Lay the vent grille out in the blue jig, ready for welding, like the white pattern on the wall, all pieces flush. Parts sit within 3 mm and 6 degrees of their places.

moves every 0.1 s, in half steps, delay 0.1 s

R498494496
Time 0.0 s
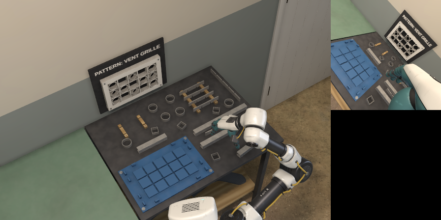C550 R543840494500600500423500564096t515488623i521606624m504606625r487607622l472604602e610854466

R500490496e497500506
R500480496e499492503
R502468495e498482505
R501458493501500502500e493478516
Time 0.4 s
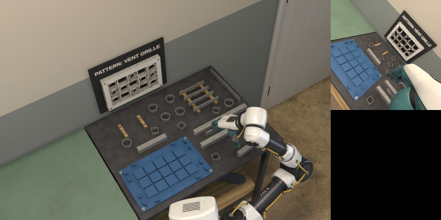C550 R544838493500600500423500564096t515488623i521606624m504606625r487607622l472604602e610854466

R499450494e504458500
R498442496e530422463
R500434496e544390430
R499440494e526416460
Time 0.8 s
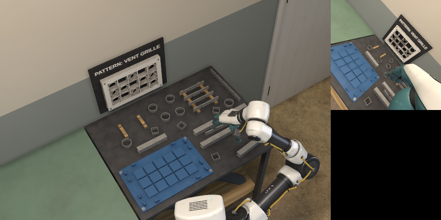C550 R544827493499600500423500564096t515488623i521606624m504606625r487607622l472604602e616836458

R497448495503500501500e506452499
R494454501e502462508
R495452503e508448493
R496454497e506454499
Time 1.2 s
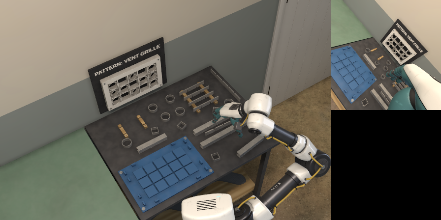C550 R544817493499600500423499564096t515488623i521606624m504606625r487607622l472604602e618824455

R497454495e503462505
R496454497e504454500
R497454499e505452497
R496456497e504456500
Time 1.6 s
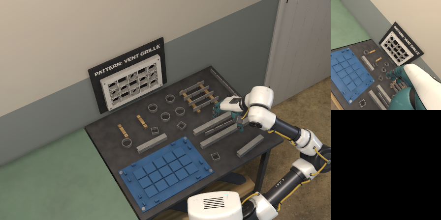C550 R544809493499600500423499564096t515488623i521606624m504606625r487607622l472604602e620812453

R496458497500500500500e502462504
R495456498e504450495
R496456500e504454498
R496456500e503454496
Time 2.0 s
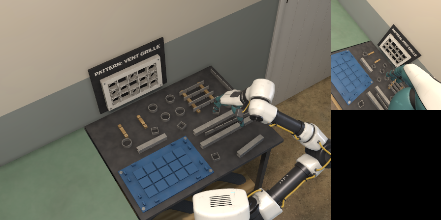C550 R544802493499600500423499564096t515488623i521606624m504606625r487607622l472604602e621804451

R496458500e503460501
R495458498e503458501
R495460498e503462505
R495458498e503458501
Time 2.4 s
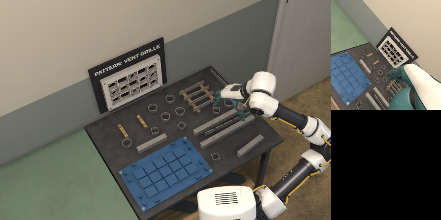C550 R544794493499600500423499564096t515488623i521606624m504606625r487607622l472604602e622793449

R496458500500500500500e502456499
R496458500e501458502
R495462498e500468509
R493468499e500482521
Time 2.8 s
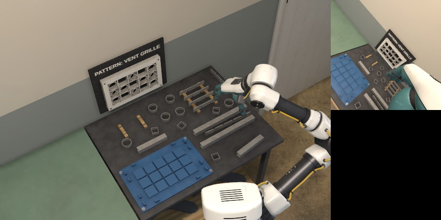C550 R544786493499600500423499564096t515488623i521606624m504606625r487607622l472604602e623782447

R494476501499500498500e495506537
hold
hold
R495498498
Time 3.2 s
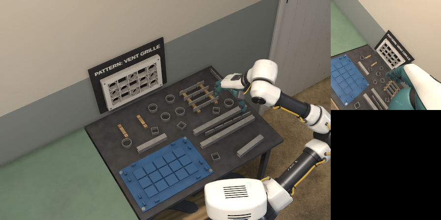C550 R544782493500600500423500564096t515488623i521606624m504606625r487607622l472604602e623780451

hold
hold
hold
hold
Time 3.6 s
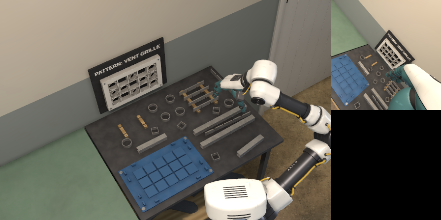C550 R544783493500600500423500564096t515488623i521606624m504606625r487607622l472604602e623779450

B500497502
B500492505
B500486507
B500481510
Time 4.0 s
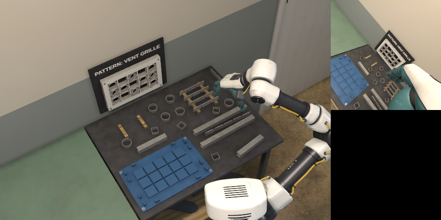C550 R544782495500600500422500563096t515488623i521606624m504606625r487607622l472604602e624780455

B500477513
B499473515
B499469516
B500465519
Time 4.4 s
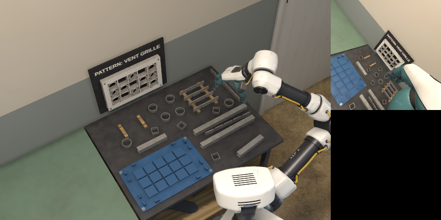C550 R546782505500600500420500560096t515488623i521606624m504606625r487607622l472604602e627780467

B500461521
B500458522
B500457523
B500456525
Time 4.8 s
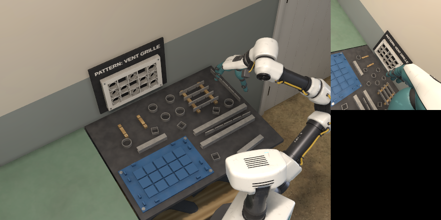C550 R548782518500600500416500555096t515488623i521606624m504606625r487607622l472604602e631780482

B500454526
B500454525
B500453525
B500454524
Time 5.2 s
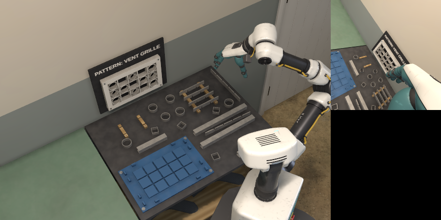C550 R549782534500600500412500548096t515488623i521606624m504606625r487607622l472604602e634779504

B500456524
B500457523
B500460522
B500463521
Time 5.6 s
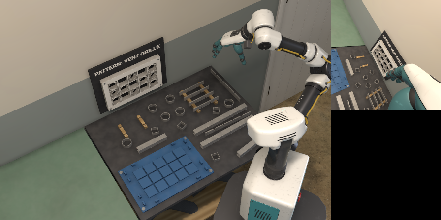C550 R549783552500600499409500541096t515488623i521606624m504606625r487607622l472604602e637779532

B500466519
B500469517
B500473514
B500478512
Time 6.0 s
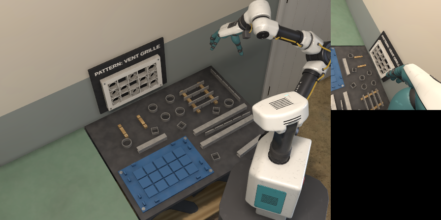C550 R548783562500600499407500536096t515488623i521606624m504606625r487607622l472604602e637779544

B500483509
B500488507
B500493504
hold
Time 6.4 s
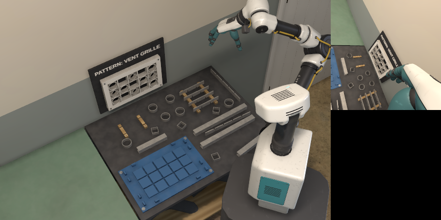C550 R547783567500600499406500534096t515488623i521606624m504606625r487607622l472604602e636779553

hold
hold
hold
Ri501500500r500487501l500497502
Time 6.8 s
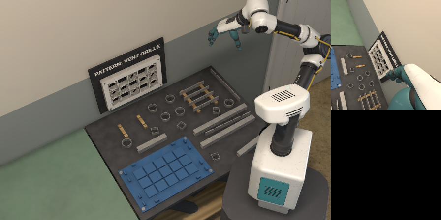C550 R547782567500600500406500534096t515488623i521606624m504606625r487607622l472604602e636779554

Ri502500500m501500500r500460494l502476507
Ri502500500m502500500r502440468l506444494
R495496496m502500500r503451451l507440465
Rr503478455l504465454
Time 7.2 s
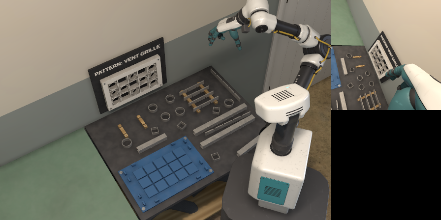C550 R547783567500600499406500534096t515488623i523606624m506606625r489544591l478546594e636779554

Rl501493468
Rl500501487
Rr500500498
R495496498r500500499l501500498
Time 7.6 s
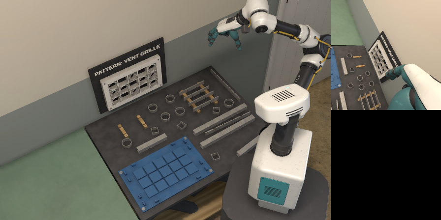C550 R547783567500600500406500534096t515488623i523606624m506606625r490540567l478539561e636779554

R490500503499502498500l500500498
R484508509499506498500
R476518518501508497500l500500499
R466528526501510497500
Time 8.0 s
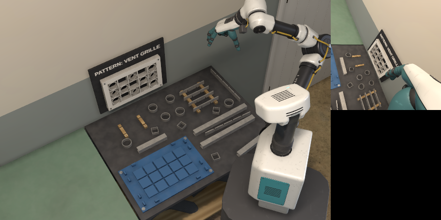C550 R545784569501600499407501536096t515488623i523606624m506606625r490540567l478539560e635780555

R459538534500514496500
R454548537498518496500
R450558541498522496500
R446570543500524496500
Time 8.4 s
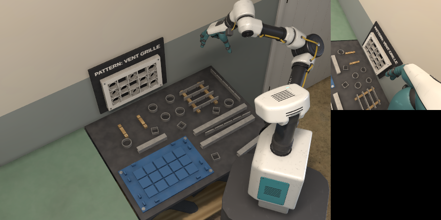C550 R538794577503600497412504546096t515488623i523606624m506606625r490540566l479539559e627786561

R446580543500526496500
R447590541501528497500
R451600539501530497500
R458608535500532500500e453590519
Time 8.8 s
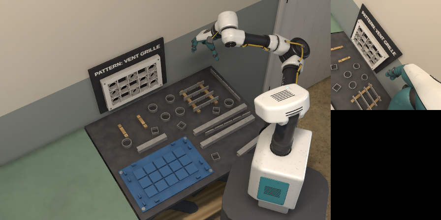C550 R527813586505600495422507563096t515488623i523606624m506606625r490540566l479539559e618797568

R465614531500534500500e458614514
R472622524501536502500e462612501
R483622519503536501500e478600489
R494622510503536501500e489598483
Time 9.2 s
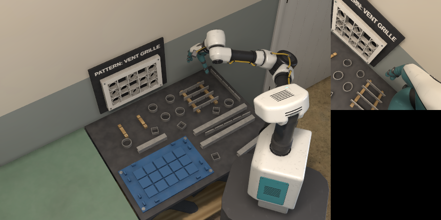C550 R521838593504600493440508580096t515488623i523606624m506606625r490540566l479539559e610817570

R503616505504536503500
R513614499505534502500
R520604496504532500500
R526594493504532500500
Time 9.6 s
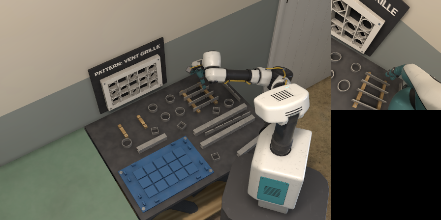C550 R523866594501600495465505593096t515488623i523606624m506606625r490540566l479539559e609841563

R529582491505530502500
R530572488505526502500
R530560488504520500500
R525546488504518500500
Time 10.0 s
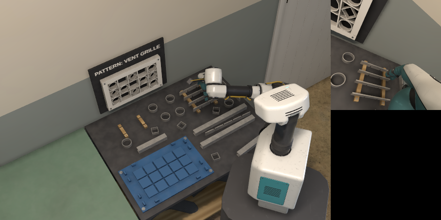C550 R529880593500600498482502598096t515488623i523606624m506606625r490540566l479539559e611850558

R519532489504514500500
R514522492502508499500
R507510496502504499500
hold
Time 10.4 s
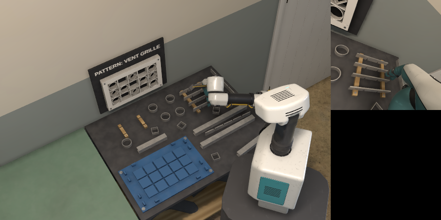C550 R533887592500600500490500600096t515488623i523606624m506606625r490540566l479539559e614857552

hold
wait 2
R498496496
R497494495
hold
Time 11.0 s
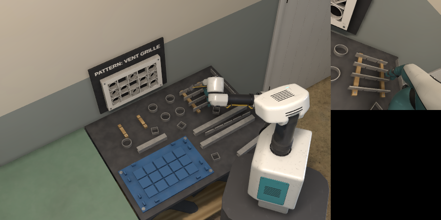C550 R533887591500600500490500600096t515488623i523606624m506606625r490540566l479539559e614857552

hold
hold
R506498511500508500500t500509501i500487501m500491500
R514500525500518500500t500512501i500485501m500488500
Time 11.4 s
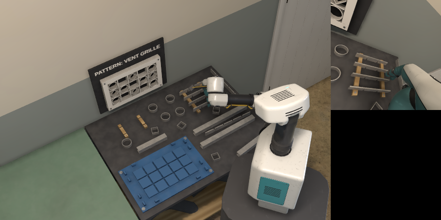C550 R533887592500600500492500600096t515490624i523601625m506604625r490540566l479539559e614857552

R522504540500528500500t500514501i500487500m500488500
R527508549500536500500t500512500i501489500m500488500
R530512554500538500500t500512500i501488500m500488500
R532516553500538500500t500512500i500488500m500488500
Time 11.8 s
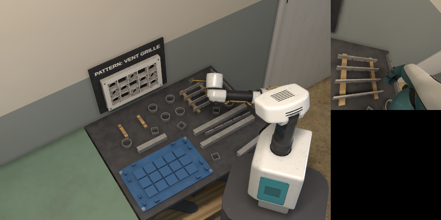C550 R539889602500600500516500599063t515507624i524583625m506587625r490540566l479539559e612855554

R532518553502538499500t500511500i500488500m500488500
R531520552502538499500t500510500i500488500m500488500
R532522553500540500500t500509500i500495500m500488500
R532522553500540500500t500509500i500496500m500495500
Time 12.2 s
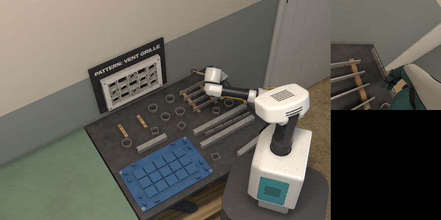C550 R546894614500600500543501590035t515520625i524569625m506571625r490540566l479539559e607857554

R532522553502538499500t500503500m500496500
R532524553502538499500i500499500m500499500
R532526553502538499500t500505499i499496499m500495499r500500499
R532528553502538499500t500501500i500499500m500499500
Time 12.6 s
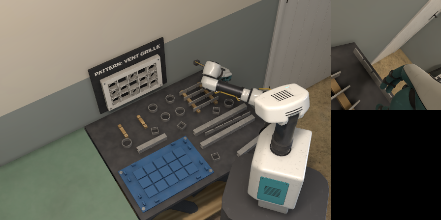C550 R553900626500600499567501574027t515525624i524567625m506567625r490540566l479539559e598860553

R532530553502538499500t500505499i500497499m500498499
R531532552502538499500t500499500i500502500m500501500
R524528539502530499500
R517520527502520499500
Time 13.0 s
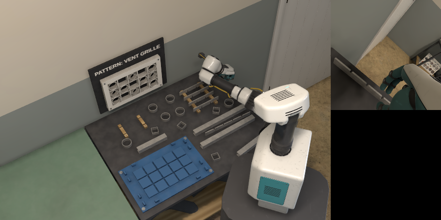C550 R559907636500600499584500555025t515527624i524567625m506567625r490540566l479539559e583858554

R509508511
R505500502
hold
hold
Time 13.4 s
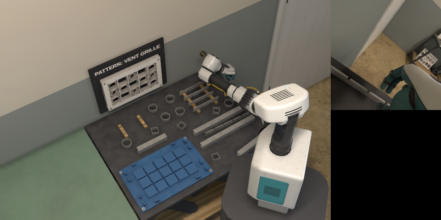C550 R560909638500600500586500552026t515526624i523567625m506567625r490540566l479539559e580857554

hold
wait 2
R503494496
hold
R503494496
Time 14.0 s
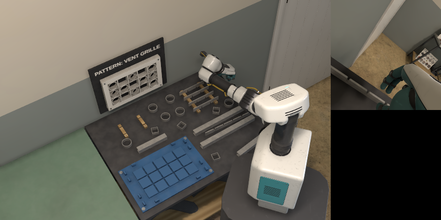C550 R561909638500600500586500552026t515526624i523567625m506567625r490540566l479539559e580858554

hold
hold
R502514499501502502500t500504500i500496500m500496500
R503534501
R502536499t500504500i500496500m500496500
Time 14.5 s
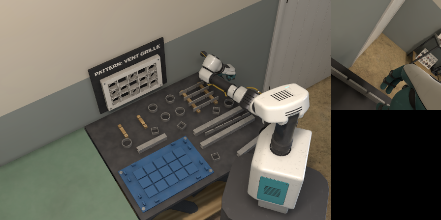C550 R561911639500600500586500551022t515528624i523565625m506565625r490540566l479539559e578858554

R501526497t500503500i500496500m500496500
R501510497t500503500i500496500m500496500
Rt500503500i500496500m500496500
Rt500503500i500496500m500496500
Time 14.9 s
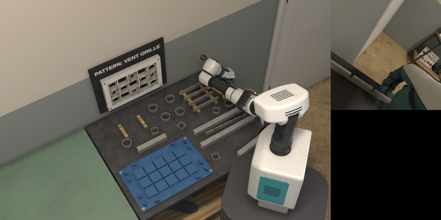C550 R561917639500600500586500551014t515532624i523561625m506560625r490540566l479539559e576858553

Rt500503500i500496500m500496500
Rt500503500i500496500m500495500
Rt500504500i500496500m500495500
Ri500495500m500495500
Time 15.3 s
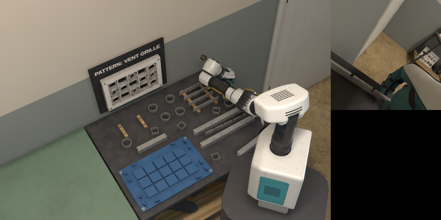C550 R561917639500600500586500551004t515536624i524556625m506554625r490540566l479539559e576858553

Rt499500500i500495500m501500500
Rt500504499i500499500m500498499
Rt501509497i499499498m500497497r500501498l500501498
Rt501512496i499498498m499495497r500500497l501500497
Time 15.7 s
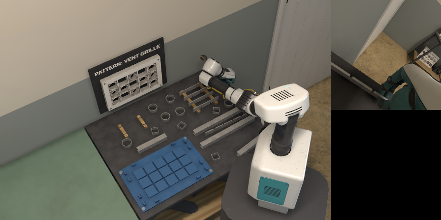C550 R561916639500600500586500551002t515536624i524553626m507553625r490540566l479539559e576858553

Ri499496498r500500497l501501497
Ri499495498m499494497r500500497l501501497
R502488495r500500497
R502478495r500500497l500500498
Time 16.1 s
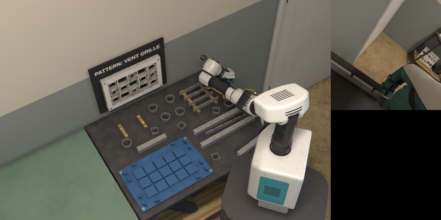C550 R561917639500600500586500551000t515538624i524553625m506553625r491540562l479540555e577858553

R504460498r500500497l500500498
R502446499
R503442496r499501498l500501498
R502452495
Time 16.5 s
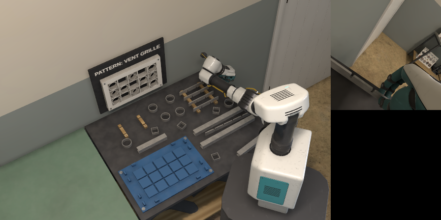C550 R561909639500600500586500551000t515538624i524553625m506553625r491540558l479540553e581857555

R503468496
Rr500501499l500501499
hold
hold
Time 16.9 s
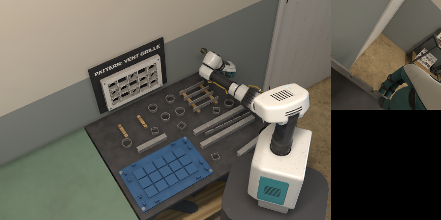C550 R561904639500600500586500551000t515538624i524553625m506553625r490541557l478541552e582856555

Rm500494498r500501499 B500502499
B501509495
B502520489
B503531483
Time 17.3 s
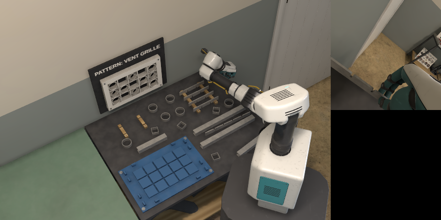C550 R562905638500600500586500550000t515538624i524553625m506553625r490542556l478542551e582856554

B504540478
B504548474
B505555470
B507561466
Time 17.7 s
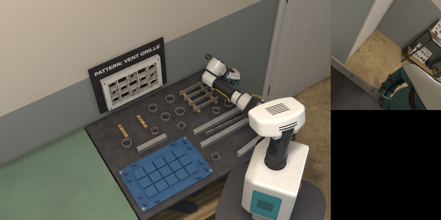C550 R566904623500600500589500545000t515538624i524553625m507552626r490542556l478542551e582857538

B507563465
B507566464
B507566464
B507563465
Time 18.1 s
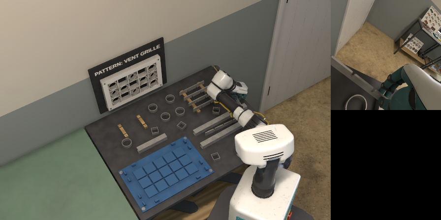C550 R574904595500600500594500534000t515538624i524553625m507552626r490542556l478542551e578856507

B507562466
B506556469
R500496500 B505549473
B504541477
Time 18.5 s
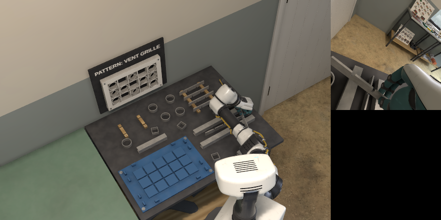C550 R576904574500600500597500525000t515538624i524553625m507552626r490542556l478542551e573856489

B503532482
B502522487
B501512493
Ri499496499m499494496r500501500
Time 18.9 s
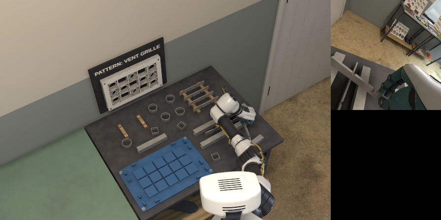C550 R577904561500600500598500519000t515538624i524553625m507552626r490542556l478542551e569856475

hold
hold
hold
hold
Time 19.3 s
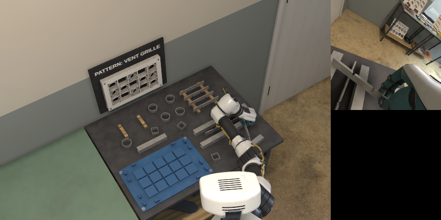C550 R578905561500600500598500519000t516538624i524554625m506552625r490543556l478542551e569856475

hold
hold
hold
hold
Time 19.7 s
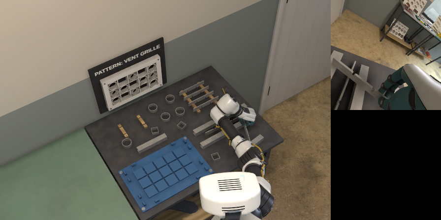C550 R577904561500600500598500519000t516538624i524554625m506552625r490543556l478542551e569856475

hold
R486490487500492500500
R469486476500482500500
R456486465502472499500
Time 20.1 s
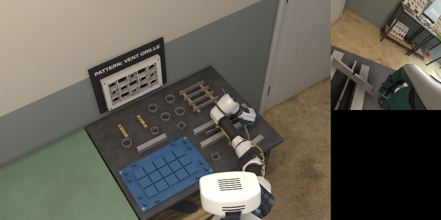C550 R575904560500600500597500523000t516538624i524554625m506552625r490543556l478542551e572858473

R446488459502464499500
R438490454500460500500
R436490455500460500500
R436492455500462500500
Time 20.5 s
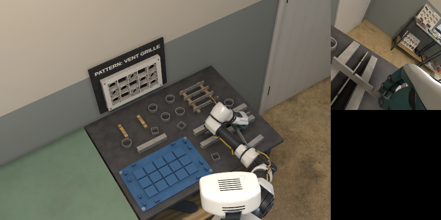C550 R564902552500600501588499547000t516538624i524554625m506552625r490543556l478542551e580863466

R435492456500460500500
R436492458501460502500
R437494457501462502500
R437496457500462500500i499494498m500495498
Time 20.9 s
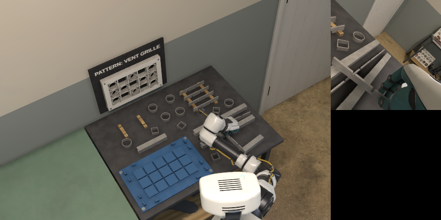C550 R552902544500600502574499568000t516538624i524554625m506552625r490543556l478542551e582866462

R437494457500462500500
R436494458500460500500
R436496458501460502500
R437498457501460502500
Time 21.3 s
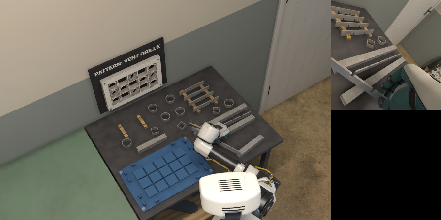C550 R537901534500600502548498588000t516538624i524553625m507553625r490543556l478542551e579874454

R437498457501462502500
R437498457500462500500
R435498456500460500500
R436498458501460502500
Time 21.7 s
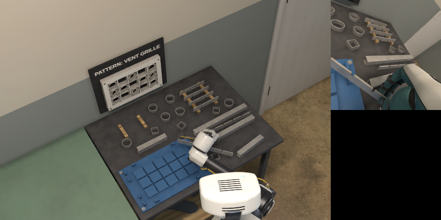C550 R523902526499600502522498598000t516538624i524553625m507552625r490543556l478542551e573880446

R436498458501462502500
R437500457501462502500
R435500456501460502500
R437500457501460502500
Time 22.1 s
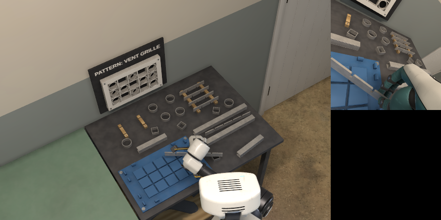C550 R510902517498600503493497600000t516538624i524553625m507552625r490543556l478542551e566885438

R437500457501460502500
R437502457500462500500
R436504458500462500500
R437504457499462503500
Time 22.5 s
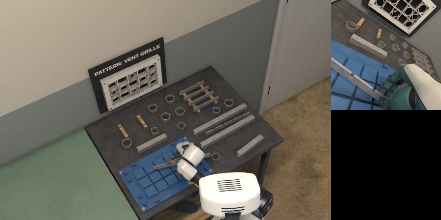C550 R498903510497600502468497595000t516538624i524553625m507552625r490543556l478542551e559887433

R440504458499462503500
R451504465501470502500
R467506477501480502500
R483512486500488500500
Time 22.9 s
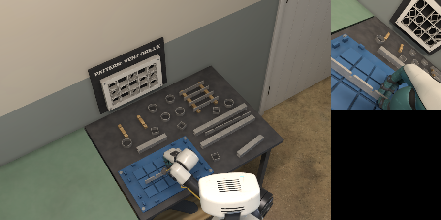C550 R485905501496600502444496583000t516538624i524553625m507552625r490543556l478542551e550888426

R494516494
R499516498
R501512497
R501506497
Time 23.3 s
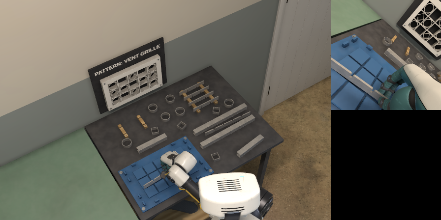C550 R483909501496600501441497580000t516538624i524553625m507552625r490543556l478542551e550889425

hold
R499498498
hold
hold
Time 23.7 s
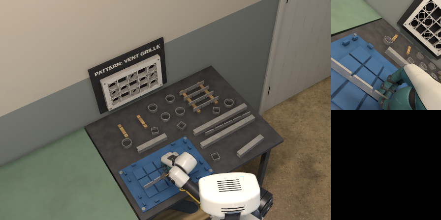C550 R483910500496600501441497581000t516538624i524553625m507552625r490543556l478542551e550889424

hold
R499494498501502502500
R499496498504506503500
R500498496505508502500
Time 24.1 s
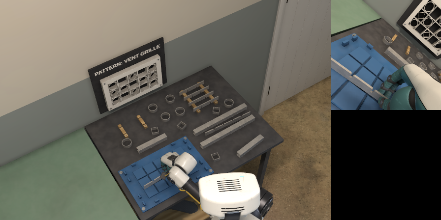C550 R483910501495600502442495582000t516538624i524553625m507552625r490543556l478542551e550889424

R500498496507508501500
R499500498506506499500
R499504498
R499504498
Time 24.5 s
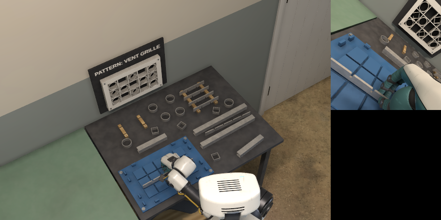C550 R483911500495600506446492584000t516538624i524553625m507552625r490543556l478542551e549889421

R502504499
R501504497
R499504498
R499504498
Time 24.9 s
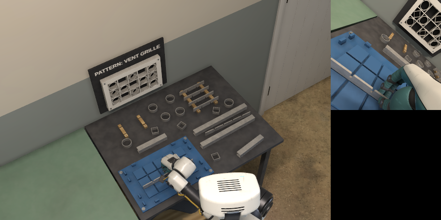C550 R483913501495600506446492584000t516538624i524553625m507552625r490543556l478542551e549889420

R499506498
R501504497
hold
hold
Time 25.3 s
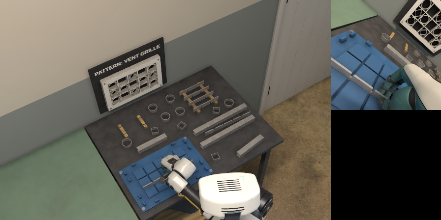C550 R483914501495600506446492584000t516538624i524553625m507552625r490543556l478542551e549889420

Rt501505499i499498499m499497499
Rt499500500i500499500m500499500
R499494498t500498500i500502500m500502500
R499492498t500496500i500504500m500504500
R499486498t500490500i501513500m500514499r500499502l500499501
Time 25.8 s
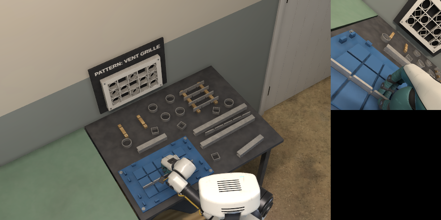C550 R483914501495600506446492584004t515535624i524555625m506555626r490543556l478542551e549889420

R501478497t500490500i500513500m500513500r500500504l500500503
R501474497t500494500i500509500r500499504l500499504
R503474501i499503500l501497504
R516478516500502500500r500497504l501498505
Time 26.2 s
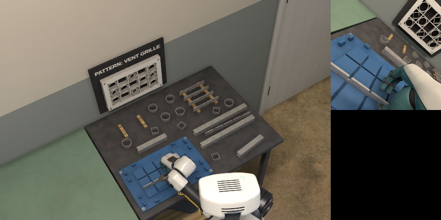C550 R483910501495600506446492584026t515527624i524568625m506567625r490542560l478540555e549889421

R534482534r500498504
R557486553497502499500r500499504
R572486568l500500501
R577488574499502498500l500500501
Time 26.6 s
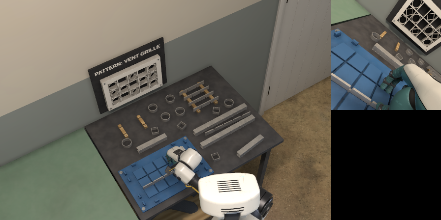C550 R494907511496600505447493585026t516526624i523568626m506567625r490540565l479539559e563886435

R577490574499504498500r500500501
R576490572
R577490574499502498500
R580494575499502498500
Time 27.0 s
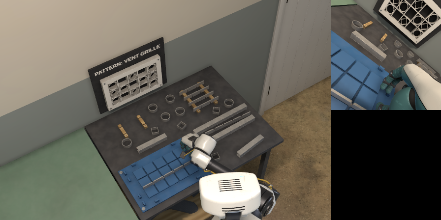C550 R511906527497600504448495586026t516527624i523568625m506568625r490540566l479539560e585873452

R577494574497504499500
R577494574
R577496574499502498500
R577498574499504498500
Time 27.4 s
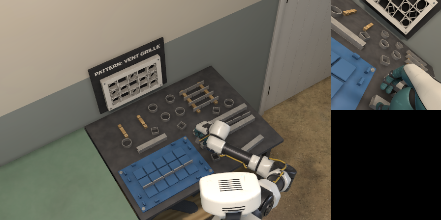C550 R528906543498600502450497587026t516527624i523568625m506568625r490540566l479539560e598857462

R578500576499504498500
R577502574499502498500
R578502576499502498500
R577504574499504498500
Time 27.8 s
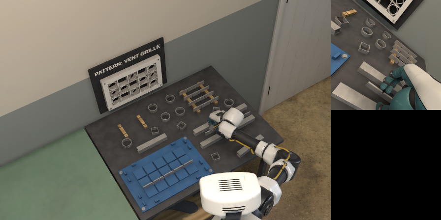C550 R545907559499600501452499588026t516527624i523568626m506568625r490540566l479539560e598849468

R575504570
R559506554499502498500
R541506537
R518504515
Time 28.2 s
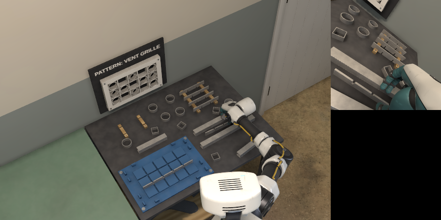C550 R558908572499600499453500588026t515527624i523568625m506568625r490540566l479539560e590849473

hold
hold
hold
hold
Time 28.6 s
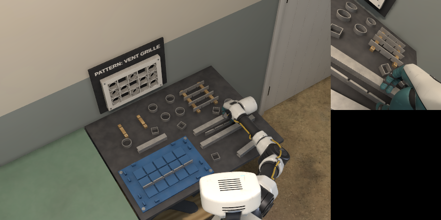C550 R559909572500600500453500588026t515527624i523568625m506568625r490540566l479539560e589849473

hold
hold
R499496494
hold
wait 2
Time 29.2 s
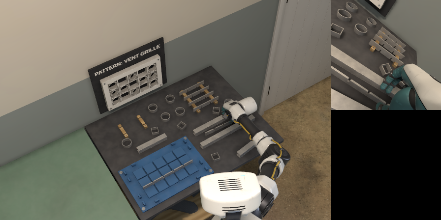C550 R559909572500600500453500588026t515527624i523568625m506568625r490540566l479539560e589849473

R500514500t500504500i500495500m500495500
R499534503
R498538501t499504500i500494500m500494500
R499524498502500499500t499503500i500494500m500494500
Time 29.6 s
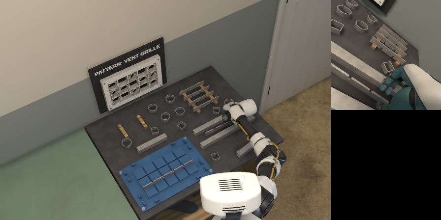C550 R559915573500600500453500588017t515530624i523562626m506562626r490540566l479539560e584852474

R500510496t500503500i500494500m500494500
Rt500504500i500494500m500495500
Rt500504500i500494500m500495500
Rt500504500i500494500m500495500
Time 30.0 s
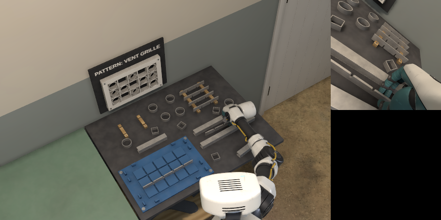C550 R559917573500600500453500588006t515535624i524555626m506555626r490540566l479539560e583853473

Rt500504500
Rt500501500m500499500
Rt501505498i499497498m500498498r500500499
Rt501509497i499495498m499496498r500500497l500500497
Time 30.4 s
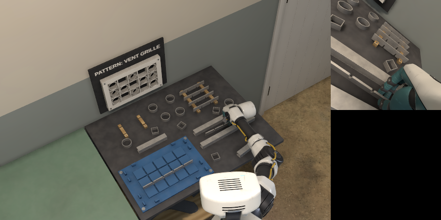C550 R559917573500600500453500588002t515536624i524552626m507553625r490540566l479539560e583853473

Rt501512496i499494497m499495497l501500497
Rr500500497
Ri498494498r500500497l501501498
Rm500495498r500500497l501500498
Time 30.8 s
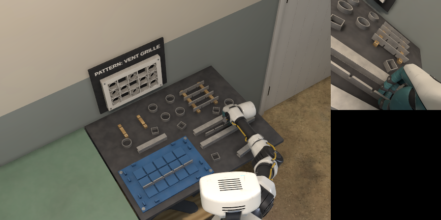C550 R559917573500600500453500588000t515537624i524552625m506552625r490540562l479540556e583853473

Rr500500497l500500498
Rr500500497l500500498
hold
R500492496r499501498l500501498
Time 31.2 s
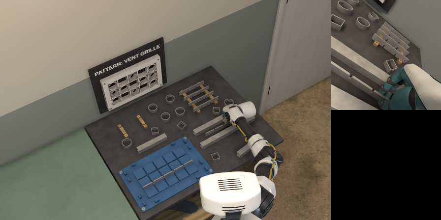C550 R559917573500600500453500588000t515537624i524551626m506552625r491540559l479540554e583853473

hold
hold
Rr500501499l500501499
hold
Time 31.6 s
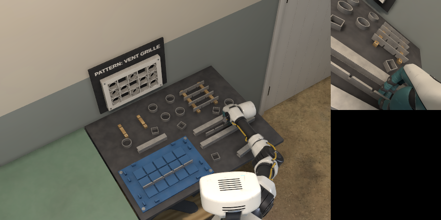C550 R559917573500600500453500588000t515537624i524551626m506552625r490541557l478541552e584853473

hold
R500482496r500502499
R500468496
R501452497
R499444494
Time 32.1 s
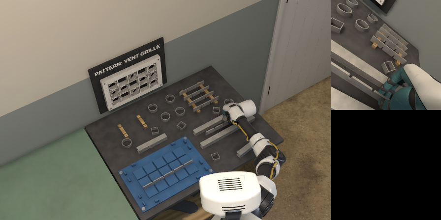C550 R559912573500600500453500589000t515537624i524551626m506552625r490543556l478542551e587851473

R483452482
R461470467
R438482450
R422484438
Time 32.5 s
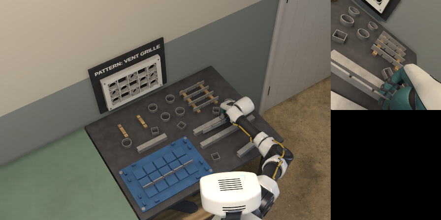C550 R552905567500600501453499588000t515537624i524551626m506552625r490543556l478542551e594849471

R414486431501498502500
R412488432
R413490434501498502500
R413490434
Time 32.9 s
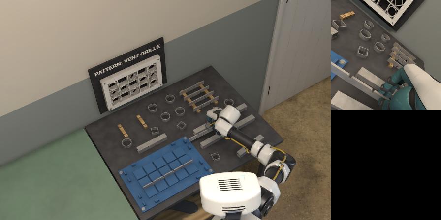C550 R535904555499600501453499588000t515537624i524551626m506552625r490543556l478542551e595853468

R412492432501498502500
R413492434
R415494433502498499500
R413494434503498501500
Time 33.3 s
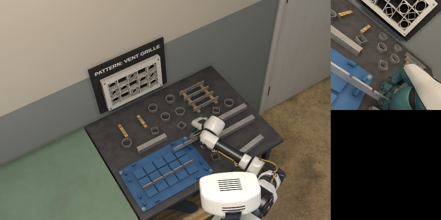C550 R515903540499600503452497587000t515537624i524551626m506552625r490543556l478542551e582869459

R413498434
R413500434500498500500
R413500434500498500500
R415500433501498502500
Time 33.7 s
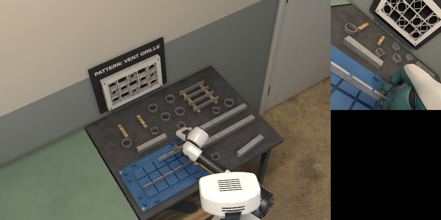C550 R496903527498600503451496587000t515537624i524551626m506552625r490543556l478542551e562881448

R415502433501498502500
R419504435
R433506448500498500500
R455508463
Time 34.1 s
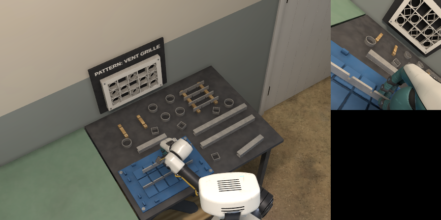C550 R481905515498600504450496586000t515537624i524551626m506552625r490543556l478542551e546885438

R478512480501498502500
R495518491
R501516497
R501512497
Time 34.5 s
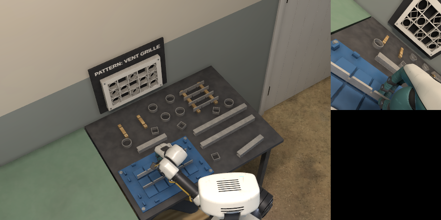C550 R477909512497600504449495586000t515537624i524551626m506552625r490543556l478542551e540885432

R499504498
hold
R501496497
R501496497
hold
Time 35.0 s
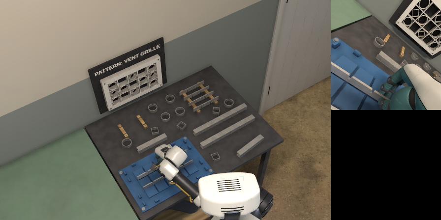C550 R477910512497600504449495586000t515537624i524551626m506552625r490543556l478542551e541886432

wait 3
R499496498
hold
R502496499
hold
R501496497
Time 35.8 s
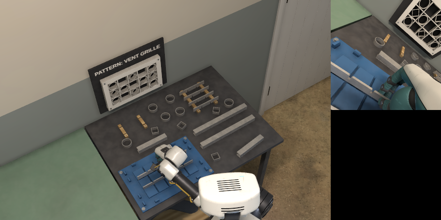C550 R476911512497600504449495586000t515537624i524551626m506552625r490543556l478542551e541886432

hold
R498496496502502499500
R497498499504504500500
R497500499
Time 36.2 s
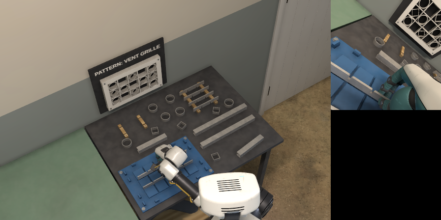C550 R476911512497600505450494586000t515537624i524551626m506552625r490543556l478542551e540886431

R499504498
R499504498
R501504497
R501504497
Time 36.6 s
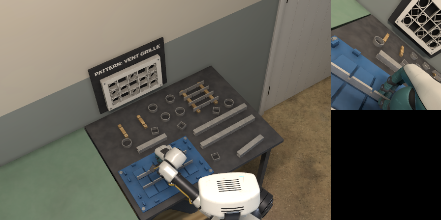C550 R476912513497600506451493587000t515537624i524551626m506552625r490543556l478542551e540886430

R501506497
R498506496
R500504496
R501502497
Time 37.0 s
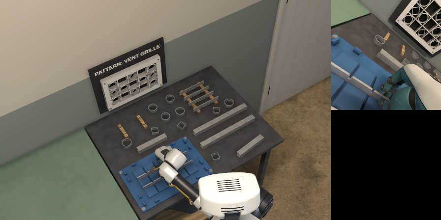C550 R476915513497600506451493587000t515537624i524551626m506552625r490543556l478542551e540886430

hold
hold
Rt501508497i499496498m500496498
Rt500503499i500499499m500499499
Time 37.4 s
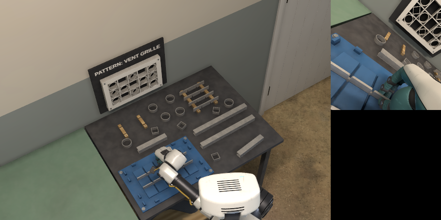C550 R476915513497600506451493587000t515537624i524551626m506552625r490543556l478542551e541886430

R501496497t500499500i500501500m500501500
R501492497t500497500i500503500m500503500
R499486498t500495500i500505500m500505500
R499476498t500483500i500517500m500518500r500500503l500499501
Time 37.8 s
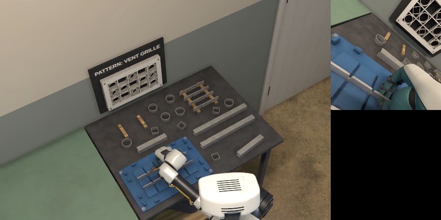C550 R476914513497600506451493587004t515534624i524554625m507554625r490543556l478542551e540886430

R501472497t500480500i500520500m500521500r500499504l501498505
R500470500t500487500i500519500m500518500r500498507
R494470515r500499504l500499503
R486474533r500500503l500500502
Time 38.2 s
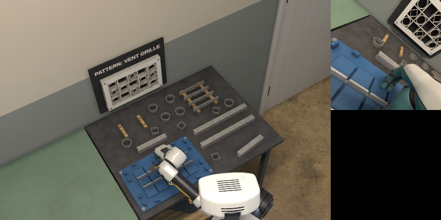C550 R476910513497600506451493587042t515517624i524573626m507575625r490541561l479540555e540886431

R477480554496500497500i500501500r500500502l500500502
R471482571
R470486578496500497500r500500502l500500502
R470494578496500497500r500499502
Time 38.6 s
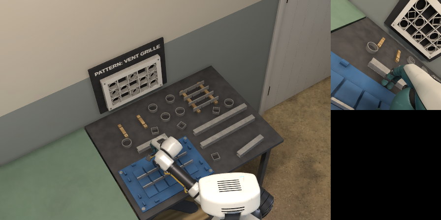C550 R471906526498600504450496587047t515516624i524578626m507578625r490541564l478539558e532878445

R468500579497500499500
R470506574497500499500
R477510558497500499500
R485510536
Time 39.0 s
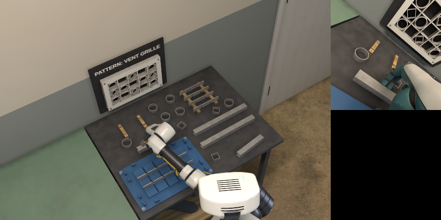C550 R465907542500600500450500587047t515516624i524578626m507578625r490540566l478539559e523866457

R493506516
hold
hold
hold
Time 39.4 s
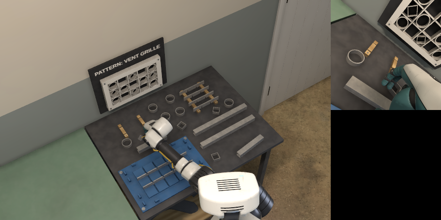C550 R464909546500600500450500587047t515516624i524578626m507578625r490540566l478539559e521864459

hold
R499516498500498500500t500505500i500495500m499495500
R497536499
R496538497i500494500m500495500
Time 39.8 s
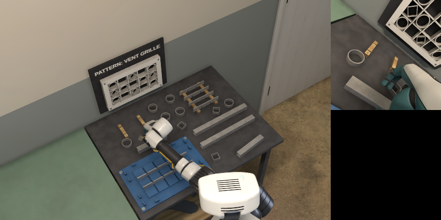C550 R464912546500600500450500586042t515518624i524575626m506575625r490540566l478539559e521863459

R498526496t500504500i500494500m500495500
R501510497502500499500i500494500m500495500
R503500496t500503500i500494500m500495500
Rt500504500i500494500m500495500
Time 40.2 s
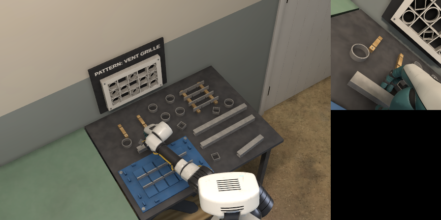C550 R463917546500600500450500586031t515523624i524568626m506569625r490540566l478539559e520863459

Ri500494500m500495500
Rt500504500i500500499m500495500
Rt500504500m500495500
Rt500501500i500498500m500499500
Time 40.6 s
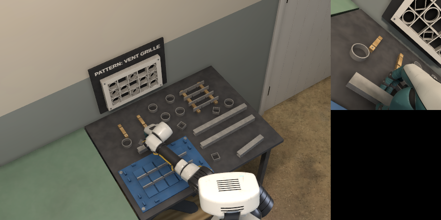C550 R463917546500600500450500586023t515526624i524564625m506564626r490540566l478539559e520863459

Rt500507498i499493499m500497498r500500499l501500499
Rt501514496i499490498m500493496r500500497l501500497
Rt502519495i498490497m500491496
Rr500500497l501500497
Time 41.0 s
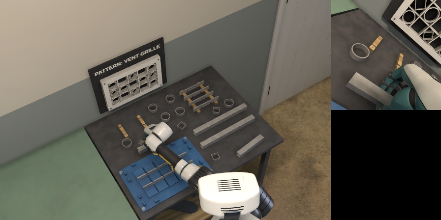C550 R463917546500600500450500586020t515527624i524562625m507563625r490540564l479539557e520863459

R501490497i498490497m499491497r500500497
R501478497r500500497l500500498
R500462500r500500497l500500498
R499446498
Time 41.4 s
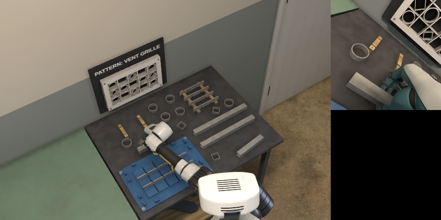C550 R463915546500600500450500586020t515527624i523562625m506562625r491540561l479540555e520863459

R500446491500496500500r500501497l500501498
R496462480500486500500
R492478465500476500500
R488482454500468500500r499501499l500501499
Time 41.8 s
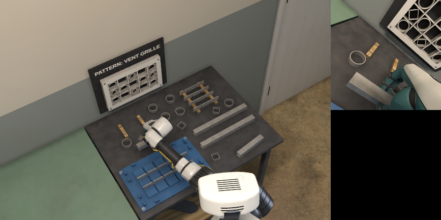C550 R463907545500600500446500584020t515527624i523562625m506562625r491541558l479540552e522864458

R489486447500464500500
R486486446498462501500
R486488446498460501500t501518494r500501499l500501499
R486488446500460500500
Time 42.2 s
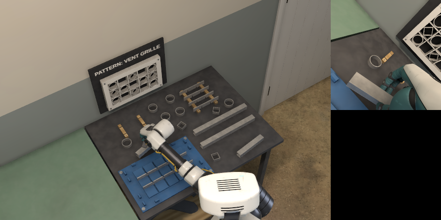C550 R460904533500600500425500566020t515527624i523562625m506562625r490541557l478541552e525869455

R488490445500460500500
R489492447498462501500
R489492447498462501500
R486492446500462500500
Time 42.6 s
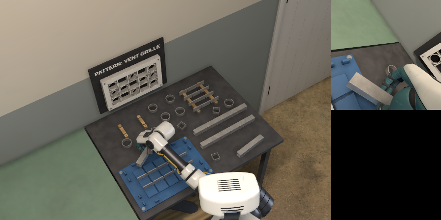C550 R457904524500600501411500545020t515527624i523562625m506562625r490542556l478542551e527872453

R486494446500462500500
R488494445499460498500
R488494445499460498500
R487494448498462501500
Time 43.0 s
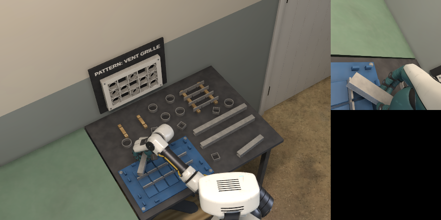C550 R454903511501600501401501514020t515527624i523562625m506562625r490542556l478542551e526873450

R487498448498462501500
R489498447500462500500
R488498445500462500500
R488498445500462500500
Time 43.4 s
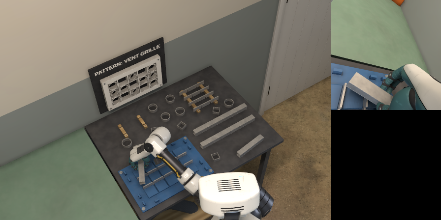C550 R452903501500600501401500486020t515527624i523562625m506562625r490542556l478542551e524873447

R486500446499460498500
R486502446499462498500
R488504454500466500500
R493504463498474501500
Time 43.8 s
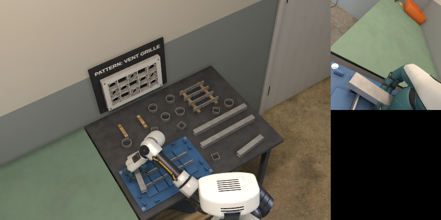C550 R449905490501600501409501459020t515527624i523562625m506562625r490542556l478542551e519873444

R496504477500484500500
R499504489500494500500
R500504496
hold
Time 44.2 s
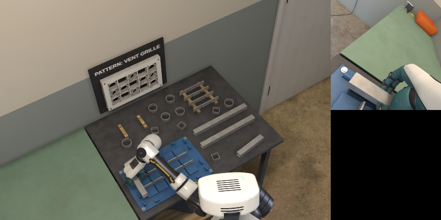C550 R448906486500600501413500450020t515527624i523562625m506562625r490542556l478542551e518873443

R501498497
hold
hold
R500498500
R498500501496498502500
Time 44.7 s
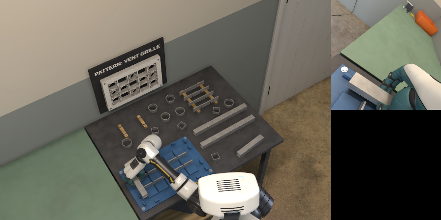C550 R448907486500600500413500450020t515527624i523562625m506562625r490542556l478542551e519873443

R498500501497498504500
R500504500
R501506497
R501508497
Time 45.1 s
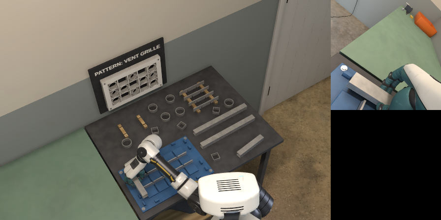C550 R447909487499600499414498450020t515527624i523562625m506562625r490542556l478542551e519873444

R501506497
R501508497
R501508497
R502506499
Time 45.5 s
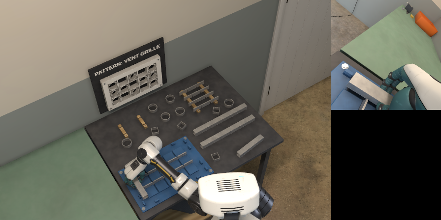C550 R447911487499600499414498450020t515527624i523562625m506562625r490542556l478542551e519873444

R502506499
R501506497
R501504497
R501504497
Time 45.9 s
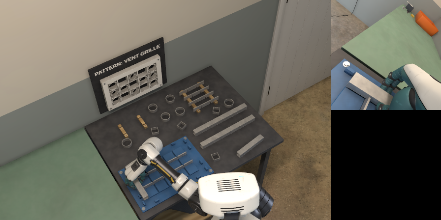C550 R448914487499600499414498450020t515527624i523562625m506562625r490542556l478542551e520873444

R501504497
R501504497
R499502498
hold
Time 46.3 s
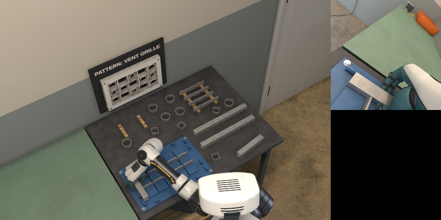C550 R448915487499600499414498450020t515527624i523562625m506562625r490542556l478542551e520873444

hold
Rt501513497i499493498m500494498r500501500
R501498497t500505499i500497499m500498499
Rt500499500i500501500m500501500r500499500
R501496497t500497500i500503500m500503500r500499500
R501486497t500495500i500505500m500505500
R501476497t500487500i500516500m500515500r500499504l500498503
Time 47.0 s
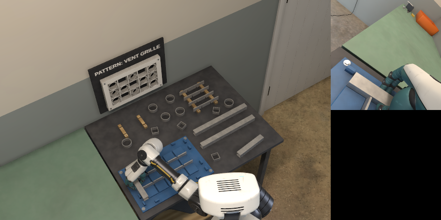C550 R448915487499600499414498450024t515525624i524564626m506564625r490542556l478542551e520873444

R501470497t500491500i500513500m500513500l500499503
R501470497t500496500m500508500r500499507l501498506
R499470498l500499503
R501470497r500500504l500500503
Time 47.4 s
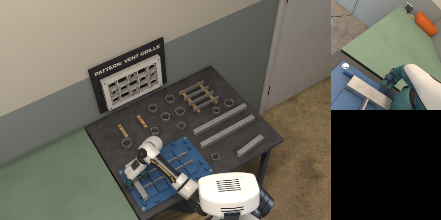C550 R448909487498600499414498450048t515515624i524578625m506578625r490540562l478540556e519873444

R501480497l500500502
Rr500500502
hold
Rl501500501
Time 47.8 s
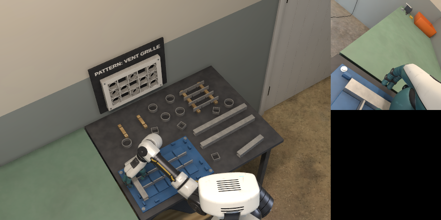C550 R448907487499600499414498450047t515516624i524578625m506578625r490540566l478540558e519873444

hold
B500499501
Rl500499501 B499497502
B497493505
B495490508
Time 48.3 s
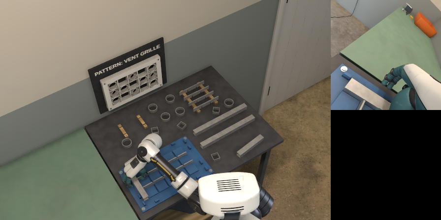C550 R448907487499600499414498449047t515516624i524578625m506578625r490540566l479539559e519873445

B493486510
B492482512
B491479515
B489476518
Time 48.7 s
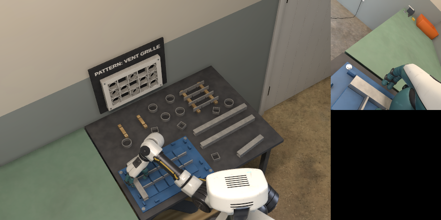C550 R451907487499600499416498446047t515516624i524578625m506578625r490540566l479539560e525873448

R499496498 B488473520
B487470521
B486467523
B485465526
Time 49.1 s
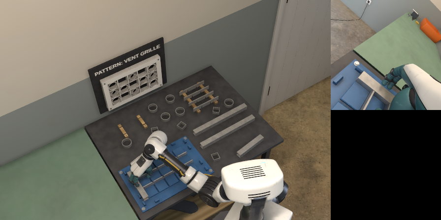C550 R456906488499600499420498440047t515516624i524578625m506578625r490540566l479539560e532872454

B484463527
B483460529
B482458530
B481456531
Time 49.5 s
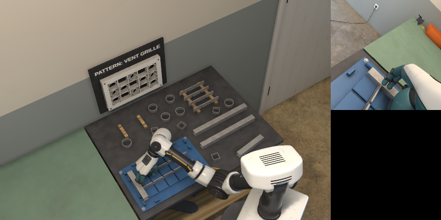C550 R462906490499600499424498435047t515516624i524578625m506578625r490540566l479539560e539872461

B481455532
B481454533
B481454533
B480453534
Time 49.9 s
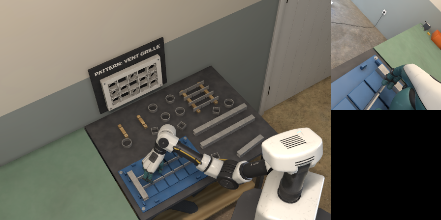C550 R470906493499600499431498427047t515516624i524578625m506578625r490540566l479539560e549872471

B480452534
B480453534
B480453534
B481454533
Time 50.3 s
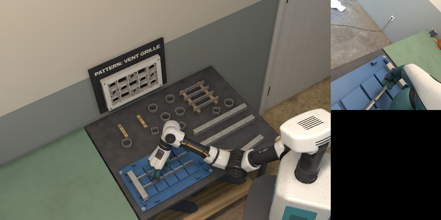C550 R477906497499600499439498421047t515516624i524578625m506578625r490540566l479539560e558872483

B481454533
B481457531
B482458530
B483459529
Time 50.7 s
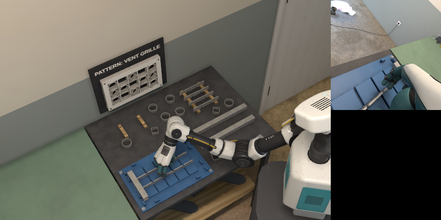C550 R485906502499600499448498414047t515516624i524578625m506578625r490540566l479539560e567872499

B483461528
B484464527
B485465525
B487468522
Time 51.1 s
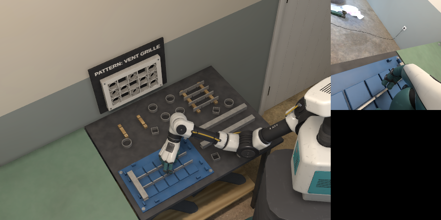C550 R490906506499600498456498410047t515516624i524578625m506578625r490540566l479539560e573872510

B488472521
B489474519
B490477516
B491481514
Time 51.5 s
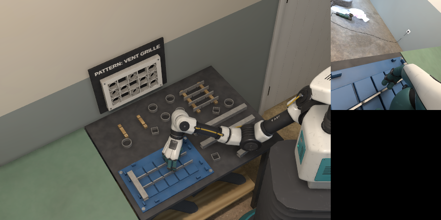C550 R493906509499600498461498408047t515516624i524578625m506578625r490540566l479539560e575872516

B493484512
B495488509
B496491506
B497494504
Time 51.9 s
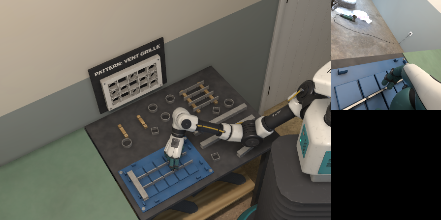C550 R495906511499600498464498407047t515516624i524578625m506578625r490540566l479539560e577872521

hold
hold
hold
R523492505500496500500
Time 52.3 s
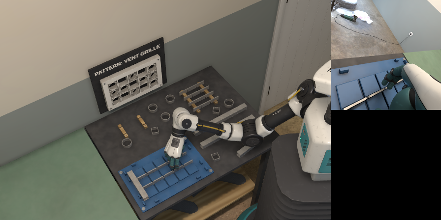C550 R495906511499600498464498407047t515516624i524578625m506578625r490540566l479539560e577872522

R549488514500492500500
R577488524500486500500
R593488528500480500500
R601490529500476500500
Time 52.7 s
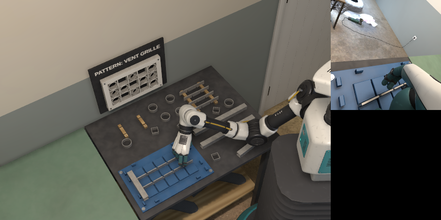C550 R509905515499600499473498404047t515516624i524578625m506578625r490540566l479539560e587879528

R602494528502474499500
R601496529501472497500
R601498529501470497500
R601498529499468498500
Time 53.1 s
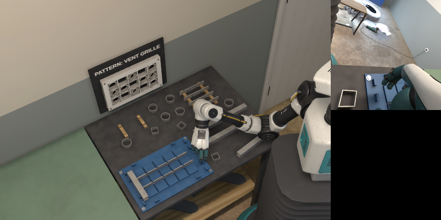C550 R530904522499600499493499400047t515516624i524578625m506578625r490540566l479539560e602883540

R601500529499466498500
R599502530499466498500
R598504528502464499500
R592504527500464500500
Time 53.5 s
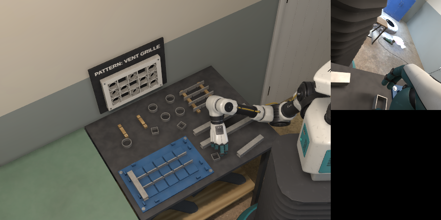C550 R551905528499600500517500402047t515516624i524578625m506578625r490540566l479539560e618880557

R590504526499464498500
R584506524499464498500
R579506523501464497500
R576508522499464498500
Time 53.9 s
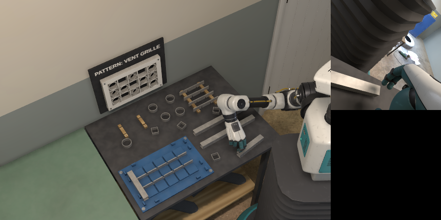C550 R569906533499600500542500409047t515516624i524578625m506578625r490540566l479539560e631872571

R573510521499464498500
R557510516500470500500
R538508511500480500500
R519504505502490499500
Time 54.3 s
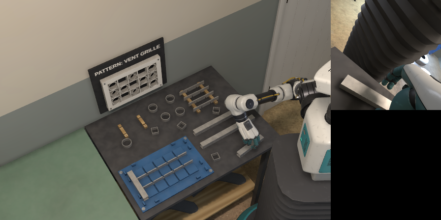C550 R581908537499600499561500420047t515516624i524578625m506578625r490540566l479539560e638864579

hold
hold
R498498496
hold
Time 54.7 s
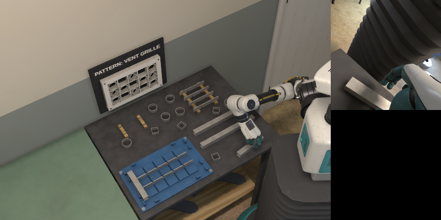C550 R582909537500600500562500421047t515516624i524578625m506578625r490540566l479539560e639864579

R499508498t500505500i500495500m500495500
R497528499
R496538497499500498500i500495500m500495500
R496532497t500504500i500495500m500495500
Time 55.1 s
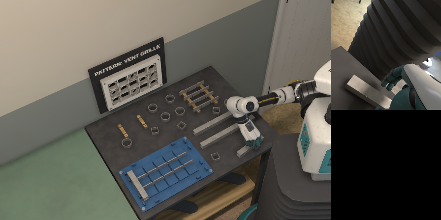C550 R582913537500600500562500421039t515520624i524574625m506573625r490540566l479539560e639867575

R499520498i500495500m500495500
Rt500504500i500495500m500495500
Rt500504500i500495500m500495500
Rt500504500i500495500m500495500
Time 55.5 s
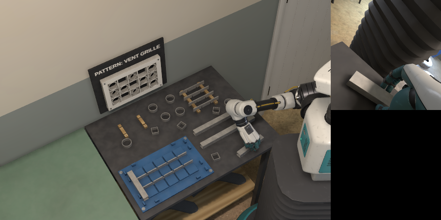C550 R582917537500600499562499421029t515524624i524568626m506567626r490540566l479539560e640872570

Rt500504500i500494500m500495500
Rt500504500i500494500m500499500
Rt500503499i500498499m500498499
Rt501510497i499496498m500495497r500500498l500501498
Rt501517495i498492497m500492496r500500497l501500497
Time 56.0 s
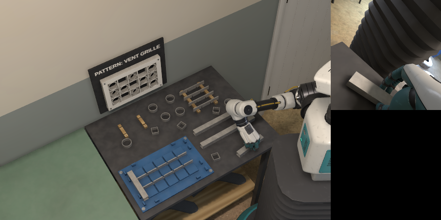C550 R582917537500600499562499421022t515526625i524563626m506564626r490540566l479539560e640872570

Rt502518495i498491497m500491497l501500497
Rt502518495i499491497r500500497l501500497
Rr500500497
Rr500500497l500500498
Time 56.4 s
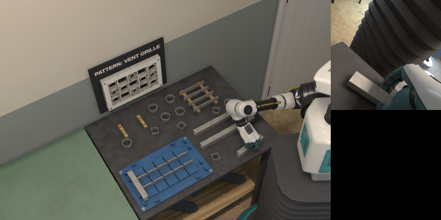C550 R582917537500600499562499421020t515528624i524563625m507563625r490540562l479539556e640872570

R498498496r500500497l500500498
R496498497
Rr500501497l500501498
hold
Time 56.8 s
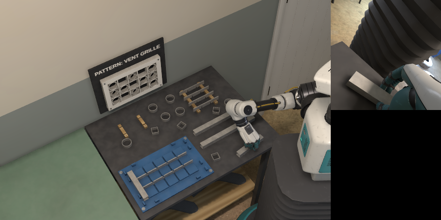C550 R582917537500600499562499421020t515528624i524563625m507563625r491540559l479539553e640872569

hold
R499486498r499501499l500501499
R499472498
R499456498
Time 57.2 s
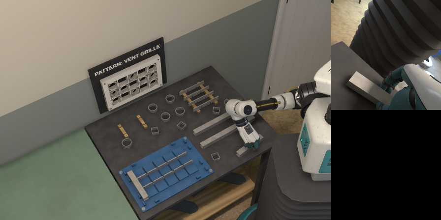C550 R582915537500600499562499421020t515528624i524563625m507563625r490541557l479541552e639870572

R498446496500502500500r500501499l500501499
R486458496500508500500
R474476494500518500500
R457486489500528500500
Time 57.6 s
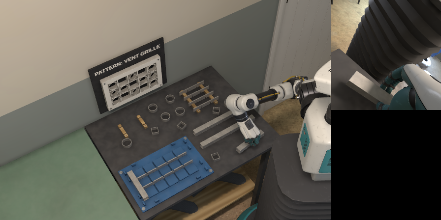C550 R580907537500600499558500419020t515528624i524563625m507563625r490542556l478542551e636863580

R448486488500534500500
R445488487500538500500
R445490487500540500500
R445492487500538500500
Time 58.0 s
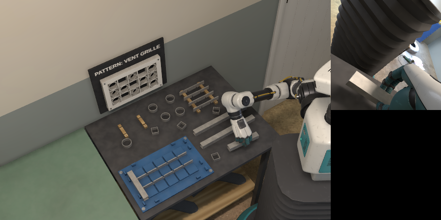C550 R571905535500600500540500408020t515528624i524563625m507563625r490542556l478542551e632865578

R443492488501538502500
R442492486501538502500
R445492487500538500500
R445492487500538500500
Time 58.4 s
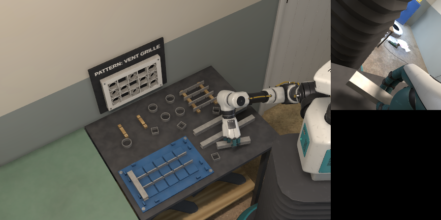C550 R559904533500600500512500401020t515528624i524563625m507563625r490542556l478542551e628870573

R445494487501538502500
R445494487501538502500
R445494487501538502500
R445496487501540502500
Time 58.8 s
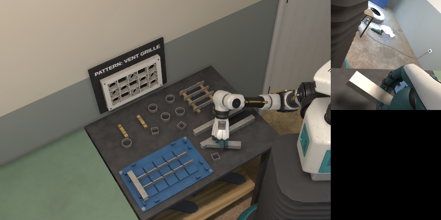C550 R546903531500600499481500402020t515528624i524563625m507563625r490542556l478542551e621877563

R446496489501540502500
R446496489501538502500
R447498486500538500500
R447498486500538500500
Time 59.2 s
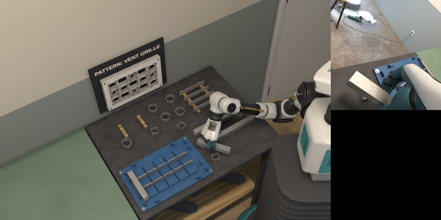C550 R535903529500600499457500410020t515528624i524563625m507563625r490542556l478542551e617881555

R448498488501538502500
R445498487501538502500
R445500487501538502500
R445502487503538501500
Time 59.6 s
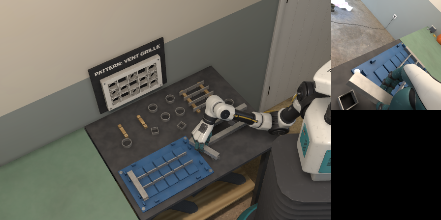C550 R522904527500600499431499428020t515528624i524563625m507563625r490542556l478542551e608885538

R448504488503536501500
R460504490501530502500
R474504494501522502500
R486504496
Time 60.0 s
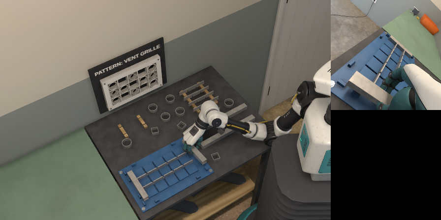C550 R512906525500600499416499446020t515528624i524563625m507563625r490542556l478542551e603886528

R496504497
R502502499
R504500498
hold
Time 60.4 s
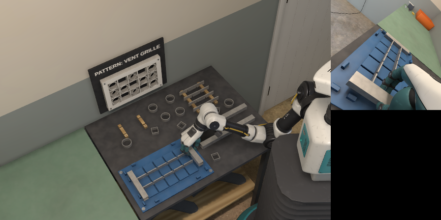C550 R511907525499600500414499449020t515528624i524563625m507563625r490542556l478542551e603886527

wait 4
R504494498
hold
hold
hold
R502498499
R504498498503500501500
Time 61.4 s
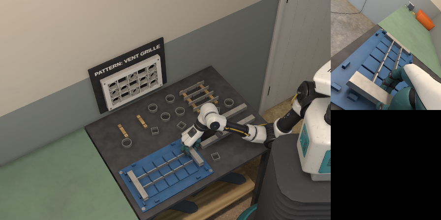C550 R511907525499600500414499448020t515528624i524563625m507563625r490542556l478542551e604886527

R504502498
R503504496
R501506497
R501506497
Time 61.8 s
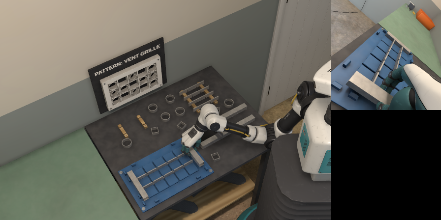C550 R511908525499600501414500448020t515528624i524563625m507563625r490542556l478542551e604886526

R502508499
R502508499
R501508497
R500506496
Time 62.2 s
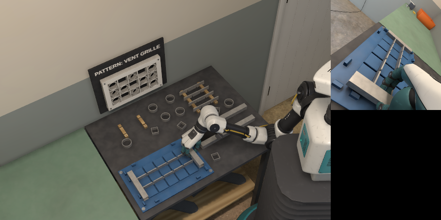C550 R511911525499600501414500448020t515528624i524563625m507563625r490542556l478542551e605887526

R501506497
R502506499
R502506499
R502504499
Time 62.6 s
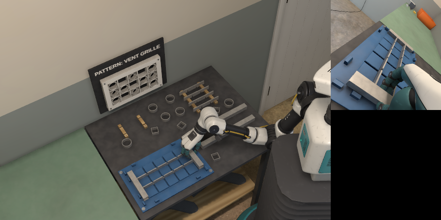C550 R511913525499600501414500448020t515528624i524563625m507563625r490542556l478542551e605887526

R502504499
R501504497
R501502497
hold
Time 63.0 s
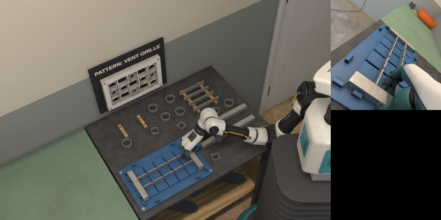C550 R511915525499600501414500448020t515528624i524563625m507563625r490542556l478542551e606887526

Ri499493498m499491496r500501500
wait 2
Rt501509498i499496499m500496498
Rt501500500i500499500m501500500r500499500
R502496499t500498500i500502500m500502500
R502494499t500496500i500504500m500504500
R502486499t500493500i500509500m500510500r500499502l500499501
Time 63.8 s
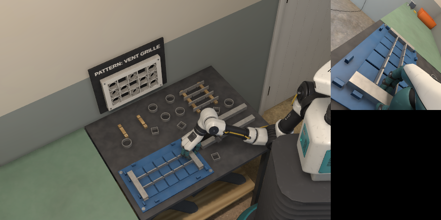C550 R511915525499600501414500448025t515525624i524565625m507565625r490542556l478542551e606887526

R502478499m500508500r500497503l501497503
R501472497t500498500r500499506l500499504
R501474502500502500500m499501500l500499503
R502478520500510500500r500500503l501499505
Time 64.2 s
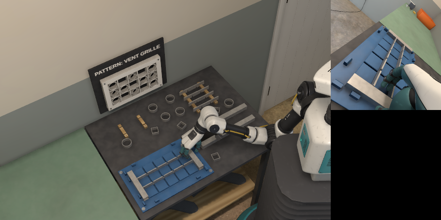C550 R511910525499600501414500449037t515520624i524573625m507573625r490540562l478540555e605887526

R503482542500518500500r500500502l501499504
R504486566500528500500r500500502l501500504
R504488582500534500500r500500502l500500502
R505488591500538500500r500500502
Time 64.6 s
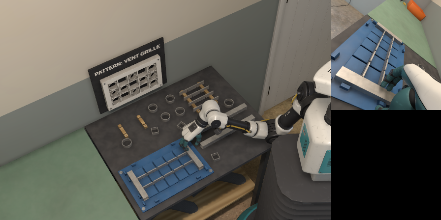C550 R511908536499600501407500463037t515521624i524573625m506573625r490540564l479539559e606886533

R505488591501540502500
R505490591501540502500
R504492589500538500500
R504494589500538500500
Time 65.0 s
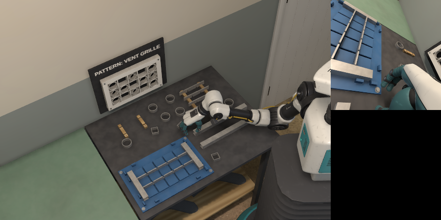C550 R512906558499600501400499494037t515521624i524573625m506573625r490540565l479539560e612881552

R505494591502540499500
R505494591502540499500
R504496589501538502500
R503498592501538502500
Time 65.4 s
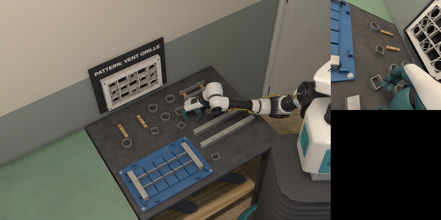C550 R513906578500600501403500522037t515521624i524573625m506573625r490540565l479539560e615876564

R505498591500538500500
R505496591502540499500
R505496591502540499500
R503498592500540500500
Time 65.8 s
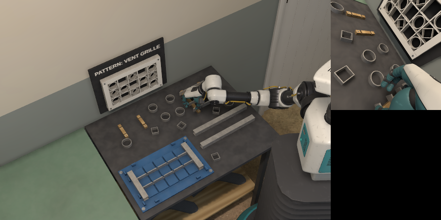C550 R514906595500600500411500546037t515521624i524573625m506573625r490540565l479539560e615872569

R503500592501538502500
R504502589503538501500
R504502589502538499500
R504502589502538499500
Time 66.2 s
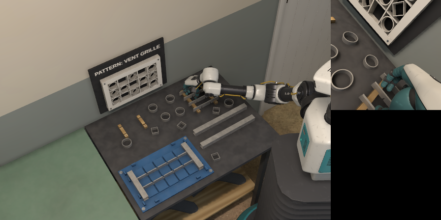C550 R515907615500600500428500569037t515521624i524573625m506573625r490540565l479539560e610867573

R504504587500538500500
R504506569501532502500
R505506545503520501500
R503502521502510499500
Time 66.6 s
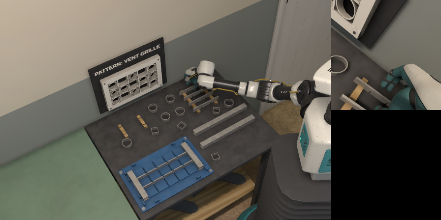C550 R516909633500600500448500585037t515521624i524573625m506573625r490540565l479539560e601863573

hold
hold
hold
R504512498501500502500t500505500i500495500m500495500
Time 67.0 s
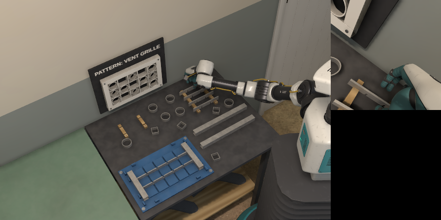C550 R516909634501600500449500586037t515521624i524573625m506573625r490540565l479539560e599863573

R504526498
R504530498i500494500m500495500
R501520497t500504500i500494500m500495500
Ri500494500m500495500
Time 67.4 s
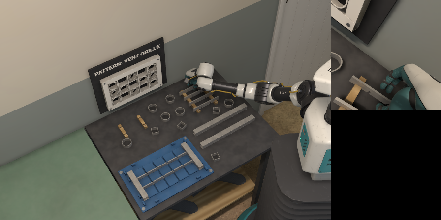C550 R516915634500600500449500586025t516526624i524566626m506567625r490540565l479539560e599864571

Rt499504500i500494500m500495500
Rt499504500i500494500m500495500
R502496499t500504500i500494500m500495500
Rt500504500i500494500m500495500
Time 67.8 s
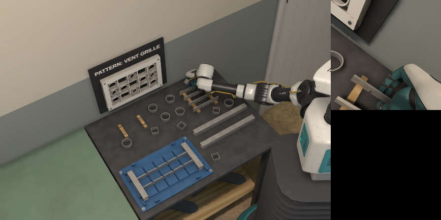C550 R516915634500600500449500586015t515530624i524559626m506561625r490540565l479539560e599865571

Rt500504500i500494500m500495500
Rt500504500i499494500m500495500
Rt500505500i499497499m500495500
Rt500505500i499498499m500495500
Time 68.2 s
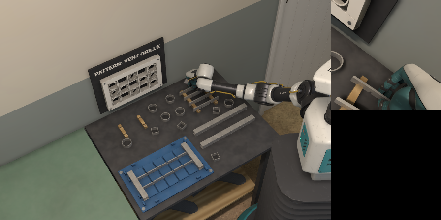C550 R516915634500600500449500586003t515536624i524553627m506554626r490540565l479539560e598865571

Rt500503500i500499499m500499500
Rt500504498i500494498m500498498
Rt501509496i499493497m500496497r500500498l500501498
Rt501512496i498492497m500495497r500500497l501500497
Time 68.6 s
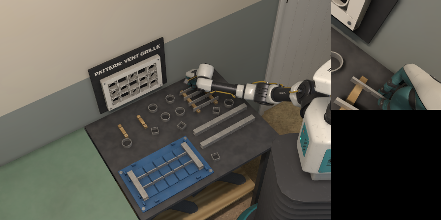C550 R516915634500600500449500586001t515536625i525551626m506553625r490540565l479539560e598864571

Rt501512496l501500497
Rr500500497l501500497
R504490495r500500497
R504478495l500500498
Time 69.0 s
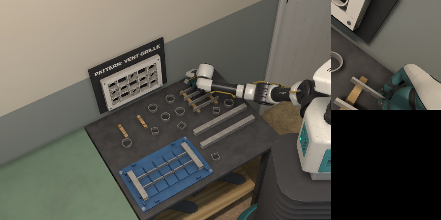C550 R516915634500600500449500586000t515536624i524551626m507552625r491540561l479539556e598865571

R504464495r500500497l500500498
R504454495
R500458484501494502500t502512496i498495498r499501498l500501498
R497468465501486502500i499497499r499501498
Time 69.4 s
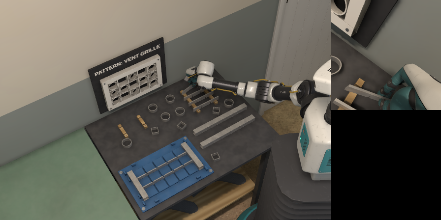C550 R516909633500600500449499586000t514536624i524548625m507553625r491540558l479539553e600864573

R491480439500476500500
R488484415502468499500t504512496r500501499l500501499
R486486400500462500500
R486486396500462500500
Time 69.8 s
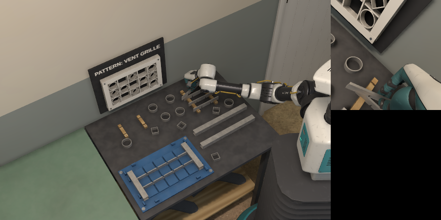C550 R513905617499600501431498572000t515536624i524549625m507553625r490541557l478541552e607867572

R487488398500462500500r500502499l500501499
R488492395500460500500
R487490398499460503500
R486490396499460503500
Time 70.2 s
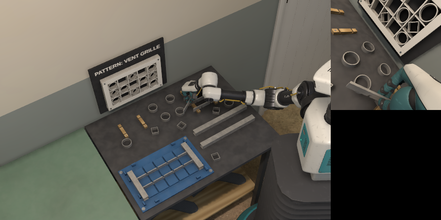C550 R510904598499600502415498553000t515536624i524549625m507553625r490543556l478542551e609871568

R485492399500462500500
R484494397500460500500
R485494399498460501500
R487496398498462501500
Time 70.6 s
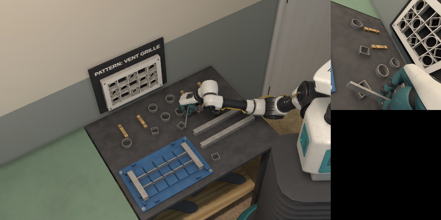C550 R507903577497600502404497527000t515536624i524549625m507553625r490543556l478542551e608877559

R487494398499462503500
R487494398501460502500
R487496398500460500500
R487498398498462501500
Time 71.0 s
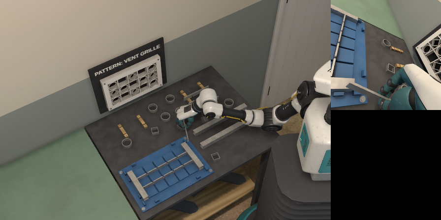C550 R503903555496600501400496499000t515536624i524549625m507553625r490543556l478542551e604882547

R486500396498462501500t504512496
R487500398498462501500
R486500400499462503500
R486502400499462503500
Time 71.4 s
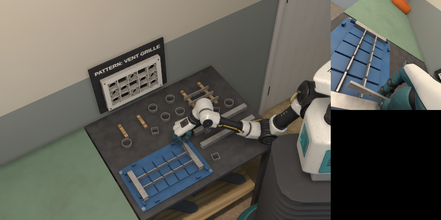C550 R500904534496600499404495471000t515536624i524549625m507553625r490543556l478542551e598884532

R488504408498466501500
R492504431500474500500
R496506459500484500500
R499506482
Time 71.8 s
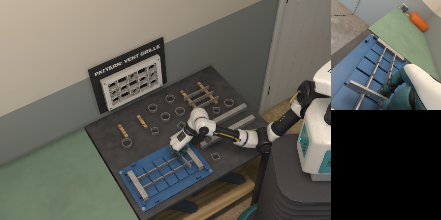C550 R497905517495600498413495451000t515536624i524549625m507553625r490543556l478542551e593882519

R503504496
hold
R502498499
hold
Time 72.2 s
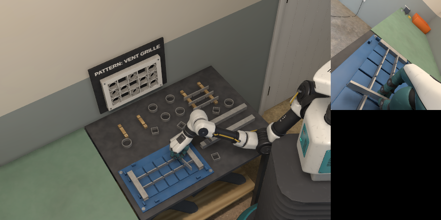C550 R497907516495600498414495450000t515536624i524549625m507553625r490543556l478542551e593882518

hold
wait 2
B503508504
B508520510
B511526512
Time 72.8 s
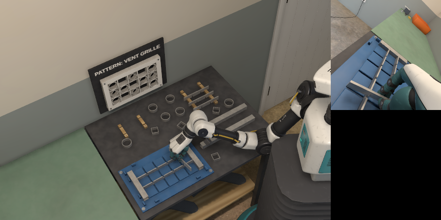C550 R495907512495600497414494449000t515536624i524549625m507553625r490543556l478542551e591882513

R497498486 B509522510
hold
Rt505513496m499494498
hold
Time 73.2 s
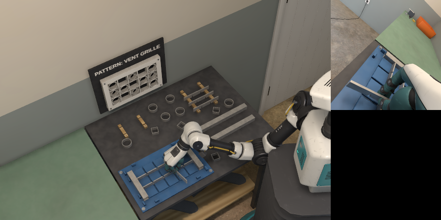C550 R491907501496600498415495447000t515536624i524550625m507552625r490543556l478542551e588883507

hold
hold
hold
hold
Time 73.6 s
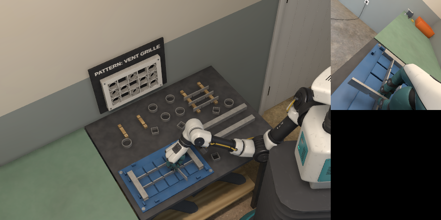C550 R492907503495600497415495447000t516536624i524550626m506552625r490543556l478542551e588882507

hold
hold
hold
R490484510504506503500
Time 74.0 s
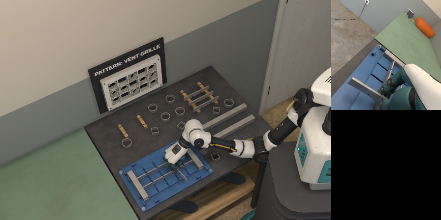C550 R492907503495600497415495447000t516536624i524550626m506552625r490543556l478542551e588882507

R478476521505510504500
R472484527506512506500
R473500529507512505500
R483506519
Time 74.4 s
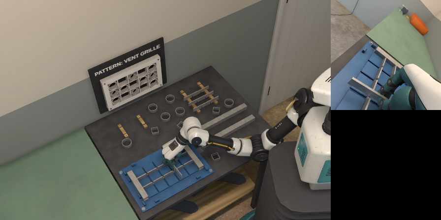C550 R486905508492600502412494454000t516536624i524550626m506552625r490543556l478542551e585881509

R494504506501504502500
R501502497501502502500
R503500496t503513496i499496499m499495497
hold
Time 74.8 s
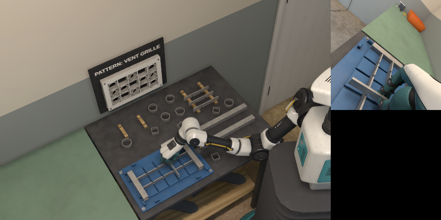C550 R485907509492600503411494455000t516536624i524550626m506552625r490543556l478542551e585881509

hold
R502498499t502512496i497493498
R503500496500498500500
R503502496
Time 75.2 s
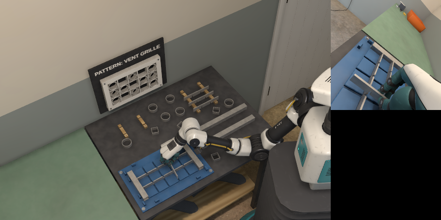C550 R485907509492600503411494455000t516537624i524552626m505552625r490543556l478542551e585881509

R503504496498498501500
R502504499
R502506499
R502506499
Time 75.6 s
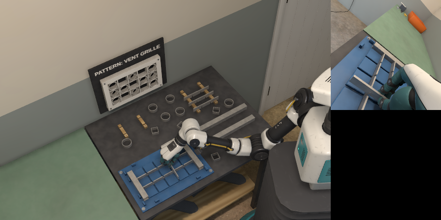C550 R485909509491600502411493454000t516537624i524551626m505552625r490543556l478542551e585881509

R504508498
R502506499
R502506499
R501506497
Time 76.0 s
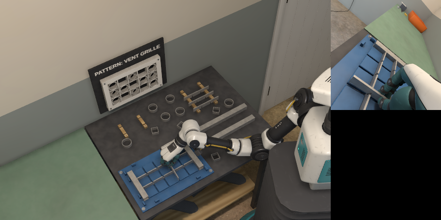C550 R485911509491600502411493454000t516537624i524551626m505552625r490543556l478542551e586881509

R501506497
R502506499
R504506498
R504508498
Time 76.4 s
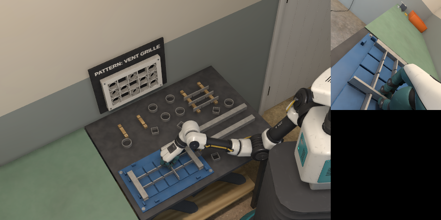C550 R485913509491600502412493454000t515537624i524551626m505552625r490543556l478542551e586882509

R501506497t501512496i499495498m500495497
R502504499
hold
hold
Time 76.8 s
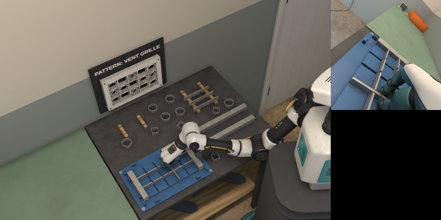C550 R485915509491600502411493454000t515537624i524550626m506552625r490543556l478542551e586882509

Rt501506498i499498499m500498499
R502496499t501500500i500501500m500499500
Rt500498500i500502501m500502500
R502494499t500496500i501508502m500504500
R502484499t500490500i500515501m500512500r500499502l500499501
R502476499t500489500i500519500m500513500r500497504l501497503
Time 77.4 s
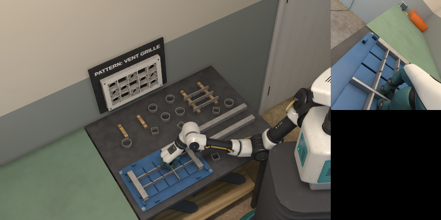C550 R485914509492600502411493454011t515531624i524557627m506558625r490543556l478542551e586882509

R501472497t500495500i499511499r500499505l500499504
R503474501i500505498r500499503l500499503
R508476518500508500500i500500499r500500502l501499505
R515482544501518497500r500500502
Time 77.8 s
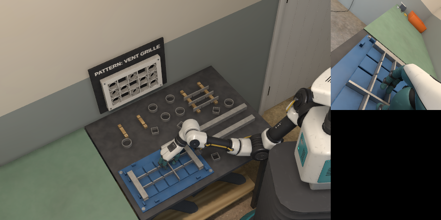C550 R486909511491600502411493456027t515526624i524568625m506567625r490541561l478539556e586882510

R525486571501528497500r500500502l501500504
R530488588499534498500i500499500r500500502l500500502
R532490595499536498500r500500502
R530490595499536498500r500500502
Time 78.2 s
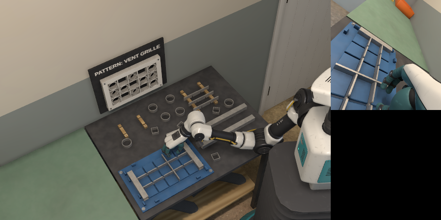C550 R491907526493600503404495474026t515526624i524567625m506567625r490541564l479539559e590883518

R531490597499538498500
R533492596499538498500r500499501
R531492597500538500500r500499501
R530492595500538500500
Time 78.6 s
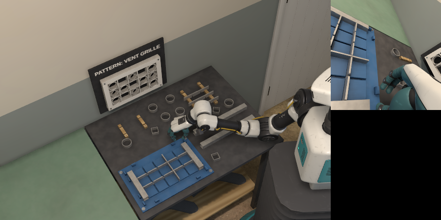C550 R498906549496600504400495505026t515526624i524567625m506567625r490540566l479539560e600882538

R532494595499536498500
R533496596499536498500
R531496597499538498500
R532496599499538498500
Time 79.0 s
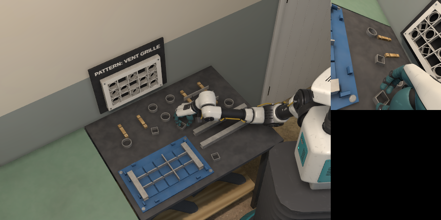C550 R505906570498600503405497532026t515526624i524567625m506567625r490540566l479539560e607876553

R531498597499538498500
R530500595499538498500
R530498595500538500500
R531500597500538500500
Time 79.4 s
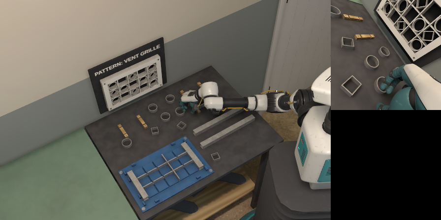C550 R510906588499600502416498554026t515526624i524567625m506567625r490540566l479539560e611870562

R532502599500536500500
R533502596499536498500
R533502596499538498500
R528504592500536500500
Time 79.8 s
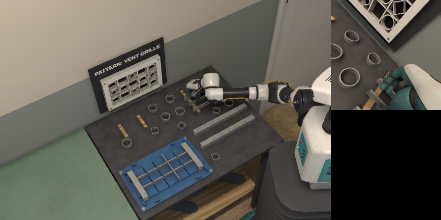C550 R517907609500600501433500575026t515526624i524567625m506567625r490540566l479539560e613862571

R523506574500528500500
R519504551500520500500
R511500524500512500500
R504498507
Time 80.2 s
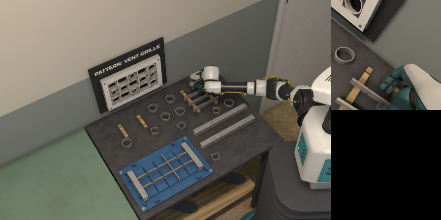C550 R522909624500600500449500586026t515526624i524567625m506567625r490540566l479539560e611859573

hold
hold
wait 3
R500496496
hold
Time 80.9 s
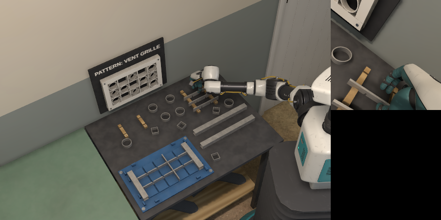C550 R522909624500600500449500586026t515526624i524567625m506567625r490540566l479539560e611859573

R501496497
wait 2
R500512500t500505500i500495500m500496500
R500528500501498502500
R499530498t500505500i500495500m500496500
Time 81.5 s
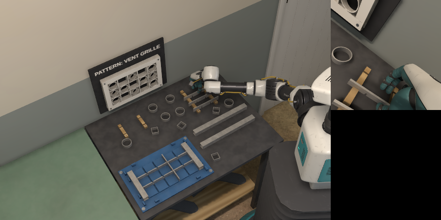C550 R522911624500600500449500586021t515528624i524564626m506565625r490540566l479539560e610861571

R502520499t500504500i500495500m501496500
R501510497t500504500i500495500m501496500
Rt500504500i500494500m500496500
Rt500504500i500494500m500495500
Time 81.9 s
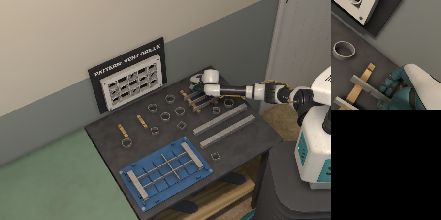C550 R521915624500600500448500586010t515534624i524558626m507560625r490540566l479539560e609862570

Rt500504500i500494500m500495500
Rt500504500i500495499m500495500
Rt500501500i500498499m500495500
Rt500503499i499497499m500500499
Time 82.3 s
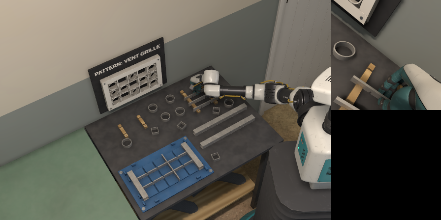C550 R521915624500600500448499586002t515537625i524553626m507554625r490540566l479539560e609862570

Rt500507498i498495499m500499499r500500499l500500499
Rt501511496i498493498m499497498r500500497l501500497
Rt501512496i498492497m499496498
Rm499495498r500500497l501501497
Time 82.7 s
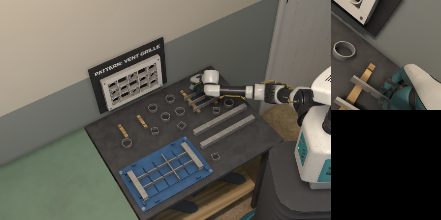C550 R521915624500600500449499586000t515538624i524553626m506554625r490540565l479539558e609862570

Ri498492497m500495498r500500497l501500497
Rr500500497l500500498
R504490498r500500497l500500498
R504478498
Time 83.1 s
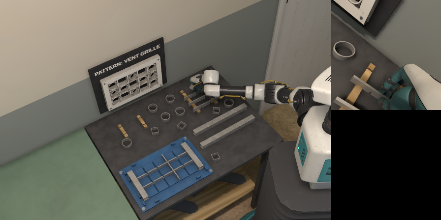C550 R521915624500600500449499586000t515538624i524553626m506553625r491540561l479539555e609862570

R502464499r500501498l500501498
R501456497
R496458484500496500500
R489470463500488500500r499501498l500501499
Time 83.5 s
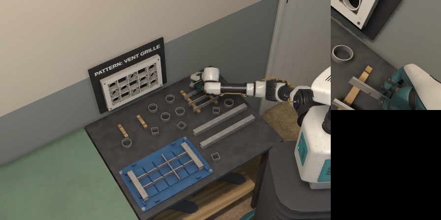C550 R521910624499600500448499586000t515538624i524552626m506553625r491540558l479540553e611859573

R479480436500478500500
R468486413500468500500
R462486398501462502500r500502499l500501499
R461486391501460502500
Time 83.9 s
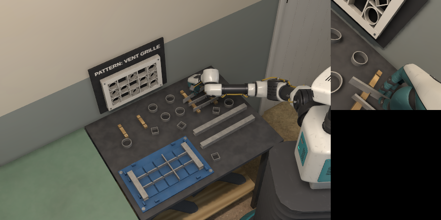C550 R516906610499600501434499575000t515538624i524552626m506553625r490541556l478541552e612862571

R461488391501460502500
R462490393500462500500
R462492393500462500500
R460490394501460502500
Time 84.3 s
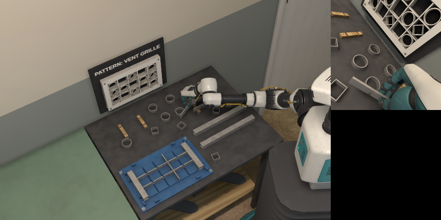C550 R507904587499600501415498553000t515538624i524552626m506553625r490543556l478542551e607871560

R460492394499460503500
R462494393498462501500
R463494392500462500500
R462494393501462502500
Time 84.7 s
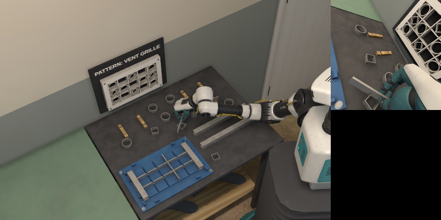C550 R498903565497600501404497527000t515538624i524552626m506553625r490543556l478542551e599878546

R462496393499460503500
R462496393499460503500
R463496395501462502500
R463498395500462500500
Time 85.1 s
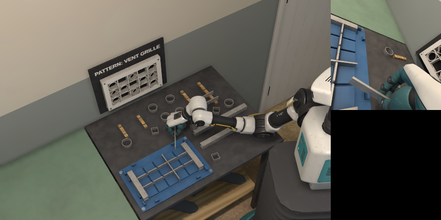C550 R490903543496600500400496498000t515538624i524552626m506553625r490543556l478542551e589880530

R463498395498462501500
R462498393498460501500
R464500394499460503500
R463502395499462503500
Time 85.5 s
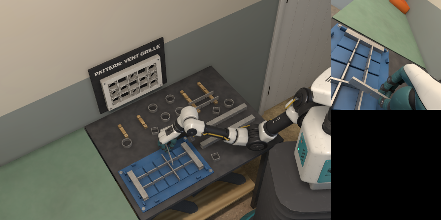C550 R481904521496600499405496470000t515538624i524552626m506553625r490543556l478542551e579878516

R467504406499466503500
R476502427498474501500
R487504457498484501500
R497504481
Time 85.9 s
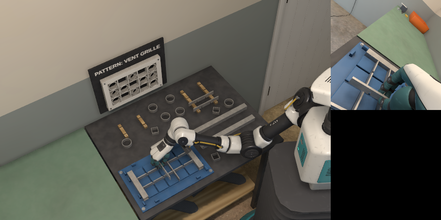C550 R474906503496600497414495450000t515538624i524552626m506553625r490543556l478542551e573873507

R501504497
hold
R502498499
hold
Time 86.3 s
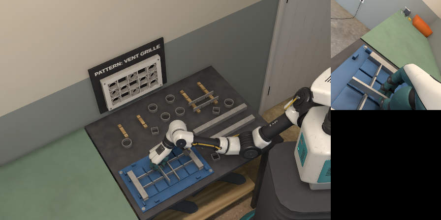C550 R474907502495600497414494449000t515538624i524552626m506553625r490543556l478542551e573873507

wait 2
R502496499500504500500
R502498499500508500500
R504502498500508500500
R502504499
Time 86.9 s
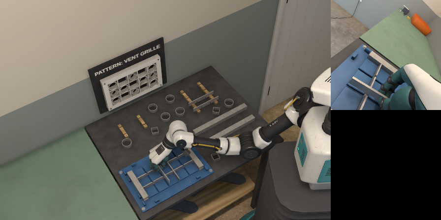C550 R474907503495600497413494451000t515538624i524552626m506553625r490543556l478542551e573873507

R502506499
R501508497
R501508497
R502508499
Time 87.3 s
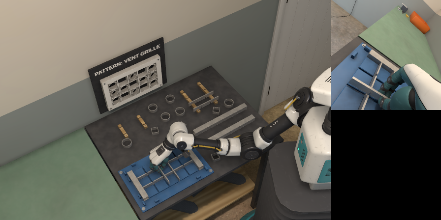C550 R474909503495600497412494453000t515538624i524552626m506553625r490543556l478542551e574874506

R504508498
R504508498
R502508499
R502508499
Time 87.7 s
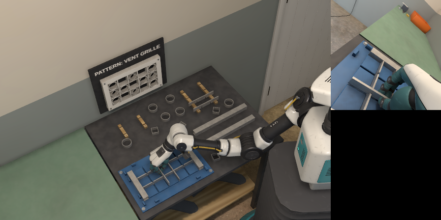C550 R474912502495600497412494453000t515538624i524552626m506553625r490543556l478542551e574874506

R502508499
R504508498
R504504498
hold
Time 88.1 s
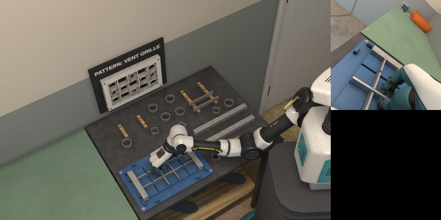C550 R474915503495600497412494453000t515538624i524552626m506553625r490543556l478542551e574874506

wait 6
Rt501506499i499496499m500497499
Rt500499500i500499500m500499500
R504494498t500498500i500502500m500502500
R504494498t500496500i500504500m500504500
R504486498t500490500i500512500m500511500r500499502l500499501
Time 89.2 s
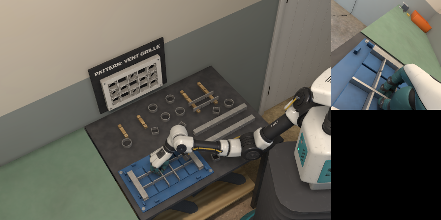C550 R474915502495600497412494453003t515536624i524554626m507555625r490543556l478542551e575875506

R502476499i500518500m500512500r500497503l501497503
R502472499i500510499r500498506l500499504
R504474503500502500500r500499504l500499503
R512478521502508499500l500501504
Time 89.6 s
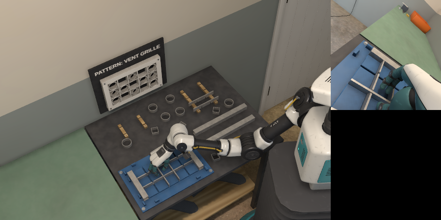C550 R474911503495600497412494453026t515527625i524569626m507567625r490540561l478540554e574874507

R521484543502516499500i500499500r500500502
R535486568500528500500
R543486586499534498500r500500502l500500501
R546488596501538497500r500500502
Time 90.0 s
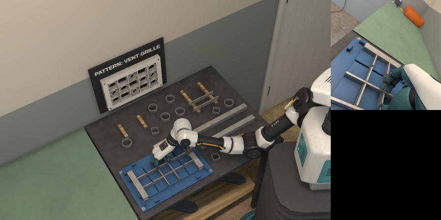C550 R478908511495600498407495463026t515527625i524568625m507568625r490540563l478541557e579877511

R546490596502538499500r500500502l500499501
R546492591502538499500r500500502
R545492594502538499500
R545492594499538498500l501500501
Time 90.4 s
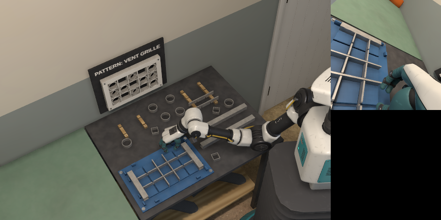C550 R488907532496600500401496490026t515527625i524567625m507568625r490540565l478540559e589882523

R548494595499538498500
R548494595501538497500l501499501
R545496594502536499500
R545496594502538499500
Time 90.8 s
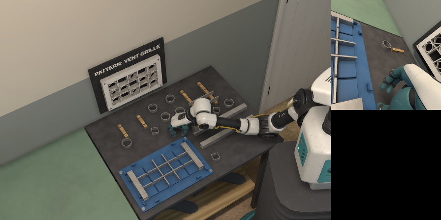C550 R498906552497600500402497518026t515527625i524567625m507568625r490540566l479539560e599881538

R545496594501538497500
R546496596501538497500
R546498596500538500500
R547500593500538500500
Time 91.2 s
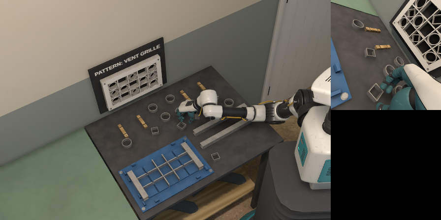C550 R508906575498600501412498547026t515527625i524567625m507568625r490540566l479539560e611874558

R545500594501538497500
R545502594501538497500
R545502594499538498500
R546502596500538500500
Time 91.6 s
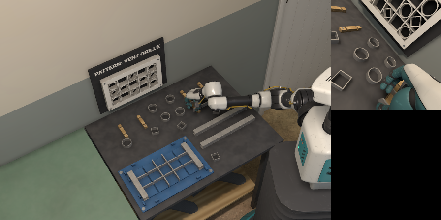C550 R518907595499600501428499570026t515527625i524567625m507568625r490540566l479539560e618863570

R543504590500536500500
R535506572502528499500
R525506550502520499500
R514502525500512500500
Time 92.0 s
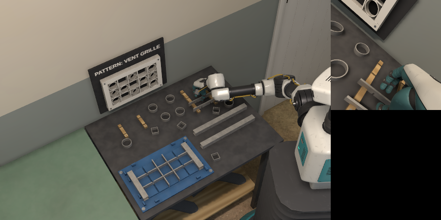C550 R526908611500600500445500583026t515527625i524567625m507568625r490540566l479539560e620857576

hold
hold
hold
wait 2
R499496498
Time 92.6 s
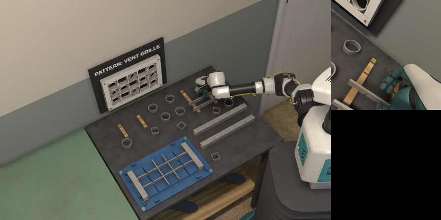C550 R527909614500600500449500586026t515527625i524567625m507568625r490540566l479539560e621856577

hold
hold
hold
R499514498t500506500i500495500m500495500
R499530498
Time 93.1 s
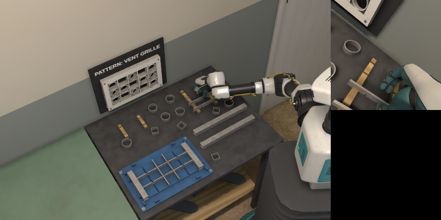C550 R527909615500600500449500586026t515527625i524567625m507568625r490540566l479539560e620857576

R501532497t500505500i500494500m500495500
R501520497t500505500i500494500m500495500
R501508497t500505500i500494500m500495500
R501502497t500505500i500494500m500494500
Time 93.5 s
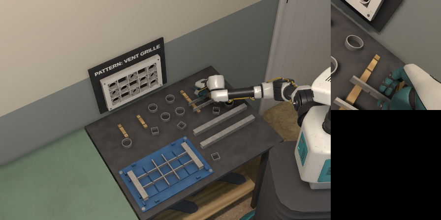C550 R527915615500600500449500586013t515533625i524560626m507561626r490540566l479539560e619861573

Rt500505500i500494500m500494500
Rt500505500i500494500m500494500
Ri499498500m500495500
Rt500505498i499497498m499498498l500500499
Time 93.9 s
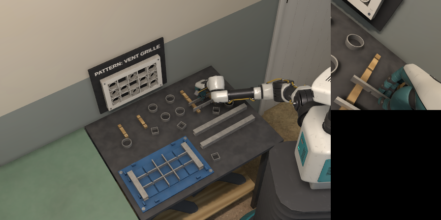C550 R527916614500600500449500586002t515538625i525554626m507555626r490540566l479539560e619861572

Rt501510496i498495497m499497497r500500497l500500498
Rt501513495i498494497m499496497l501500497
Rr500500497
Ri499493498m500495498r500500497l501501497
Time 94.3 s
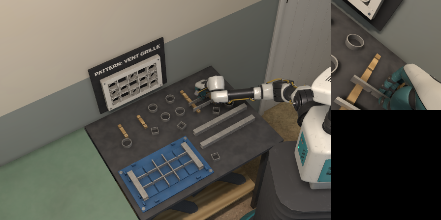C550 R527916614500600500449500586000t515539624i524554626m506554625r490540564l479539558e619861572

Rr500500497
Rr500500497l500500498
Rr500500497l500500498
R500494500
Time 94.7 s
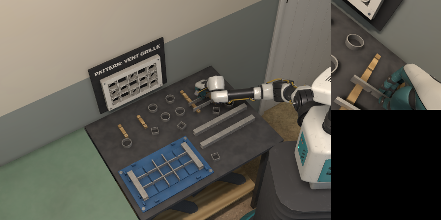C550 R527916614500600500449500586000t515539624i524554626m507554625r491540560l479539554e619861572

Rr500501498l500501498
hold
R501494497
Rr499501499l500501499
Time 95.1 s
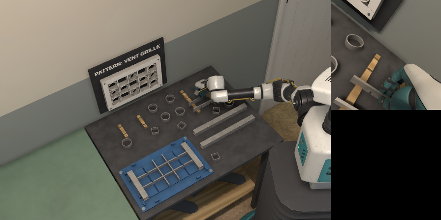C550 R527915615500600500449500586000t515539624i524554626m507554625r491541558l479540552e619861572

hold
R501490497
R501478497r500501499l500501499
R502466499
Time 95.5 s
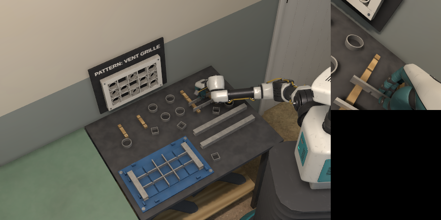C550 R527914615500600500449500586000t515539624i524554626m507554625r490542557l478541551e619860573

R502458499
R498460488499494498500
R493472470500486500500
R487482448502476499500
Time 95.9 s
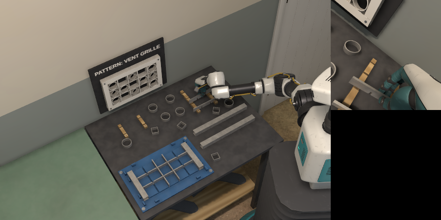C550 R527908614500600500448500585000t515539624i524553626m507554626r490542556l478542551e620855577

R480484427502468499500
R477486417500464500500
R475488413501462502500
R475490413499460503500
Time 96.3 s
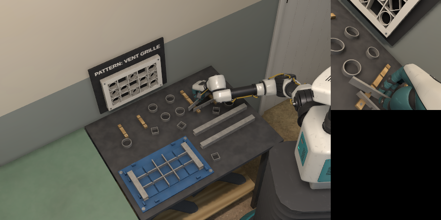C550 R522905598500600501429499570000t515539624i524553626m507554626r490542556l478542551e622859574

R475490413499460503500
R476490415501462502500
R477492412500462500500
R475492413500462500500t502511496m499494497r500501500
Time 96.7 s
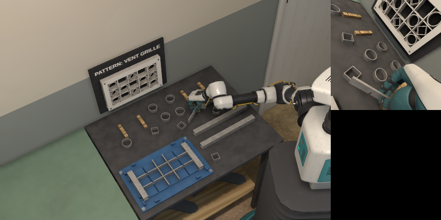C550 R518904583498600502413498550000t515539624i524553626m507554626r490542556l478542551e620864569

R475494413499460503500
R475494413499460503500
R476494415501462502500
R478496414500462500500
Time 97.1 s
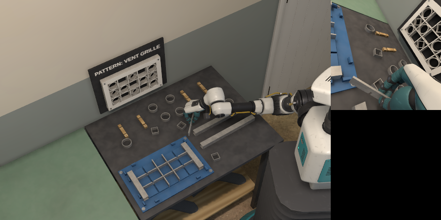C550 R512903565497600501403497523000t515539624i524553626m506554625r490543556l478542551e616873559

R478498414498460501500
R476498415498460501500
R476498415499462503500
R478498414499462503500
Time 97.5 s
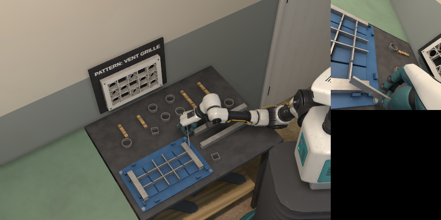C550 R507903547496600500400496495000t515539624i524553626m506554625r490543556l478542551e608880546

R479500416501462502500
R476502415500462500500
R476502415498462501500
R479502425498466501500
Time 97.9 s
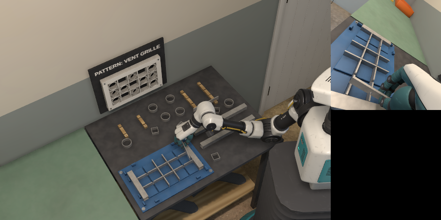C550 R501904529496600499405496468000t515539624i524553626m506554625r490543556l478542551e600884531

R487504443498474501500
R492504465498484501500
R498506485
R501504497
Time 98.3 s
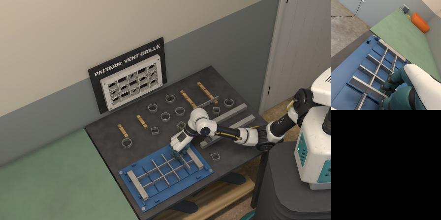C550 R497906517496600497414495449000t515539624i524553626m506554625r490543556l478542551e594884522

hold
R502498499
hold
hold
hold
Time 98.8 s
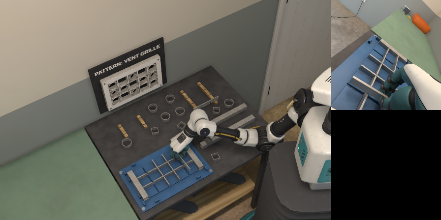C550 R497907517495600497414494450000t515539624i524553626m506554625r490543556l478542551e594884522

hold
hold
R503496496
hold
hold
R502496499
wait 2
R502498499501502502500
R502498499497506504500
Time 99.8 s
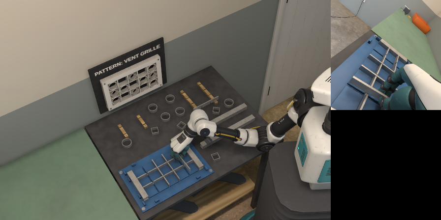C550 R498907517495600497414494450000t515539624i524553626m506554625r490543556l478542551e594884522

R503500496
R503504496498504501500
R501506497
R502508499
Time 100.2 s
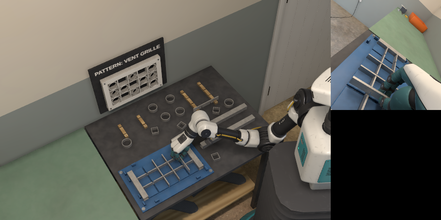C550 R497909517494600496412492453000t515539624i524553626m506554625r490543556l478542551e596885522

R502506499
R502506499i498493497
R501506497
R501506497
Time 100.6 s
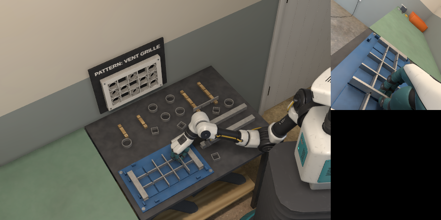C550 R497911517494600496412493453000t515539624i524553626m506554625r490543556l478542551e596885522

R502506499
R504506498
R504506498
R501506497
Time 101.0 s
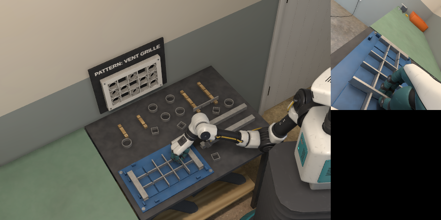C550 R497913517494600496412492453000t515539624i524553625m506554625r490543556l478542551e597885521

R502508499
R502508499
hold
R504498498
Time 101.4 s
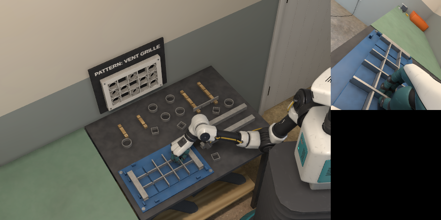C550 R497915517494600496412492453000t515539624i524553626m506554625r490543556l478542551e597885521

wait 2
Rt501508498i499495498m500495498
Rt500503499i499498499m500498499
R502494499t500499500i500501500m500501500
R502492499t500497500i500503500m500503500
R502484499t500495500i500505500m500505500
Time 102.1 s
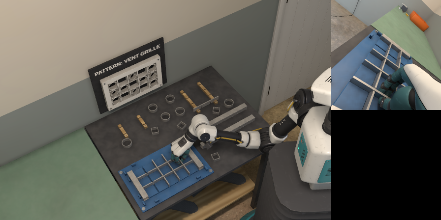C550 R497915517494600496412493453002t515538624i524555626m506556626r490543556l478542551e597885521

R501476497t500488500i500514500m500512500r500498503l500498504
R501472497t500490500i500511500r500497504l500499503
R503472501m500506500r500498506l501498505
R509474516500508500500l500500503
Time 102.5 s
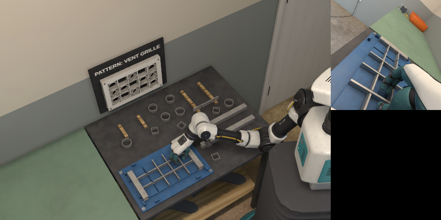C550 R498910517494600496412492453026t514527624i524567626m506567626r490540561l478540554e596885522

R514480533500518500500l500500503
R523486554502528499500r500500502l500500502
R530488566502534499500r500500502
R531490572502536499500r500500502l500500501
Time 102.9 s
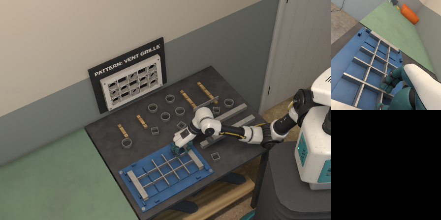C550 R501907525494600497406493467026t515526624i524568626m506567626r490540564l478540558e600885527

R532490574501538497500r500500502l500500501
R532490574501538497500
R532492574502538499500
R529494573502538499500l501499501
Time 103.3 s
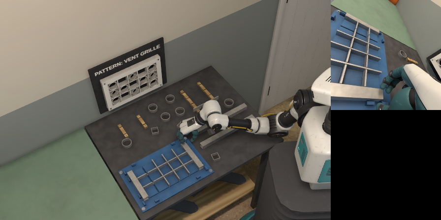C550 R508906541495600499400494493027t515526624i524568626m506567626r490540566l478540559e609884539

R530496575501538497500
R530494575501538497500
R531496572501538497500
R531496572501538497500
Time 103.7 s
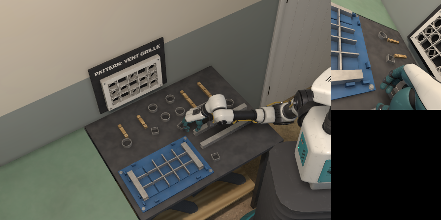C550 R514905558496600500402496521027t515526624i524568626m506567626r490540566l479539560e617878552

R529498573500538500500
R530498575500538500500
R530500575501538497500
R530500575501538497500
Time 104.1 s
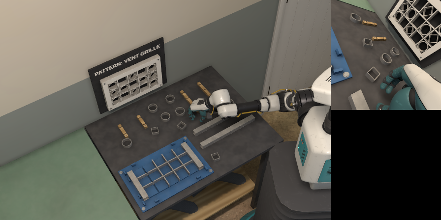C550 R521906573497600501412497547027t515526624i524568626m506567626r490540566l479539560e624870564

R530500575501538497500
R530502575499538498500
R529502573499538498500
R530504575499538498500
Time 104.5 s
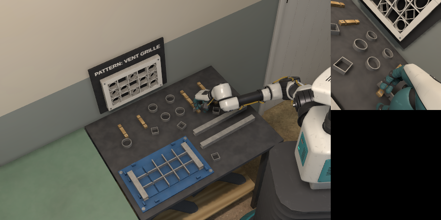C550 R527907590499600501428498569027t515526624i524568626m506567626r490540566l479539560e627859574

R530504570499536498500
R523506558501530497500
R517506539502520499500
R508502518500510500500
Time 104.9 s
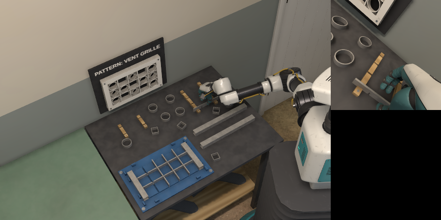C550 R533908603500600500447500584027t515526624i524568626m506567626r490540566l479539560e628851580

R503498505500504500500
hold
hold
hold
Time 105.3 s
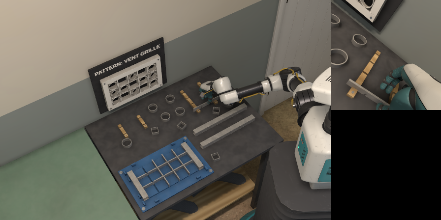C550 R533909605500600500449500586027t515526624i524568626m506567626r490540566l479539560e627851580

hold
hold
R498496496
hold
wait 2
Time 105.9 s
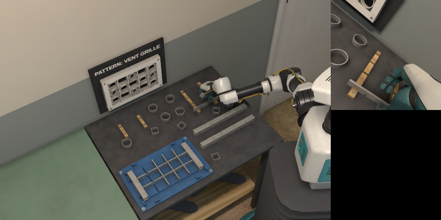C550 R533909605500600500449500586027t515526624i524568626m506567626r490540566l479539560e627851580

R499514498t500505500i500494500m500494500
R498528496
R500530496t500505500i500494500m500494500
R501520497t500504500i500494500m500494500
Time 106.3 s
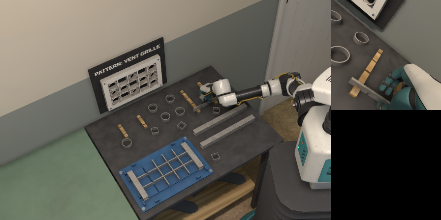C550 R533913605500600500449500586016t515531624i524562626m506561626r490540566l479539560e627857576

R501510497t500504500i500494500m500494500
R499502498t500504500i500494499m500494499
Rt500505500i499493499m500494499
Rt500505500m500495500
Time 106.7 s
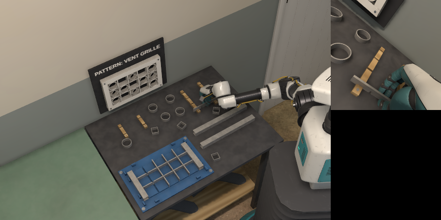C550 R533915605500600500449500586005t515535624i524555625m506555625r490540566l479539560e627859574

Rt500505500i500496500m500499500
Rt500503499i500499500m500498499
Rt501507497i499498498m499497497r500500498l500500498
R501498497t501511496i498495498m499494497r500500497
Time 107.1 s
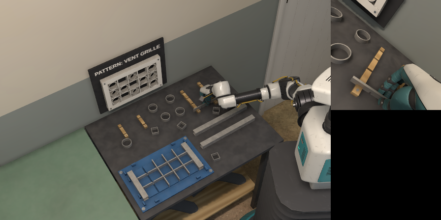C550 R533915605500600500449500586001t515537625i524553626m507553625r490540566l479539559e627859574

Rt501511496i498495498r500500497l501500497
Ri499494498r500500497
Rr500500497l501501497
R502490499r500500497
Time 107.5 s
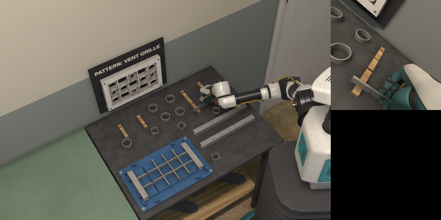C550 R533915605500600500449500586000t515538624i524553625m506553625r490540562l479539556e627859574

R502478499r500500497l500500498
R501466497r500500497l500500498
R499458498
R492458486500494500500
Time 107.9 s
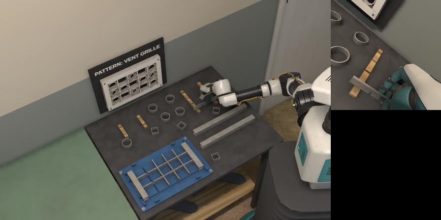C550 R533910605500600500449500586000t515538624i524552625m506553625r491540558l479540553e627853578

R480470468500486500500r499501499l500501499
R465482441502476499500
R451486420502468499500
R442486407500464500500r500501499l500501499
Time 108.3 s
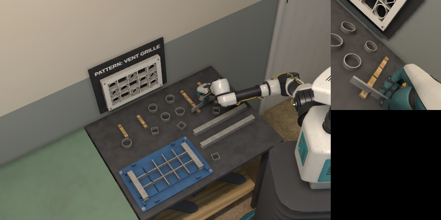C550 R526906594500600501436499577000t515538624i524552625m506553625r490541557l479541552e624860573

R440488403501462502500
R440490403501462502500
R440490403501460502500r500502499
R442490404501460502500
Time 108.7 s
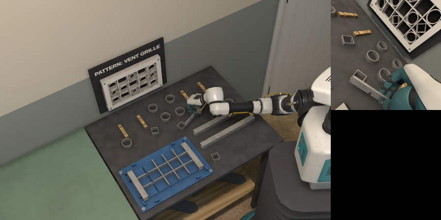C550 R513904574499600501417498556000t515538624i524552625m506553625r490542556l478542551e612875556

R443492406501462502500
R442494404499462503500
R440494403499460503500
R442494404501460502500
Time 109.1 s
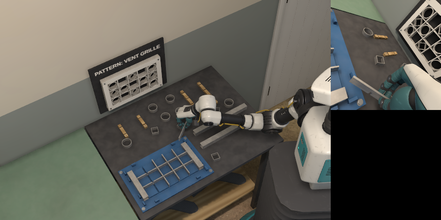C550 R500903554498600501405497531000t515538624i524552625m506553625r490543556l478542551e600882538

R442494404501460502500
R442494404499462503500
R442496404499462503500
R443496406499462503500
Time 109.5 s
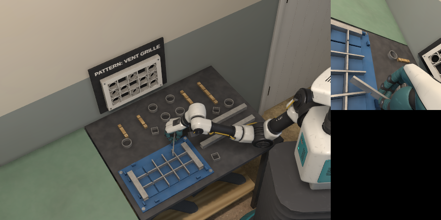C550 R489903537496600501400496506000t515538624i524552625m506553625r490543556l478542551e590882526

R442496404499460503500
R443498406499462503500
R444500403498462501500
R442500404499462503500
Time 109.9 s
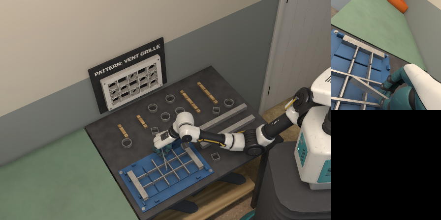C550 R474904514496600499403496474000t515538624i524552625m506553625r490543556l478542551e575875510

R443500406499462503500
R452502417501466502500
R465502437501474502500
R479504461499484503500
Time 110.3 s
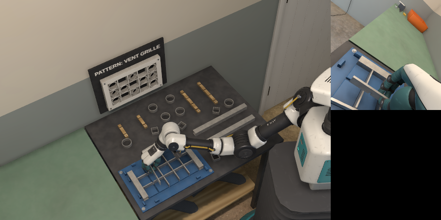C550 R463905497495600498413495451000t515538624i524552625m506553625r490543556l478542551e564865503

R493504483498494501500
R500504496
hold
R502498499
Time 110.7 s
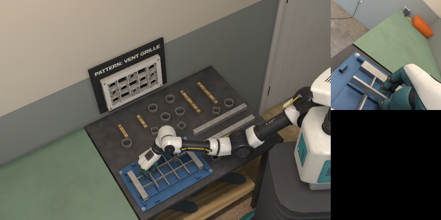C550 R462907496495600497414495449000t515538624i524552625m506553625r490543556l478542551e563864503

hold
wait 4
R504496500
hold
hold
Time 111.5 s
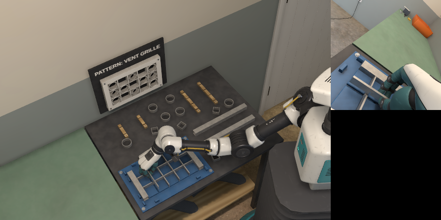C550 R462907496495600497414494449000t515538624i524552625m506553625r490543556l478542551e563864503

R504494498
hold
Rt501509497i498494497m500494497
R501498497
R500500496
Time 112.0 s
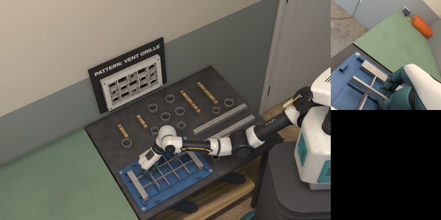C550 R463907496495600497414495449000t515538624i524552625m507553625r490543556l478542551e563864503

R499500494502502499500
R500504496
R502506499500500500500
R503508501
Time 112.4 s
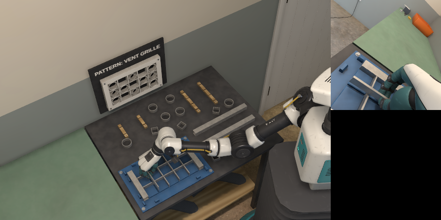C550 R462908495496600498414495450000t515538624i523552625m507552625r490543556l478542551e563864502

R502508499
R504508498
R503506496
R503508496
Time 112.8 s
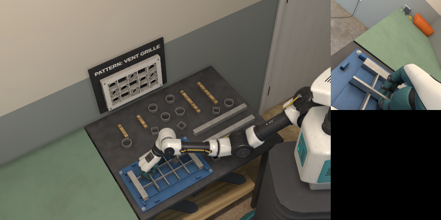C550 R462911495496600498414495450000t515538624i523552625m507552625r490543556l478542551e563864502

R501508497
R502508499
R502508499
R504506498
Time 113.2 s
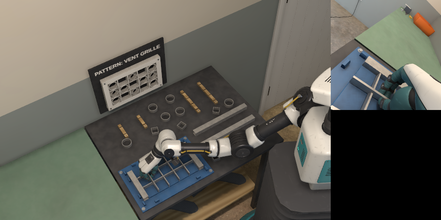C550 R462914495496600498414495450000t515537624i523552625m507552625r490543556l478542551e563864502

R504504498
hold
hold
hold
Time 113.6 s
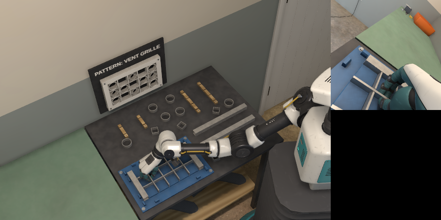C550 R462915495496600498414495450001t515537624i523553625m506553625r490543556l478542551e563864503

Rt501505498i499498499m499497498
R502494499t500499500i500499500m500499500
Rt500498500i500502500m500502500
R502492499t500496500i500504500m500504500
R504484498t500490500i500512500m500513499r500499502l500499501
R504476498t500479500i500522500m500524500r500497503l500500503
R504474498t500484500i500520500m500520500r500499505l500499503
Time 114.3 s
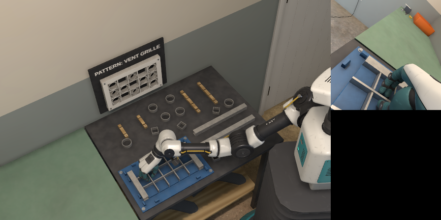C550 R462913495496600498414495450017t515529624i524561625m507562625r490542557l478541552e563864503

R504474500500502500500i500512500r500499503l501498506
R519478510500508500500r500500502
R539482524502518499500r500500502l500500503
R562486541502528499500r500500502l500500502
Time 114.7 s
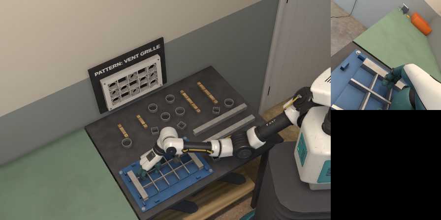C550 R465909497496600498412495453047t515516624i524577625m507578625r490541561l479539558e564866502

R575488550499534498500r500500502
R583490555499538498500r500500502
R584490557501540497500r500500502
R584492557501540497500r500500502
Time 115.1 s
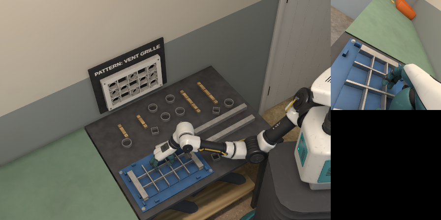C550 R480907508496600499403495477047t515516624i524577625m507578625r490541564l478539559e579877504

R583492555502538499500
R583494555501538497500
R583496555501538497500
R581496556501540497500
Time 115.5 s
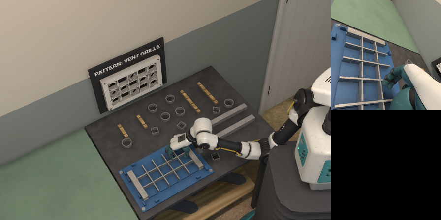C550 R500906521496600500400496508047t515516624i524577625m507578625r490541565l478539559e598887508

R582496558501540497500
R581496556501538497500
R583498555501538497500
R583500555501538497500
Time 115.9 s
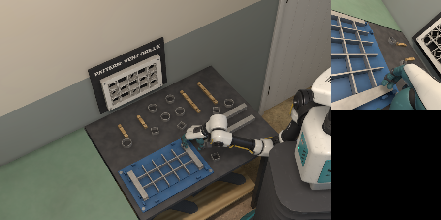C550 R517905533498600501407498536047t515516624i524577625m507578625r490541565l478539559e613890514

R581500556501538497500
R581500556501540497500
R580502554499538498500
R581502556501538497500
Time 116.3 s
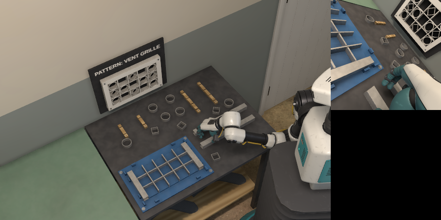C550 R535906545499600500421499561047t515516624i524577625m507578625r490541565l478539559e629889525

R581504556502538499500
R581504556500540500500
R576506552499538498500
R562506541501530497500
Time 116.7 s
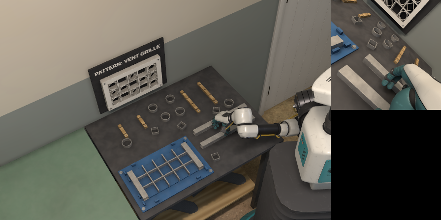C550 R552907556499600500440499580047t515516624i524577625m507578625r490541565l478539559e645880543

R543506529501520497500
R521504513499512498500
R505500502500504500500
hold
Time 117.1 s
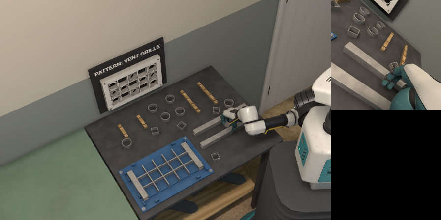C550 R558909561500600500449500586047t515516624i524577625m507578625r490541565l478539559e649875550

hold
hold
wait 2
R496500497
R494500497
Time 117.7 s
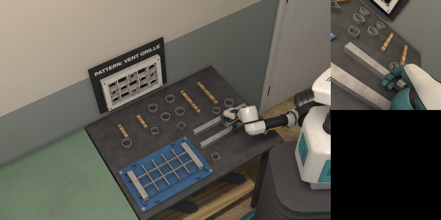C550 R558909561500600501448499586047t515516624i524577625m507578625r490541565l478539559e649875550

hold
hold
hold
R501518497t500505500i500496500m500495500
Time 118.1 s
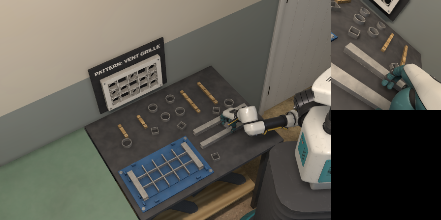C550 R557909560500600501448499586047t515516624i524577625m507578625r490541565l478539559e649875549

R500536496499500498500
R500538496i500496500m500495500
R498526496t500504500i500496500m500495500
R499514498i500496500m500496500
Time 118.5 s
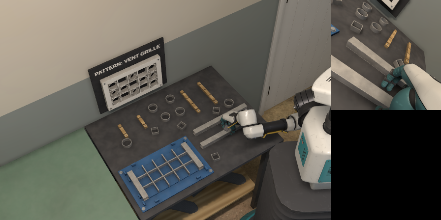C550 R558916560501600500448500586036t515521624i524572625m507572625r490541565l478539559e650878544

Rt500503500i500496500m500495500
Rt500504500i500496500m500495500
Ri500496500m500495500
Rt500504500i500496500m500495500
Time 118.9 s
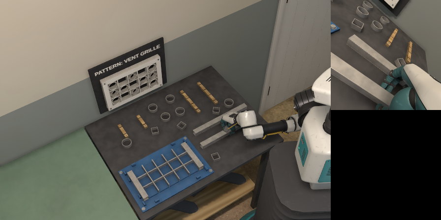C550 R558917560501600500448500586026t515525624i524567625m507566625r490541565l478539559e650878544

Rt500504500i500496500m500501500
Rt500504500i500496500m500501500
Ri500499500m500497499
Rt501513496i499494498m499491497r500500498l501500498
Rt502523492i498489496m499487495r500500497
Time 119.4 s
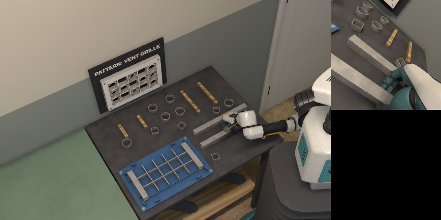C550 R558917560501600500448500586022t515528625i524565625m507565625r490541565l478539559e650878544

Rt503525491i498487496m499487495l501500497
R499492498t503526491m499487495r500500497
R499480498r500500497l500500498
R498462496r500500497l500500498
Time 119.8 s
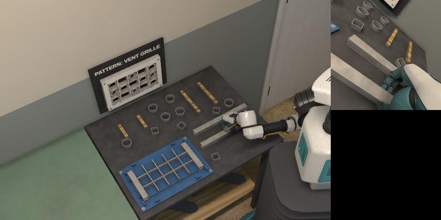C550 R558916560501600500448500586019t515529624i523564625m506564625r490541561l479539556e650877545

R498448496r500500497l500500498
R484448493
R464462484i499487496r500501497l500501498
R435478474
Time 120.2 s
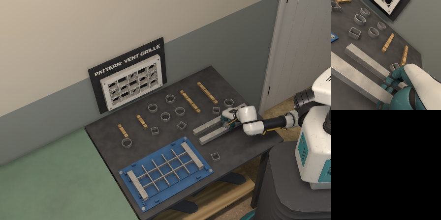C550 R555907559500600500448500586019t515529624i523564625m506564625r490541558l479540553e645879546

R412484464
R397484459r499501499l500501499
R393484456
R392486457
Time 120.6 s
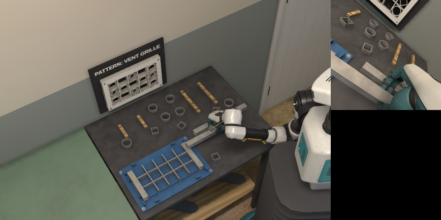C550 R534905552501600500449501586019t515529624i524564625m506564625r490542556l478541552e619889524

R394488458
R394490458
R396490457
R396492457
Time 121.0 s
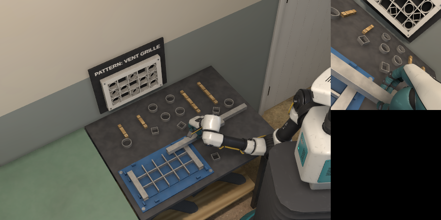C550 R511904543501600500448501586019t515529624i524564625m506564625r490542556l478541552e597886510

R397494459500502500500
R396496457
R397496459
R399498458
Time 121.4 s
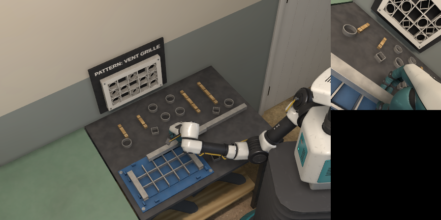C550 R492904536502600500449501586019t515529624i524564625m506564625r490542556l478541552e582879505

R400500459
R412502464
R433504473t502525490m500487495r500501499l500501499
R459504484
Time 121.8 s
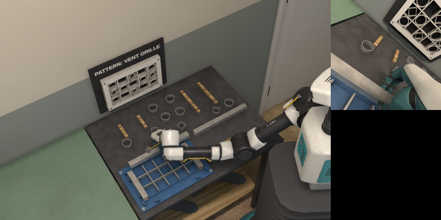C550 R471905528502600500449501586019t515529624i524564625m506564625r490542556l478541552e565866501

R484504493
R499502498
R504500498
hold
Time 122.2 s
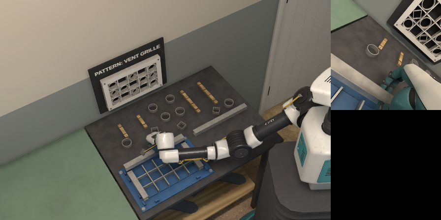C550 R468907527502600500449501586019t515530624i524564625m506564626r490543555l478542551e560861500

R502496499
hold
hold
hold
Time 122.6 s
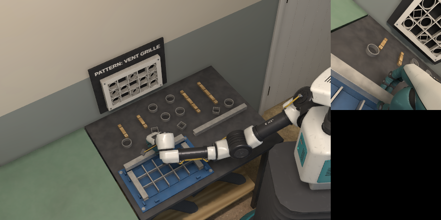C550 R467907527502600500449501586019t515530624i524564625m506564626r490543555l478542551e560861500

Rt502525491i497487495
hold
R506492499
R506490499
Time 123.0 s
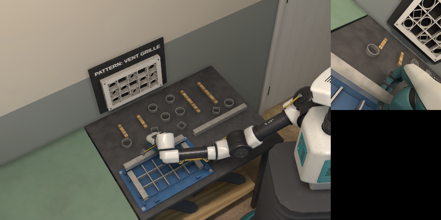C550 R468907527501600500449501586019t515529624i523564625m506564626r490543555l478542551e560861500

hold
hold
hold
R500496496501500502500
R501498493503498501500
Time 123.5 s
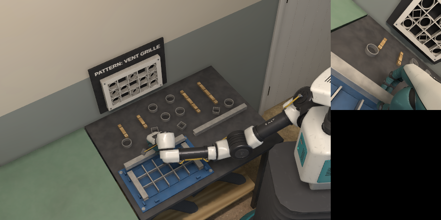C550 R468907527501600500449500586019t515529624i523564625m506564626r490543555l478542551e561861500

R502500495504498500500
R503502496
R502504499
R502506499
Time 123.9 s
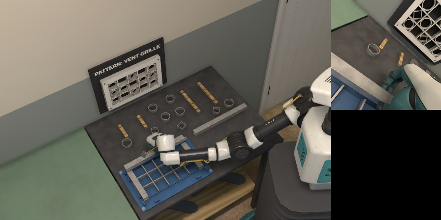C550 R468909526501600502448499586019t515529624i523564625m506564626r490543555l478542551e561861499

R502504499
R504502498
R504500498
R504502498
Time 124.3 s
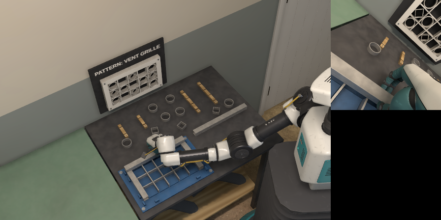C550 R468911526501600502448499586019t515529624i523564625m506564626r490543555l478542551e561861499

R503502496
R503502496
R503502496
R504502498
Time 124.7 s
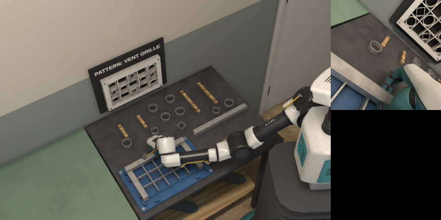C550 R468913526501600502448499586019t515529624i523564625m506564626r490543555l478542551e561861499

R504502498
R502502499
R502502499
R502502499
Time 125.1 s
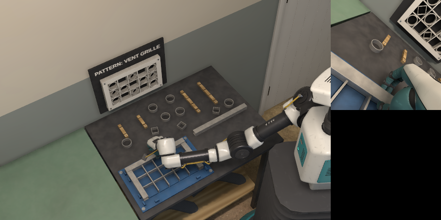C550 R468915526501600502448499586019t515529624i523564625m506564626r490543555l478542551e561861500

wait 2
R502498499t501517495i499492497m500491496
R502496499t500504499i500498499m500498499
Rt500499500i500502500m500502500
R504494498t500497500i500504500m500504500
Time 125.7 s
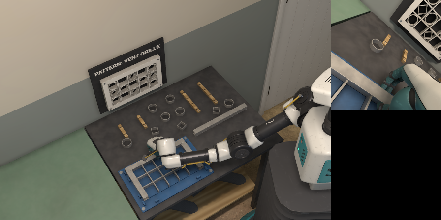C550 R468915526501600502448499586022t515528624i523565625m506565626r490543555l478542551e561861500

R504486498t500494500i500507500m500507500r500500501l500500501
R503478496t500487500i500512501m500513500r500499504l500498503
R503472496t500490500m500510500r500497505l501498505
R504470498i501505500r500498506l501499503
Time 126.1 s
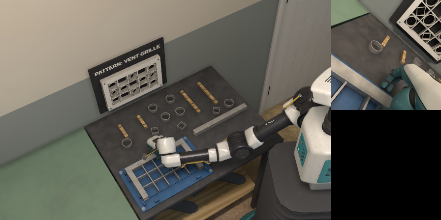C550 R468911526501600502448499586045t514517624i523576626m507577626r490541559l478540554e561861499

R502468499r500499503l501498503
R502470499t501500500r500500502l501498503
R502480499r500500502l500499504
Rr500500502l500500502
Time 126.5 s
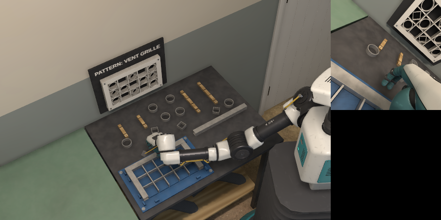C550 R468906526501600502448499586047t515515624i524577625m507578626r490540563l479538558e561861499

Rr500500502
Rr500500502l501500501
hold
B499503500
B494510500
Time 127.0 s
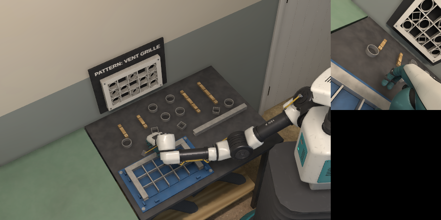C550 R468907526501600502448499586047t515516624i524577625m507578626r490540566l479539560e561861499

B488519500
B483529500
R509490491501500502500 B479537500
R503494494 B476541500
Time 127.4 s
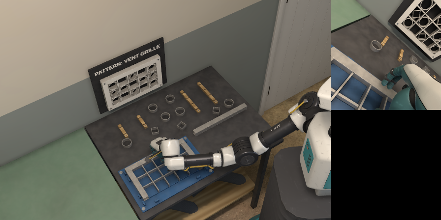C550 R476906514501600502449499586047t515516624i524577625m507578626r490540566l479539560e569862486

B475542500
B476541499
B479537499
B482531500
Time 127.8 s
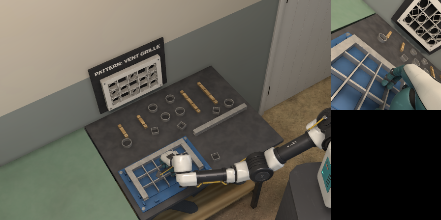C550 R485906498501600502449499586047t515516624i524577625m507578626r490540566l479539560e577861473

B487522500
B493512500
hold
hold
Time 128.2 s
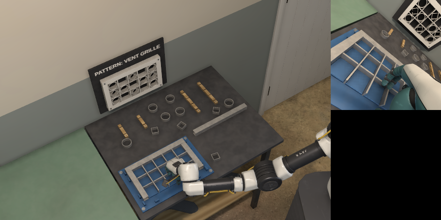C550 R490906490501600502449498586047t515516624i524577625m507578626r490540566l479539560e583861463

hold
hold
hold
hold
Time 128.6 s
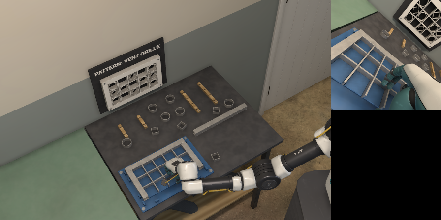C550 R490906491501600502449499586047t515516624i524577625m507578626r490540566l479539560e583861463

hold
hold
hold
hold
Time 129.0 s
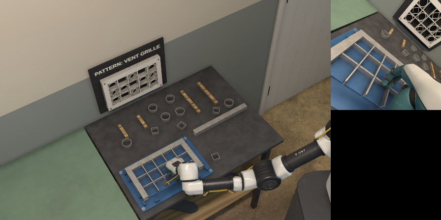C550 R490907491501600502449499586047t515516624i524577625m507578626r490540566l479539560e583861463

R517492518
R532488542
R548488570
R558488584
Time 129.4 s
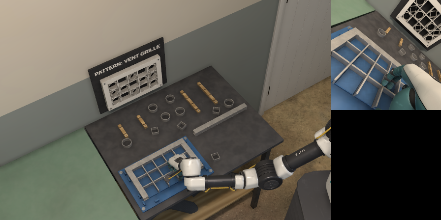C550 R495905499501600502449499586047t515516624i524577625m507578626r490540566l479539560e588867468

R565490592
R565492592
R563494593500500500500
R563494593
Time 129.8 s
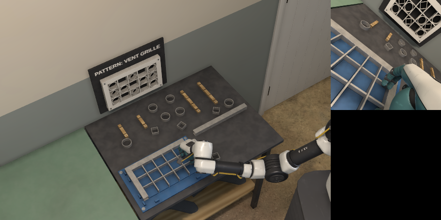C550 R509904519500600502449499586047t515516624i524577625m507578626r490540566l479539560e598875482

R563494593
R565496592498500501500
R565498592
R563500593
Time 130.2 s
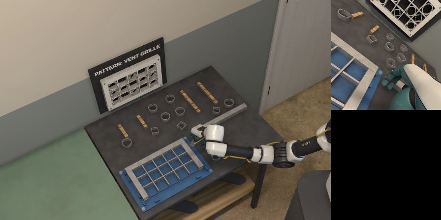C550 R522904538500600501448499586047t515516624i524577625m507578626r490540566l479539560e611878501

R563500593
R564502591
R562504591
R563504593
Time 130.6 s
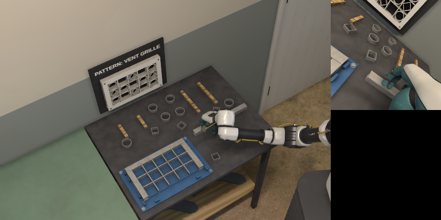C550 R534905556500600501448499586047t515516624i524577625m507578626r490540566l479539560e623875517

R563506593
R561506590
R548508570
R532506546
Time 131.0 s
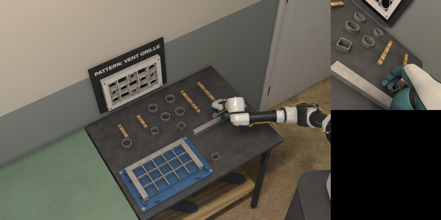C550 R547908575500600501449499586047t515516624i524577625m507578626r490540566l479539560e638861536

R517502523
R506498506
hold
R501498497
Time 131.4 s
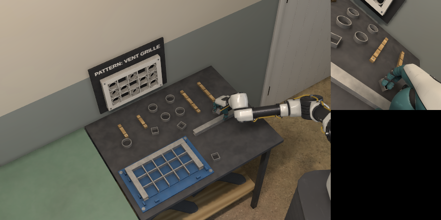C550 R550909580500600501449499586047t515516624i524577625m507578626r490540566l479539560e643855541

hold
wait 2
R499498498
hold
hold
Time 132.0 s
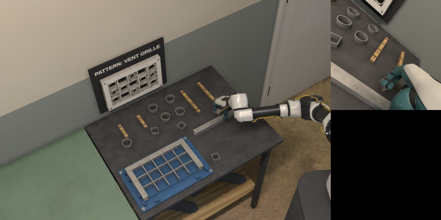C550 R550909580500600501449499586047t515516624i524577625m507578626r490540566l479539560e643855541

hold
R501516497498502501500t500505500i500495500m500495500
R503534496
R503538496t500505500i500495500m500495500
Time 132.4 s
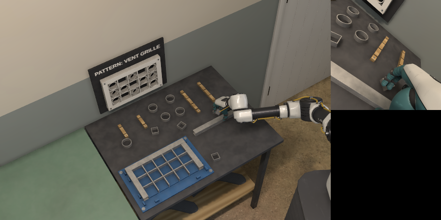C550 R550913580500600500449500586040t515519624i524573625m507574626r490540566l479539560e642858539

R499526498t500504500i500496500m500494500
R499512498t500504500i500496500m500495500
R501502497t500504500i500496500m500494500
Rt500504500i500496500m500494500
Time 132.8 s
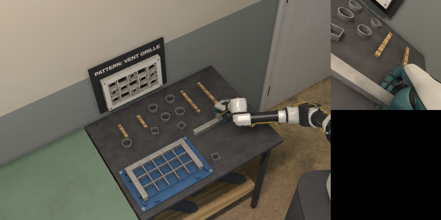C550 R550917579500600500449500586031t515523624i524569625m507569626r490540566l479539560e641861536

Rt500504500i500496500m500494500
Rt499504500i500496500m500499499
Rt499504500i500495500
Rt500499500i500498500
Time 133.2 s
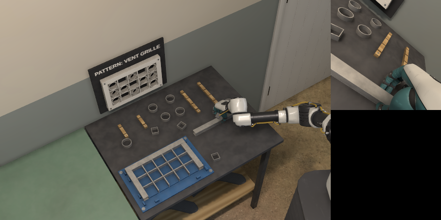C550 R550917580500600500449500586023t515527625i524564626m507565625r490540566l479539560e641861536

Rt501510498i499496499m499493499r500500499l500501499
Rt502520494i498491497m499489497r500500497l500500497
Rt503527490i498487495m499486495l501500497
Rr500500497l501500497
R502490499t502527490i498487495m500486494r500500497l501501497
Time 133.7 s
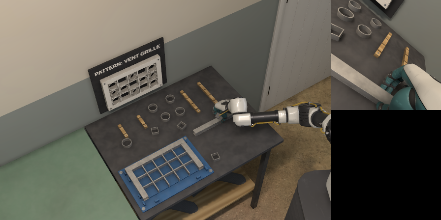C550 R550917579500600500449500586020t515529624i524563625m506563625r490540563l479539557e641861536

R502478499i498487496
R500462500r500500497l500500498
R499446498l500500498
R493446488r500501497l500500498
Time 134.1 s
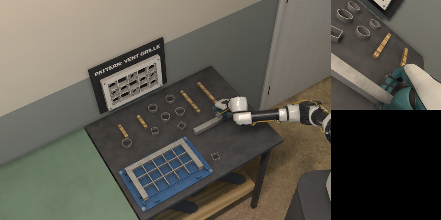C550 R550914580500600500449500586019t515529624i524563625m507563625r490540560l479540554e642859538

R483460468
R469476444l500501499
R455482422
R447484413r499501499l500501499
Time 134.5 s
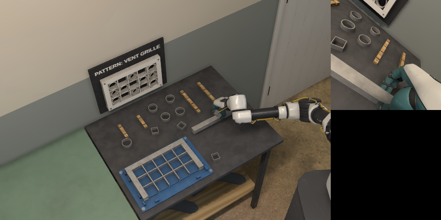C550 R546906574500600500449500586019t515529624i524563625m507563625r490541557l479540552e640859538

R445486409
R446486406
R447488408r500502499l500501499
R447490408
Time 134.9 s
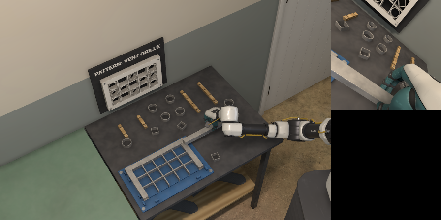C550 R535904556500600500449500586019t515529624i524563625m507563625r490542557l478541551e626873520

R447492408
R447490408500498500500
R447490408
R448492410
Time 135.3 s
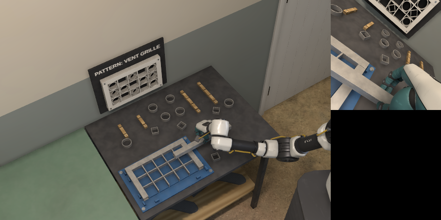C550 R523904537500600500449500586019t515529624i524563625m507563625r490543556l478542551e612878500

R448494410
R447496408t503526491m498485494
R449496407
R450496409
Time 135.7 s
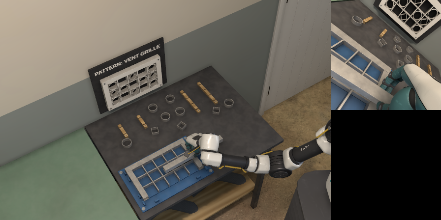C550 R510904516500600500449500586019t515529624i524563625m506563625r490543556l478542551e598875478

R448498410
R448500410
R448500410
R456500419
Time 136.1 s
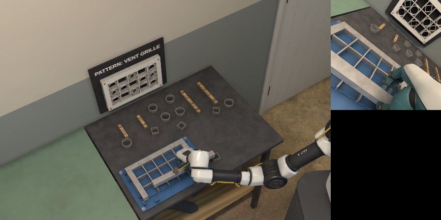C550 R498905497500600500449500586019t516528624i524563625m506562626r490543556l478542551e589868465

R466502439
R482504464
R494502485
R501502497
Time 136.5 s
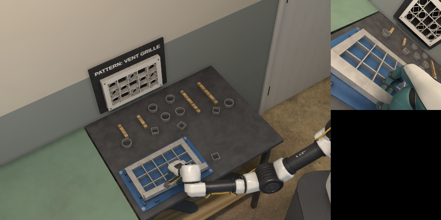C550 R492906486500600500449500586019t516528624i524563625m506562626r490543556l478542551e585863461

hold
R504498498
hold
hold
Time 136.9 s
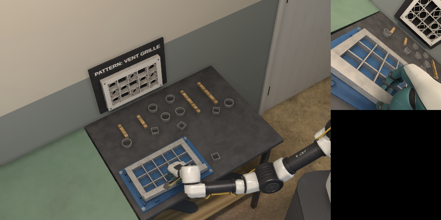C550 R492907486500600500449500586019t516528624i524563625m506562626r490543556l478542551e585863461

R502492499
hold
Rt501527490m500486493
hold
hold
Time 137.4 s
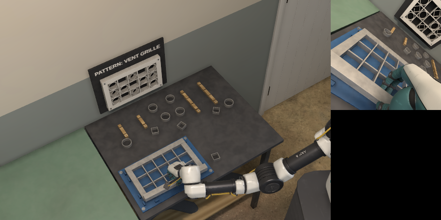C550 R492907486500600500449500586019t516528624i524563625m507562625r490543556l478542551e585863461

R504492498
hold
hold
hold
R502496499
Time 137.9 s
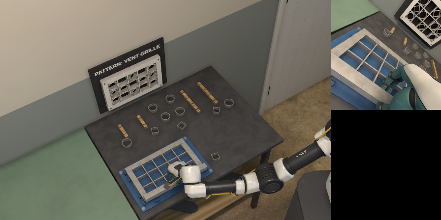C550 R492907486500600500449500586019t516528624i524563625m507563625r490543556l478542551e585864461

R499496498501498497500
R499498498503498496500
R501502497
R504506498
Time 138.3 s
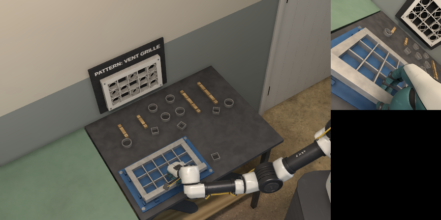C550 R491908486502600501448500585019t516528624i524563625m507563625r490543556l478542551e584863461

R502504499
R502504499
R502502499
R502502499
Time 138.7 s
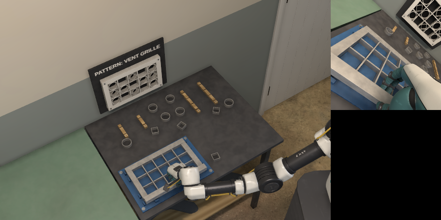C550 R491910486502600501448500585019t516528624i524563625m507563625r490543556l478542551e585863461

R500502500
R500500500
R502500499
R502502499
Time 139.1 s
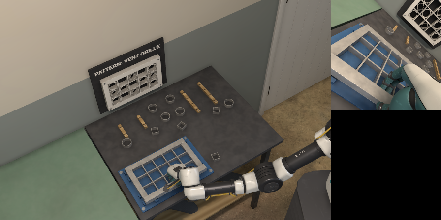C550 R491912486502600501448500585019t516528624i524563625m507563625r490543556l478542551e584863461

R502502499
R502502499
R502502499
R504502498
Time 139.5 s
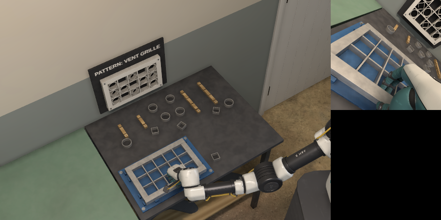C550 R491914487502600501448500585019t516528624i524563625m507563625r490543556l478542551e584863462

R504502498
hold
R501498497
hold
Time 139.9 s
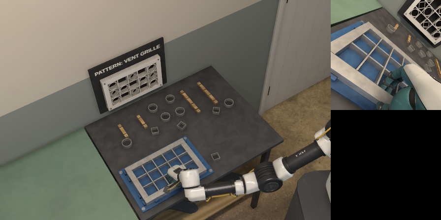C550 R491915487502600501448500585019t515528624i524563625m507562625r490543556l478542551e584863462

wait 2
Rt500514496i499494498m499492496
Rt501500500i500500501m500499500
R504496498t500498500i500502500m500502500
R504494498t500496500i500504500m500504500
R504486498t500491499i500510499m500511499r500499502l500499501
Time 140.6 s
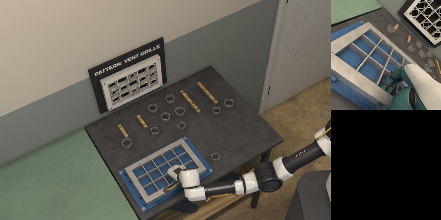C550 R491915487502600501448500585025t516525625i524565626m507565625r490543556l478542551e584863462

R502476499t500480500i500522500m500522500r500496504l501497503
R502468499t500482500i500520500m500521500r500499505l500499504
R501464497m500513500r500499503l501499503
R503474496r500500502l501499505
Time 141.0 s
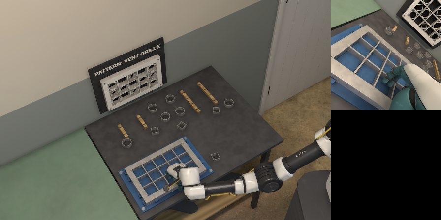C550 R491910487502600501448500585064t515507625i524586626m507587625r490541560l478540554e584863461

Rr500500502
Rr500500502l500500504
Rr500500502l500500502
Rm499500500r500500502
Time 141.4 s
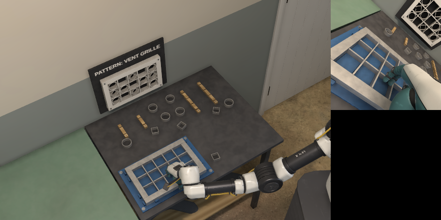C550 R491908486502600501448500585069t515505624i524588625m507589625r490541564l478539559e584862461

Ri500501500m499499500
R502496499t500496501i498506501m499487496
Rt500490500i495512500m499466481r500500501
Rt500486499i494514499m500461463
Rt500488498i494510498m500474459r500500501
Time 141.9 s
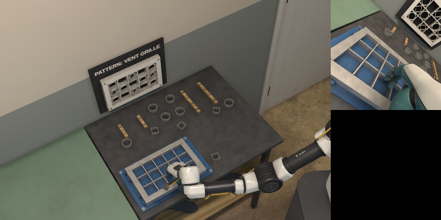C550 R491908486502600501448500585068t515498625i520598626m505562612r490541565l479539559e584862461

Rm501489474
hold
Rm500499494
hold
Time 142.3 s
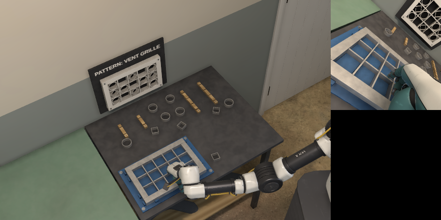C550 R491908486502600501448500585071t515488623i516605624m506544578r490541565l479539559e584862461

Rm500500497
hold
R508494510500502500500t500515501i499488501
R521490530500506500500t500517499
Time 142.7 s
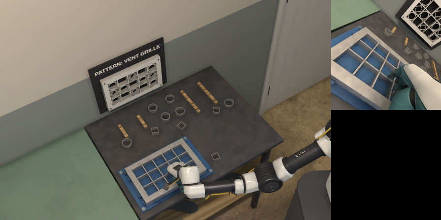C550 R491908487502600501448500585070t515489623i516604624m506544574r490541566l479539559e584862461

R535488556500510500500i500488498
R550488578500512500500t500505500i500495500
R555488591501516502500t500512502i501486501m500500497r500500498l500501498
R559490595500516500500t500500499i500499498m501500500r500500501l500501500
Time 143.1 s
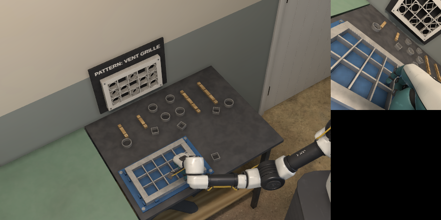C550 R499906500501600501455500589046t515505623i515589625m506544574r490541565l479539559e588868467

R557492592500516500500t500504500i500495499m501500500r500499500
R557492592500516500500t500508500i500492499m500500498r500500498l501500498
R557492594500518500500t500496500i500504499m500500501r500500501l501500501
R557492594502516499500t501493498
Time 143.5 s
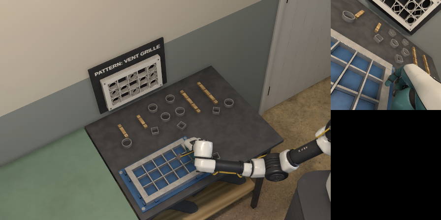C550 R513905522501600500467500595033t515513624i515580624m506544572r490540564l479539558e598875483

R557494592502516499500m500500502r500500502
R558496593500516500500
R559496595500518500500
R557496594500516500500
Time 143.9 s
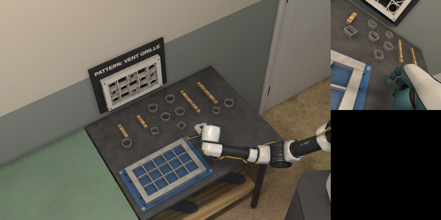C550 R525905543501600500479500598046t516505622i515588623m506544574r490540566l479539560e606876499

R557496592500516500500t499500500
R557496592500516500500t497500500
R557496592503516501500
R557498594503516501500
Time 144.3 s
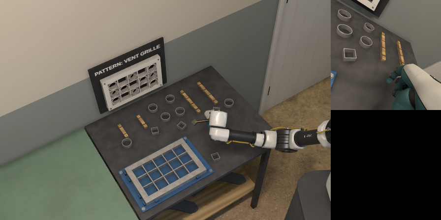C550 R537905562500600500491500600046t514505622i515588623m506544574r490540566l479539560e616873515

R558500593500516500500t499500500
R558500593500518500500
R556500593500518500500
R556500593500516500500
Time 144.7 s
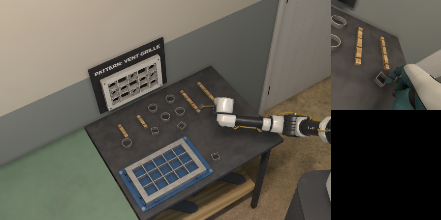C550 R547906580500600500501500600046t513505622i515588623m506544574r490540566l479539560e623867526

R558502593501516502500
R557504592503516501500
R552504581502514499500
R538504561500510500500
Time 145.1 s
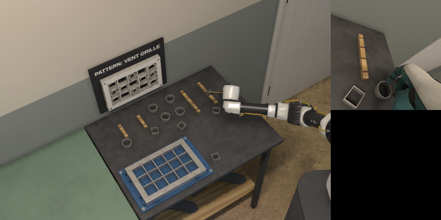C550 R559908600500600500513500599046t513505622i515588623m506544574r490540566l479539560e629859536

R523502533501506502500
R509500513
R503496501502502499500
hold
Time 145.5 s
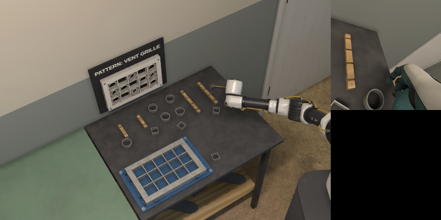C550 R563909607500600500517500599046t513505622i515588623m506544574r490540566l479539560e629856539

hold
hold
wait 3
R500498496
hold
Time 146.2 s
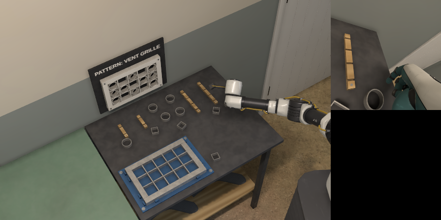C550 R563909606500600500517500598046t513505622i515588623m506544574r490540566l479539560e629856538

hold
hold
R504526500t502504495i500495493
R505554502t502504493
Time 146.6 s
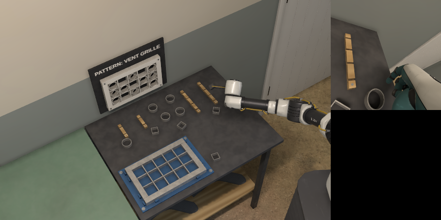C550 R563911607500600500517500598043t514506621i515586621m506544574r490540566l479539560e628857537

R502558499500498500500t501505491i499496492
R499540498t500505492i500496493
R501520497t501506492i501496492
Rt501505495i501496495
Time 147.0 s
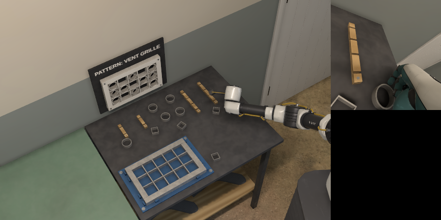C550 R563921607500600500517500599034t515513611i515580611m506544574r490540566l479539560e625861534

Rt501504497i501496498
Rt501504499i501496500
Rt500501500i500499500
Rt500504499i500497499m500500498r500500498l500500498
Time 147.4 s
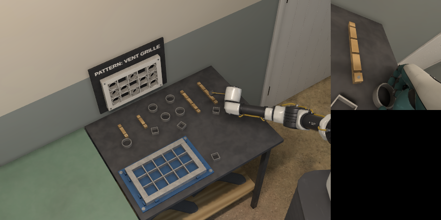C550 R563921607500600500517500599029t516517607i516577608m506544574r490540566l479539560e625861533

Rt500508499i500494498m500500497r500500497
Rt500508498i501493497m500500497r500500497l500500497
Rt500509498i501491497m500500497r500500497
Rm500500497r500500497l501500498
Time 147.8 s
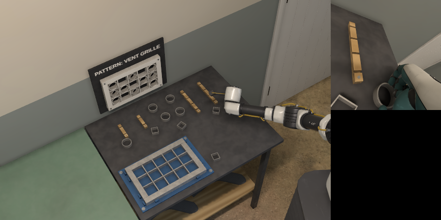C550 R563921607500600500517500599027t516518607i516576607m506544571r490540563l479540557e625861533

Rt501508498m500500497r500500497l501501498
Rm500500497r500500497l501501498
Rm500500497l500500498
R504494498m500500497r500501497l500500498
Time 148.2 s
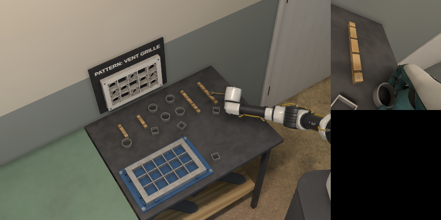C550 R563921607500600500517500599026t517519607i516576607m506544567r490540560l479540554e625861533

hold
Rt500508498m500501497l500501498
hold
Rr499501499
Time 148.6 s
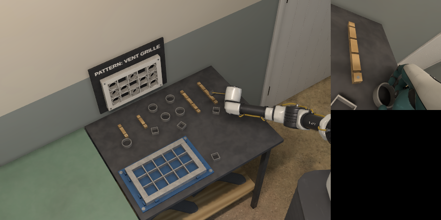C550 R564921607500600500517500599027t517519607i516576607m506544563r490541557l479541552e625861533

hold
R501488497
R501478497r500501499l500501499
R502464499
R502450499
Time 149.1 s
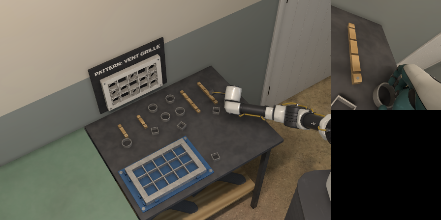C550 R563919607500600500517500599027t517519607i516576607m506545563r490542556l478542551e626860535

R498450488
R486466467
R473480442500498500500
R460484419500496500500
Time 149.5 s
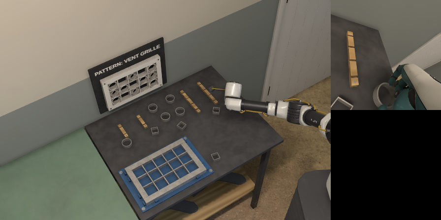C550 R561911603500600500517500599027t517519607i516576607m506545563r490542556l478542551e628859536

R453486407500494500500
R450488402500494500500
R451490404499494498500
R452490405
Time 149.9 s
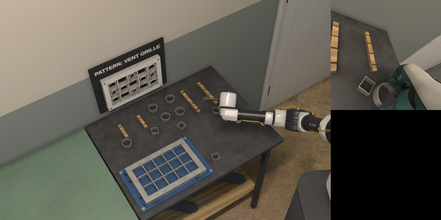C550 R553909586500600501513499599027t517519607i516576607m506545563r490542556l478542551e625865530

R452490405498496501500
R451492404498494501500
R452494405500494500500
R451494404500496500500
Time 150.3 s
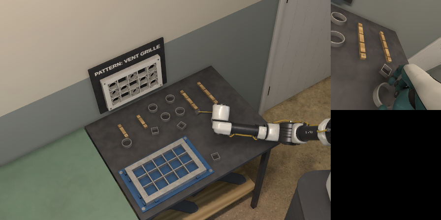C550 R541908564500600500509500600027t517519607i516576607m506545563r490542556l478542551e614873513

R451496404500496500500
R454498404500494500500
R454498404500494500500
R452498405500494500500
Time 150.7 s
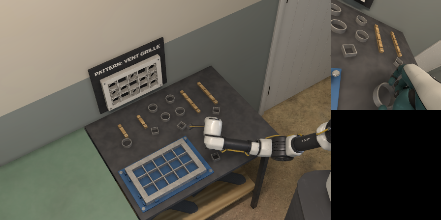C550 R530908544500600500505500600027t517519607i516576607m506545563r490542556l478542551e604876496

R452498405
R451500404500496500500
R453502403500494500500
R454502404501494502500
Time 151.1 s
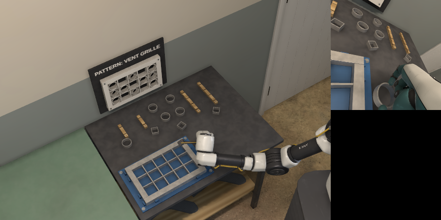C550 R521908527501600500503500600027t517519607i516576607m506545563r490542556l478542551e597874484

R460504415499496503500
R470504437498496501500
R482506464
R494506485t499508499r500501500
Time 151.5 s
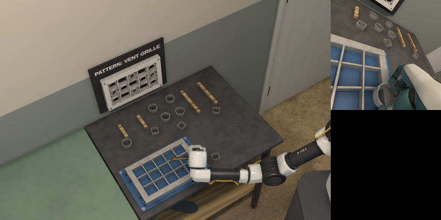C550 R512910510500600500499500600027t517519607i516576607m506545563r490542556l478542551e591870472

R500504496
R504502498
hold
hold
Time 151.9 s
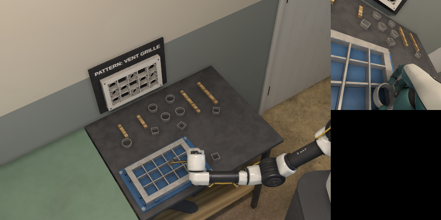C550 R511911508500600500499500600027t515518607i516576607m506545563r490543556l478542551e591870471

R502496499
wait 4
R502496499
hold
hold
R502498499
R501498502499500503500
R501502502
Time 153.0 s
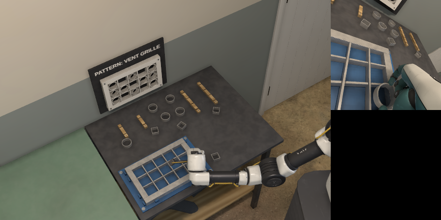C550 R511912508500600500499500600027t515518607i516576607m506545563r490543556l478542551e591870471

R503504501
R502506499
R501508497
R501508497501500502500
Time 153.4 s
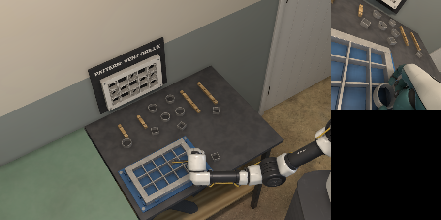C550 R511913509499600499499501600027t515518607i516576607m506545563r490543556l478542551e591870472

R501506497
R504504498
hold
hold
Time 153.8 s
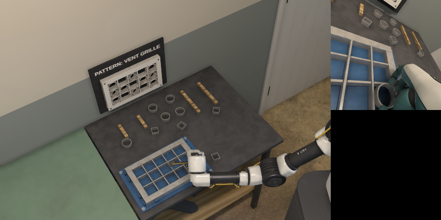C550 R510916509498600500499500600027t515518607i516576607m506545563r490543556l478542551e592871471

hold
Rt501504499i501496499
R502494499t501500500i500499500
R502492499t499498500i500502500
R502488499t498496503i499504504
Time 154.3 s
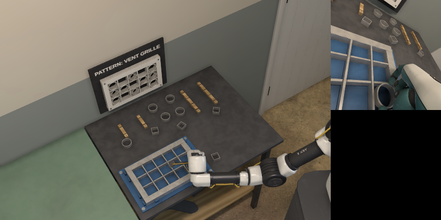C550 R510915509498600500499500600029t516517607i516577608m506545563r490543556l478542551e592871472

R502484499t498493508i499505509m500499503r500499502l500499501
R501480497t500493508i499506508m500499507r500500504l501498505
R501480497i500503504m500498507r500499504l500499503
R504482500m500500506l501499505
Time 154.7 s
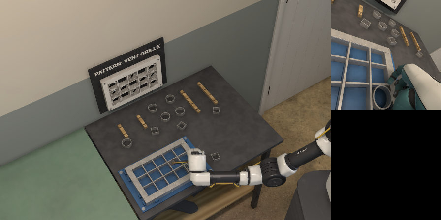C550 R510913509498600500499500600039t514510615i515584616m506544568r490543559l478540554e591871472

R521482509500494500500m500500505r500497504l500499504
R543478520500488500500r500498504
R568478533501480497500t500500499r500499505l500499502
R588482543501474497500r500500502
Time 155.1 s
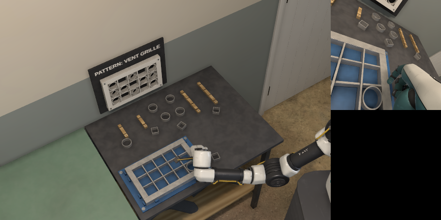C550 R516909511498600500493500600040t515509616i515584616m506543574r490540564l478539558e596874473

R596494550502470499500r500500502l501500501
R592504547502472499500
R572510536502478499500
R547512522500484500500
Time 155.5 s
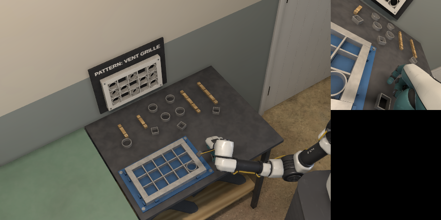C550 R535909522499600500473499596039t515509615i515584616m506543574r490540566l479539559e616884484

R524506510499492498500
R508500502
hold
hold
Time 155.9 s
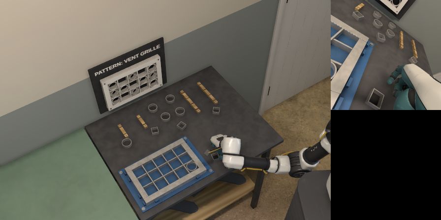C550 R540911524500600500467500595039t515509615i515584616m506543574r490540566l479539559e624886489

hold
hold
R502524499501500502500t500503496i500495492
R500550500t501505493
R502552499t501505493i501496493
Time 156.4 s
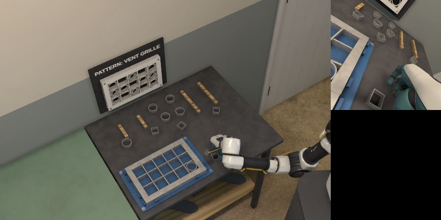C550 R540914524500600500468500595035t515511613i515580612m506543574r490540566l479539559e625887488

R499536498t501504496i501496498
R501518497t501505498i501495499
Rt501505499i501495500
Rt500505499i500495500
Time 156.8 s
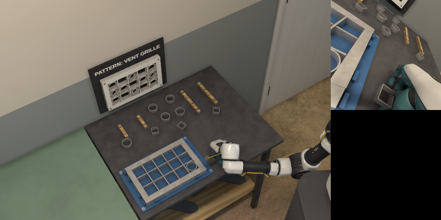C550 R540922524500600500468500595027t516518607i516575608m506543574r490540566l479539559e626887487

Rt500504500i500495500
Ri500495500
Rt501502500i501495500
Rt501500500i500499500
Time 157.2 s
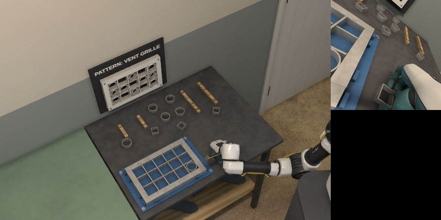C550 R540921524500600500468500595019t516522607i517569608m506543574r490540566l479539559e627887487

Rt500500499i500498499r500500499
Rt500503499i501495498m500500497r500500497l500500498
Rt500506498i501493497
Rm500500497r500500497l501500497
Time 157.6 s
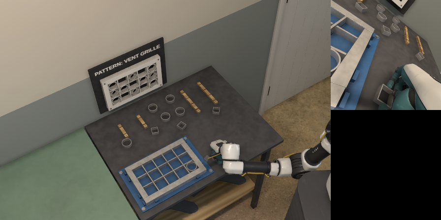C550 R540921524500600500468500595018t517522606i517567607m506543572r490540564l479539558e627887487

Rt500508498i501491497m500500497r500500497
Rm500500497r500500497l501501498
R502490499m500500497r500500497l500500498
R502480499m500500497r500500497l500500498
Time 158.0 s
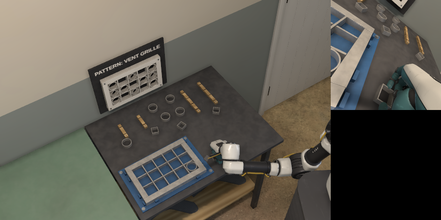C550 R540921524500600500468500595017t517523607i517568608m506543568r490540561l479540555e627887488

R500464500
R499448498t500507497m500500497r500501498l500501498
R491448491500496500500
R474462482500492500500
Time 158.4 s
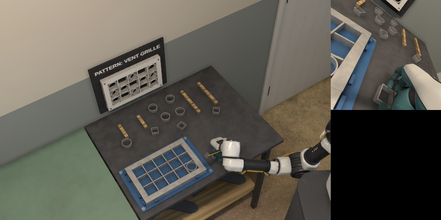C550 R540915524499600500468500595017t517523607i517568608m507543565r491540559l479540553e625887488

R454478471502486499500m500501499r499501498l500501499
R432482460502478499500
R421484452500474500500
R418484451500474500500m500501499r500502499l500501499
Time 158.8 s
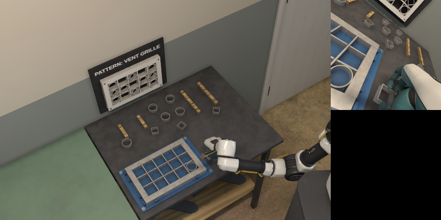C550 R530910519500600501458499591018t517524607i517568608m506544563r490541557l478541552e617885484

R419488453500474500500
R418490451498474501500
R418494451499474503500
R418498451499474503500
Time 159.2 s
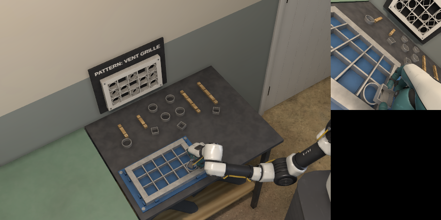C550 R510908508500600500440500580018t517524607i517568608m506545563r490543556l478542551e601877475

R418500451501472502500
R418502451501472502500
R430506456498476501500
R450508468498484501500
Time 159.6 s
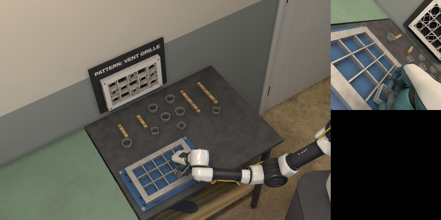C550 R495909499500600501427500568018t517524607i517568608m506545563r490543556l478542551e592871471

R471508481499490503500
R489506492
R501504497
R504502498
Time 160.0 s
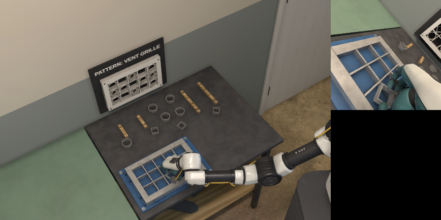C550 R487911495500600500421500561018t517524607i517568608m506545563r490543556l478542551e586866470

R502500499
hold
R502496499
hold
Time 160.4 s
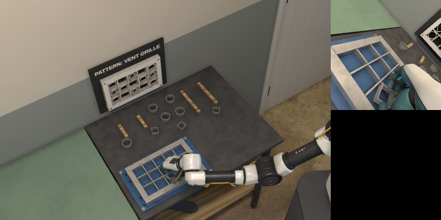C550 R487912495499600500421500562018t517524607i517568608m506545563r490543556l478542551e586866470

hold
R504498498
R504500498
R504502498
R504504498
R502506499
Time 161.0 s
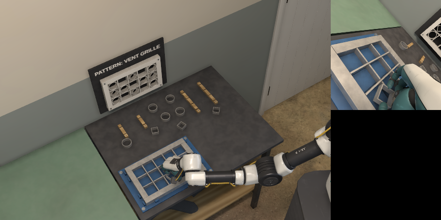C550 R487912495499600500421500562018t517524607i517568608m506545563r490543556l478542551e587866470

R502506499
R502504499501492502500
R502502499501476502500
R502500499500466500500
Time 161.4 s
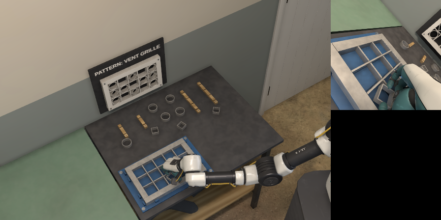C550 R487915495499600500419499558018t517524607i517568608m506545563r490543556l478542551e588867471

R502500499500462500500
R501502497500462500500
R501502497500460500500
R502498499501470502500
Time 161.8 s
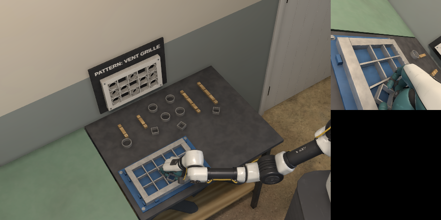C550 R487916495500600500406500534018t517524607i517568608m506545563r490543556l478542551e589869475

R502496499501486502500
hold
hold
hold
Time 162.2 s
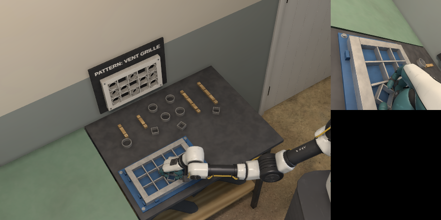C550 R487916495499600500403499524018t517524607i517568608m506545563r490543556l478542551e590869476

Rt500503499i501495498
R502494499t499500500i500499500
R502492499t500498500i500502500
R502488499t499495500i499504500
R504484498t498490502i498511500m500499503r500499502l500499501
R504480500t498490505i498512504m500499506r500497503l501498505
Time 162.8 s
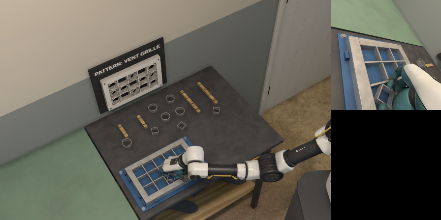C550 R487915495499600500403499524024t516520607i517571608m506545563r490543556l478542551e590869476

R514480517t499494503r500498506l500499503
R528482542499498498500i500503502m500500506r500499504l501498505
R542484568m500500506l500500503
R550484587i500499500r500500502
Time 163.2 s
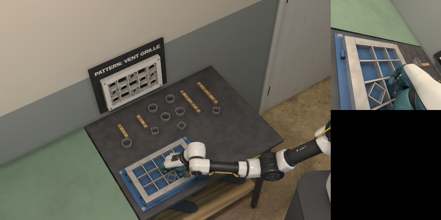C550 R490912499499600500403499524036t515512611i515582612m506544569r490540561l478540555e592871479

R556488593500498500500t500501500r500500502l500500502
R557488594r500500502
R555488591r500500502
R556488593500498500500r500500502l501500501
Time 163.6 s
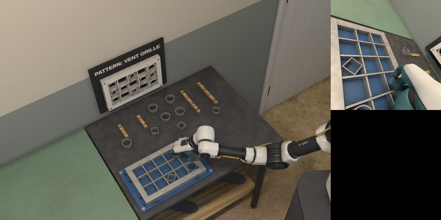C550 R501910518499600500403499523035t515512611i515581612m506544574r490540563l478540558e601874495

R558492593r500500502
R557492594l500499501
R556492593
R556492593500498500500
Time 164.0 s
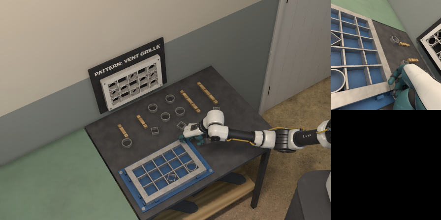C550 R514909541499600500402499522035t515513611i515581612m506544574r490540566l479539560e616871518

R556496590
R556496593500498500500
R557498594
R557498594
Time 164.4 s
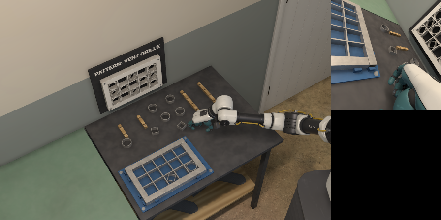C550 R524908558499600500402499520035t515513611i515581612m506544574r490540566l478539560e625864530

R556498593500498500500
R557500594
R556502593
R554504589
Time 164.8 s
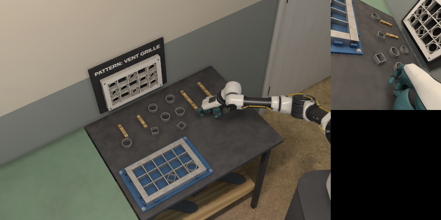C550 R537909581499600500402499519035t515513611i515581612m506544574r490540566l478539560e634849544

R543504570500498500500
R531504547
R516500521
R507496505
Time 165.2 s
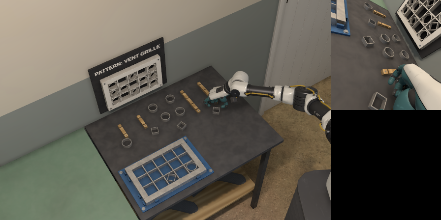C550 R545911594499600499402499518035t515513611i515581612m506544574r490540566l478539560e634846546

hold
hold
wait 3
R500496496
hold
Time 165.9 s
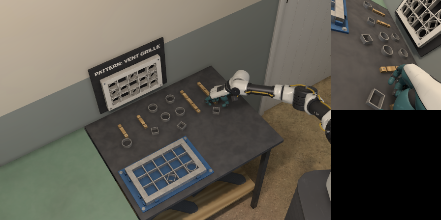C550 R546911595499600500402499518035t515513611i515581612m506544574r490540566l478539560e634845546

R502496495
hold
hold
hold
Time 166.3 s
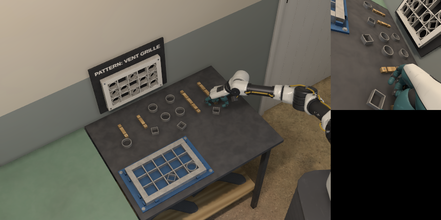C550 R546911595499600500402500518035t515513611i515581612m506544574r490540566l478539560e634845546

R502522499502500499500t501505496i501495496
R503546501
R501550497
R501534497t501504499i501497499
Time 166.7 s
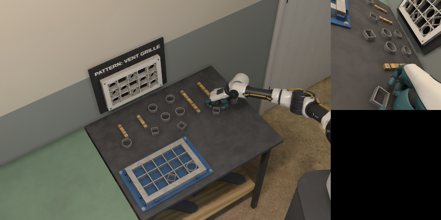C550 R546919595500600500402500518028t516517607i516576608m506544574r490540566l478539560e630851543

R503518496t501505499i501494499
hold
Rt500503500i500495500
Ri500495500
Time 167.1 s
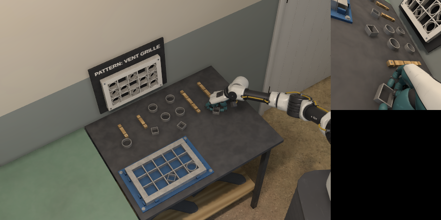C550 R546921595500600500402500518021t517522606i517571607m506544574r490540566l478539560e629852541

hold
Rt500498499i500499499
Rt500502499i500497499m500500499r500500498l501501498
Rt501506498i501495497m500500497r500500497
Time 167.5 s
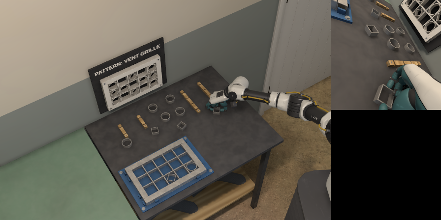C550 R546921595500600500402500518020t516521606i517568607m506544573r490540565l478539559e629852541

Ri501494498r500500497l501501497
Rt500508498i501492497m500500497r500500497
Rt500507498m500500497r500500497l500500498
R501488497i501491497m500500497r500500497l500500498
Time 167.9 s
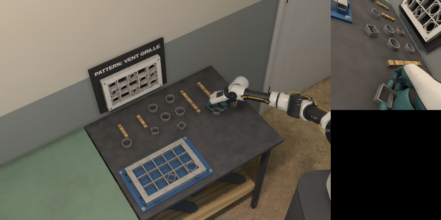C550 R546921595500600500402500518018t517523606i517568607m506544570r490540562l479540556e629852541

R501478497m500500497r500500497l500500498
R501462497
R503448496m500500497r500501497l500501498
R497450486
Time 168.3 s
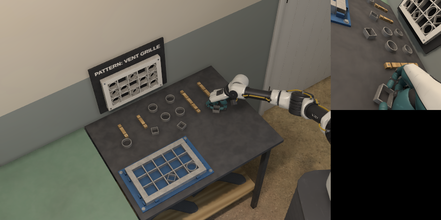C550 R546915595500600500402500518018t517524607i517568608m507544566r490540558l479540554e632848544

R487464468500496500500m500500497l500501498
R473478446500494500500
R460482424500490500500m500501498r499501499l500501498
R452486410500488500500
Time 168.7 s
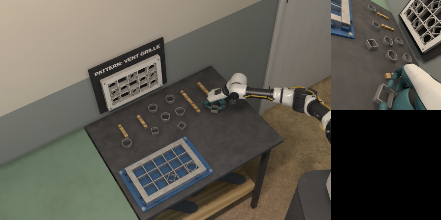C550 R541910588500600500401500515018t517524607i517568608m507544563r490541557l478541552e634847545

R452486408500488500500
R452488410500488500500r500502499
R452488410500488500500
R452492408500488500500
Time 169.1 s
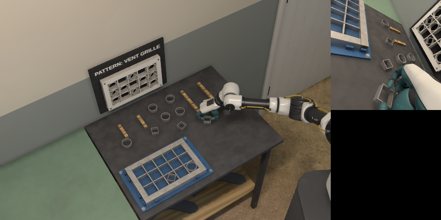C550 R531908569500600501400500506018t517524607i517568608m506545562r490543556l478542551e631855540

R452494408500488500500
R452494408498488501500
R452496408500488500500
R452498408500488500500
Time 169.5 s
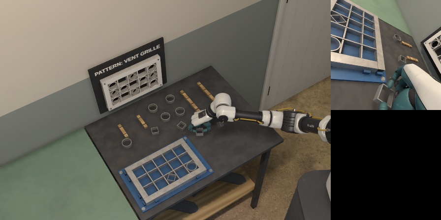C550 R520908550500600500400500498018t517524607i517568608m506545562r490543555l478542550e622864529

R452498408500488500500
R452500408500488500500
R452504410500488500500
R459506422500488500500
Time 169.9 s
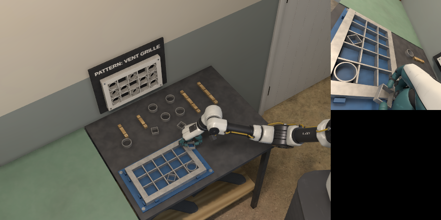C550 R509909531500600500401500489018t517524607i517568608m506545562r490543555l478542550e610870515

R470506441500492500500
R482506464500496500500
R494504485
R501504497
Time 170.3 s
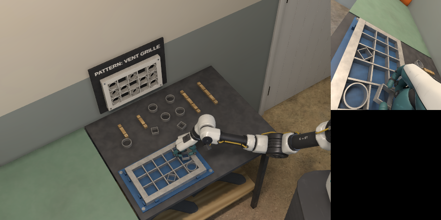C550 R503911520501600500401501484018t517524607i517568608m506545562r490543555l478542550e602871504

hold
hold
R503498496
hold
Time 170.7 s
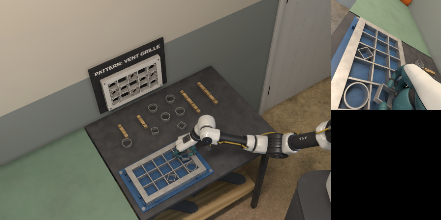C550 R503912520500600500401500484018t517524607i517568608m506545562r490543555l478542550e602872504

hold
R502494499
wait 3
R503494501
hold
R502496499
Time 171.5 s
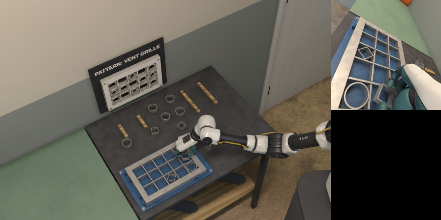C550 R503912521500600500401500484018t517524607i517568608m506545562r490543555l478542550e602872504

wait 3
R501498497
R501500497
R502502499
R502504499
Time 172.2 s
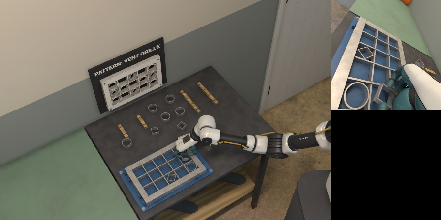C550 R503912520500600500401500484018t517524607i517568608m506545562r490543555l478542550e602872504

R502508499
R501508497501502502500
R501504497501514502500
R504502498500528500500
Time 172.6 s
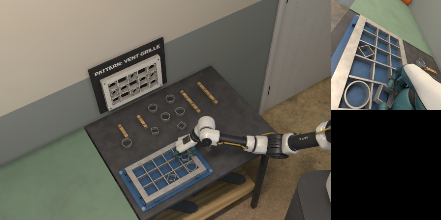C550 R503914521500600500401500484018t517524607i517568608m506545562r490543555l478542550e602872503

R504500498500536500500
R504500498500536500500
R502500499501536502500
R502502499503536501500
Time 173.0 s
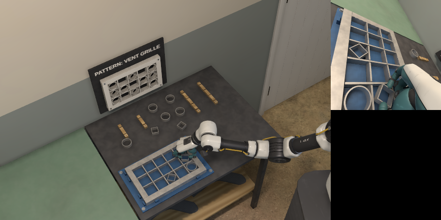C550 R503915521500600499401500510018t517524607i517568608m506545562r490543555l478542550e604875498

R502500499502522499500
hold
hold
hold
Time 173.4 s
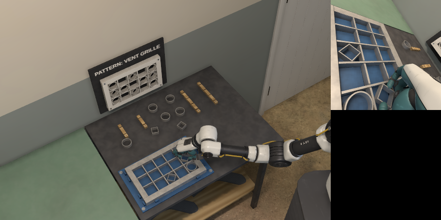C550 R503916521500600500403500523018t517524607i517568608m506545562r490543555l478542550e604876496

hold
Rt499505498i501493498
R503494496t500502499i501497499
R503492496t500499500i500501500
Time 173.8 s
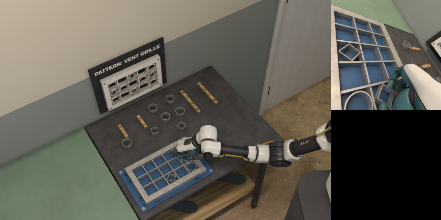C550 R503916521500600500403500523018t517524607i517568608m506545562r490543555l478542550e604876496

R502490499500502500500t500496500i500503500
R502484499t499494501i499505500
R502478499t499487507i498516509m500499505r500498504l500498504
R501474497t498487513i498515514m500498507l500499503
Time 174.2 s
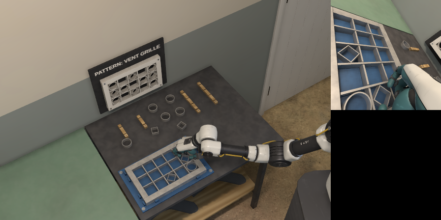C550 R503913521500600500403500524029t516516609i516576611m507545563r490543556l478541551e604875496

R501470497t498489512m500499508r500498507l501498505
R502468499t498495507i500504505m500500506r500499504l501499502
R504468498t498499502m500500505r500500504l500500502
R502478499t500500501i500501500r500500502l500500502
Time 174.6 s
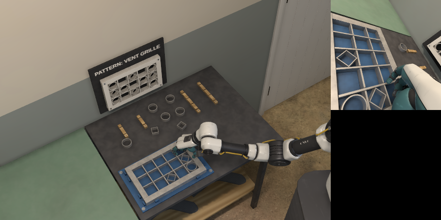C550 R503908521500600500403500524045t514506621i515588623m507543573r490541563l478540556e603875497

Rt501499500r500500502
Rt501499500r500500502
Rl500500502
hold
Rt499500500r500499501 B502499500
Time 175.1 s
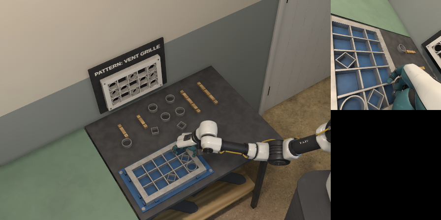C550 R503907521500600500403500524046t515505622i515588622m506543574r490541566l478540559e603875497

Rl501500501 B507497500
B515493500
B522490500
B529487500
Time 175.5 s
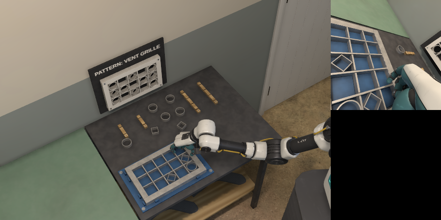C550 R498907523500600500403500524045t514505622i515588622m506543574r490540567l479540560e597874500

B535484500
B540481500
B543480500
R501498497 B545479500
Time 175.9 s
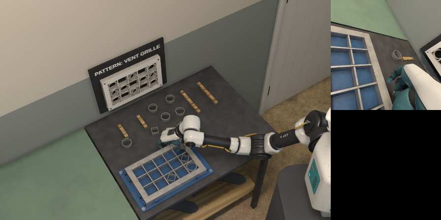C550 R480907531500600500403500524045t514505622i515588622m506543574r490540567l479540560e580874507

B546479500
B544480500
B542480500
B538482500
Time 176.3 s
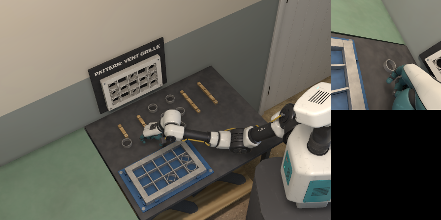C550 R460907540500600500403500524045t514505622i515588622m506543574r490540567l479540560e560875516

B534485499
B528487499
B521490500
B513494500
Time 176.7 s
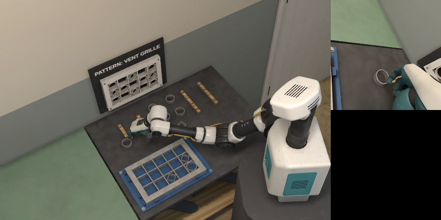C550 R448907545500600500403500524045t514505622i515588622m506543574r490540567l479540560e550875521

B505498500
hold
hold
hold
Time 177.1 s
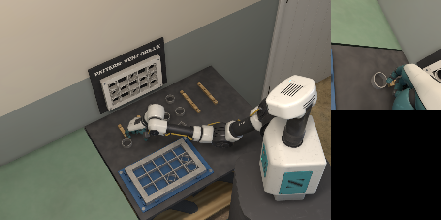C550 R447907546500600500403500524045t514505622i515588622m506543574r490540567l479540560e547875522

hold
hold
hold
hold
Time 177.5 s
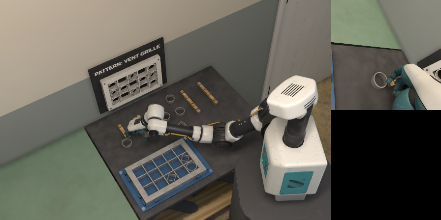C550 R446907546500600500403500524045t514505622i515588622m506543574r490540567l479540560e546875522

hold
hold
hold
R515490515
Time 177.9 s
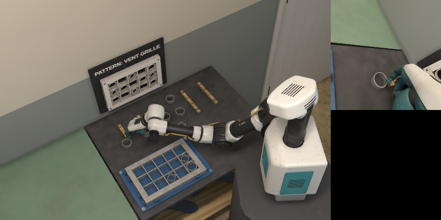C550 R447907546500600500403500524045t514505622i515588622m506543574r490540567l479540560e546875522

R531484535500498500500
R548484558500496500500
R560486572500496500500
R565490576500496500500
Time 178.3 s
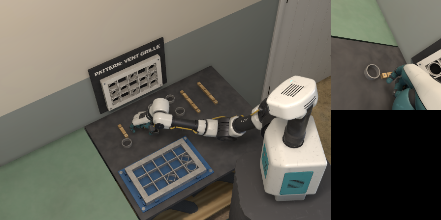C550 R454905555500600501403500523045t514505622i515588622m506543574r490540567l479540560e552875530

R565494576498496501500
R565500576498496501500
R564502579500496500500
R563508577500496500500
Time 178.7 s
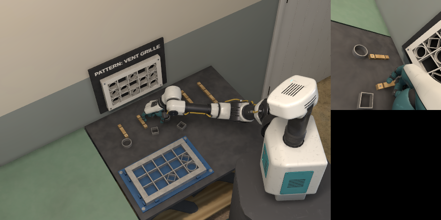C550 R467905572500600500402500520045t514505622i515588622m506543574r490540567l479540560e567869550

R561510574
R550512557500498500500
R533512539500498500500
R517506518
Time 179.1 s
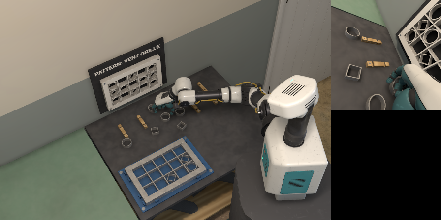C550 R479908586500600500402500517045t514505622i515588622m506543574r490540567l479540560e582855566

R505500504
hold
hold
hold
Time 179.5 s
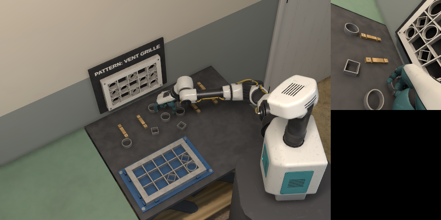C550 R480909587500600500402500517045t514505622i515588622m506543574r490540567l479540560e583854567

hold
hold
R501498497
hold
R501498497
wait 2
R502528499t501504495i500495493
R500556500t501506491
R499558498i500496492
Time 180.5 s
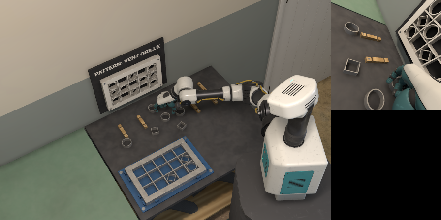C550 R480913587500600500402500517041t514508619i515584618m506543574r490540567l479540560e581859563

R498540496t501504492i501496492
R501520497t501505493i501495493
Rt501505495i501495496
Rt501504497i501495498
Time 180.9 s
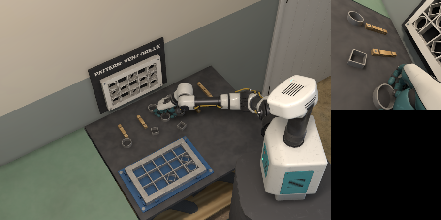C550 R480921587500600500402500517031t516515608i516578608m506543574r490540567l479540560e580863560

Rt501504499
Rt500502499i500498499
R501496497t499504499i500496499m500500498r500501498l500500498
Rt500507499i501493498m500500497r500500497
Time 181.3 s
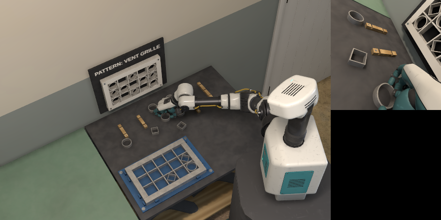C550 R480921587500600500402500517028t516517607i516577608m506543574r490540566l479540560e580863560

Rt500508499i501492498m500500497r500500497l501500497
Rt501508498i501491497m500500497r500500497
Rt501508498i501491498m500500497r500500497l501500498
Rm500500497r500500497l500500498
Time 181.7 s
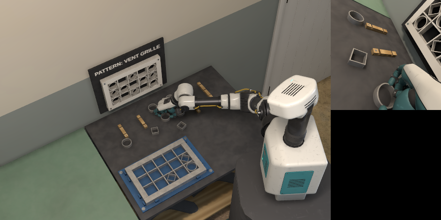C550 R480921587500600500402500517026t516518607i516576607m507543571r490540563l479540557e580863559

R502490499m500500497r500500497l500500498
R502480499
R501464497m500500497r500501497l500501498
R501452497
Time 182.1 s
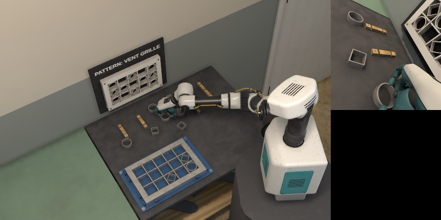C550 R480919587500600500402500518026t517519607i516576608m507543567r490540560l479540554e581861561

R499452487500496500500
R497466465500488500500m500501498r499501498l500501498
R493478438500480500500
R490482412500472500500
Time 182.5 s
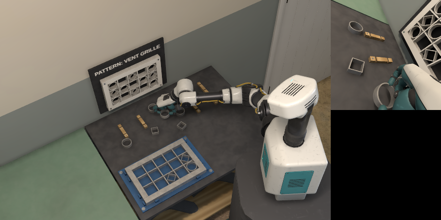C550 R479911583500600500401500512026t517519607i516576608m507544564r490541557l478541552e582858564

R489484397500468500500t500508498m500501499r500502499
R486486391498466501500
R487488393498466501500
R487490393499468498500
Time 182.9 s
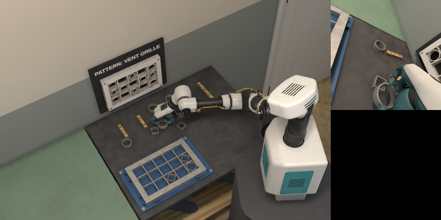C550 R476909562499600500401499489027t516519607i516576608m507545562r490543556l478542551e580866557

R487492393499468498500
R488494395500466500500
R488494395500466500500
R488496395497468499500
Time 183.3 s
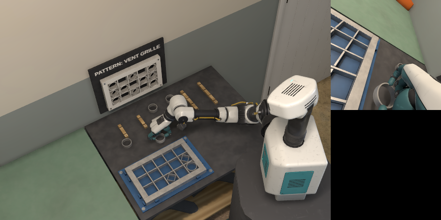C550 R473908540500600500406500465027t516519607i516576608m507545562r490543556l478542551e572876542

R488498395497468499500
R488500395500466500500
R488502395500466500500
R489504394500466500500
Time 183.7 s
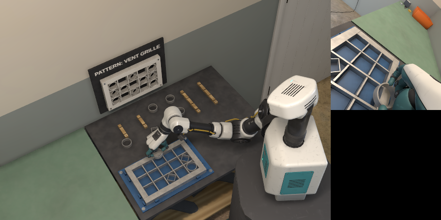C550 R470908518500600499417500444027t516519607i516576608m507545562r490543556l478542551e563883523

R490504407500472500500
R494504430500480500500
R497506458500488500500
R499506482500494500500
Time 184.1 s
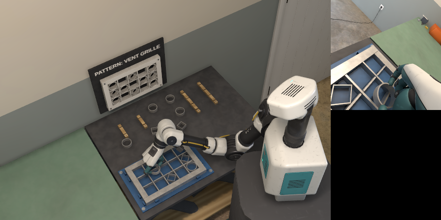C550 R468910501500600499428500430027t516519607i516576608m507545562r490543556l478542551e558884510

R503504496
R502502499
hold
hold
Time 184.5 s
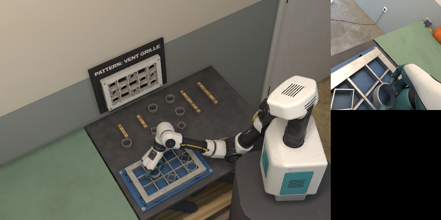C550 R468912500501600499430500428027t516519607i516576608m507545562r490543556l478542551e558884508

hold
R504498498
R504500498499500503500
R504502498
R502504499t499507498
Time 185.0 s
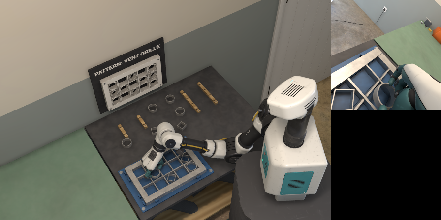C550 R468912499499600499430499428027t516519607i516576608m507545562r490543556l478542551e559884509

R501506497
R501508497
R502506499
R502506499501500502500
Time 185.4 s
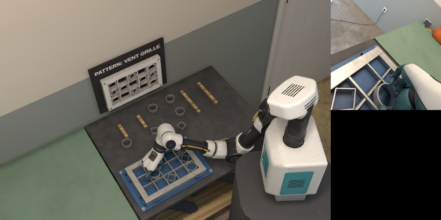C550 R468914499500600499430499428027t516519607i516576608m507545562r490543556l478542551e559884508

R502504499
hold
hold
hold
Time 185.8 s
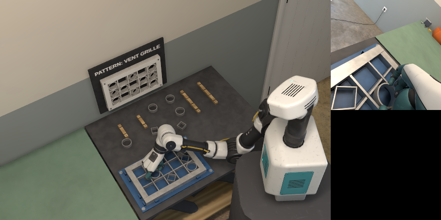C550 R468916499499600499430499428027t516519607i516576608m507545562r490543556l478542551e560885508

Rt500504499i501495499
R503494496t500499500i500499500
R503492496t499498501i500502500
R502490499t499496503i499504503
R502484499t498493508i499509511m500499503r500499502l500499501
R502480499t499489513i499511514m500499506r500497503l501497503
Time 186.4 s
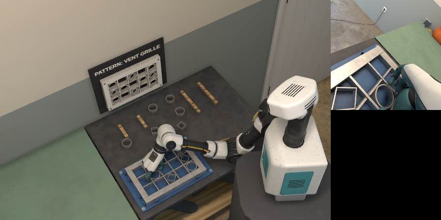C550 R468915499499600499430499428032t515515609i515580610m507545563r490543556l478542551e560885508

R501478497t500492510i500507509r500498506l501498505
R501478502i500501503m500500506r500499504
R509478520m500500505l500500502
R515482544m500499505r500500502l500500502
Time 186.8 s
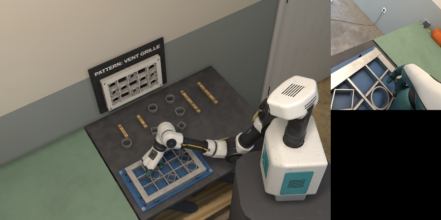C550 R469910501499600499430499428045t514506621i515589622m507544571r490540561l479539556e559884510

R524486573500498500500
R530486591r500500502
R534488600499498498500r500500502l500500502
R533488601500498500500r500500502
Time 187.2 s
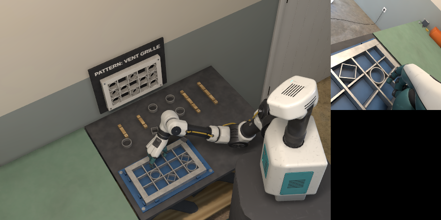C550 R474908519499600499431499428045t514506621i515588622m507543574r490540564l478539558e566880532

R532488599500498500500r500500502
R532490599500496500500l501500501
R531494597
R532494599500498500500
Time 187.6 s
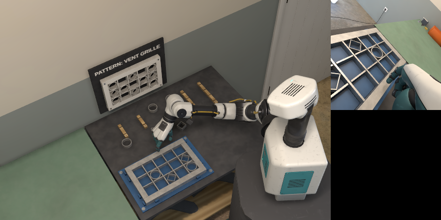C550 R481906540499600499433499426045t514506621i515588622m507543574r490540566l479539559e575866556

R532496599
R533496601500498500500
R533498601
R532498599502498499500
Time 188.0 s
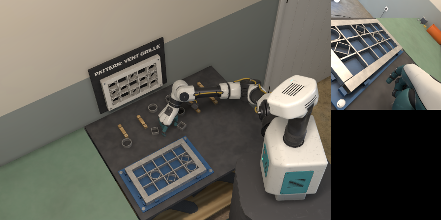C550 R488906562499600499434499425045t514506621i515588622m507543574r490540566l479539560e581849570

R532500599502496499500
R531502597
R532502599500498500500
R532504595
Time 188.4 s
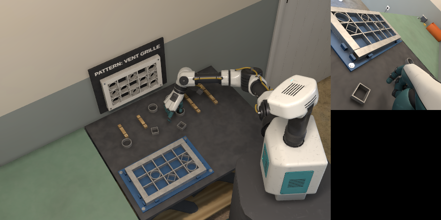C550 R494907580499600500435499424045t514506621i515588622m507543574r490540566l479539560e581842573

R525506575
R517508548501498497500
R510502522502498499500
R505498504
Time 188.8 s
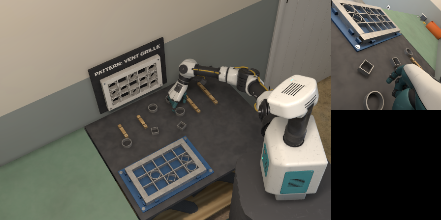C550 R498909595500600499436499424045t514506621i515588622m507543574r490540566l479539560e577842573

hold
hold
hold
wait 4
R503524496t500504496i500495493
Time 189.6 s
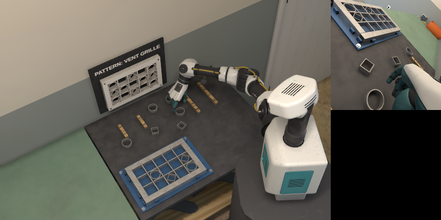C550 R499909595499600500436500423045t514506621i515588622m507543574r490540566l479539560e576842573

R501552497t500506491
R500558496i500496493
R500542496t501504492i501496492
R503520496502500499500t501505494i501496493
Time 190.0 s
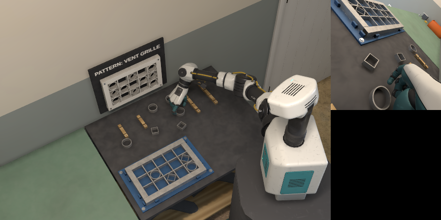C550 R498919595499600499436499423036t514512612i515582614m507543574r490540566l479539560e571849568

Rt501505495i501496495
Rt501504497i501496498
Rt501504499i501496500
Rt500502500i500499500
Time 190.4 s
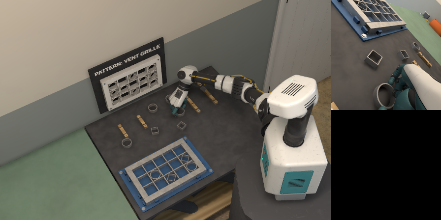C550 R499921595500600500436500423028t516517607i516577608m507543574r490540566l479539560e571850567

R501496497t500504500i500496499m500500498r500500498l500500498
Rt500508499i500493498m500500497r500500497l500500497
Rm500500497r500500497l501500497
Rt500509498i501492498m500500497r500500497l501501497
R503490496t501509498m500500497r500500497
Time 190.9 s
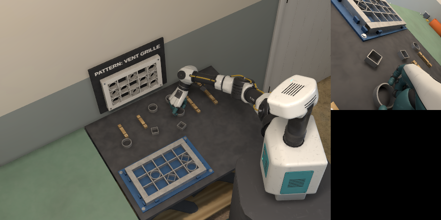C550 R499921595500600500436500423026t516519607i516576608m507543571r490540563l479539556e571850567

R503478496m500500497r500500497l500500498
R502464499m500500497r500500497l500500498
R502450499
R502450487t500508498i501491497m500500497r500501497l500501498
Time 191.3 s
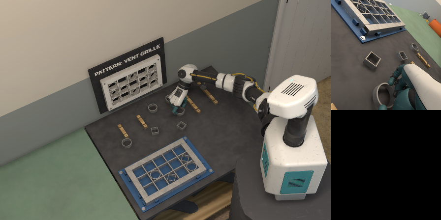C550 R498916595500600500436500423026t516519607i516576608m507543567r490540559l479540554e574846570

R502462467500502500500
R501476440
R499480416500502500500m500501498r499501499l500501499
R498482401498504501500
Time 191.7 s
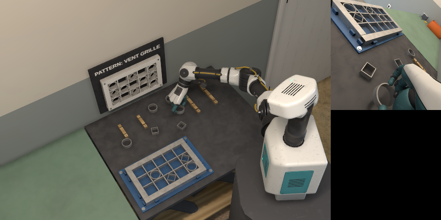C550 R498910587500600501435500424026t516519607i516576607m507543564r490541557l479541552e582838575

R499484395498504501500
R499490395498504501500i501492498m500501499r500502499
R498492396
R497494399500504500500
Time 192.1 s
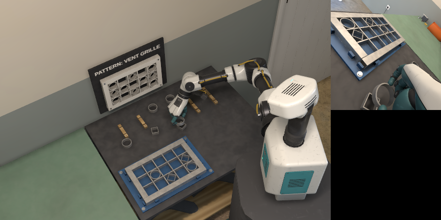C550 R498908568500600500433500426026t516519607i516576607m507545563r490542556l478541551e586832578

R497498399500504500500
R499502398
R498504396498504501500
R495506409
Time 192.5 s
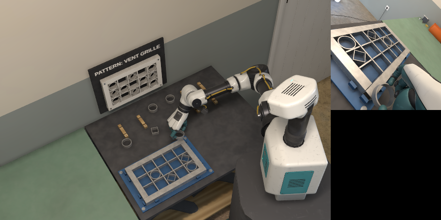C550 R497908547500600500432500427027t516519607i516576607m507545562r490543556l478541551e589842574

R497508433
R498508460
R499508482500502500500
R500506496
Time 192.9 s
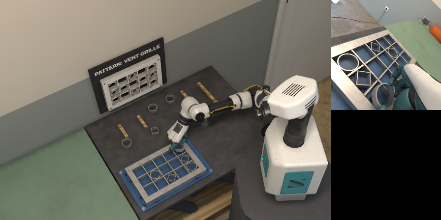C550 R496910532500600499430499428027t516519607i516576607m507545562r490543556l478541551e590861561

hold
R501500497
hold
hold
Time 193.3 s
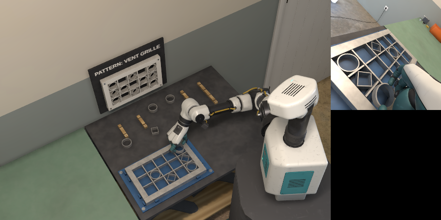C550 R496911532500600499430499429027t516519607i516576607m507545562r490543556l478541551e591862561

hold
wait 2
R498498501
hold
hold
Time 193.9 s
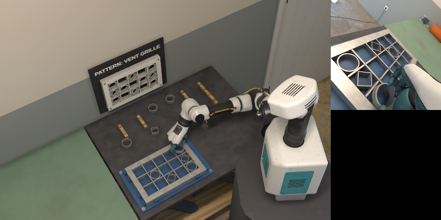C550 R496911532500600499430499429027t516519607i516576607m507545562r490543556l478541551e590862561

hold
R500498496508498498500
R498500496517498493500
R497502495518500490500
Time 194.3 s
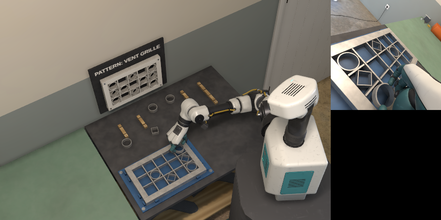C550 R496912532501600503430503428027t516519607i516576607m507545562r490543556l478541551e590863560

R498504496511500494500
R499506498
R502508499
R502510499
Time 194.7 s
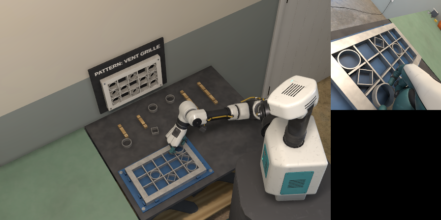C550 R496913532504600509431509428027t516518607i516575607m507545562r490543556l478541551e587870553

R502510499
R499510498
hold
hold
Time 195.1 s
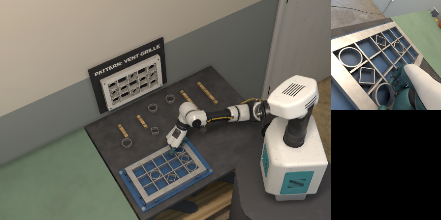C550 R496915532504600509431509429027t516518607i516575607m507545562r490543556l478541551e588871552

hold
R501496497t500505498i501496499
R501494497t500499500i500499500
R502492499t499498501i500502500
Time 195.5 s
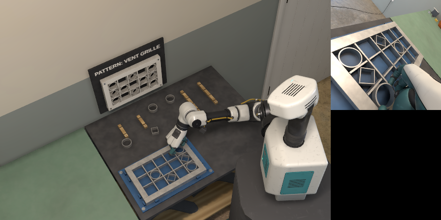C550 R496915532504600509431509429027t516518607i516576607m507545562r490543556l478541551e587871552

R500490500t499495503i499504503
R499486498t499492507i499507508m500499503r500499502l500499502
R500482496t499493507i499506508m500499506r500496504l501497503
R501482497i500504505r500499505l501498505
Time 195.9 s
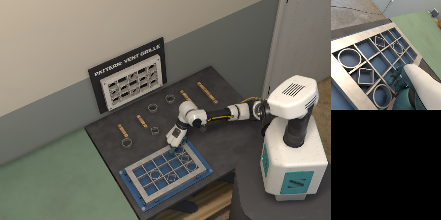C550 R496913532504599509431510429037t515511613i515582613m507544564r490542557l478541552e587870553

R501486502m500500506r500499503
R502484520m500500506r500501504l500500502
R503480539498498501500r500501503l500500502
R507482567495496503500m500500503r500500503
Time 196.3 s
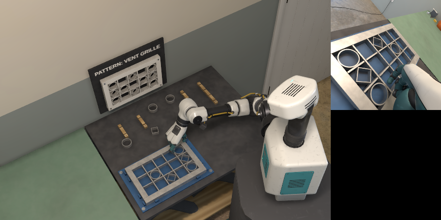C550 R496910535504599509431509428040t515509616i515584616m507544572r490541562l479539556e587866557

R511486586493496504500l500500502
R511490594492494502500
R508494594492494502500r500499501l500500502
R507502595493496504500
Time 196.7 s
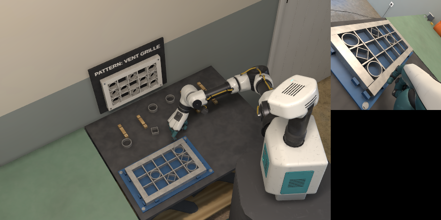C550 R498908556502600504434504425040t515509616i515584616m507544574r490541565l478539559e588836576

R507508592495496503500r500499501
R508512569495496503500r500500501l501500500
R506512545
R504506520
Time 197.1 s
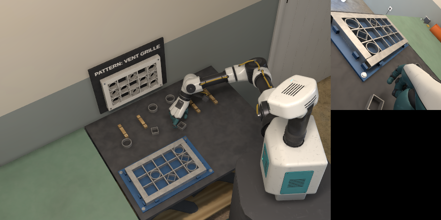C550 R500911571499600500436499424040t515509616i515584616m507544574r490540566l479539560e586833577

hold
hold
R501498497
R502498499
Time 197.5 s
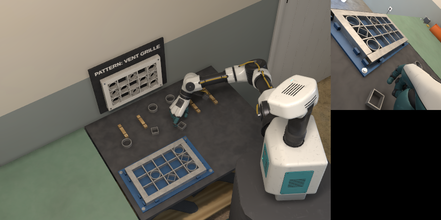C550 R500911572500600500436500423040t515509616i515584616m507544574r490540566l479539560e586834577

R502510499t501505493i500495493
R502534499
R503548496499498498500t501505493i500496493
R503544496t501504496i501496497
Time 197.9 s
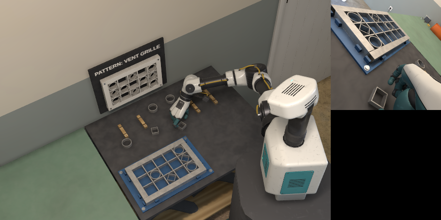C550 R500917572500600500436500423032t516514608i516579609m507544574r490540566l479539560e586843573

R501528497500500500500t501505498i501496499
Rt501505499i501496500
Rt500505500i500495500
Rt500504500i500495500
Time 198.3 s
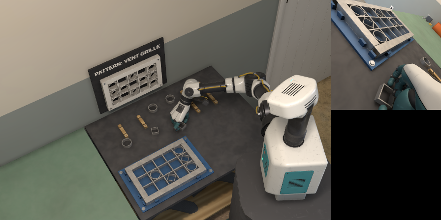C550 R500921572500600499436500423023t516520606i517573608m507544574r490540566l479539560e586847571

Ri500495500
Ri501495500
Rt500501500i500497500
Rt500499500i500498499
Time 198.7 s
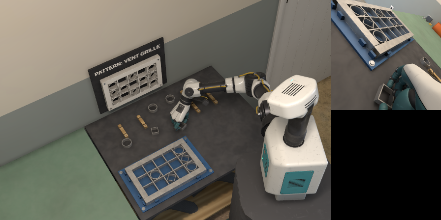C550 R500921572500600499436500423019t516522607i517569608m507544574r490540566l479539560e586847571

Rt500502499i500496498m500500498r500500498l500500498
Rt500506498i501493497m500500497r500500497
Rm500500497r500500497l501500497
Rt501508498i501491497m500500497r500500497
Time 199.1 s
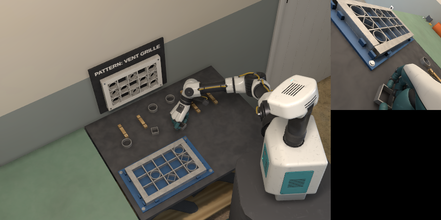C550 R500921572500600500436500423018t516523606i517568608m507544571r490540563l479539557e586847571

Rm500500497r500500497l501501497
R501494497m500500497r500500497
R502486499m500500497r500500497l500500498
R500472500m500500497r500501497l500500498
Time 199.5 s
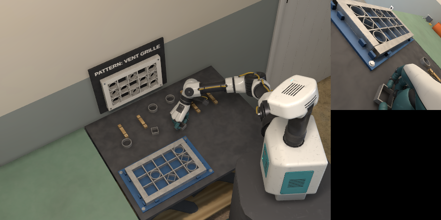C550 R500921572500600499436500423018t517523607i517568608m507544568r490540560l479540554e586846572

R500458500
R499450494m500500497r500501498l500501498
R491458475
R478472455
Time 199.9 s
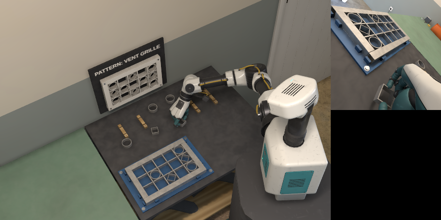C550 R500913572500600500436500423018t517524607i517568608m507544564r491541557l479540552e586839575

R464482431m500501499r499501499l500501499
R453484411
R449486403
R448488401r500501499
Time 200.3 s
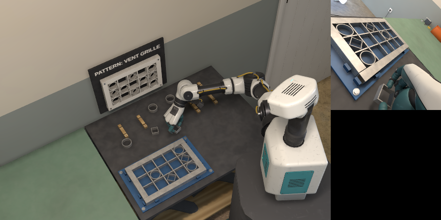C550 R492910557500600499436500423018t517524607i517568608m507545563r490542556l478541551e584847571

R449490403501498502500
R448490401
R448492401
R448494401
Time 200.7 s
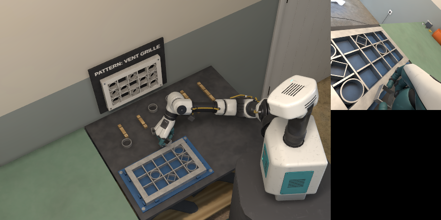C550 R480908536500600499437499423018t517524607i517568608m507545563r490543556l478541551e574867554

R450496404
R450498402
R450498402
R450500402
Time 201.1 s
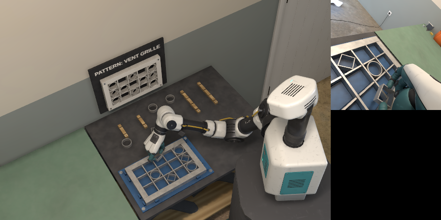C550 R469908516500600499437499423018t517524607i517568608m507545563r490543556l478541551e560878530

R450502404500498500500
R453504407
R463506425
R475506447
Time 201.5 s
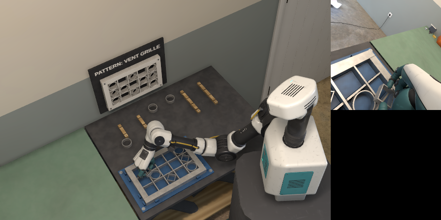C550 R457910495500600499438500422018t517524607i517568608m507545563r490543556l478541551e546879505

R488506475
R498504492
R502502499
R502500499
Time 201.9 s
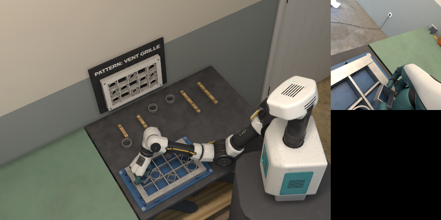C550 R456912492500600499437499422018t517524607i517568608m507545563r490543556l478541551e545878502

hold
hold
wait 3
R504496500
Rt499507497i502491497
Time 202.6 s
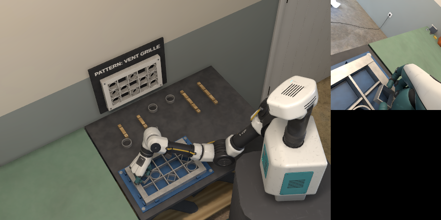C550 R456912492500600499437499422018t517524607i517568608m507545563r490543556l478541551e545878502

hold
hold
R503498496502500499500
R503500496503500501500
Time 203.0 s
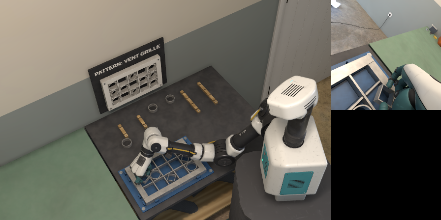C550 R456912492500600499437500422018t516524607i518568608m507545563r490543556l478541551e545878501

R503502496
R504504498
R504504498
R502506499
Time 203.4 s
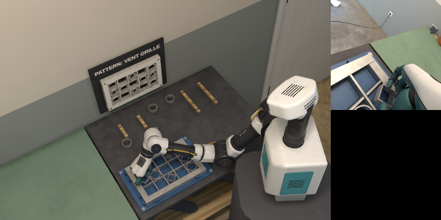C550 R456913492500600500437500422018t516524607i518568608m507545563r490543556l478541551e546879501

R502506499500492500500
R502504499500476500500
R501500497500464500500
R501500497500460500500
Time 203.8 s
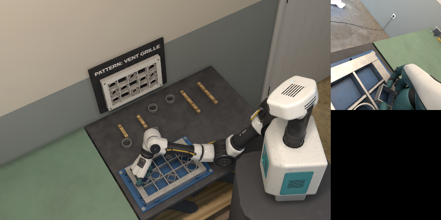C550 R456915492500600500447500415018t516524607i518568608m507545563r490543556l478541551e543877503

R504502498500460500500
R504500498500460500500
R502498499500468500500
R502498499500484500500
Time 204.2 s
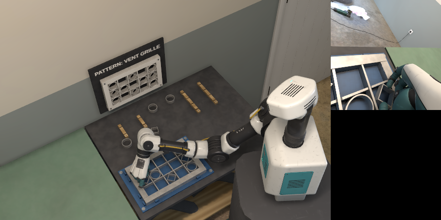C550 R456916492500600500473500404018t516524607i518568608m507545563r490543556l478541551e537872504

hold
hold
R501494497t501505498i501493497
R501494497t500502499i500497499
R501492497t500499500i500501500
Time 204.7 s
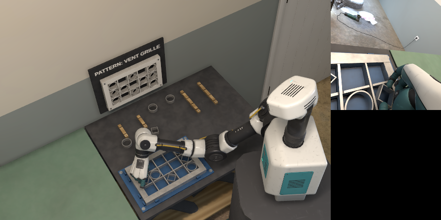C550 R456916492500600500477500403018t516524607i518568608m507545563r490543556l478541551e536872504

R502490499t499496500i500503500
R502484499t499494500i500505500
R503478501t498488506i498513504m500499505r500500503l500500503
R505478518500508500500t499492504i498510503m500500506r500499503l500499503
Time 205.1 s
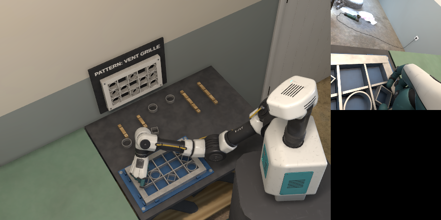C550 R456914492500600500477500403023t516520607i518572609m507545563r490543556l478541551e536872504

R508482539500518500500i498506502m500500506r500498507l501498506
R510484563500528500500m500500506r500499504l500499503
R511484578500534500500m500499505r500500504l500500503
R513486586500538500500r500500502l500500502
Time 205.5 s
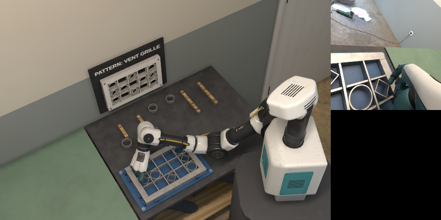C550 R457911500500600500466500406036t515512611i515582612m507544571r490541562l479540556e540873510

R514488584500538500500r500500502
R514490584500538500500r500500502
R512492585500538500500l501500501
R512494585500538500500r500499501
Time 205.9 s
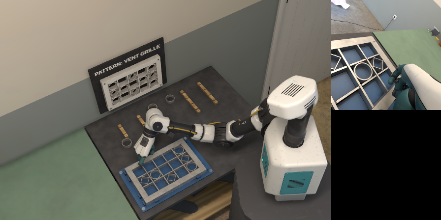C550 R460909520500600500438500421036t515512611i515582612m507544574r490541565l478540558e550875528

R512494585500538500500
R512496585501538502500l500499501
R513498586501538502500
R512498585500538500500
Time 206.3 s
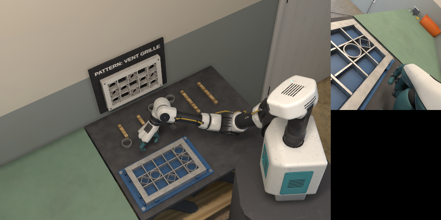C550 R462908536500600500421500439036t515512611i515582612m507544574r490540566l479539559e557873538

R513500586500538500500
R512502585500538500500
R513506582501538502500
R511506565503530501500
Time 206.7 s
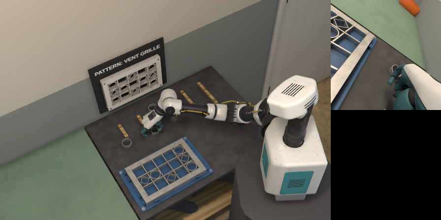C550 R465909557500600499406500466036t515512611i515582612m507544574r490540566l479539560e565868550

R509506545502520499500
R504502520500510500500
R501500506
hold
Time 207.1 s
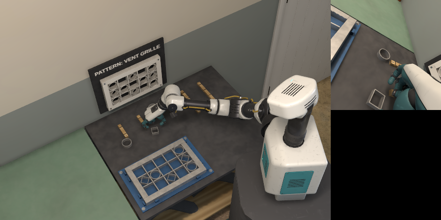C550 R466911566500600499402500479036t515512611i515582612m507544574r490540566l479539560e567867552

hold
hold
R503522496502500499500t501505496i501495496
R503546496
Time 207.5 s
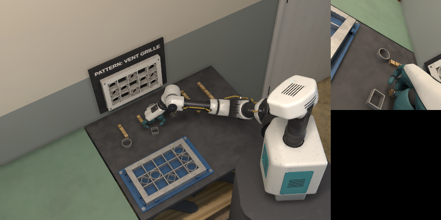C550 R466913566500600500402500479034t515513610i515580611m507544574r490540566l479539560e567867551

R501548497i501496497
R501534497t501504499i501497499
R502516499501502502500t501505499i501495499
Ri500495500
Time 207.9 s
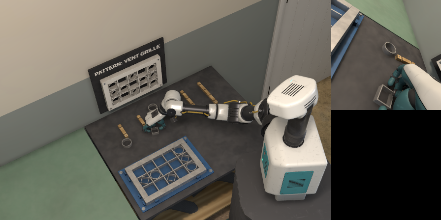C550 R466921565500600500402500479025t516519607i517574608m507544574r490540566l479539560e566870548

Rt500503500i500495500
Rt500502500i500495500
Ri500495500
Rt500499500i500499500
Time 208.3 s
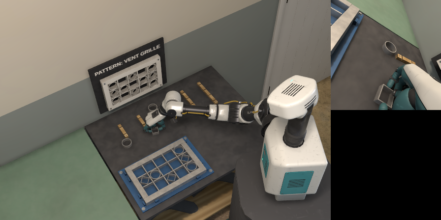C550 R466921566500600500402500479019t517522607i517569608m507544574r490540566l479539560e566870548

Rt500501499i500497499l500501499
Rt500505499i501495498m500500497r500500497l501500497
Rt500507498i501493497l501500497
Rm500500497r500500497l501500497
Rt501508498i502491497m500500497r500500497l501500497
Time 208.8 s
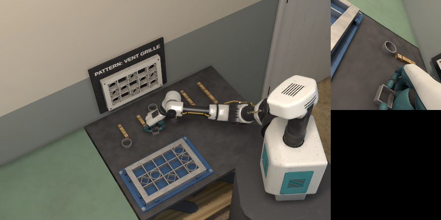C550 R466921566500600500402500479018t517523606i517568608m507544571r490540563l479539557e566870548

R501490497m500500497r500500497
R501480497m500500497r500500497l500500498
R501464497m500500497r500500497l500500498
R504450498
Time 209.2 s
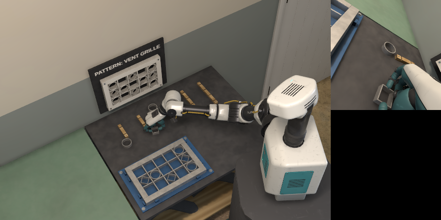C550 R466920566500600500402500479017t517523607i518568608m507544568r490540560l479539554e566870548

R503450489m500500497r500501498l500501498
R506462469
R509474445500502500500
R510480423m500501498r499501499l500501499
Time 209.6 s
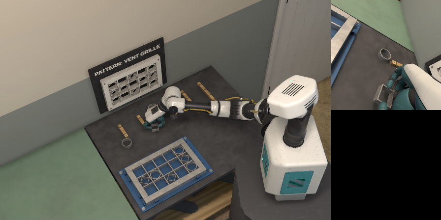C550 R467911562500600501402500480017t517524607i518568608m507544564r491540557l479540552e569869550

R512482411500504500500
R513486408
R514492405499504498500r500502499l500501500
R512494406
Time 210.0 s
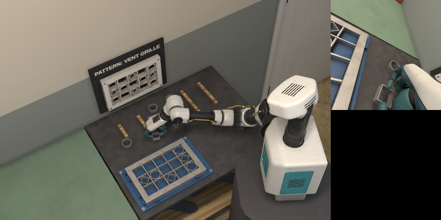C550 R469908546499600501402500482018t517524607i518568608m507545562r490541556l478541551e570875543

R513498408500504500500
R513504408
R513508420499502498500
R509510438499502498500
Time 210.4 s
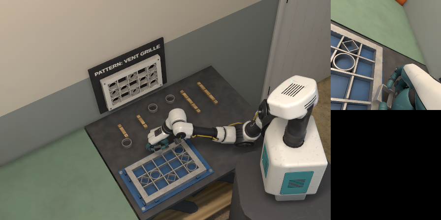C550 R472909524500600500401500485018t517524607i518568608m507545562r490543556l478542551e570886520

R506508465
R503508485
R501506497
R501504497
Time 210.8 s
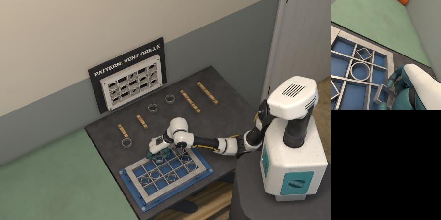C550 R473911518500600500401500485018t517524607i518568608m507545562r490543556l478542551e571887514

R501500497
hold
hold
hold
R500498500502500499500
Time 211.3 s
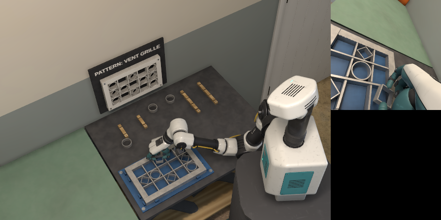C550 R472912518500600500401500485018t517524607i518568608m507545562r490543556l478542551e571887514

R500502500
R502504499
R502506499
R502506499
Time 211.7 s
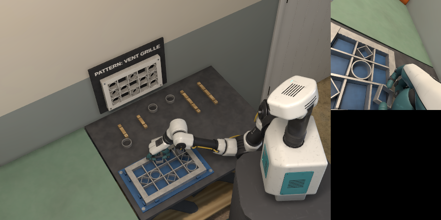C550 R472913518501600501401501485018t517524607i518568608m507545562r490543556l478542551e571887513

R502506499500508500500
R501504497501522502500
R501502497501534502500
R501502497502538499500
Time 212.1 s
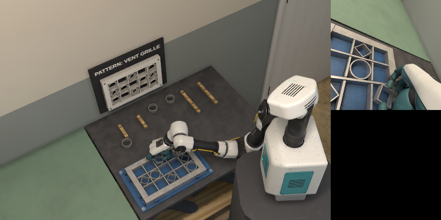C550 R472914518501600501400501496018t517524607i518568608m507545562r490543556l478542551e571888511

R502502499502538499500
R502502499500538500500
R502502499500528500500
R499498498501514502500
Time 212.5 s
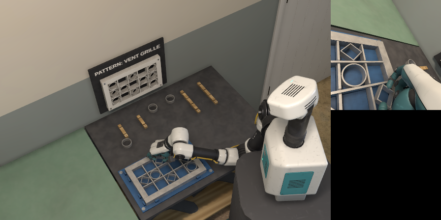C550 R473916518501600500403501523018t517524607i518568608m507545562r490543556l478542551e571889503

R500496500503504501500
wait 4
R501498497
R500498496
hold
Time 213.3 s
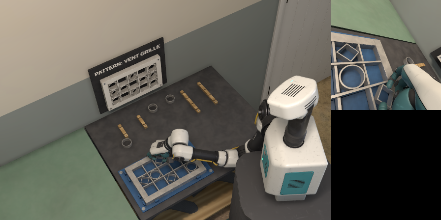C550 R473916518501600501403501526018t517524607i518568608m507545562r490543556l478542551e571889500

hold
hold
R502496499t500504498i500495498
R502494499t499500500i500499500
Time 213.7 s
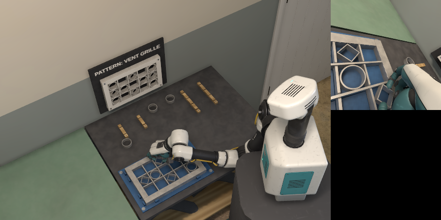C550 R472916518501600501403501526018t517524607i518568608m507545562r490543556l478542551e571889500

R502492499t500498500i500502500
R502490499t499495501i500504500
R501486497t499491501i499511500m500499503r500499502l500499501
R501480497t498488510i498519514m500499507r500497503l500500503
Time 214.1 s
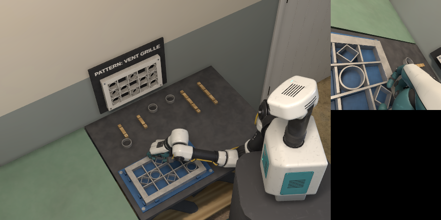C550 R472914518501600501403501526026t516518608i517573608m507544563r490542556l478542551e571888500

R501476497t498487514i498514514m500498507r500498506l500499504
R502474504m500500506r500499504l501497504
R504478523t498496504i500501502m500500505l501498504
R507482546500502500500t500499500r500500502l501499504
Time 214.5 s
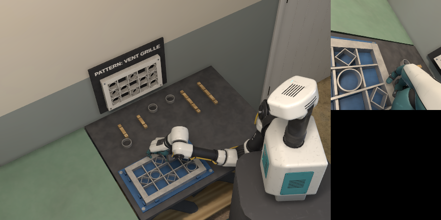C550 R473910519501600501403501526045t515505621i515588622m507543571r490540561l478539556e570888501

R511484574500504500500r500500502
R514486593500506500500m500500501r500500502
R516486603498506501500r500500502
R515488601498506501500t499500501r500500502
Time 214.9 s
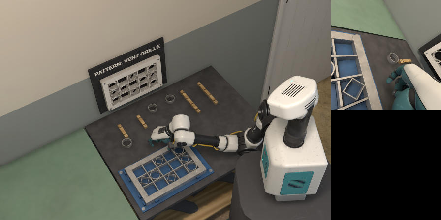C550 R475908538501600500404501530046t515505621i515588623m507543574r490540564l479539559e574885525

R513490602r500500502
R513490602500504500500
R514492604501506502500
R516494603501506502500
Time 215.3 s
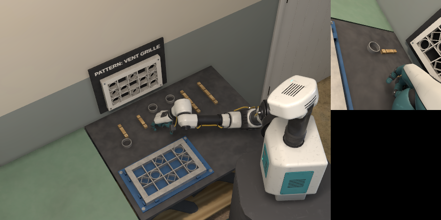C550 R478906561501600500406501533045t514505622i515588623m507543574r490540566l479539559e580872549

R515496601500506500500
R514496604500506500500
R514496604501506502500
R515498601501506502500
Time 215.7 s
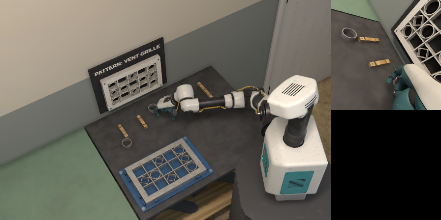C550 R481906580501600500407501536045t514505622i515588623m507543574r490540566l479539559e584861562

R515500601
R513500602500504500500
R513502602500506500500
R514504595501506502500
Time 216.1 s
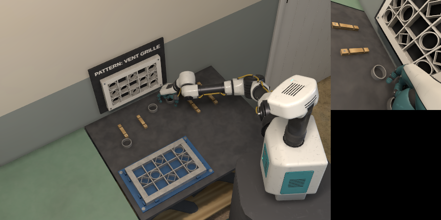C550 R484907602500600499408501539045t514505622i515588623m507543574r490540566l479539559e584849570

R512506576503504501500
R508506552
R505504525500502500500
hold
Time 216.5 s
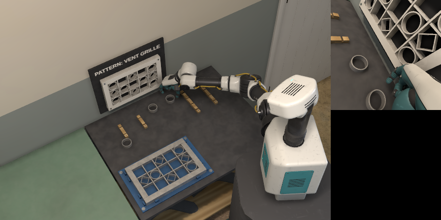C550 R486909618500600499409500542045t514505622i515588623m507543574r490540566l479539559e579849570

hold
hold
hold
R502526499503500501500t501502497i499496494
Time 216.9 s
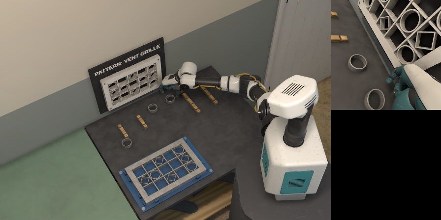C550 R486909618500600500409500542045t514505622i515588623m507543574r490540566l479539559e579849570

R502554499t501504493i499495492
R501558497t501505492i500496492
R499538498t501505492i501496493
R501520497t501505492i501496493
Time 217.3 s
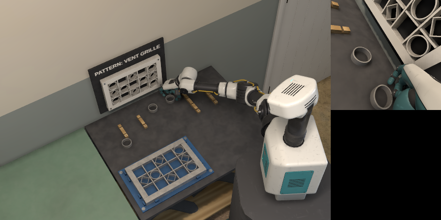C550 R486919618500600500409500542037t515510614i515582614m507543574r490540566l479539559e576855565

Rt501505494i501496495
Rt501504496i501496498
Rt501505498i501496499
Ri500495500
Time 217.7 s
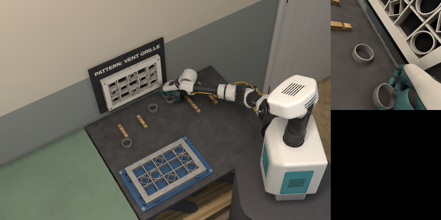C550 R486921618500600501409499542028t516517607i517577608m507543574r490540566l479539559e574856564

Rt500502499i500498499
Rt499505499i500495498m500500498r500501498l500500498
Rt500508498i501492497m500500497r500500497
Rm500500497r500500497l501500497
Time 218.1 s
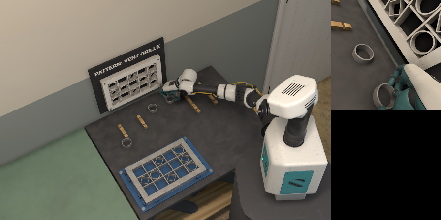C550 R486921618500600501409499542027t516518607i516576607m507543573r490540565l479539558e574856564

Rt500508498i501491498m500500497r500500497
Rm500500497r500500497l501501497
Rt500508498m500500497r500500497
hold
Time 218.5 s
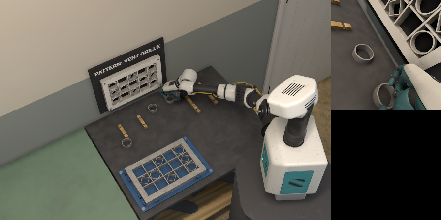C550 R486921618500600501409499542026t516519607i516576607m507543569r490540561l479540555e574856564

R503494496m500500497r500500497l500500498
hold
Rm500500497l500501498
R501494497m500501498r499501498
hold
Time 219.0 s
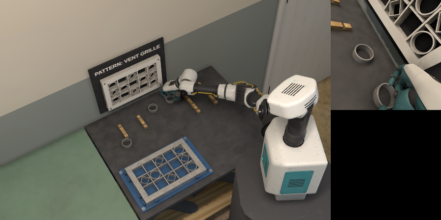C550 R486921618500600501409499542026t516519607i516576607m507543565r491540558l479540552e575856564

hold
R502484499m500501499r500502499l500501499
R502470499
R504456498
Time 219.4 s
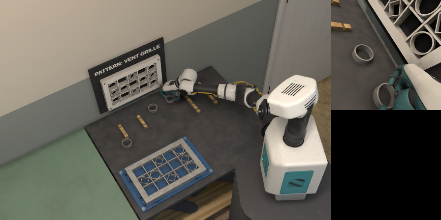C550 R486919618500600501409499542027t516519607i516576607m507545563r490542556l479542551e576855565

R504450491
R503458473500496500500
R503474448500490500500
R507482421500484500500
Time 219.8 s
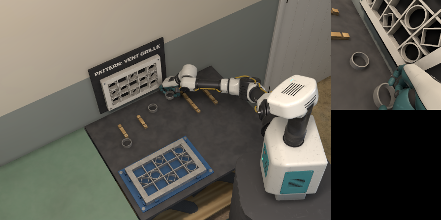C550 R486912616500600501409499541027t516519607i516576607m507545563r490543556l478542551e580850569

R507484398500480500500
R509486388498480501500
R509488388498478501500
R507490389497478499500
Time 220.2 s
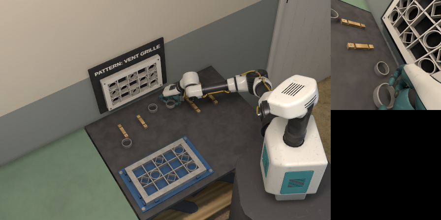C550 R488909594499600501404499527027t516519607i516576607m507545563r490543556l478542551e590843573

R507490389497478499500
R507492389500478500500
R507494389500478500500
R506496387497478499500
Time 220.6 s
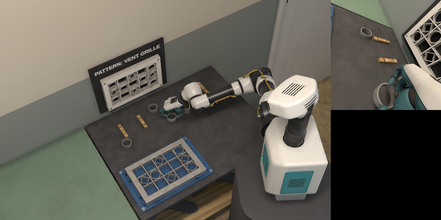C550 R489908570499600501401499511027t516519607i516576607m507545563r490543556l478542551e594848571

R506496387497478499500
R506496387500478500500
R507498389500478500500
R506500387499478498500
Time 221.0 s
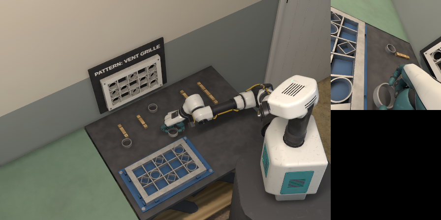C550 R490907550499600500400499498027t516519607i516576607m507545563r490543556l478542551e594861562

R505502390499478498500
R506504387498478501500
R507506393498480501500
R505506413500484500500
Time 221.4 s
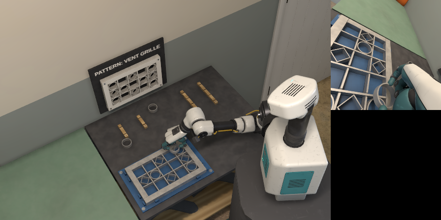C550 R491908527499600499402499482027t516519607i516576607m507545563r490543556l478542551e592881537

R503506439499488498500
R500506468
R501508490
hold
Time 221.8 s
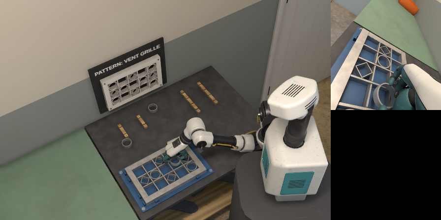C550 R492910513500600499404499473027t516519607i516576607m507545563r490543556l478542551e589888519

R501502497
hold
hold
hold
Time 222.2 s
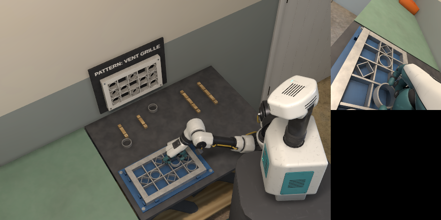C550 R492911513500600499404499473027t516519607i516576607m507545563r490543556l478542551e590888518

hold
R500498500
hold
R500500500503500501500
R498502501
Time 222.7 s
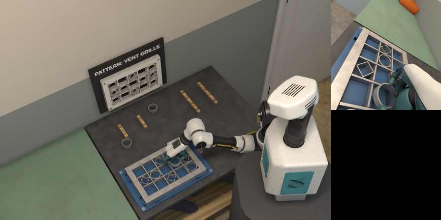C550 R492911513500600499404499473027t516519607i516576607m507545563r490543556l478542551e590888518

R500504500
R500506500
R501506497
R501506497
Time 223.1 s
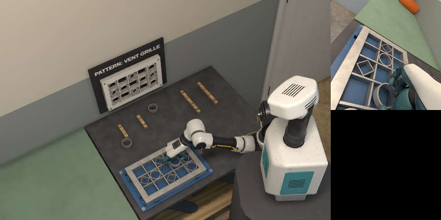C550 R492913514499600500404499473027t516519607i516576607m507545563r490543556l478542551e590888518

R501506497
R499508498
R499508498
R500506500
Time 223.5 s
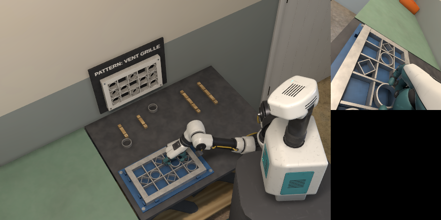C550 R492914513499600500404499473027t516519607i516576607m507545563r490543556l478542551e591888517

hold
R500500500
hold
hold
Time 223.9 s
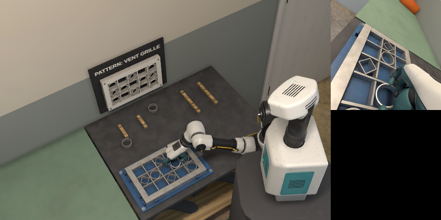C550 R492915513499600500404499473027t516519607i516576607m507545563r490543556l478542551e591888517

R500492500
R500484500500500500500
R500478500
R499478498497500499500
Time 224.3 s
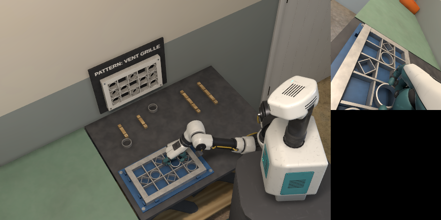C550 R492914514499600500404499473027t516519607i516576608m507545563r490543556l478542551e590888518

R500484496486498496500
R500492496476498493500
R500498500469496490500
R500498500466496489500
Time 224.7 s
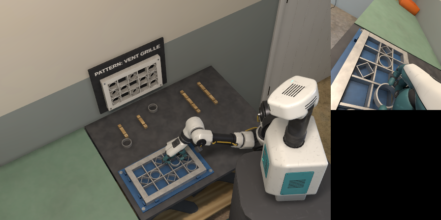C550 R492912513502600491404499472027t516519607i516576608m507545563r490543556l478542551e590886525

R499498498466498489500
R501498497469498490500
R501498497481498495500
R499496498
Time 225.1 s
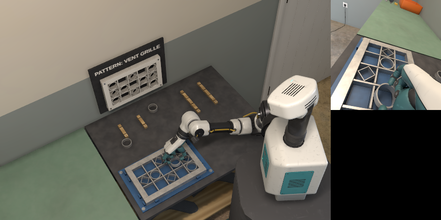C550 R492912512510594467405500470027t516519607i516576608m507545563r490543556l478542551e589878542

R499496498498500501500
hold
hold
hold
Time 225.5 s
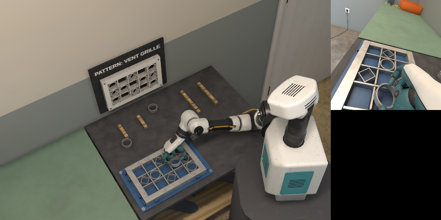C550 R492911512510593465405499470027t516519607i516576608m507545563r490543556l478542551e589878542

R501498497
R501500497
hold
hold
R499498498
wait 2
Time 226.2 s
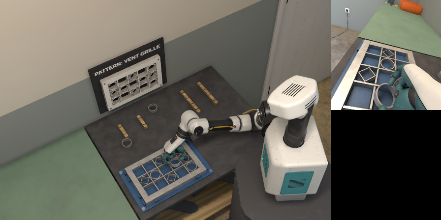C550 R492912512510593465405499470027t516519607i516576608m507545563r490543556l478542551e589878542

hold
R501498497508500502500
R501498497519500505500
R503498496523500505500
R501498497521500505500
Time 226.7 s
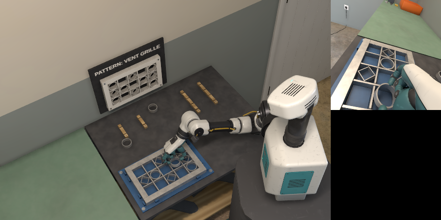C550 R492912513508596473405499470027t516519607i516576608m507545563r490543556l478542551e589881536

R501502497514500504500
R499506498
R499508498
R499508498
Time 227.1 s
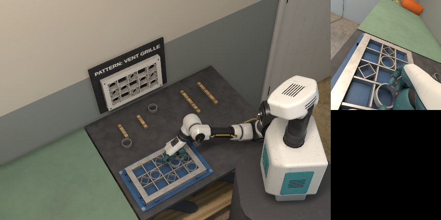C550 R492913513506598481405500470027t516519607i516576608m507545563r490543556l478542551e589883532

R501508497
R501506497
R501502497
hold
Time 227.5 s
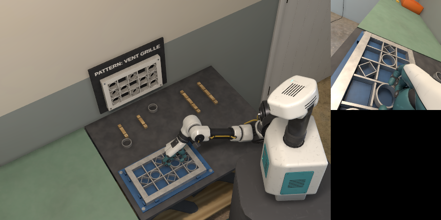C550 R492915513506598481405500470027t516519607i516576608m507545563r490543556l478542551e590884531

hold
Rt501504500i501495499
R501496497t501500500i500499500
R501494497t499498501i500502500
R499490498t499496503i499504503
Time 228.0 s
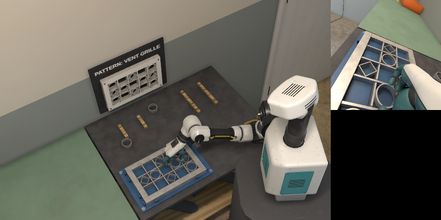C550 R492915513506598481405500470028t517518607i516577608m507545563r490543556l478542551e590884531

R500484500t498493508i499509511m500499503r500499502l500499501
R500480500t498489513i499511515m500499507r500497503l501497503
R501480497t500491511i500507510m500498507r500498506l501498505
R498480501t498496506i500501503m500500506r500499504l500499503
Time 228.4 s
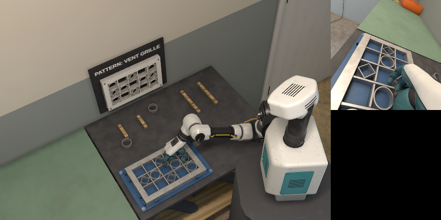C550 R492912513506598480405500470045t515507620i515590623m507543569r490540560l479539554e589883533

R493480520503506501500m500500504r500500503l500500502
R484482545503516501500t499500500m500500503r500500502l500500502
R475484575505524502500r500500502
R470486594505530502500t501499499r500500502l500500502
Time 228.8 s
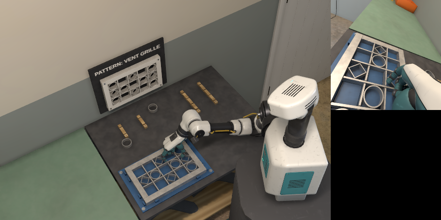C550 R489909520504598482403500477045t513506622i515588623m507543573r490540563l479539557e589880538

R467486602507534501500t501499500r500500502l500500502
R467488602507536501500r500500502
R466490603508536502500l501500502
R466492603510534501500
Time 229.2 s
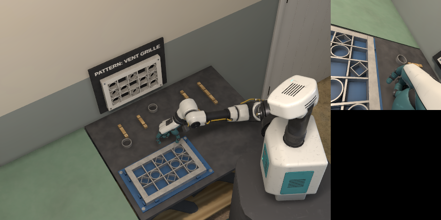C550 R483907542500599485400500501046t514505622i515588623m507543574r490540565l478539559e587871552

R466492603509534500500
R466494603508534498500
R466496603508536498500
R465498602508536498500
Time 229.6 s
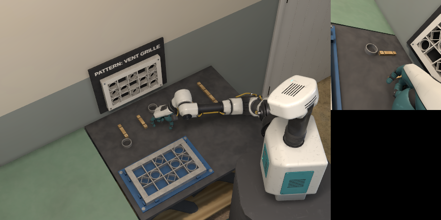C550 R475906567498600492404500529046t514505622i515588623m507543574r490540566l479539560e579866556

R466500601508534498500
R466502601508534498500
R466504603510536497500
R467506598510534497500
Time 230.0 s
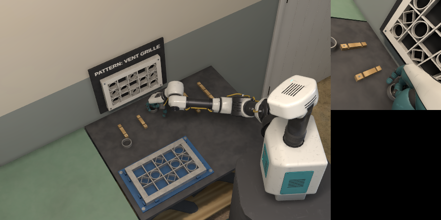C550 R468907587498600496413500550046t514505622i515588623m507543574r490540566l479539560e570866555

R474508576507526496500
R482508551505518497500
R492504523
R497500504503502501500
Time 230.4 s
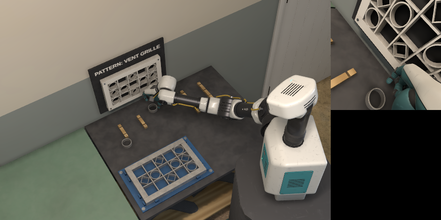C550 R463909603500600500423501564046t514505622i515588623m507543574r490540566l479539560e555863550

R503496496
hold
hold
R502526499t500504495i500495493
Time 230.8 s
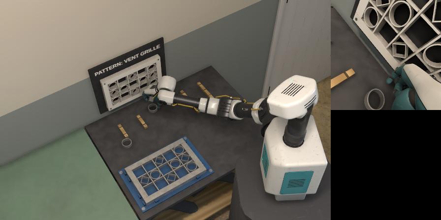C550 R463909603500600500423500564046t514505622i515588623m507543574r490540566l479539560e554863550

R502554499t500505493
R502558499t500505491i500496492
R501540497t501505492i501497493
R503520496t501505493i501496493
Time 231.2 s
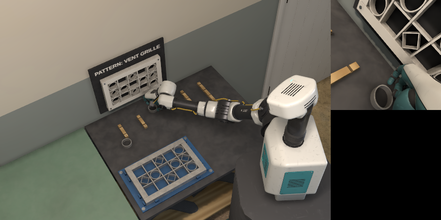C550 R463919603500600500423500564037t515511613i515582614m507543574r490540566l479539560e552864547

Rt501505495i501496495
Rt501504497i501496498
Rt501504498i501496499
Ri500499499
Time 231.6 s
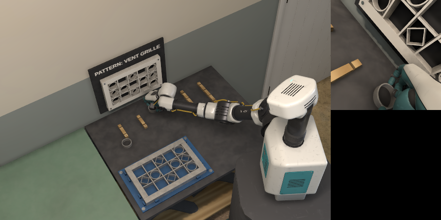C550 R463921603500600500423500564028t516517607i516577608m507543574r490540566l479539560e551864546

Rt500503499i500497499l500500499
Rt500505499i501494498m500500497r500500497l500500497
Rt500507499i501491498
Rm500500497r500500497l501500497
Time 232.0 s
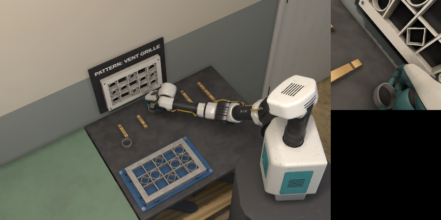C550 R463921603500600500423500564027t516518607i516576607m507543572r490540564l479539558e551864546

Rt500508498i501491498m500500497r500500497l501501497
Rm500500497r500500497
Rm500500497r500500497l500500498
R502494499m500500497r500500497l500500498
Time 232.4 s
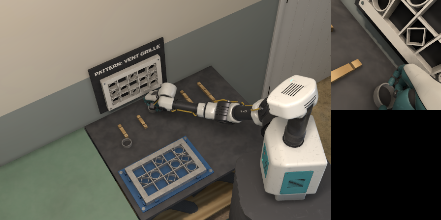C550 R463921603500600500423500564026t516519607i516576608m507543568r490540560l479540554e551864546

R503492501
Rm500500497r500501498l500501498
hold
hold
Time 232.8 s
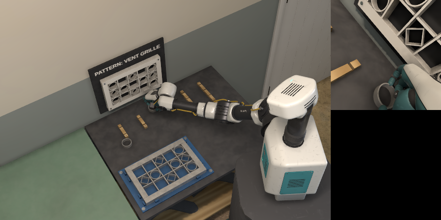C550 R463921603500600500423500564026t516519607i516576608m507543565r491540558l479541552e551864546

R503482496m500501499r499501499l500501499
R503470496
R504456498
R503452494m500501499r500502499
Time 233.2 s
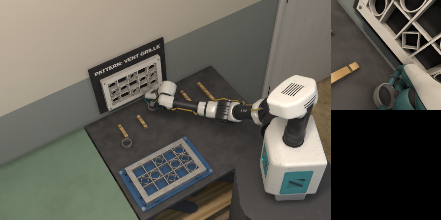C550 R463916603500600500423500564026t516519607i516576608m507544563r490541557l478542551e553864547

R500460475500494500500
R496474452500488500500
R492484424500480500500
R490484403500474500500
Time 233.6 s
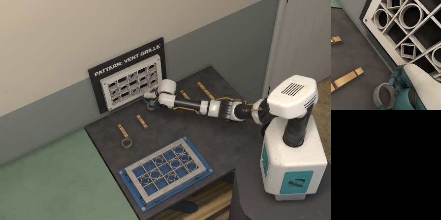C550 R462911594500600501418499558027t516519607i516576608m507545562r490543556l478542551e557866547

R489486394500470500500
R487486393498470501500
R488490395497470499500
R488490395499470498500
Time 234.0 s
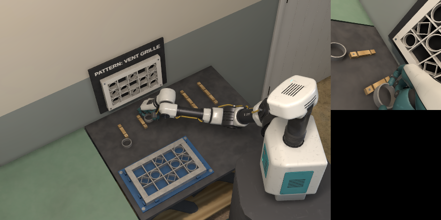C550 R459909575499600501409499541027t516519607i516576608m507545562r490543556l478542551e559871543

R488492392500470500500
R488492392498470501500
R488494392498470501500
R488494395500470500500
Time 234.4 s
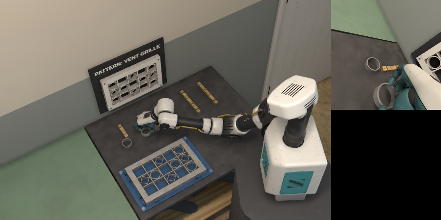C550 R456908552499600500402499520027t516519607i516576608m507545562r490543556l478542551e557876533

R488496395500470500500
R487498393500470500500
R488498395500470500500
R488500395498470501500
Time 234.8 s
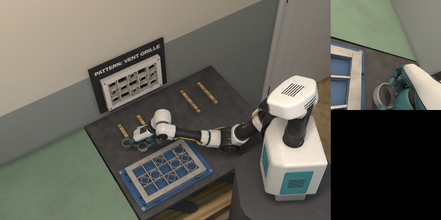C550 R453908528499600501400499496027t516519607i516576608m507545562r490543556l478542551e553880516

R489502397498472501500
R490504398499472498500
R492506415500476500500
R494506444500484500500
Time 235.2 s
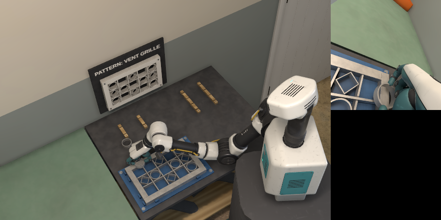C550 R450909507500600500403500476027t516519607i516576608m507545562r490543556l478542551e549880502

R498506471
R500504491
R502504499
hold
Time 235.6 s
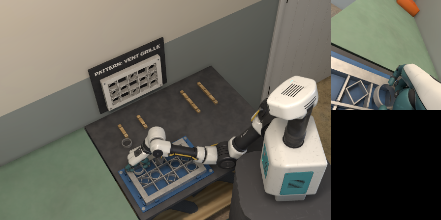C550 R449911504500600500404500473027t516519607i516576608m507545562r490543556l478542551e548880500

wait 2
R503498496
R503500496501500502500
R503502496
R502504499
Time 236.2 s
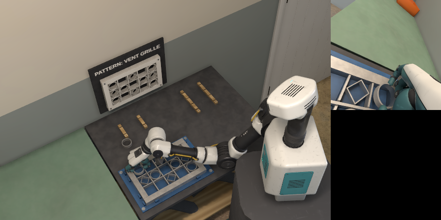C550 R449912504499600500404499473027t516519607i516576608m507545562r490543556l478542551e549880500

R502506499
R502508499
R502506499
R502506499
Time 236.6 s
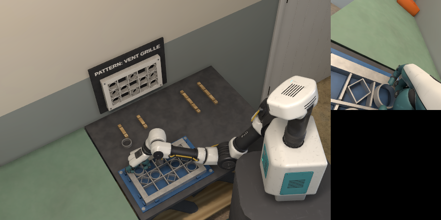C550 R450914504499600500404499473027t516519607i516576608m507545562r490543556l478542551e549881499

R502504499
hold
hold
hold
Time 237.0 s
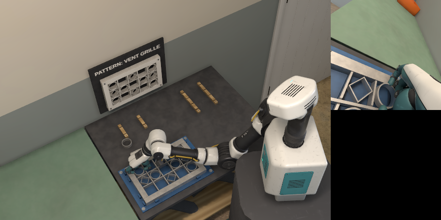C550 R450916504499600500404499473027t516519607i516576608m507545562r490543556l478542551e550881500

Rt500504499i501495499
R501494497t499500500i500499500
R501492497t499498501i499502500
R501490497t499496503i499504503
R502484499t498492508i499509511m500499503r500499502l500499501
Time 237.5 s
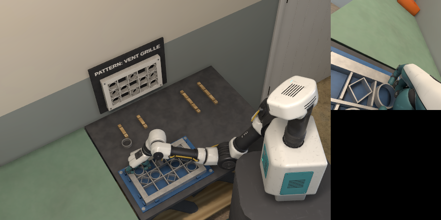C550 R449915504499600500404499473030t515517608i516578608m507545562r490543556l478542551e549881499

R502478499t499489513i499511514m500499506r500497503l501497503
R502476499t500492510i500507510r500498506l500498505
R501478502i501504505m500500506r500499504l500499503
R495476516500502500500t500500501i501500501m500500506l500500502
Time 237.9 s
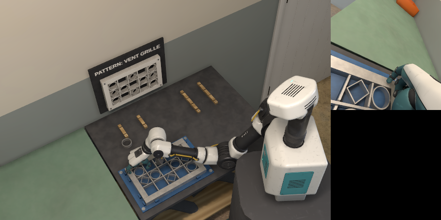C550 R449911504499600500404499473046t514506621i515589623m507544568r490540561l478539555e549880500

R487478535500504500500t500501500i500499499r500500502l501500502
R478480555500506500500t501499500
R470480574500510500500t499499500m500500501r500500502l500500502
R468484582500510500500r500500502l500500502
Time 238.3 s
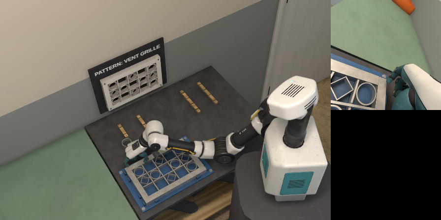C550 R446907513499600500403499477045t515506621i515589622m507544573r490540563l479539557e546878505

R468488584500510500500r500500502
R468492582500510500500r500500502
R468496582500510500500l500500501
R468500582501510502500
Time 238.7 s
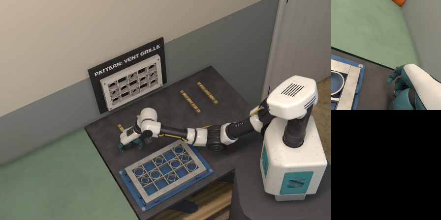C550 R438906533500600499401500485046t514506621i515589622m507544574r490540566l478539559e537869519

R469504581501510502500
R476506564501508502500
R486506542503506501500
R494504517
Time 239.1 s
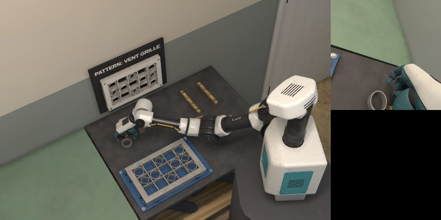C550 R432908547500600500400500491046t513506621i515589622m507544574r490540566l478539560e531862524

hold
hold
hold
hold
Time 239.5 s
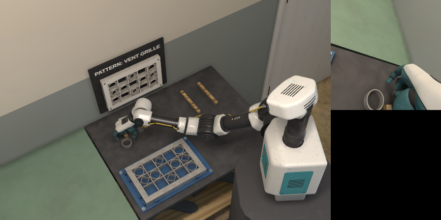C550 R432909548500600501400500491046t513506621i515589622m507544574r490540566l478539560e531861524

hold
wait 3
R502528499498502501500t501504496i500494493
R502558499t502506491
R504560498i500496492
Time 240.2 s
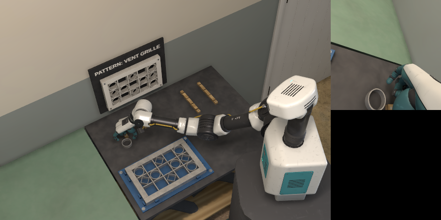C550 R432915548500600499400500492039t515510617i515583617m507544574r490540566l478539560e530861523

R501540497t500504492i500497492
R501520497t501505494i501496493
R504504498t501505495i501495496
Rt501504497i501495498
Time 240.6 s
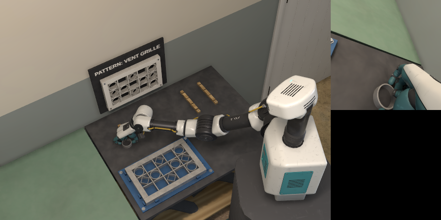C550 R432921548499600500400499492031t516515608i516579608m507544574r490540566l478539560e529860522

Rt500504499
Rt500502499i500498499
Rt500505499i500496499m500500498r500500498l501500498
Rt501508498i501493498m500500497r500500497
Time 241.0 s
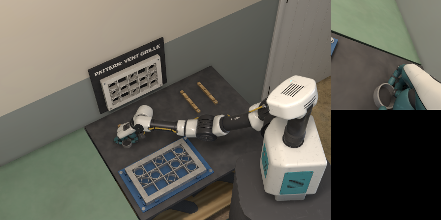C550 R432922548499600500400499492028t516518607i516577607m507544573r490540565l479539559e529860522

Ri501492498m500500497r500500497l501501497
Rt500508499i501491498m500500497r500500497
Rm500500497r500500497l501500498
R502492499m500500497r500500497l500500498
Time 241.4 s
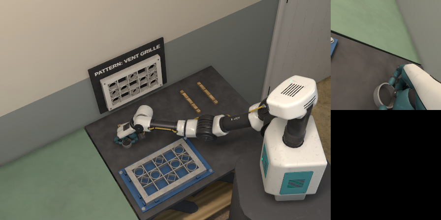C550 R432921548499600500400499492027t516518607i516576607m507544569r490540562l479540556e529860522

R502482499t501508498m500500497r500500497l500500498
R503470496
R503458496m500500497r500501497l500501498
R504450495500498500500
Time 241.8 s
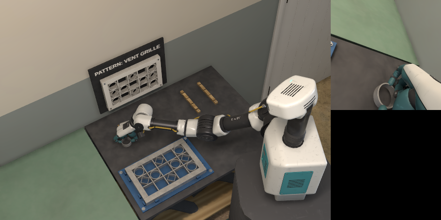C550 R432918548499600500400499492026t517519607i516576608m507544566r490540559l479540554e530861523

R512458480500492500500
R523474455499482498500m500501498r499501499l500501498
R535480431500472500500
R542482415500466500500
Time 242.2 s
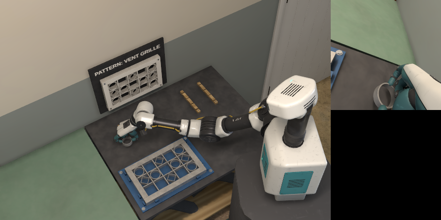C550 R435911542500600500401500483027t517519607i516576608m507545563r490541557l478541552e533864523

R545486407500462500500r500502499
R545486407500460500500
R545490407500460500500
R545492407499462498500
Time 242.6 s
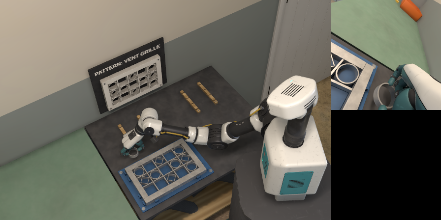C550 R445908521499600500411499454027t517519607i516576608m507545563r490543556l478542551e542873517

R545494404497462499500
R545496404497462499500
R546498406500460500500
R545500407500460500500
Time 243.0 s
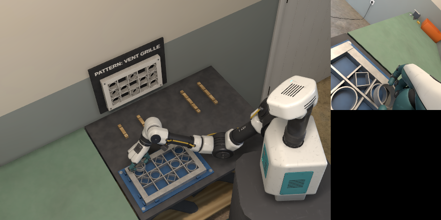C550 R454908501499600500427499431027t517519607i516576608m507545563r490543556l478542551e546878507

R543502408500462500500
R542506411499464498500
R536508428499470498500
R525508450499480498500
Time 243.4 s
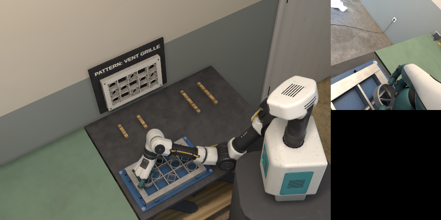C550 R461909485499600499445499416027t517519607i516576608m507545563r490543556l478542551e548880498

R513506474498490501500
R506506490
R502504499
hold
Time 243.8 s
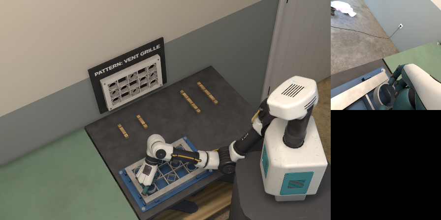C550 R463912480499600499451498413027t517519607i516576608m507545563r490543556l478542551e549880494

R502498499
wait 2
R502496499502500499500
R502498499503500501500
R503502496
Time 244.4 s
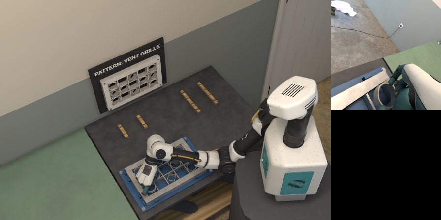C550 R463912481499600499451499413027t517519607i516576608m507545563r490543556l478542551e549880494

R503506496
R502506499
R502506499
R502506499t499508498
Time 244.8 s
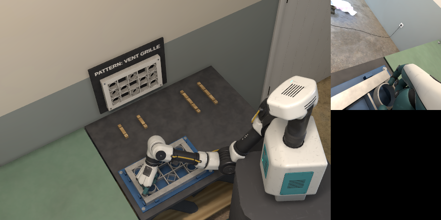C550 R463914481499600500451499413027t517519607i516576608m507545563r490543556l478542551e550881493

R502506499
R502504499
hold
hold
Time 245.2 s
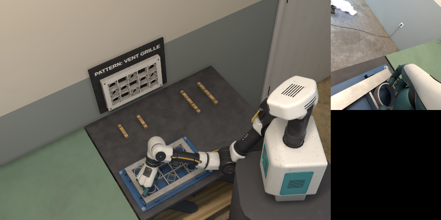C550 R463915481499600500451499413027t516519607i516576608m507545563r490543556l478542551e550881493

hold
Rt500504499i501495499
R501494497t501500500i500499500
R501492497t499498501i500502500
R501490497t499496503i499504503
R502484499t498492508i499509510m500499503r500499502l500499501
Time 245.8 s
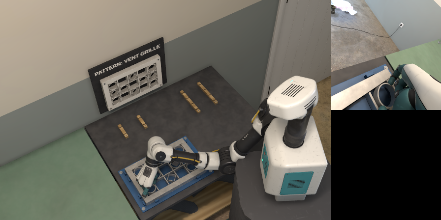C550 R463915481499600500451499413030t516517608i516578608m507545563r490543556l478542551e550881493

R504480498t499488514i499512516m500499507r500498505l501498505
R504476498t500491512i500508511m500498507r500499504l500499504
R504476500i501504506m500500506r500498506l501498504
R509470511m500500505r500499505l500499504
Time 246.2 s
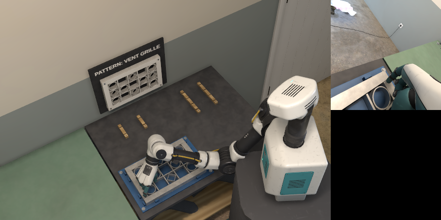C550 R464911481498600500451499413047t515504622i515591624m507543571r490541561l478540555e549880493

R516462525i500499500r500499504l501500504
R527452540t500499500r500500502
R532442551r500500501l500500501
R535436556501500497500r500500501
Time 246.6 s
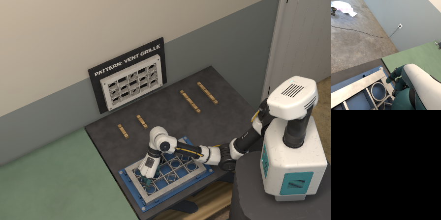C550 R467903487498600500451499413047t515504623i515589624m507543574r490540565l479539559e550881498

R538436557
R535436556
R534438554
R528448542
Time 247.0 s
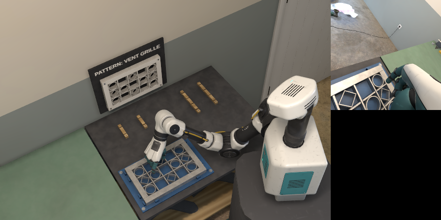C550 R475888501499600500451500413048t515504623i515589624m507543574r490540566l478539559e553880519

R523464529
R512480514
hold
hold
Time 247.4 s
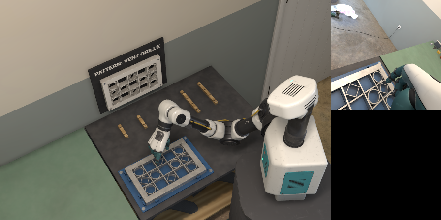C550 R478884505499600500451500413048t515504623i515589624m507543574r490540566l478539559e554878526

hold
hold
hold
hold
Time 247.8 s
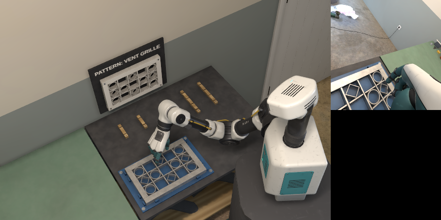C550 R478884505500600500451500413048t515504623i515589624m507543574r490540566l478539559e554878527

R502498499
hold
hold
hold
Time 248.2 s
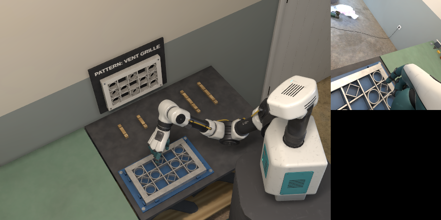C550 R478884505500600500451500413048t515504623i515589624m507543574r490540566l478539559e554878527

done
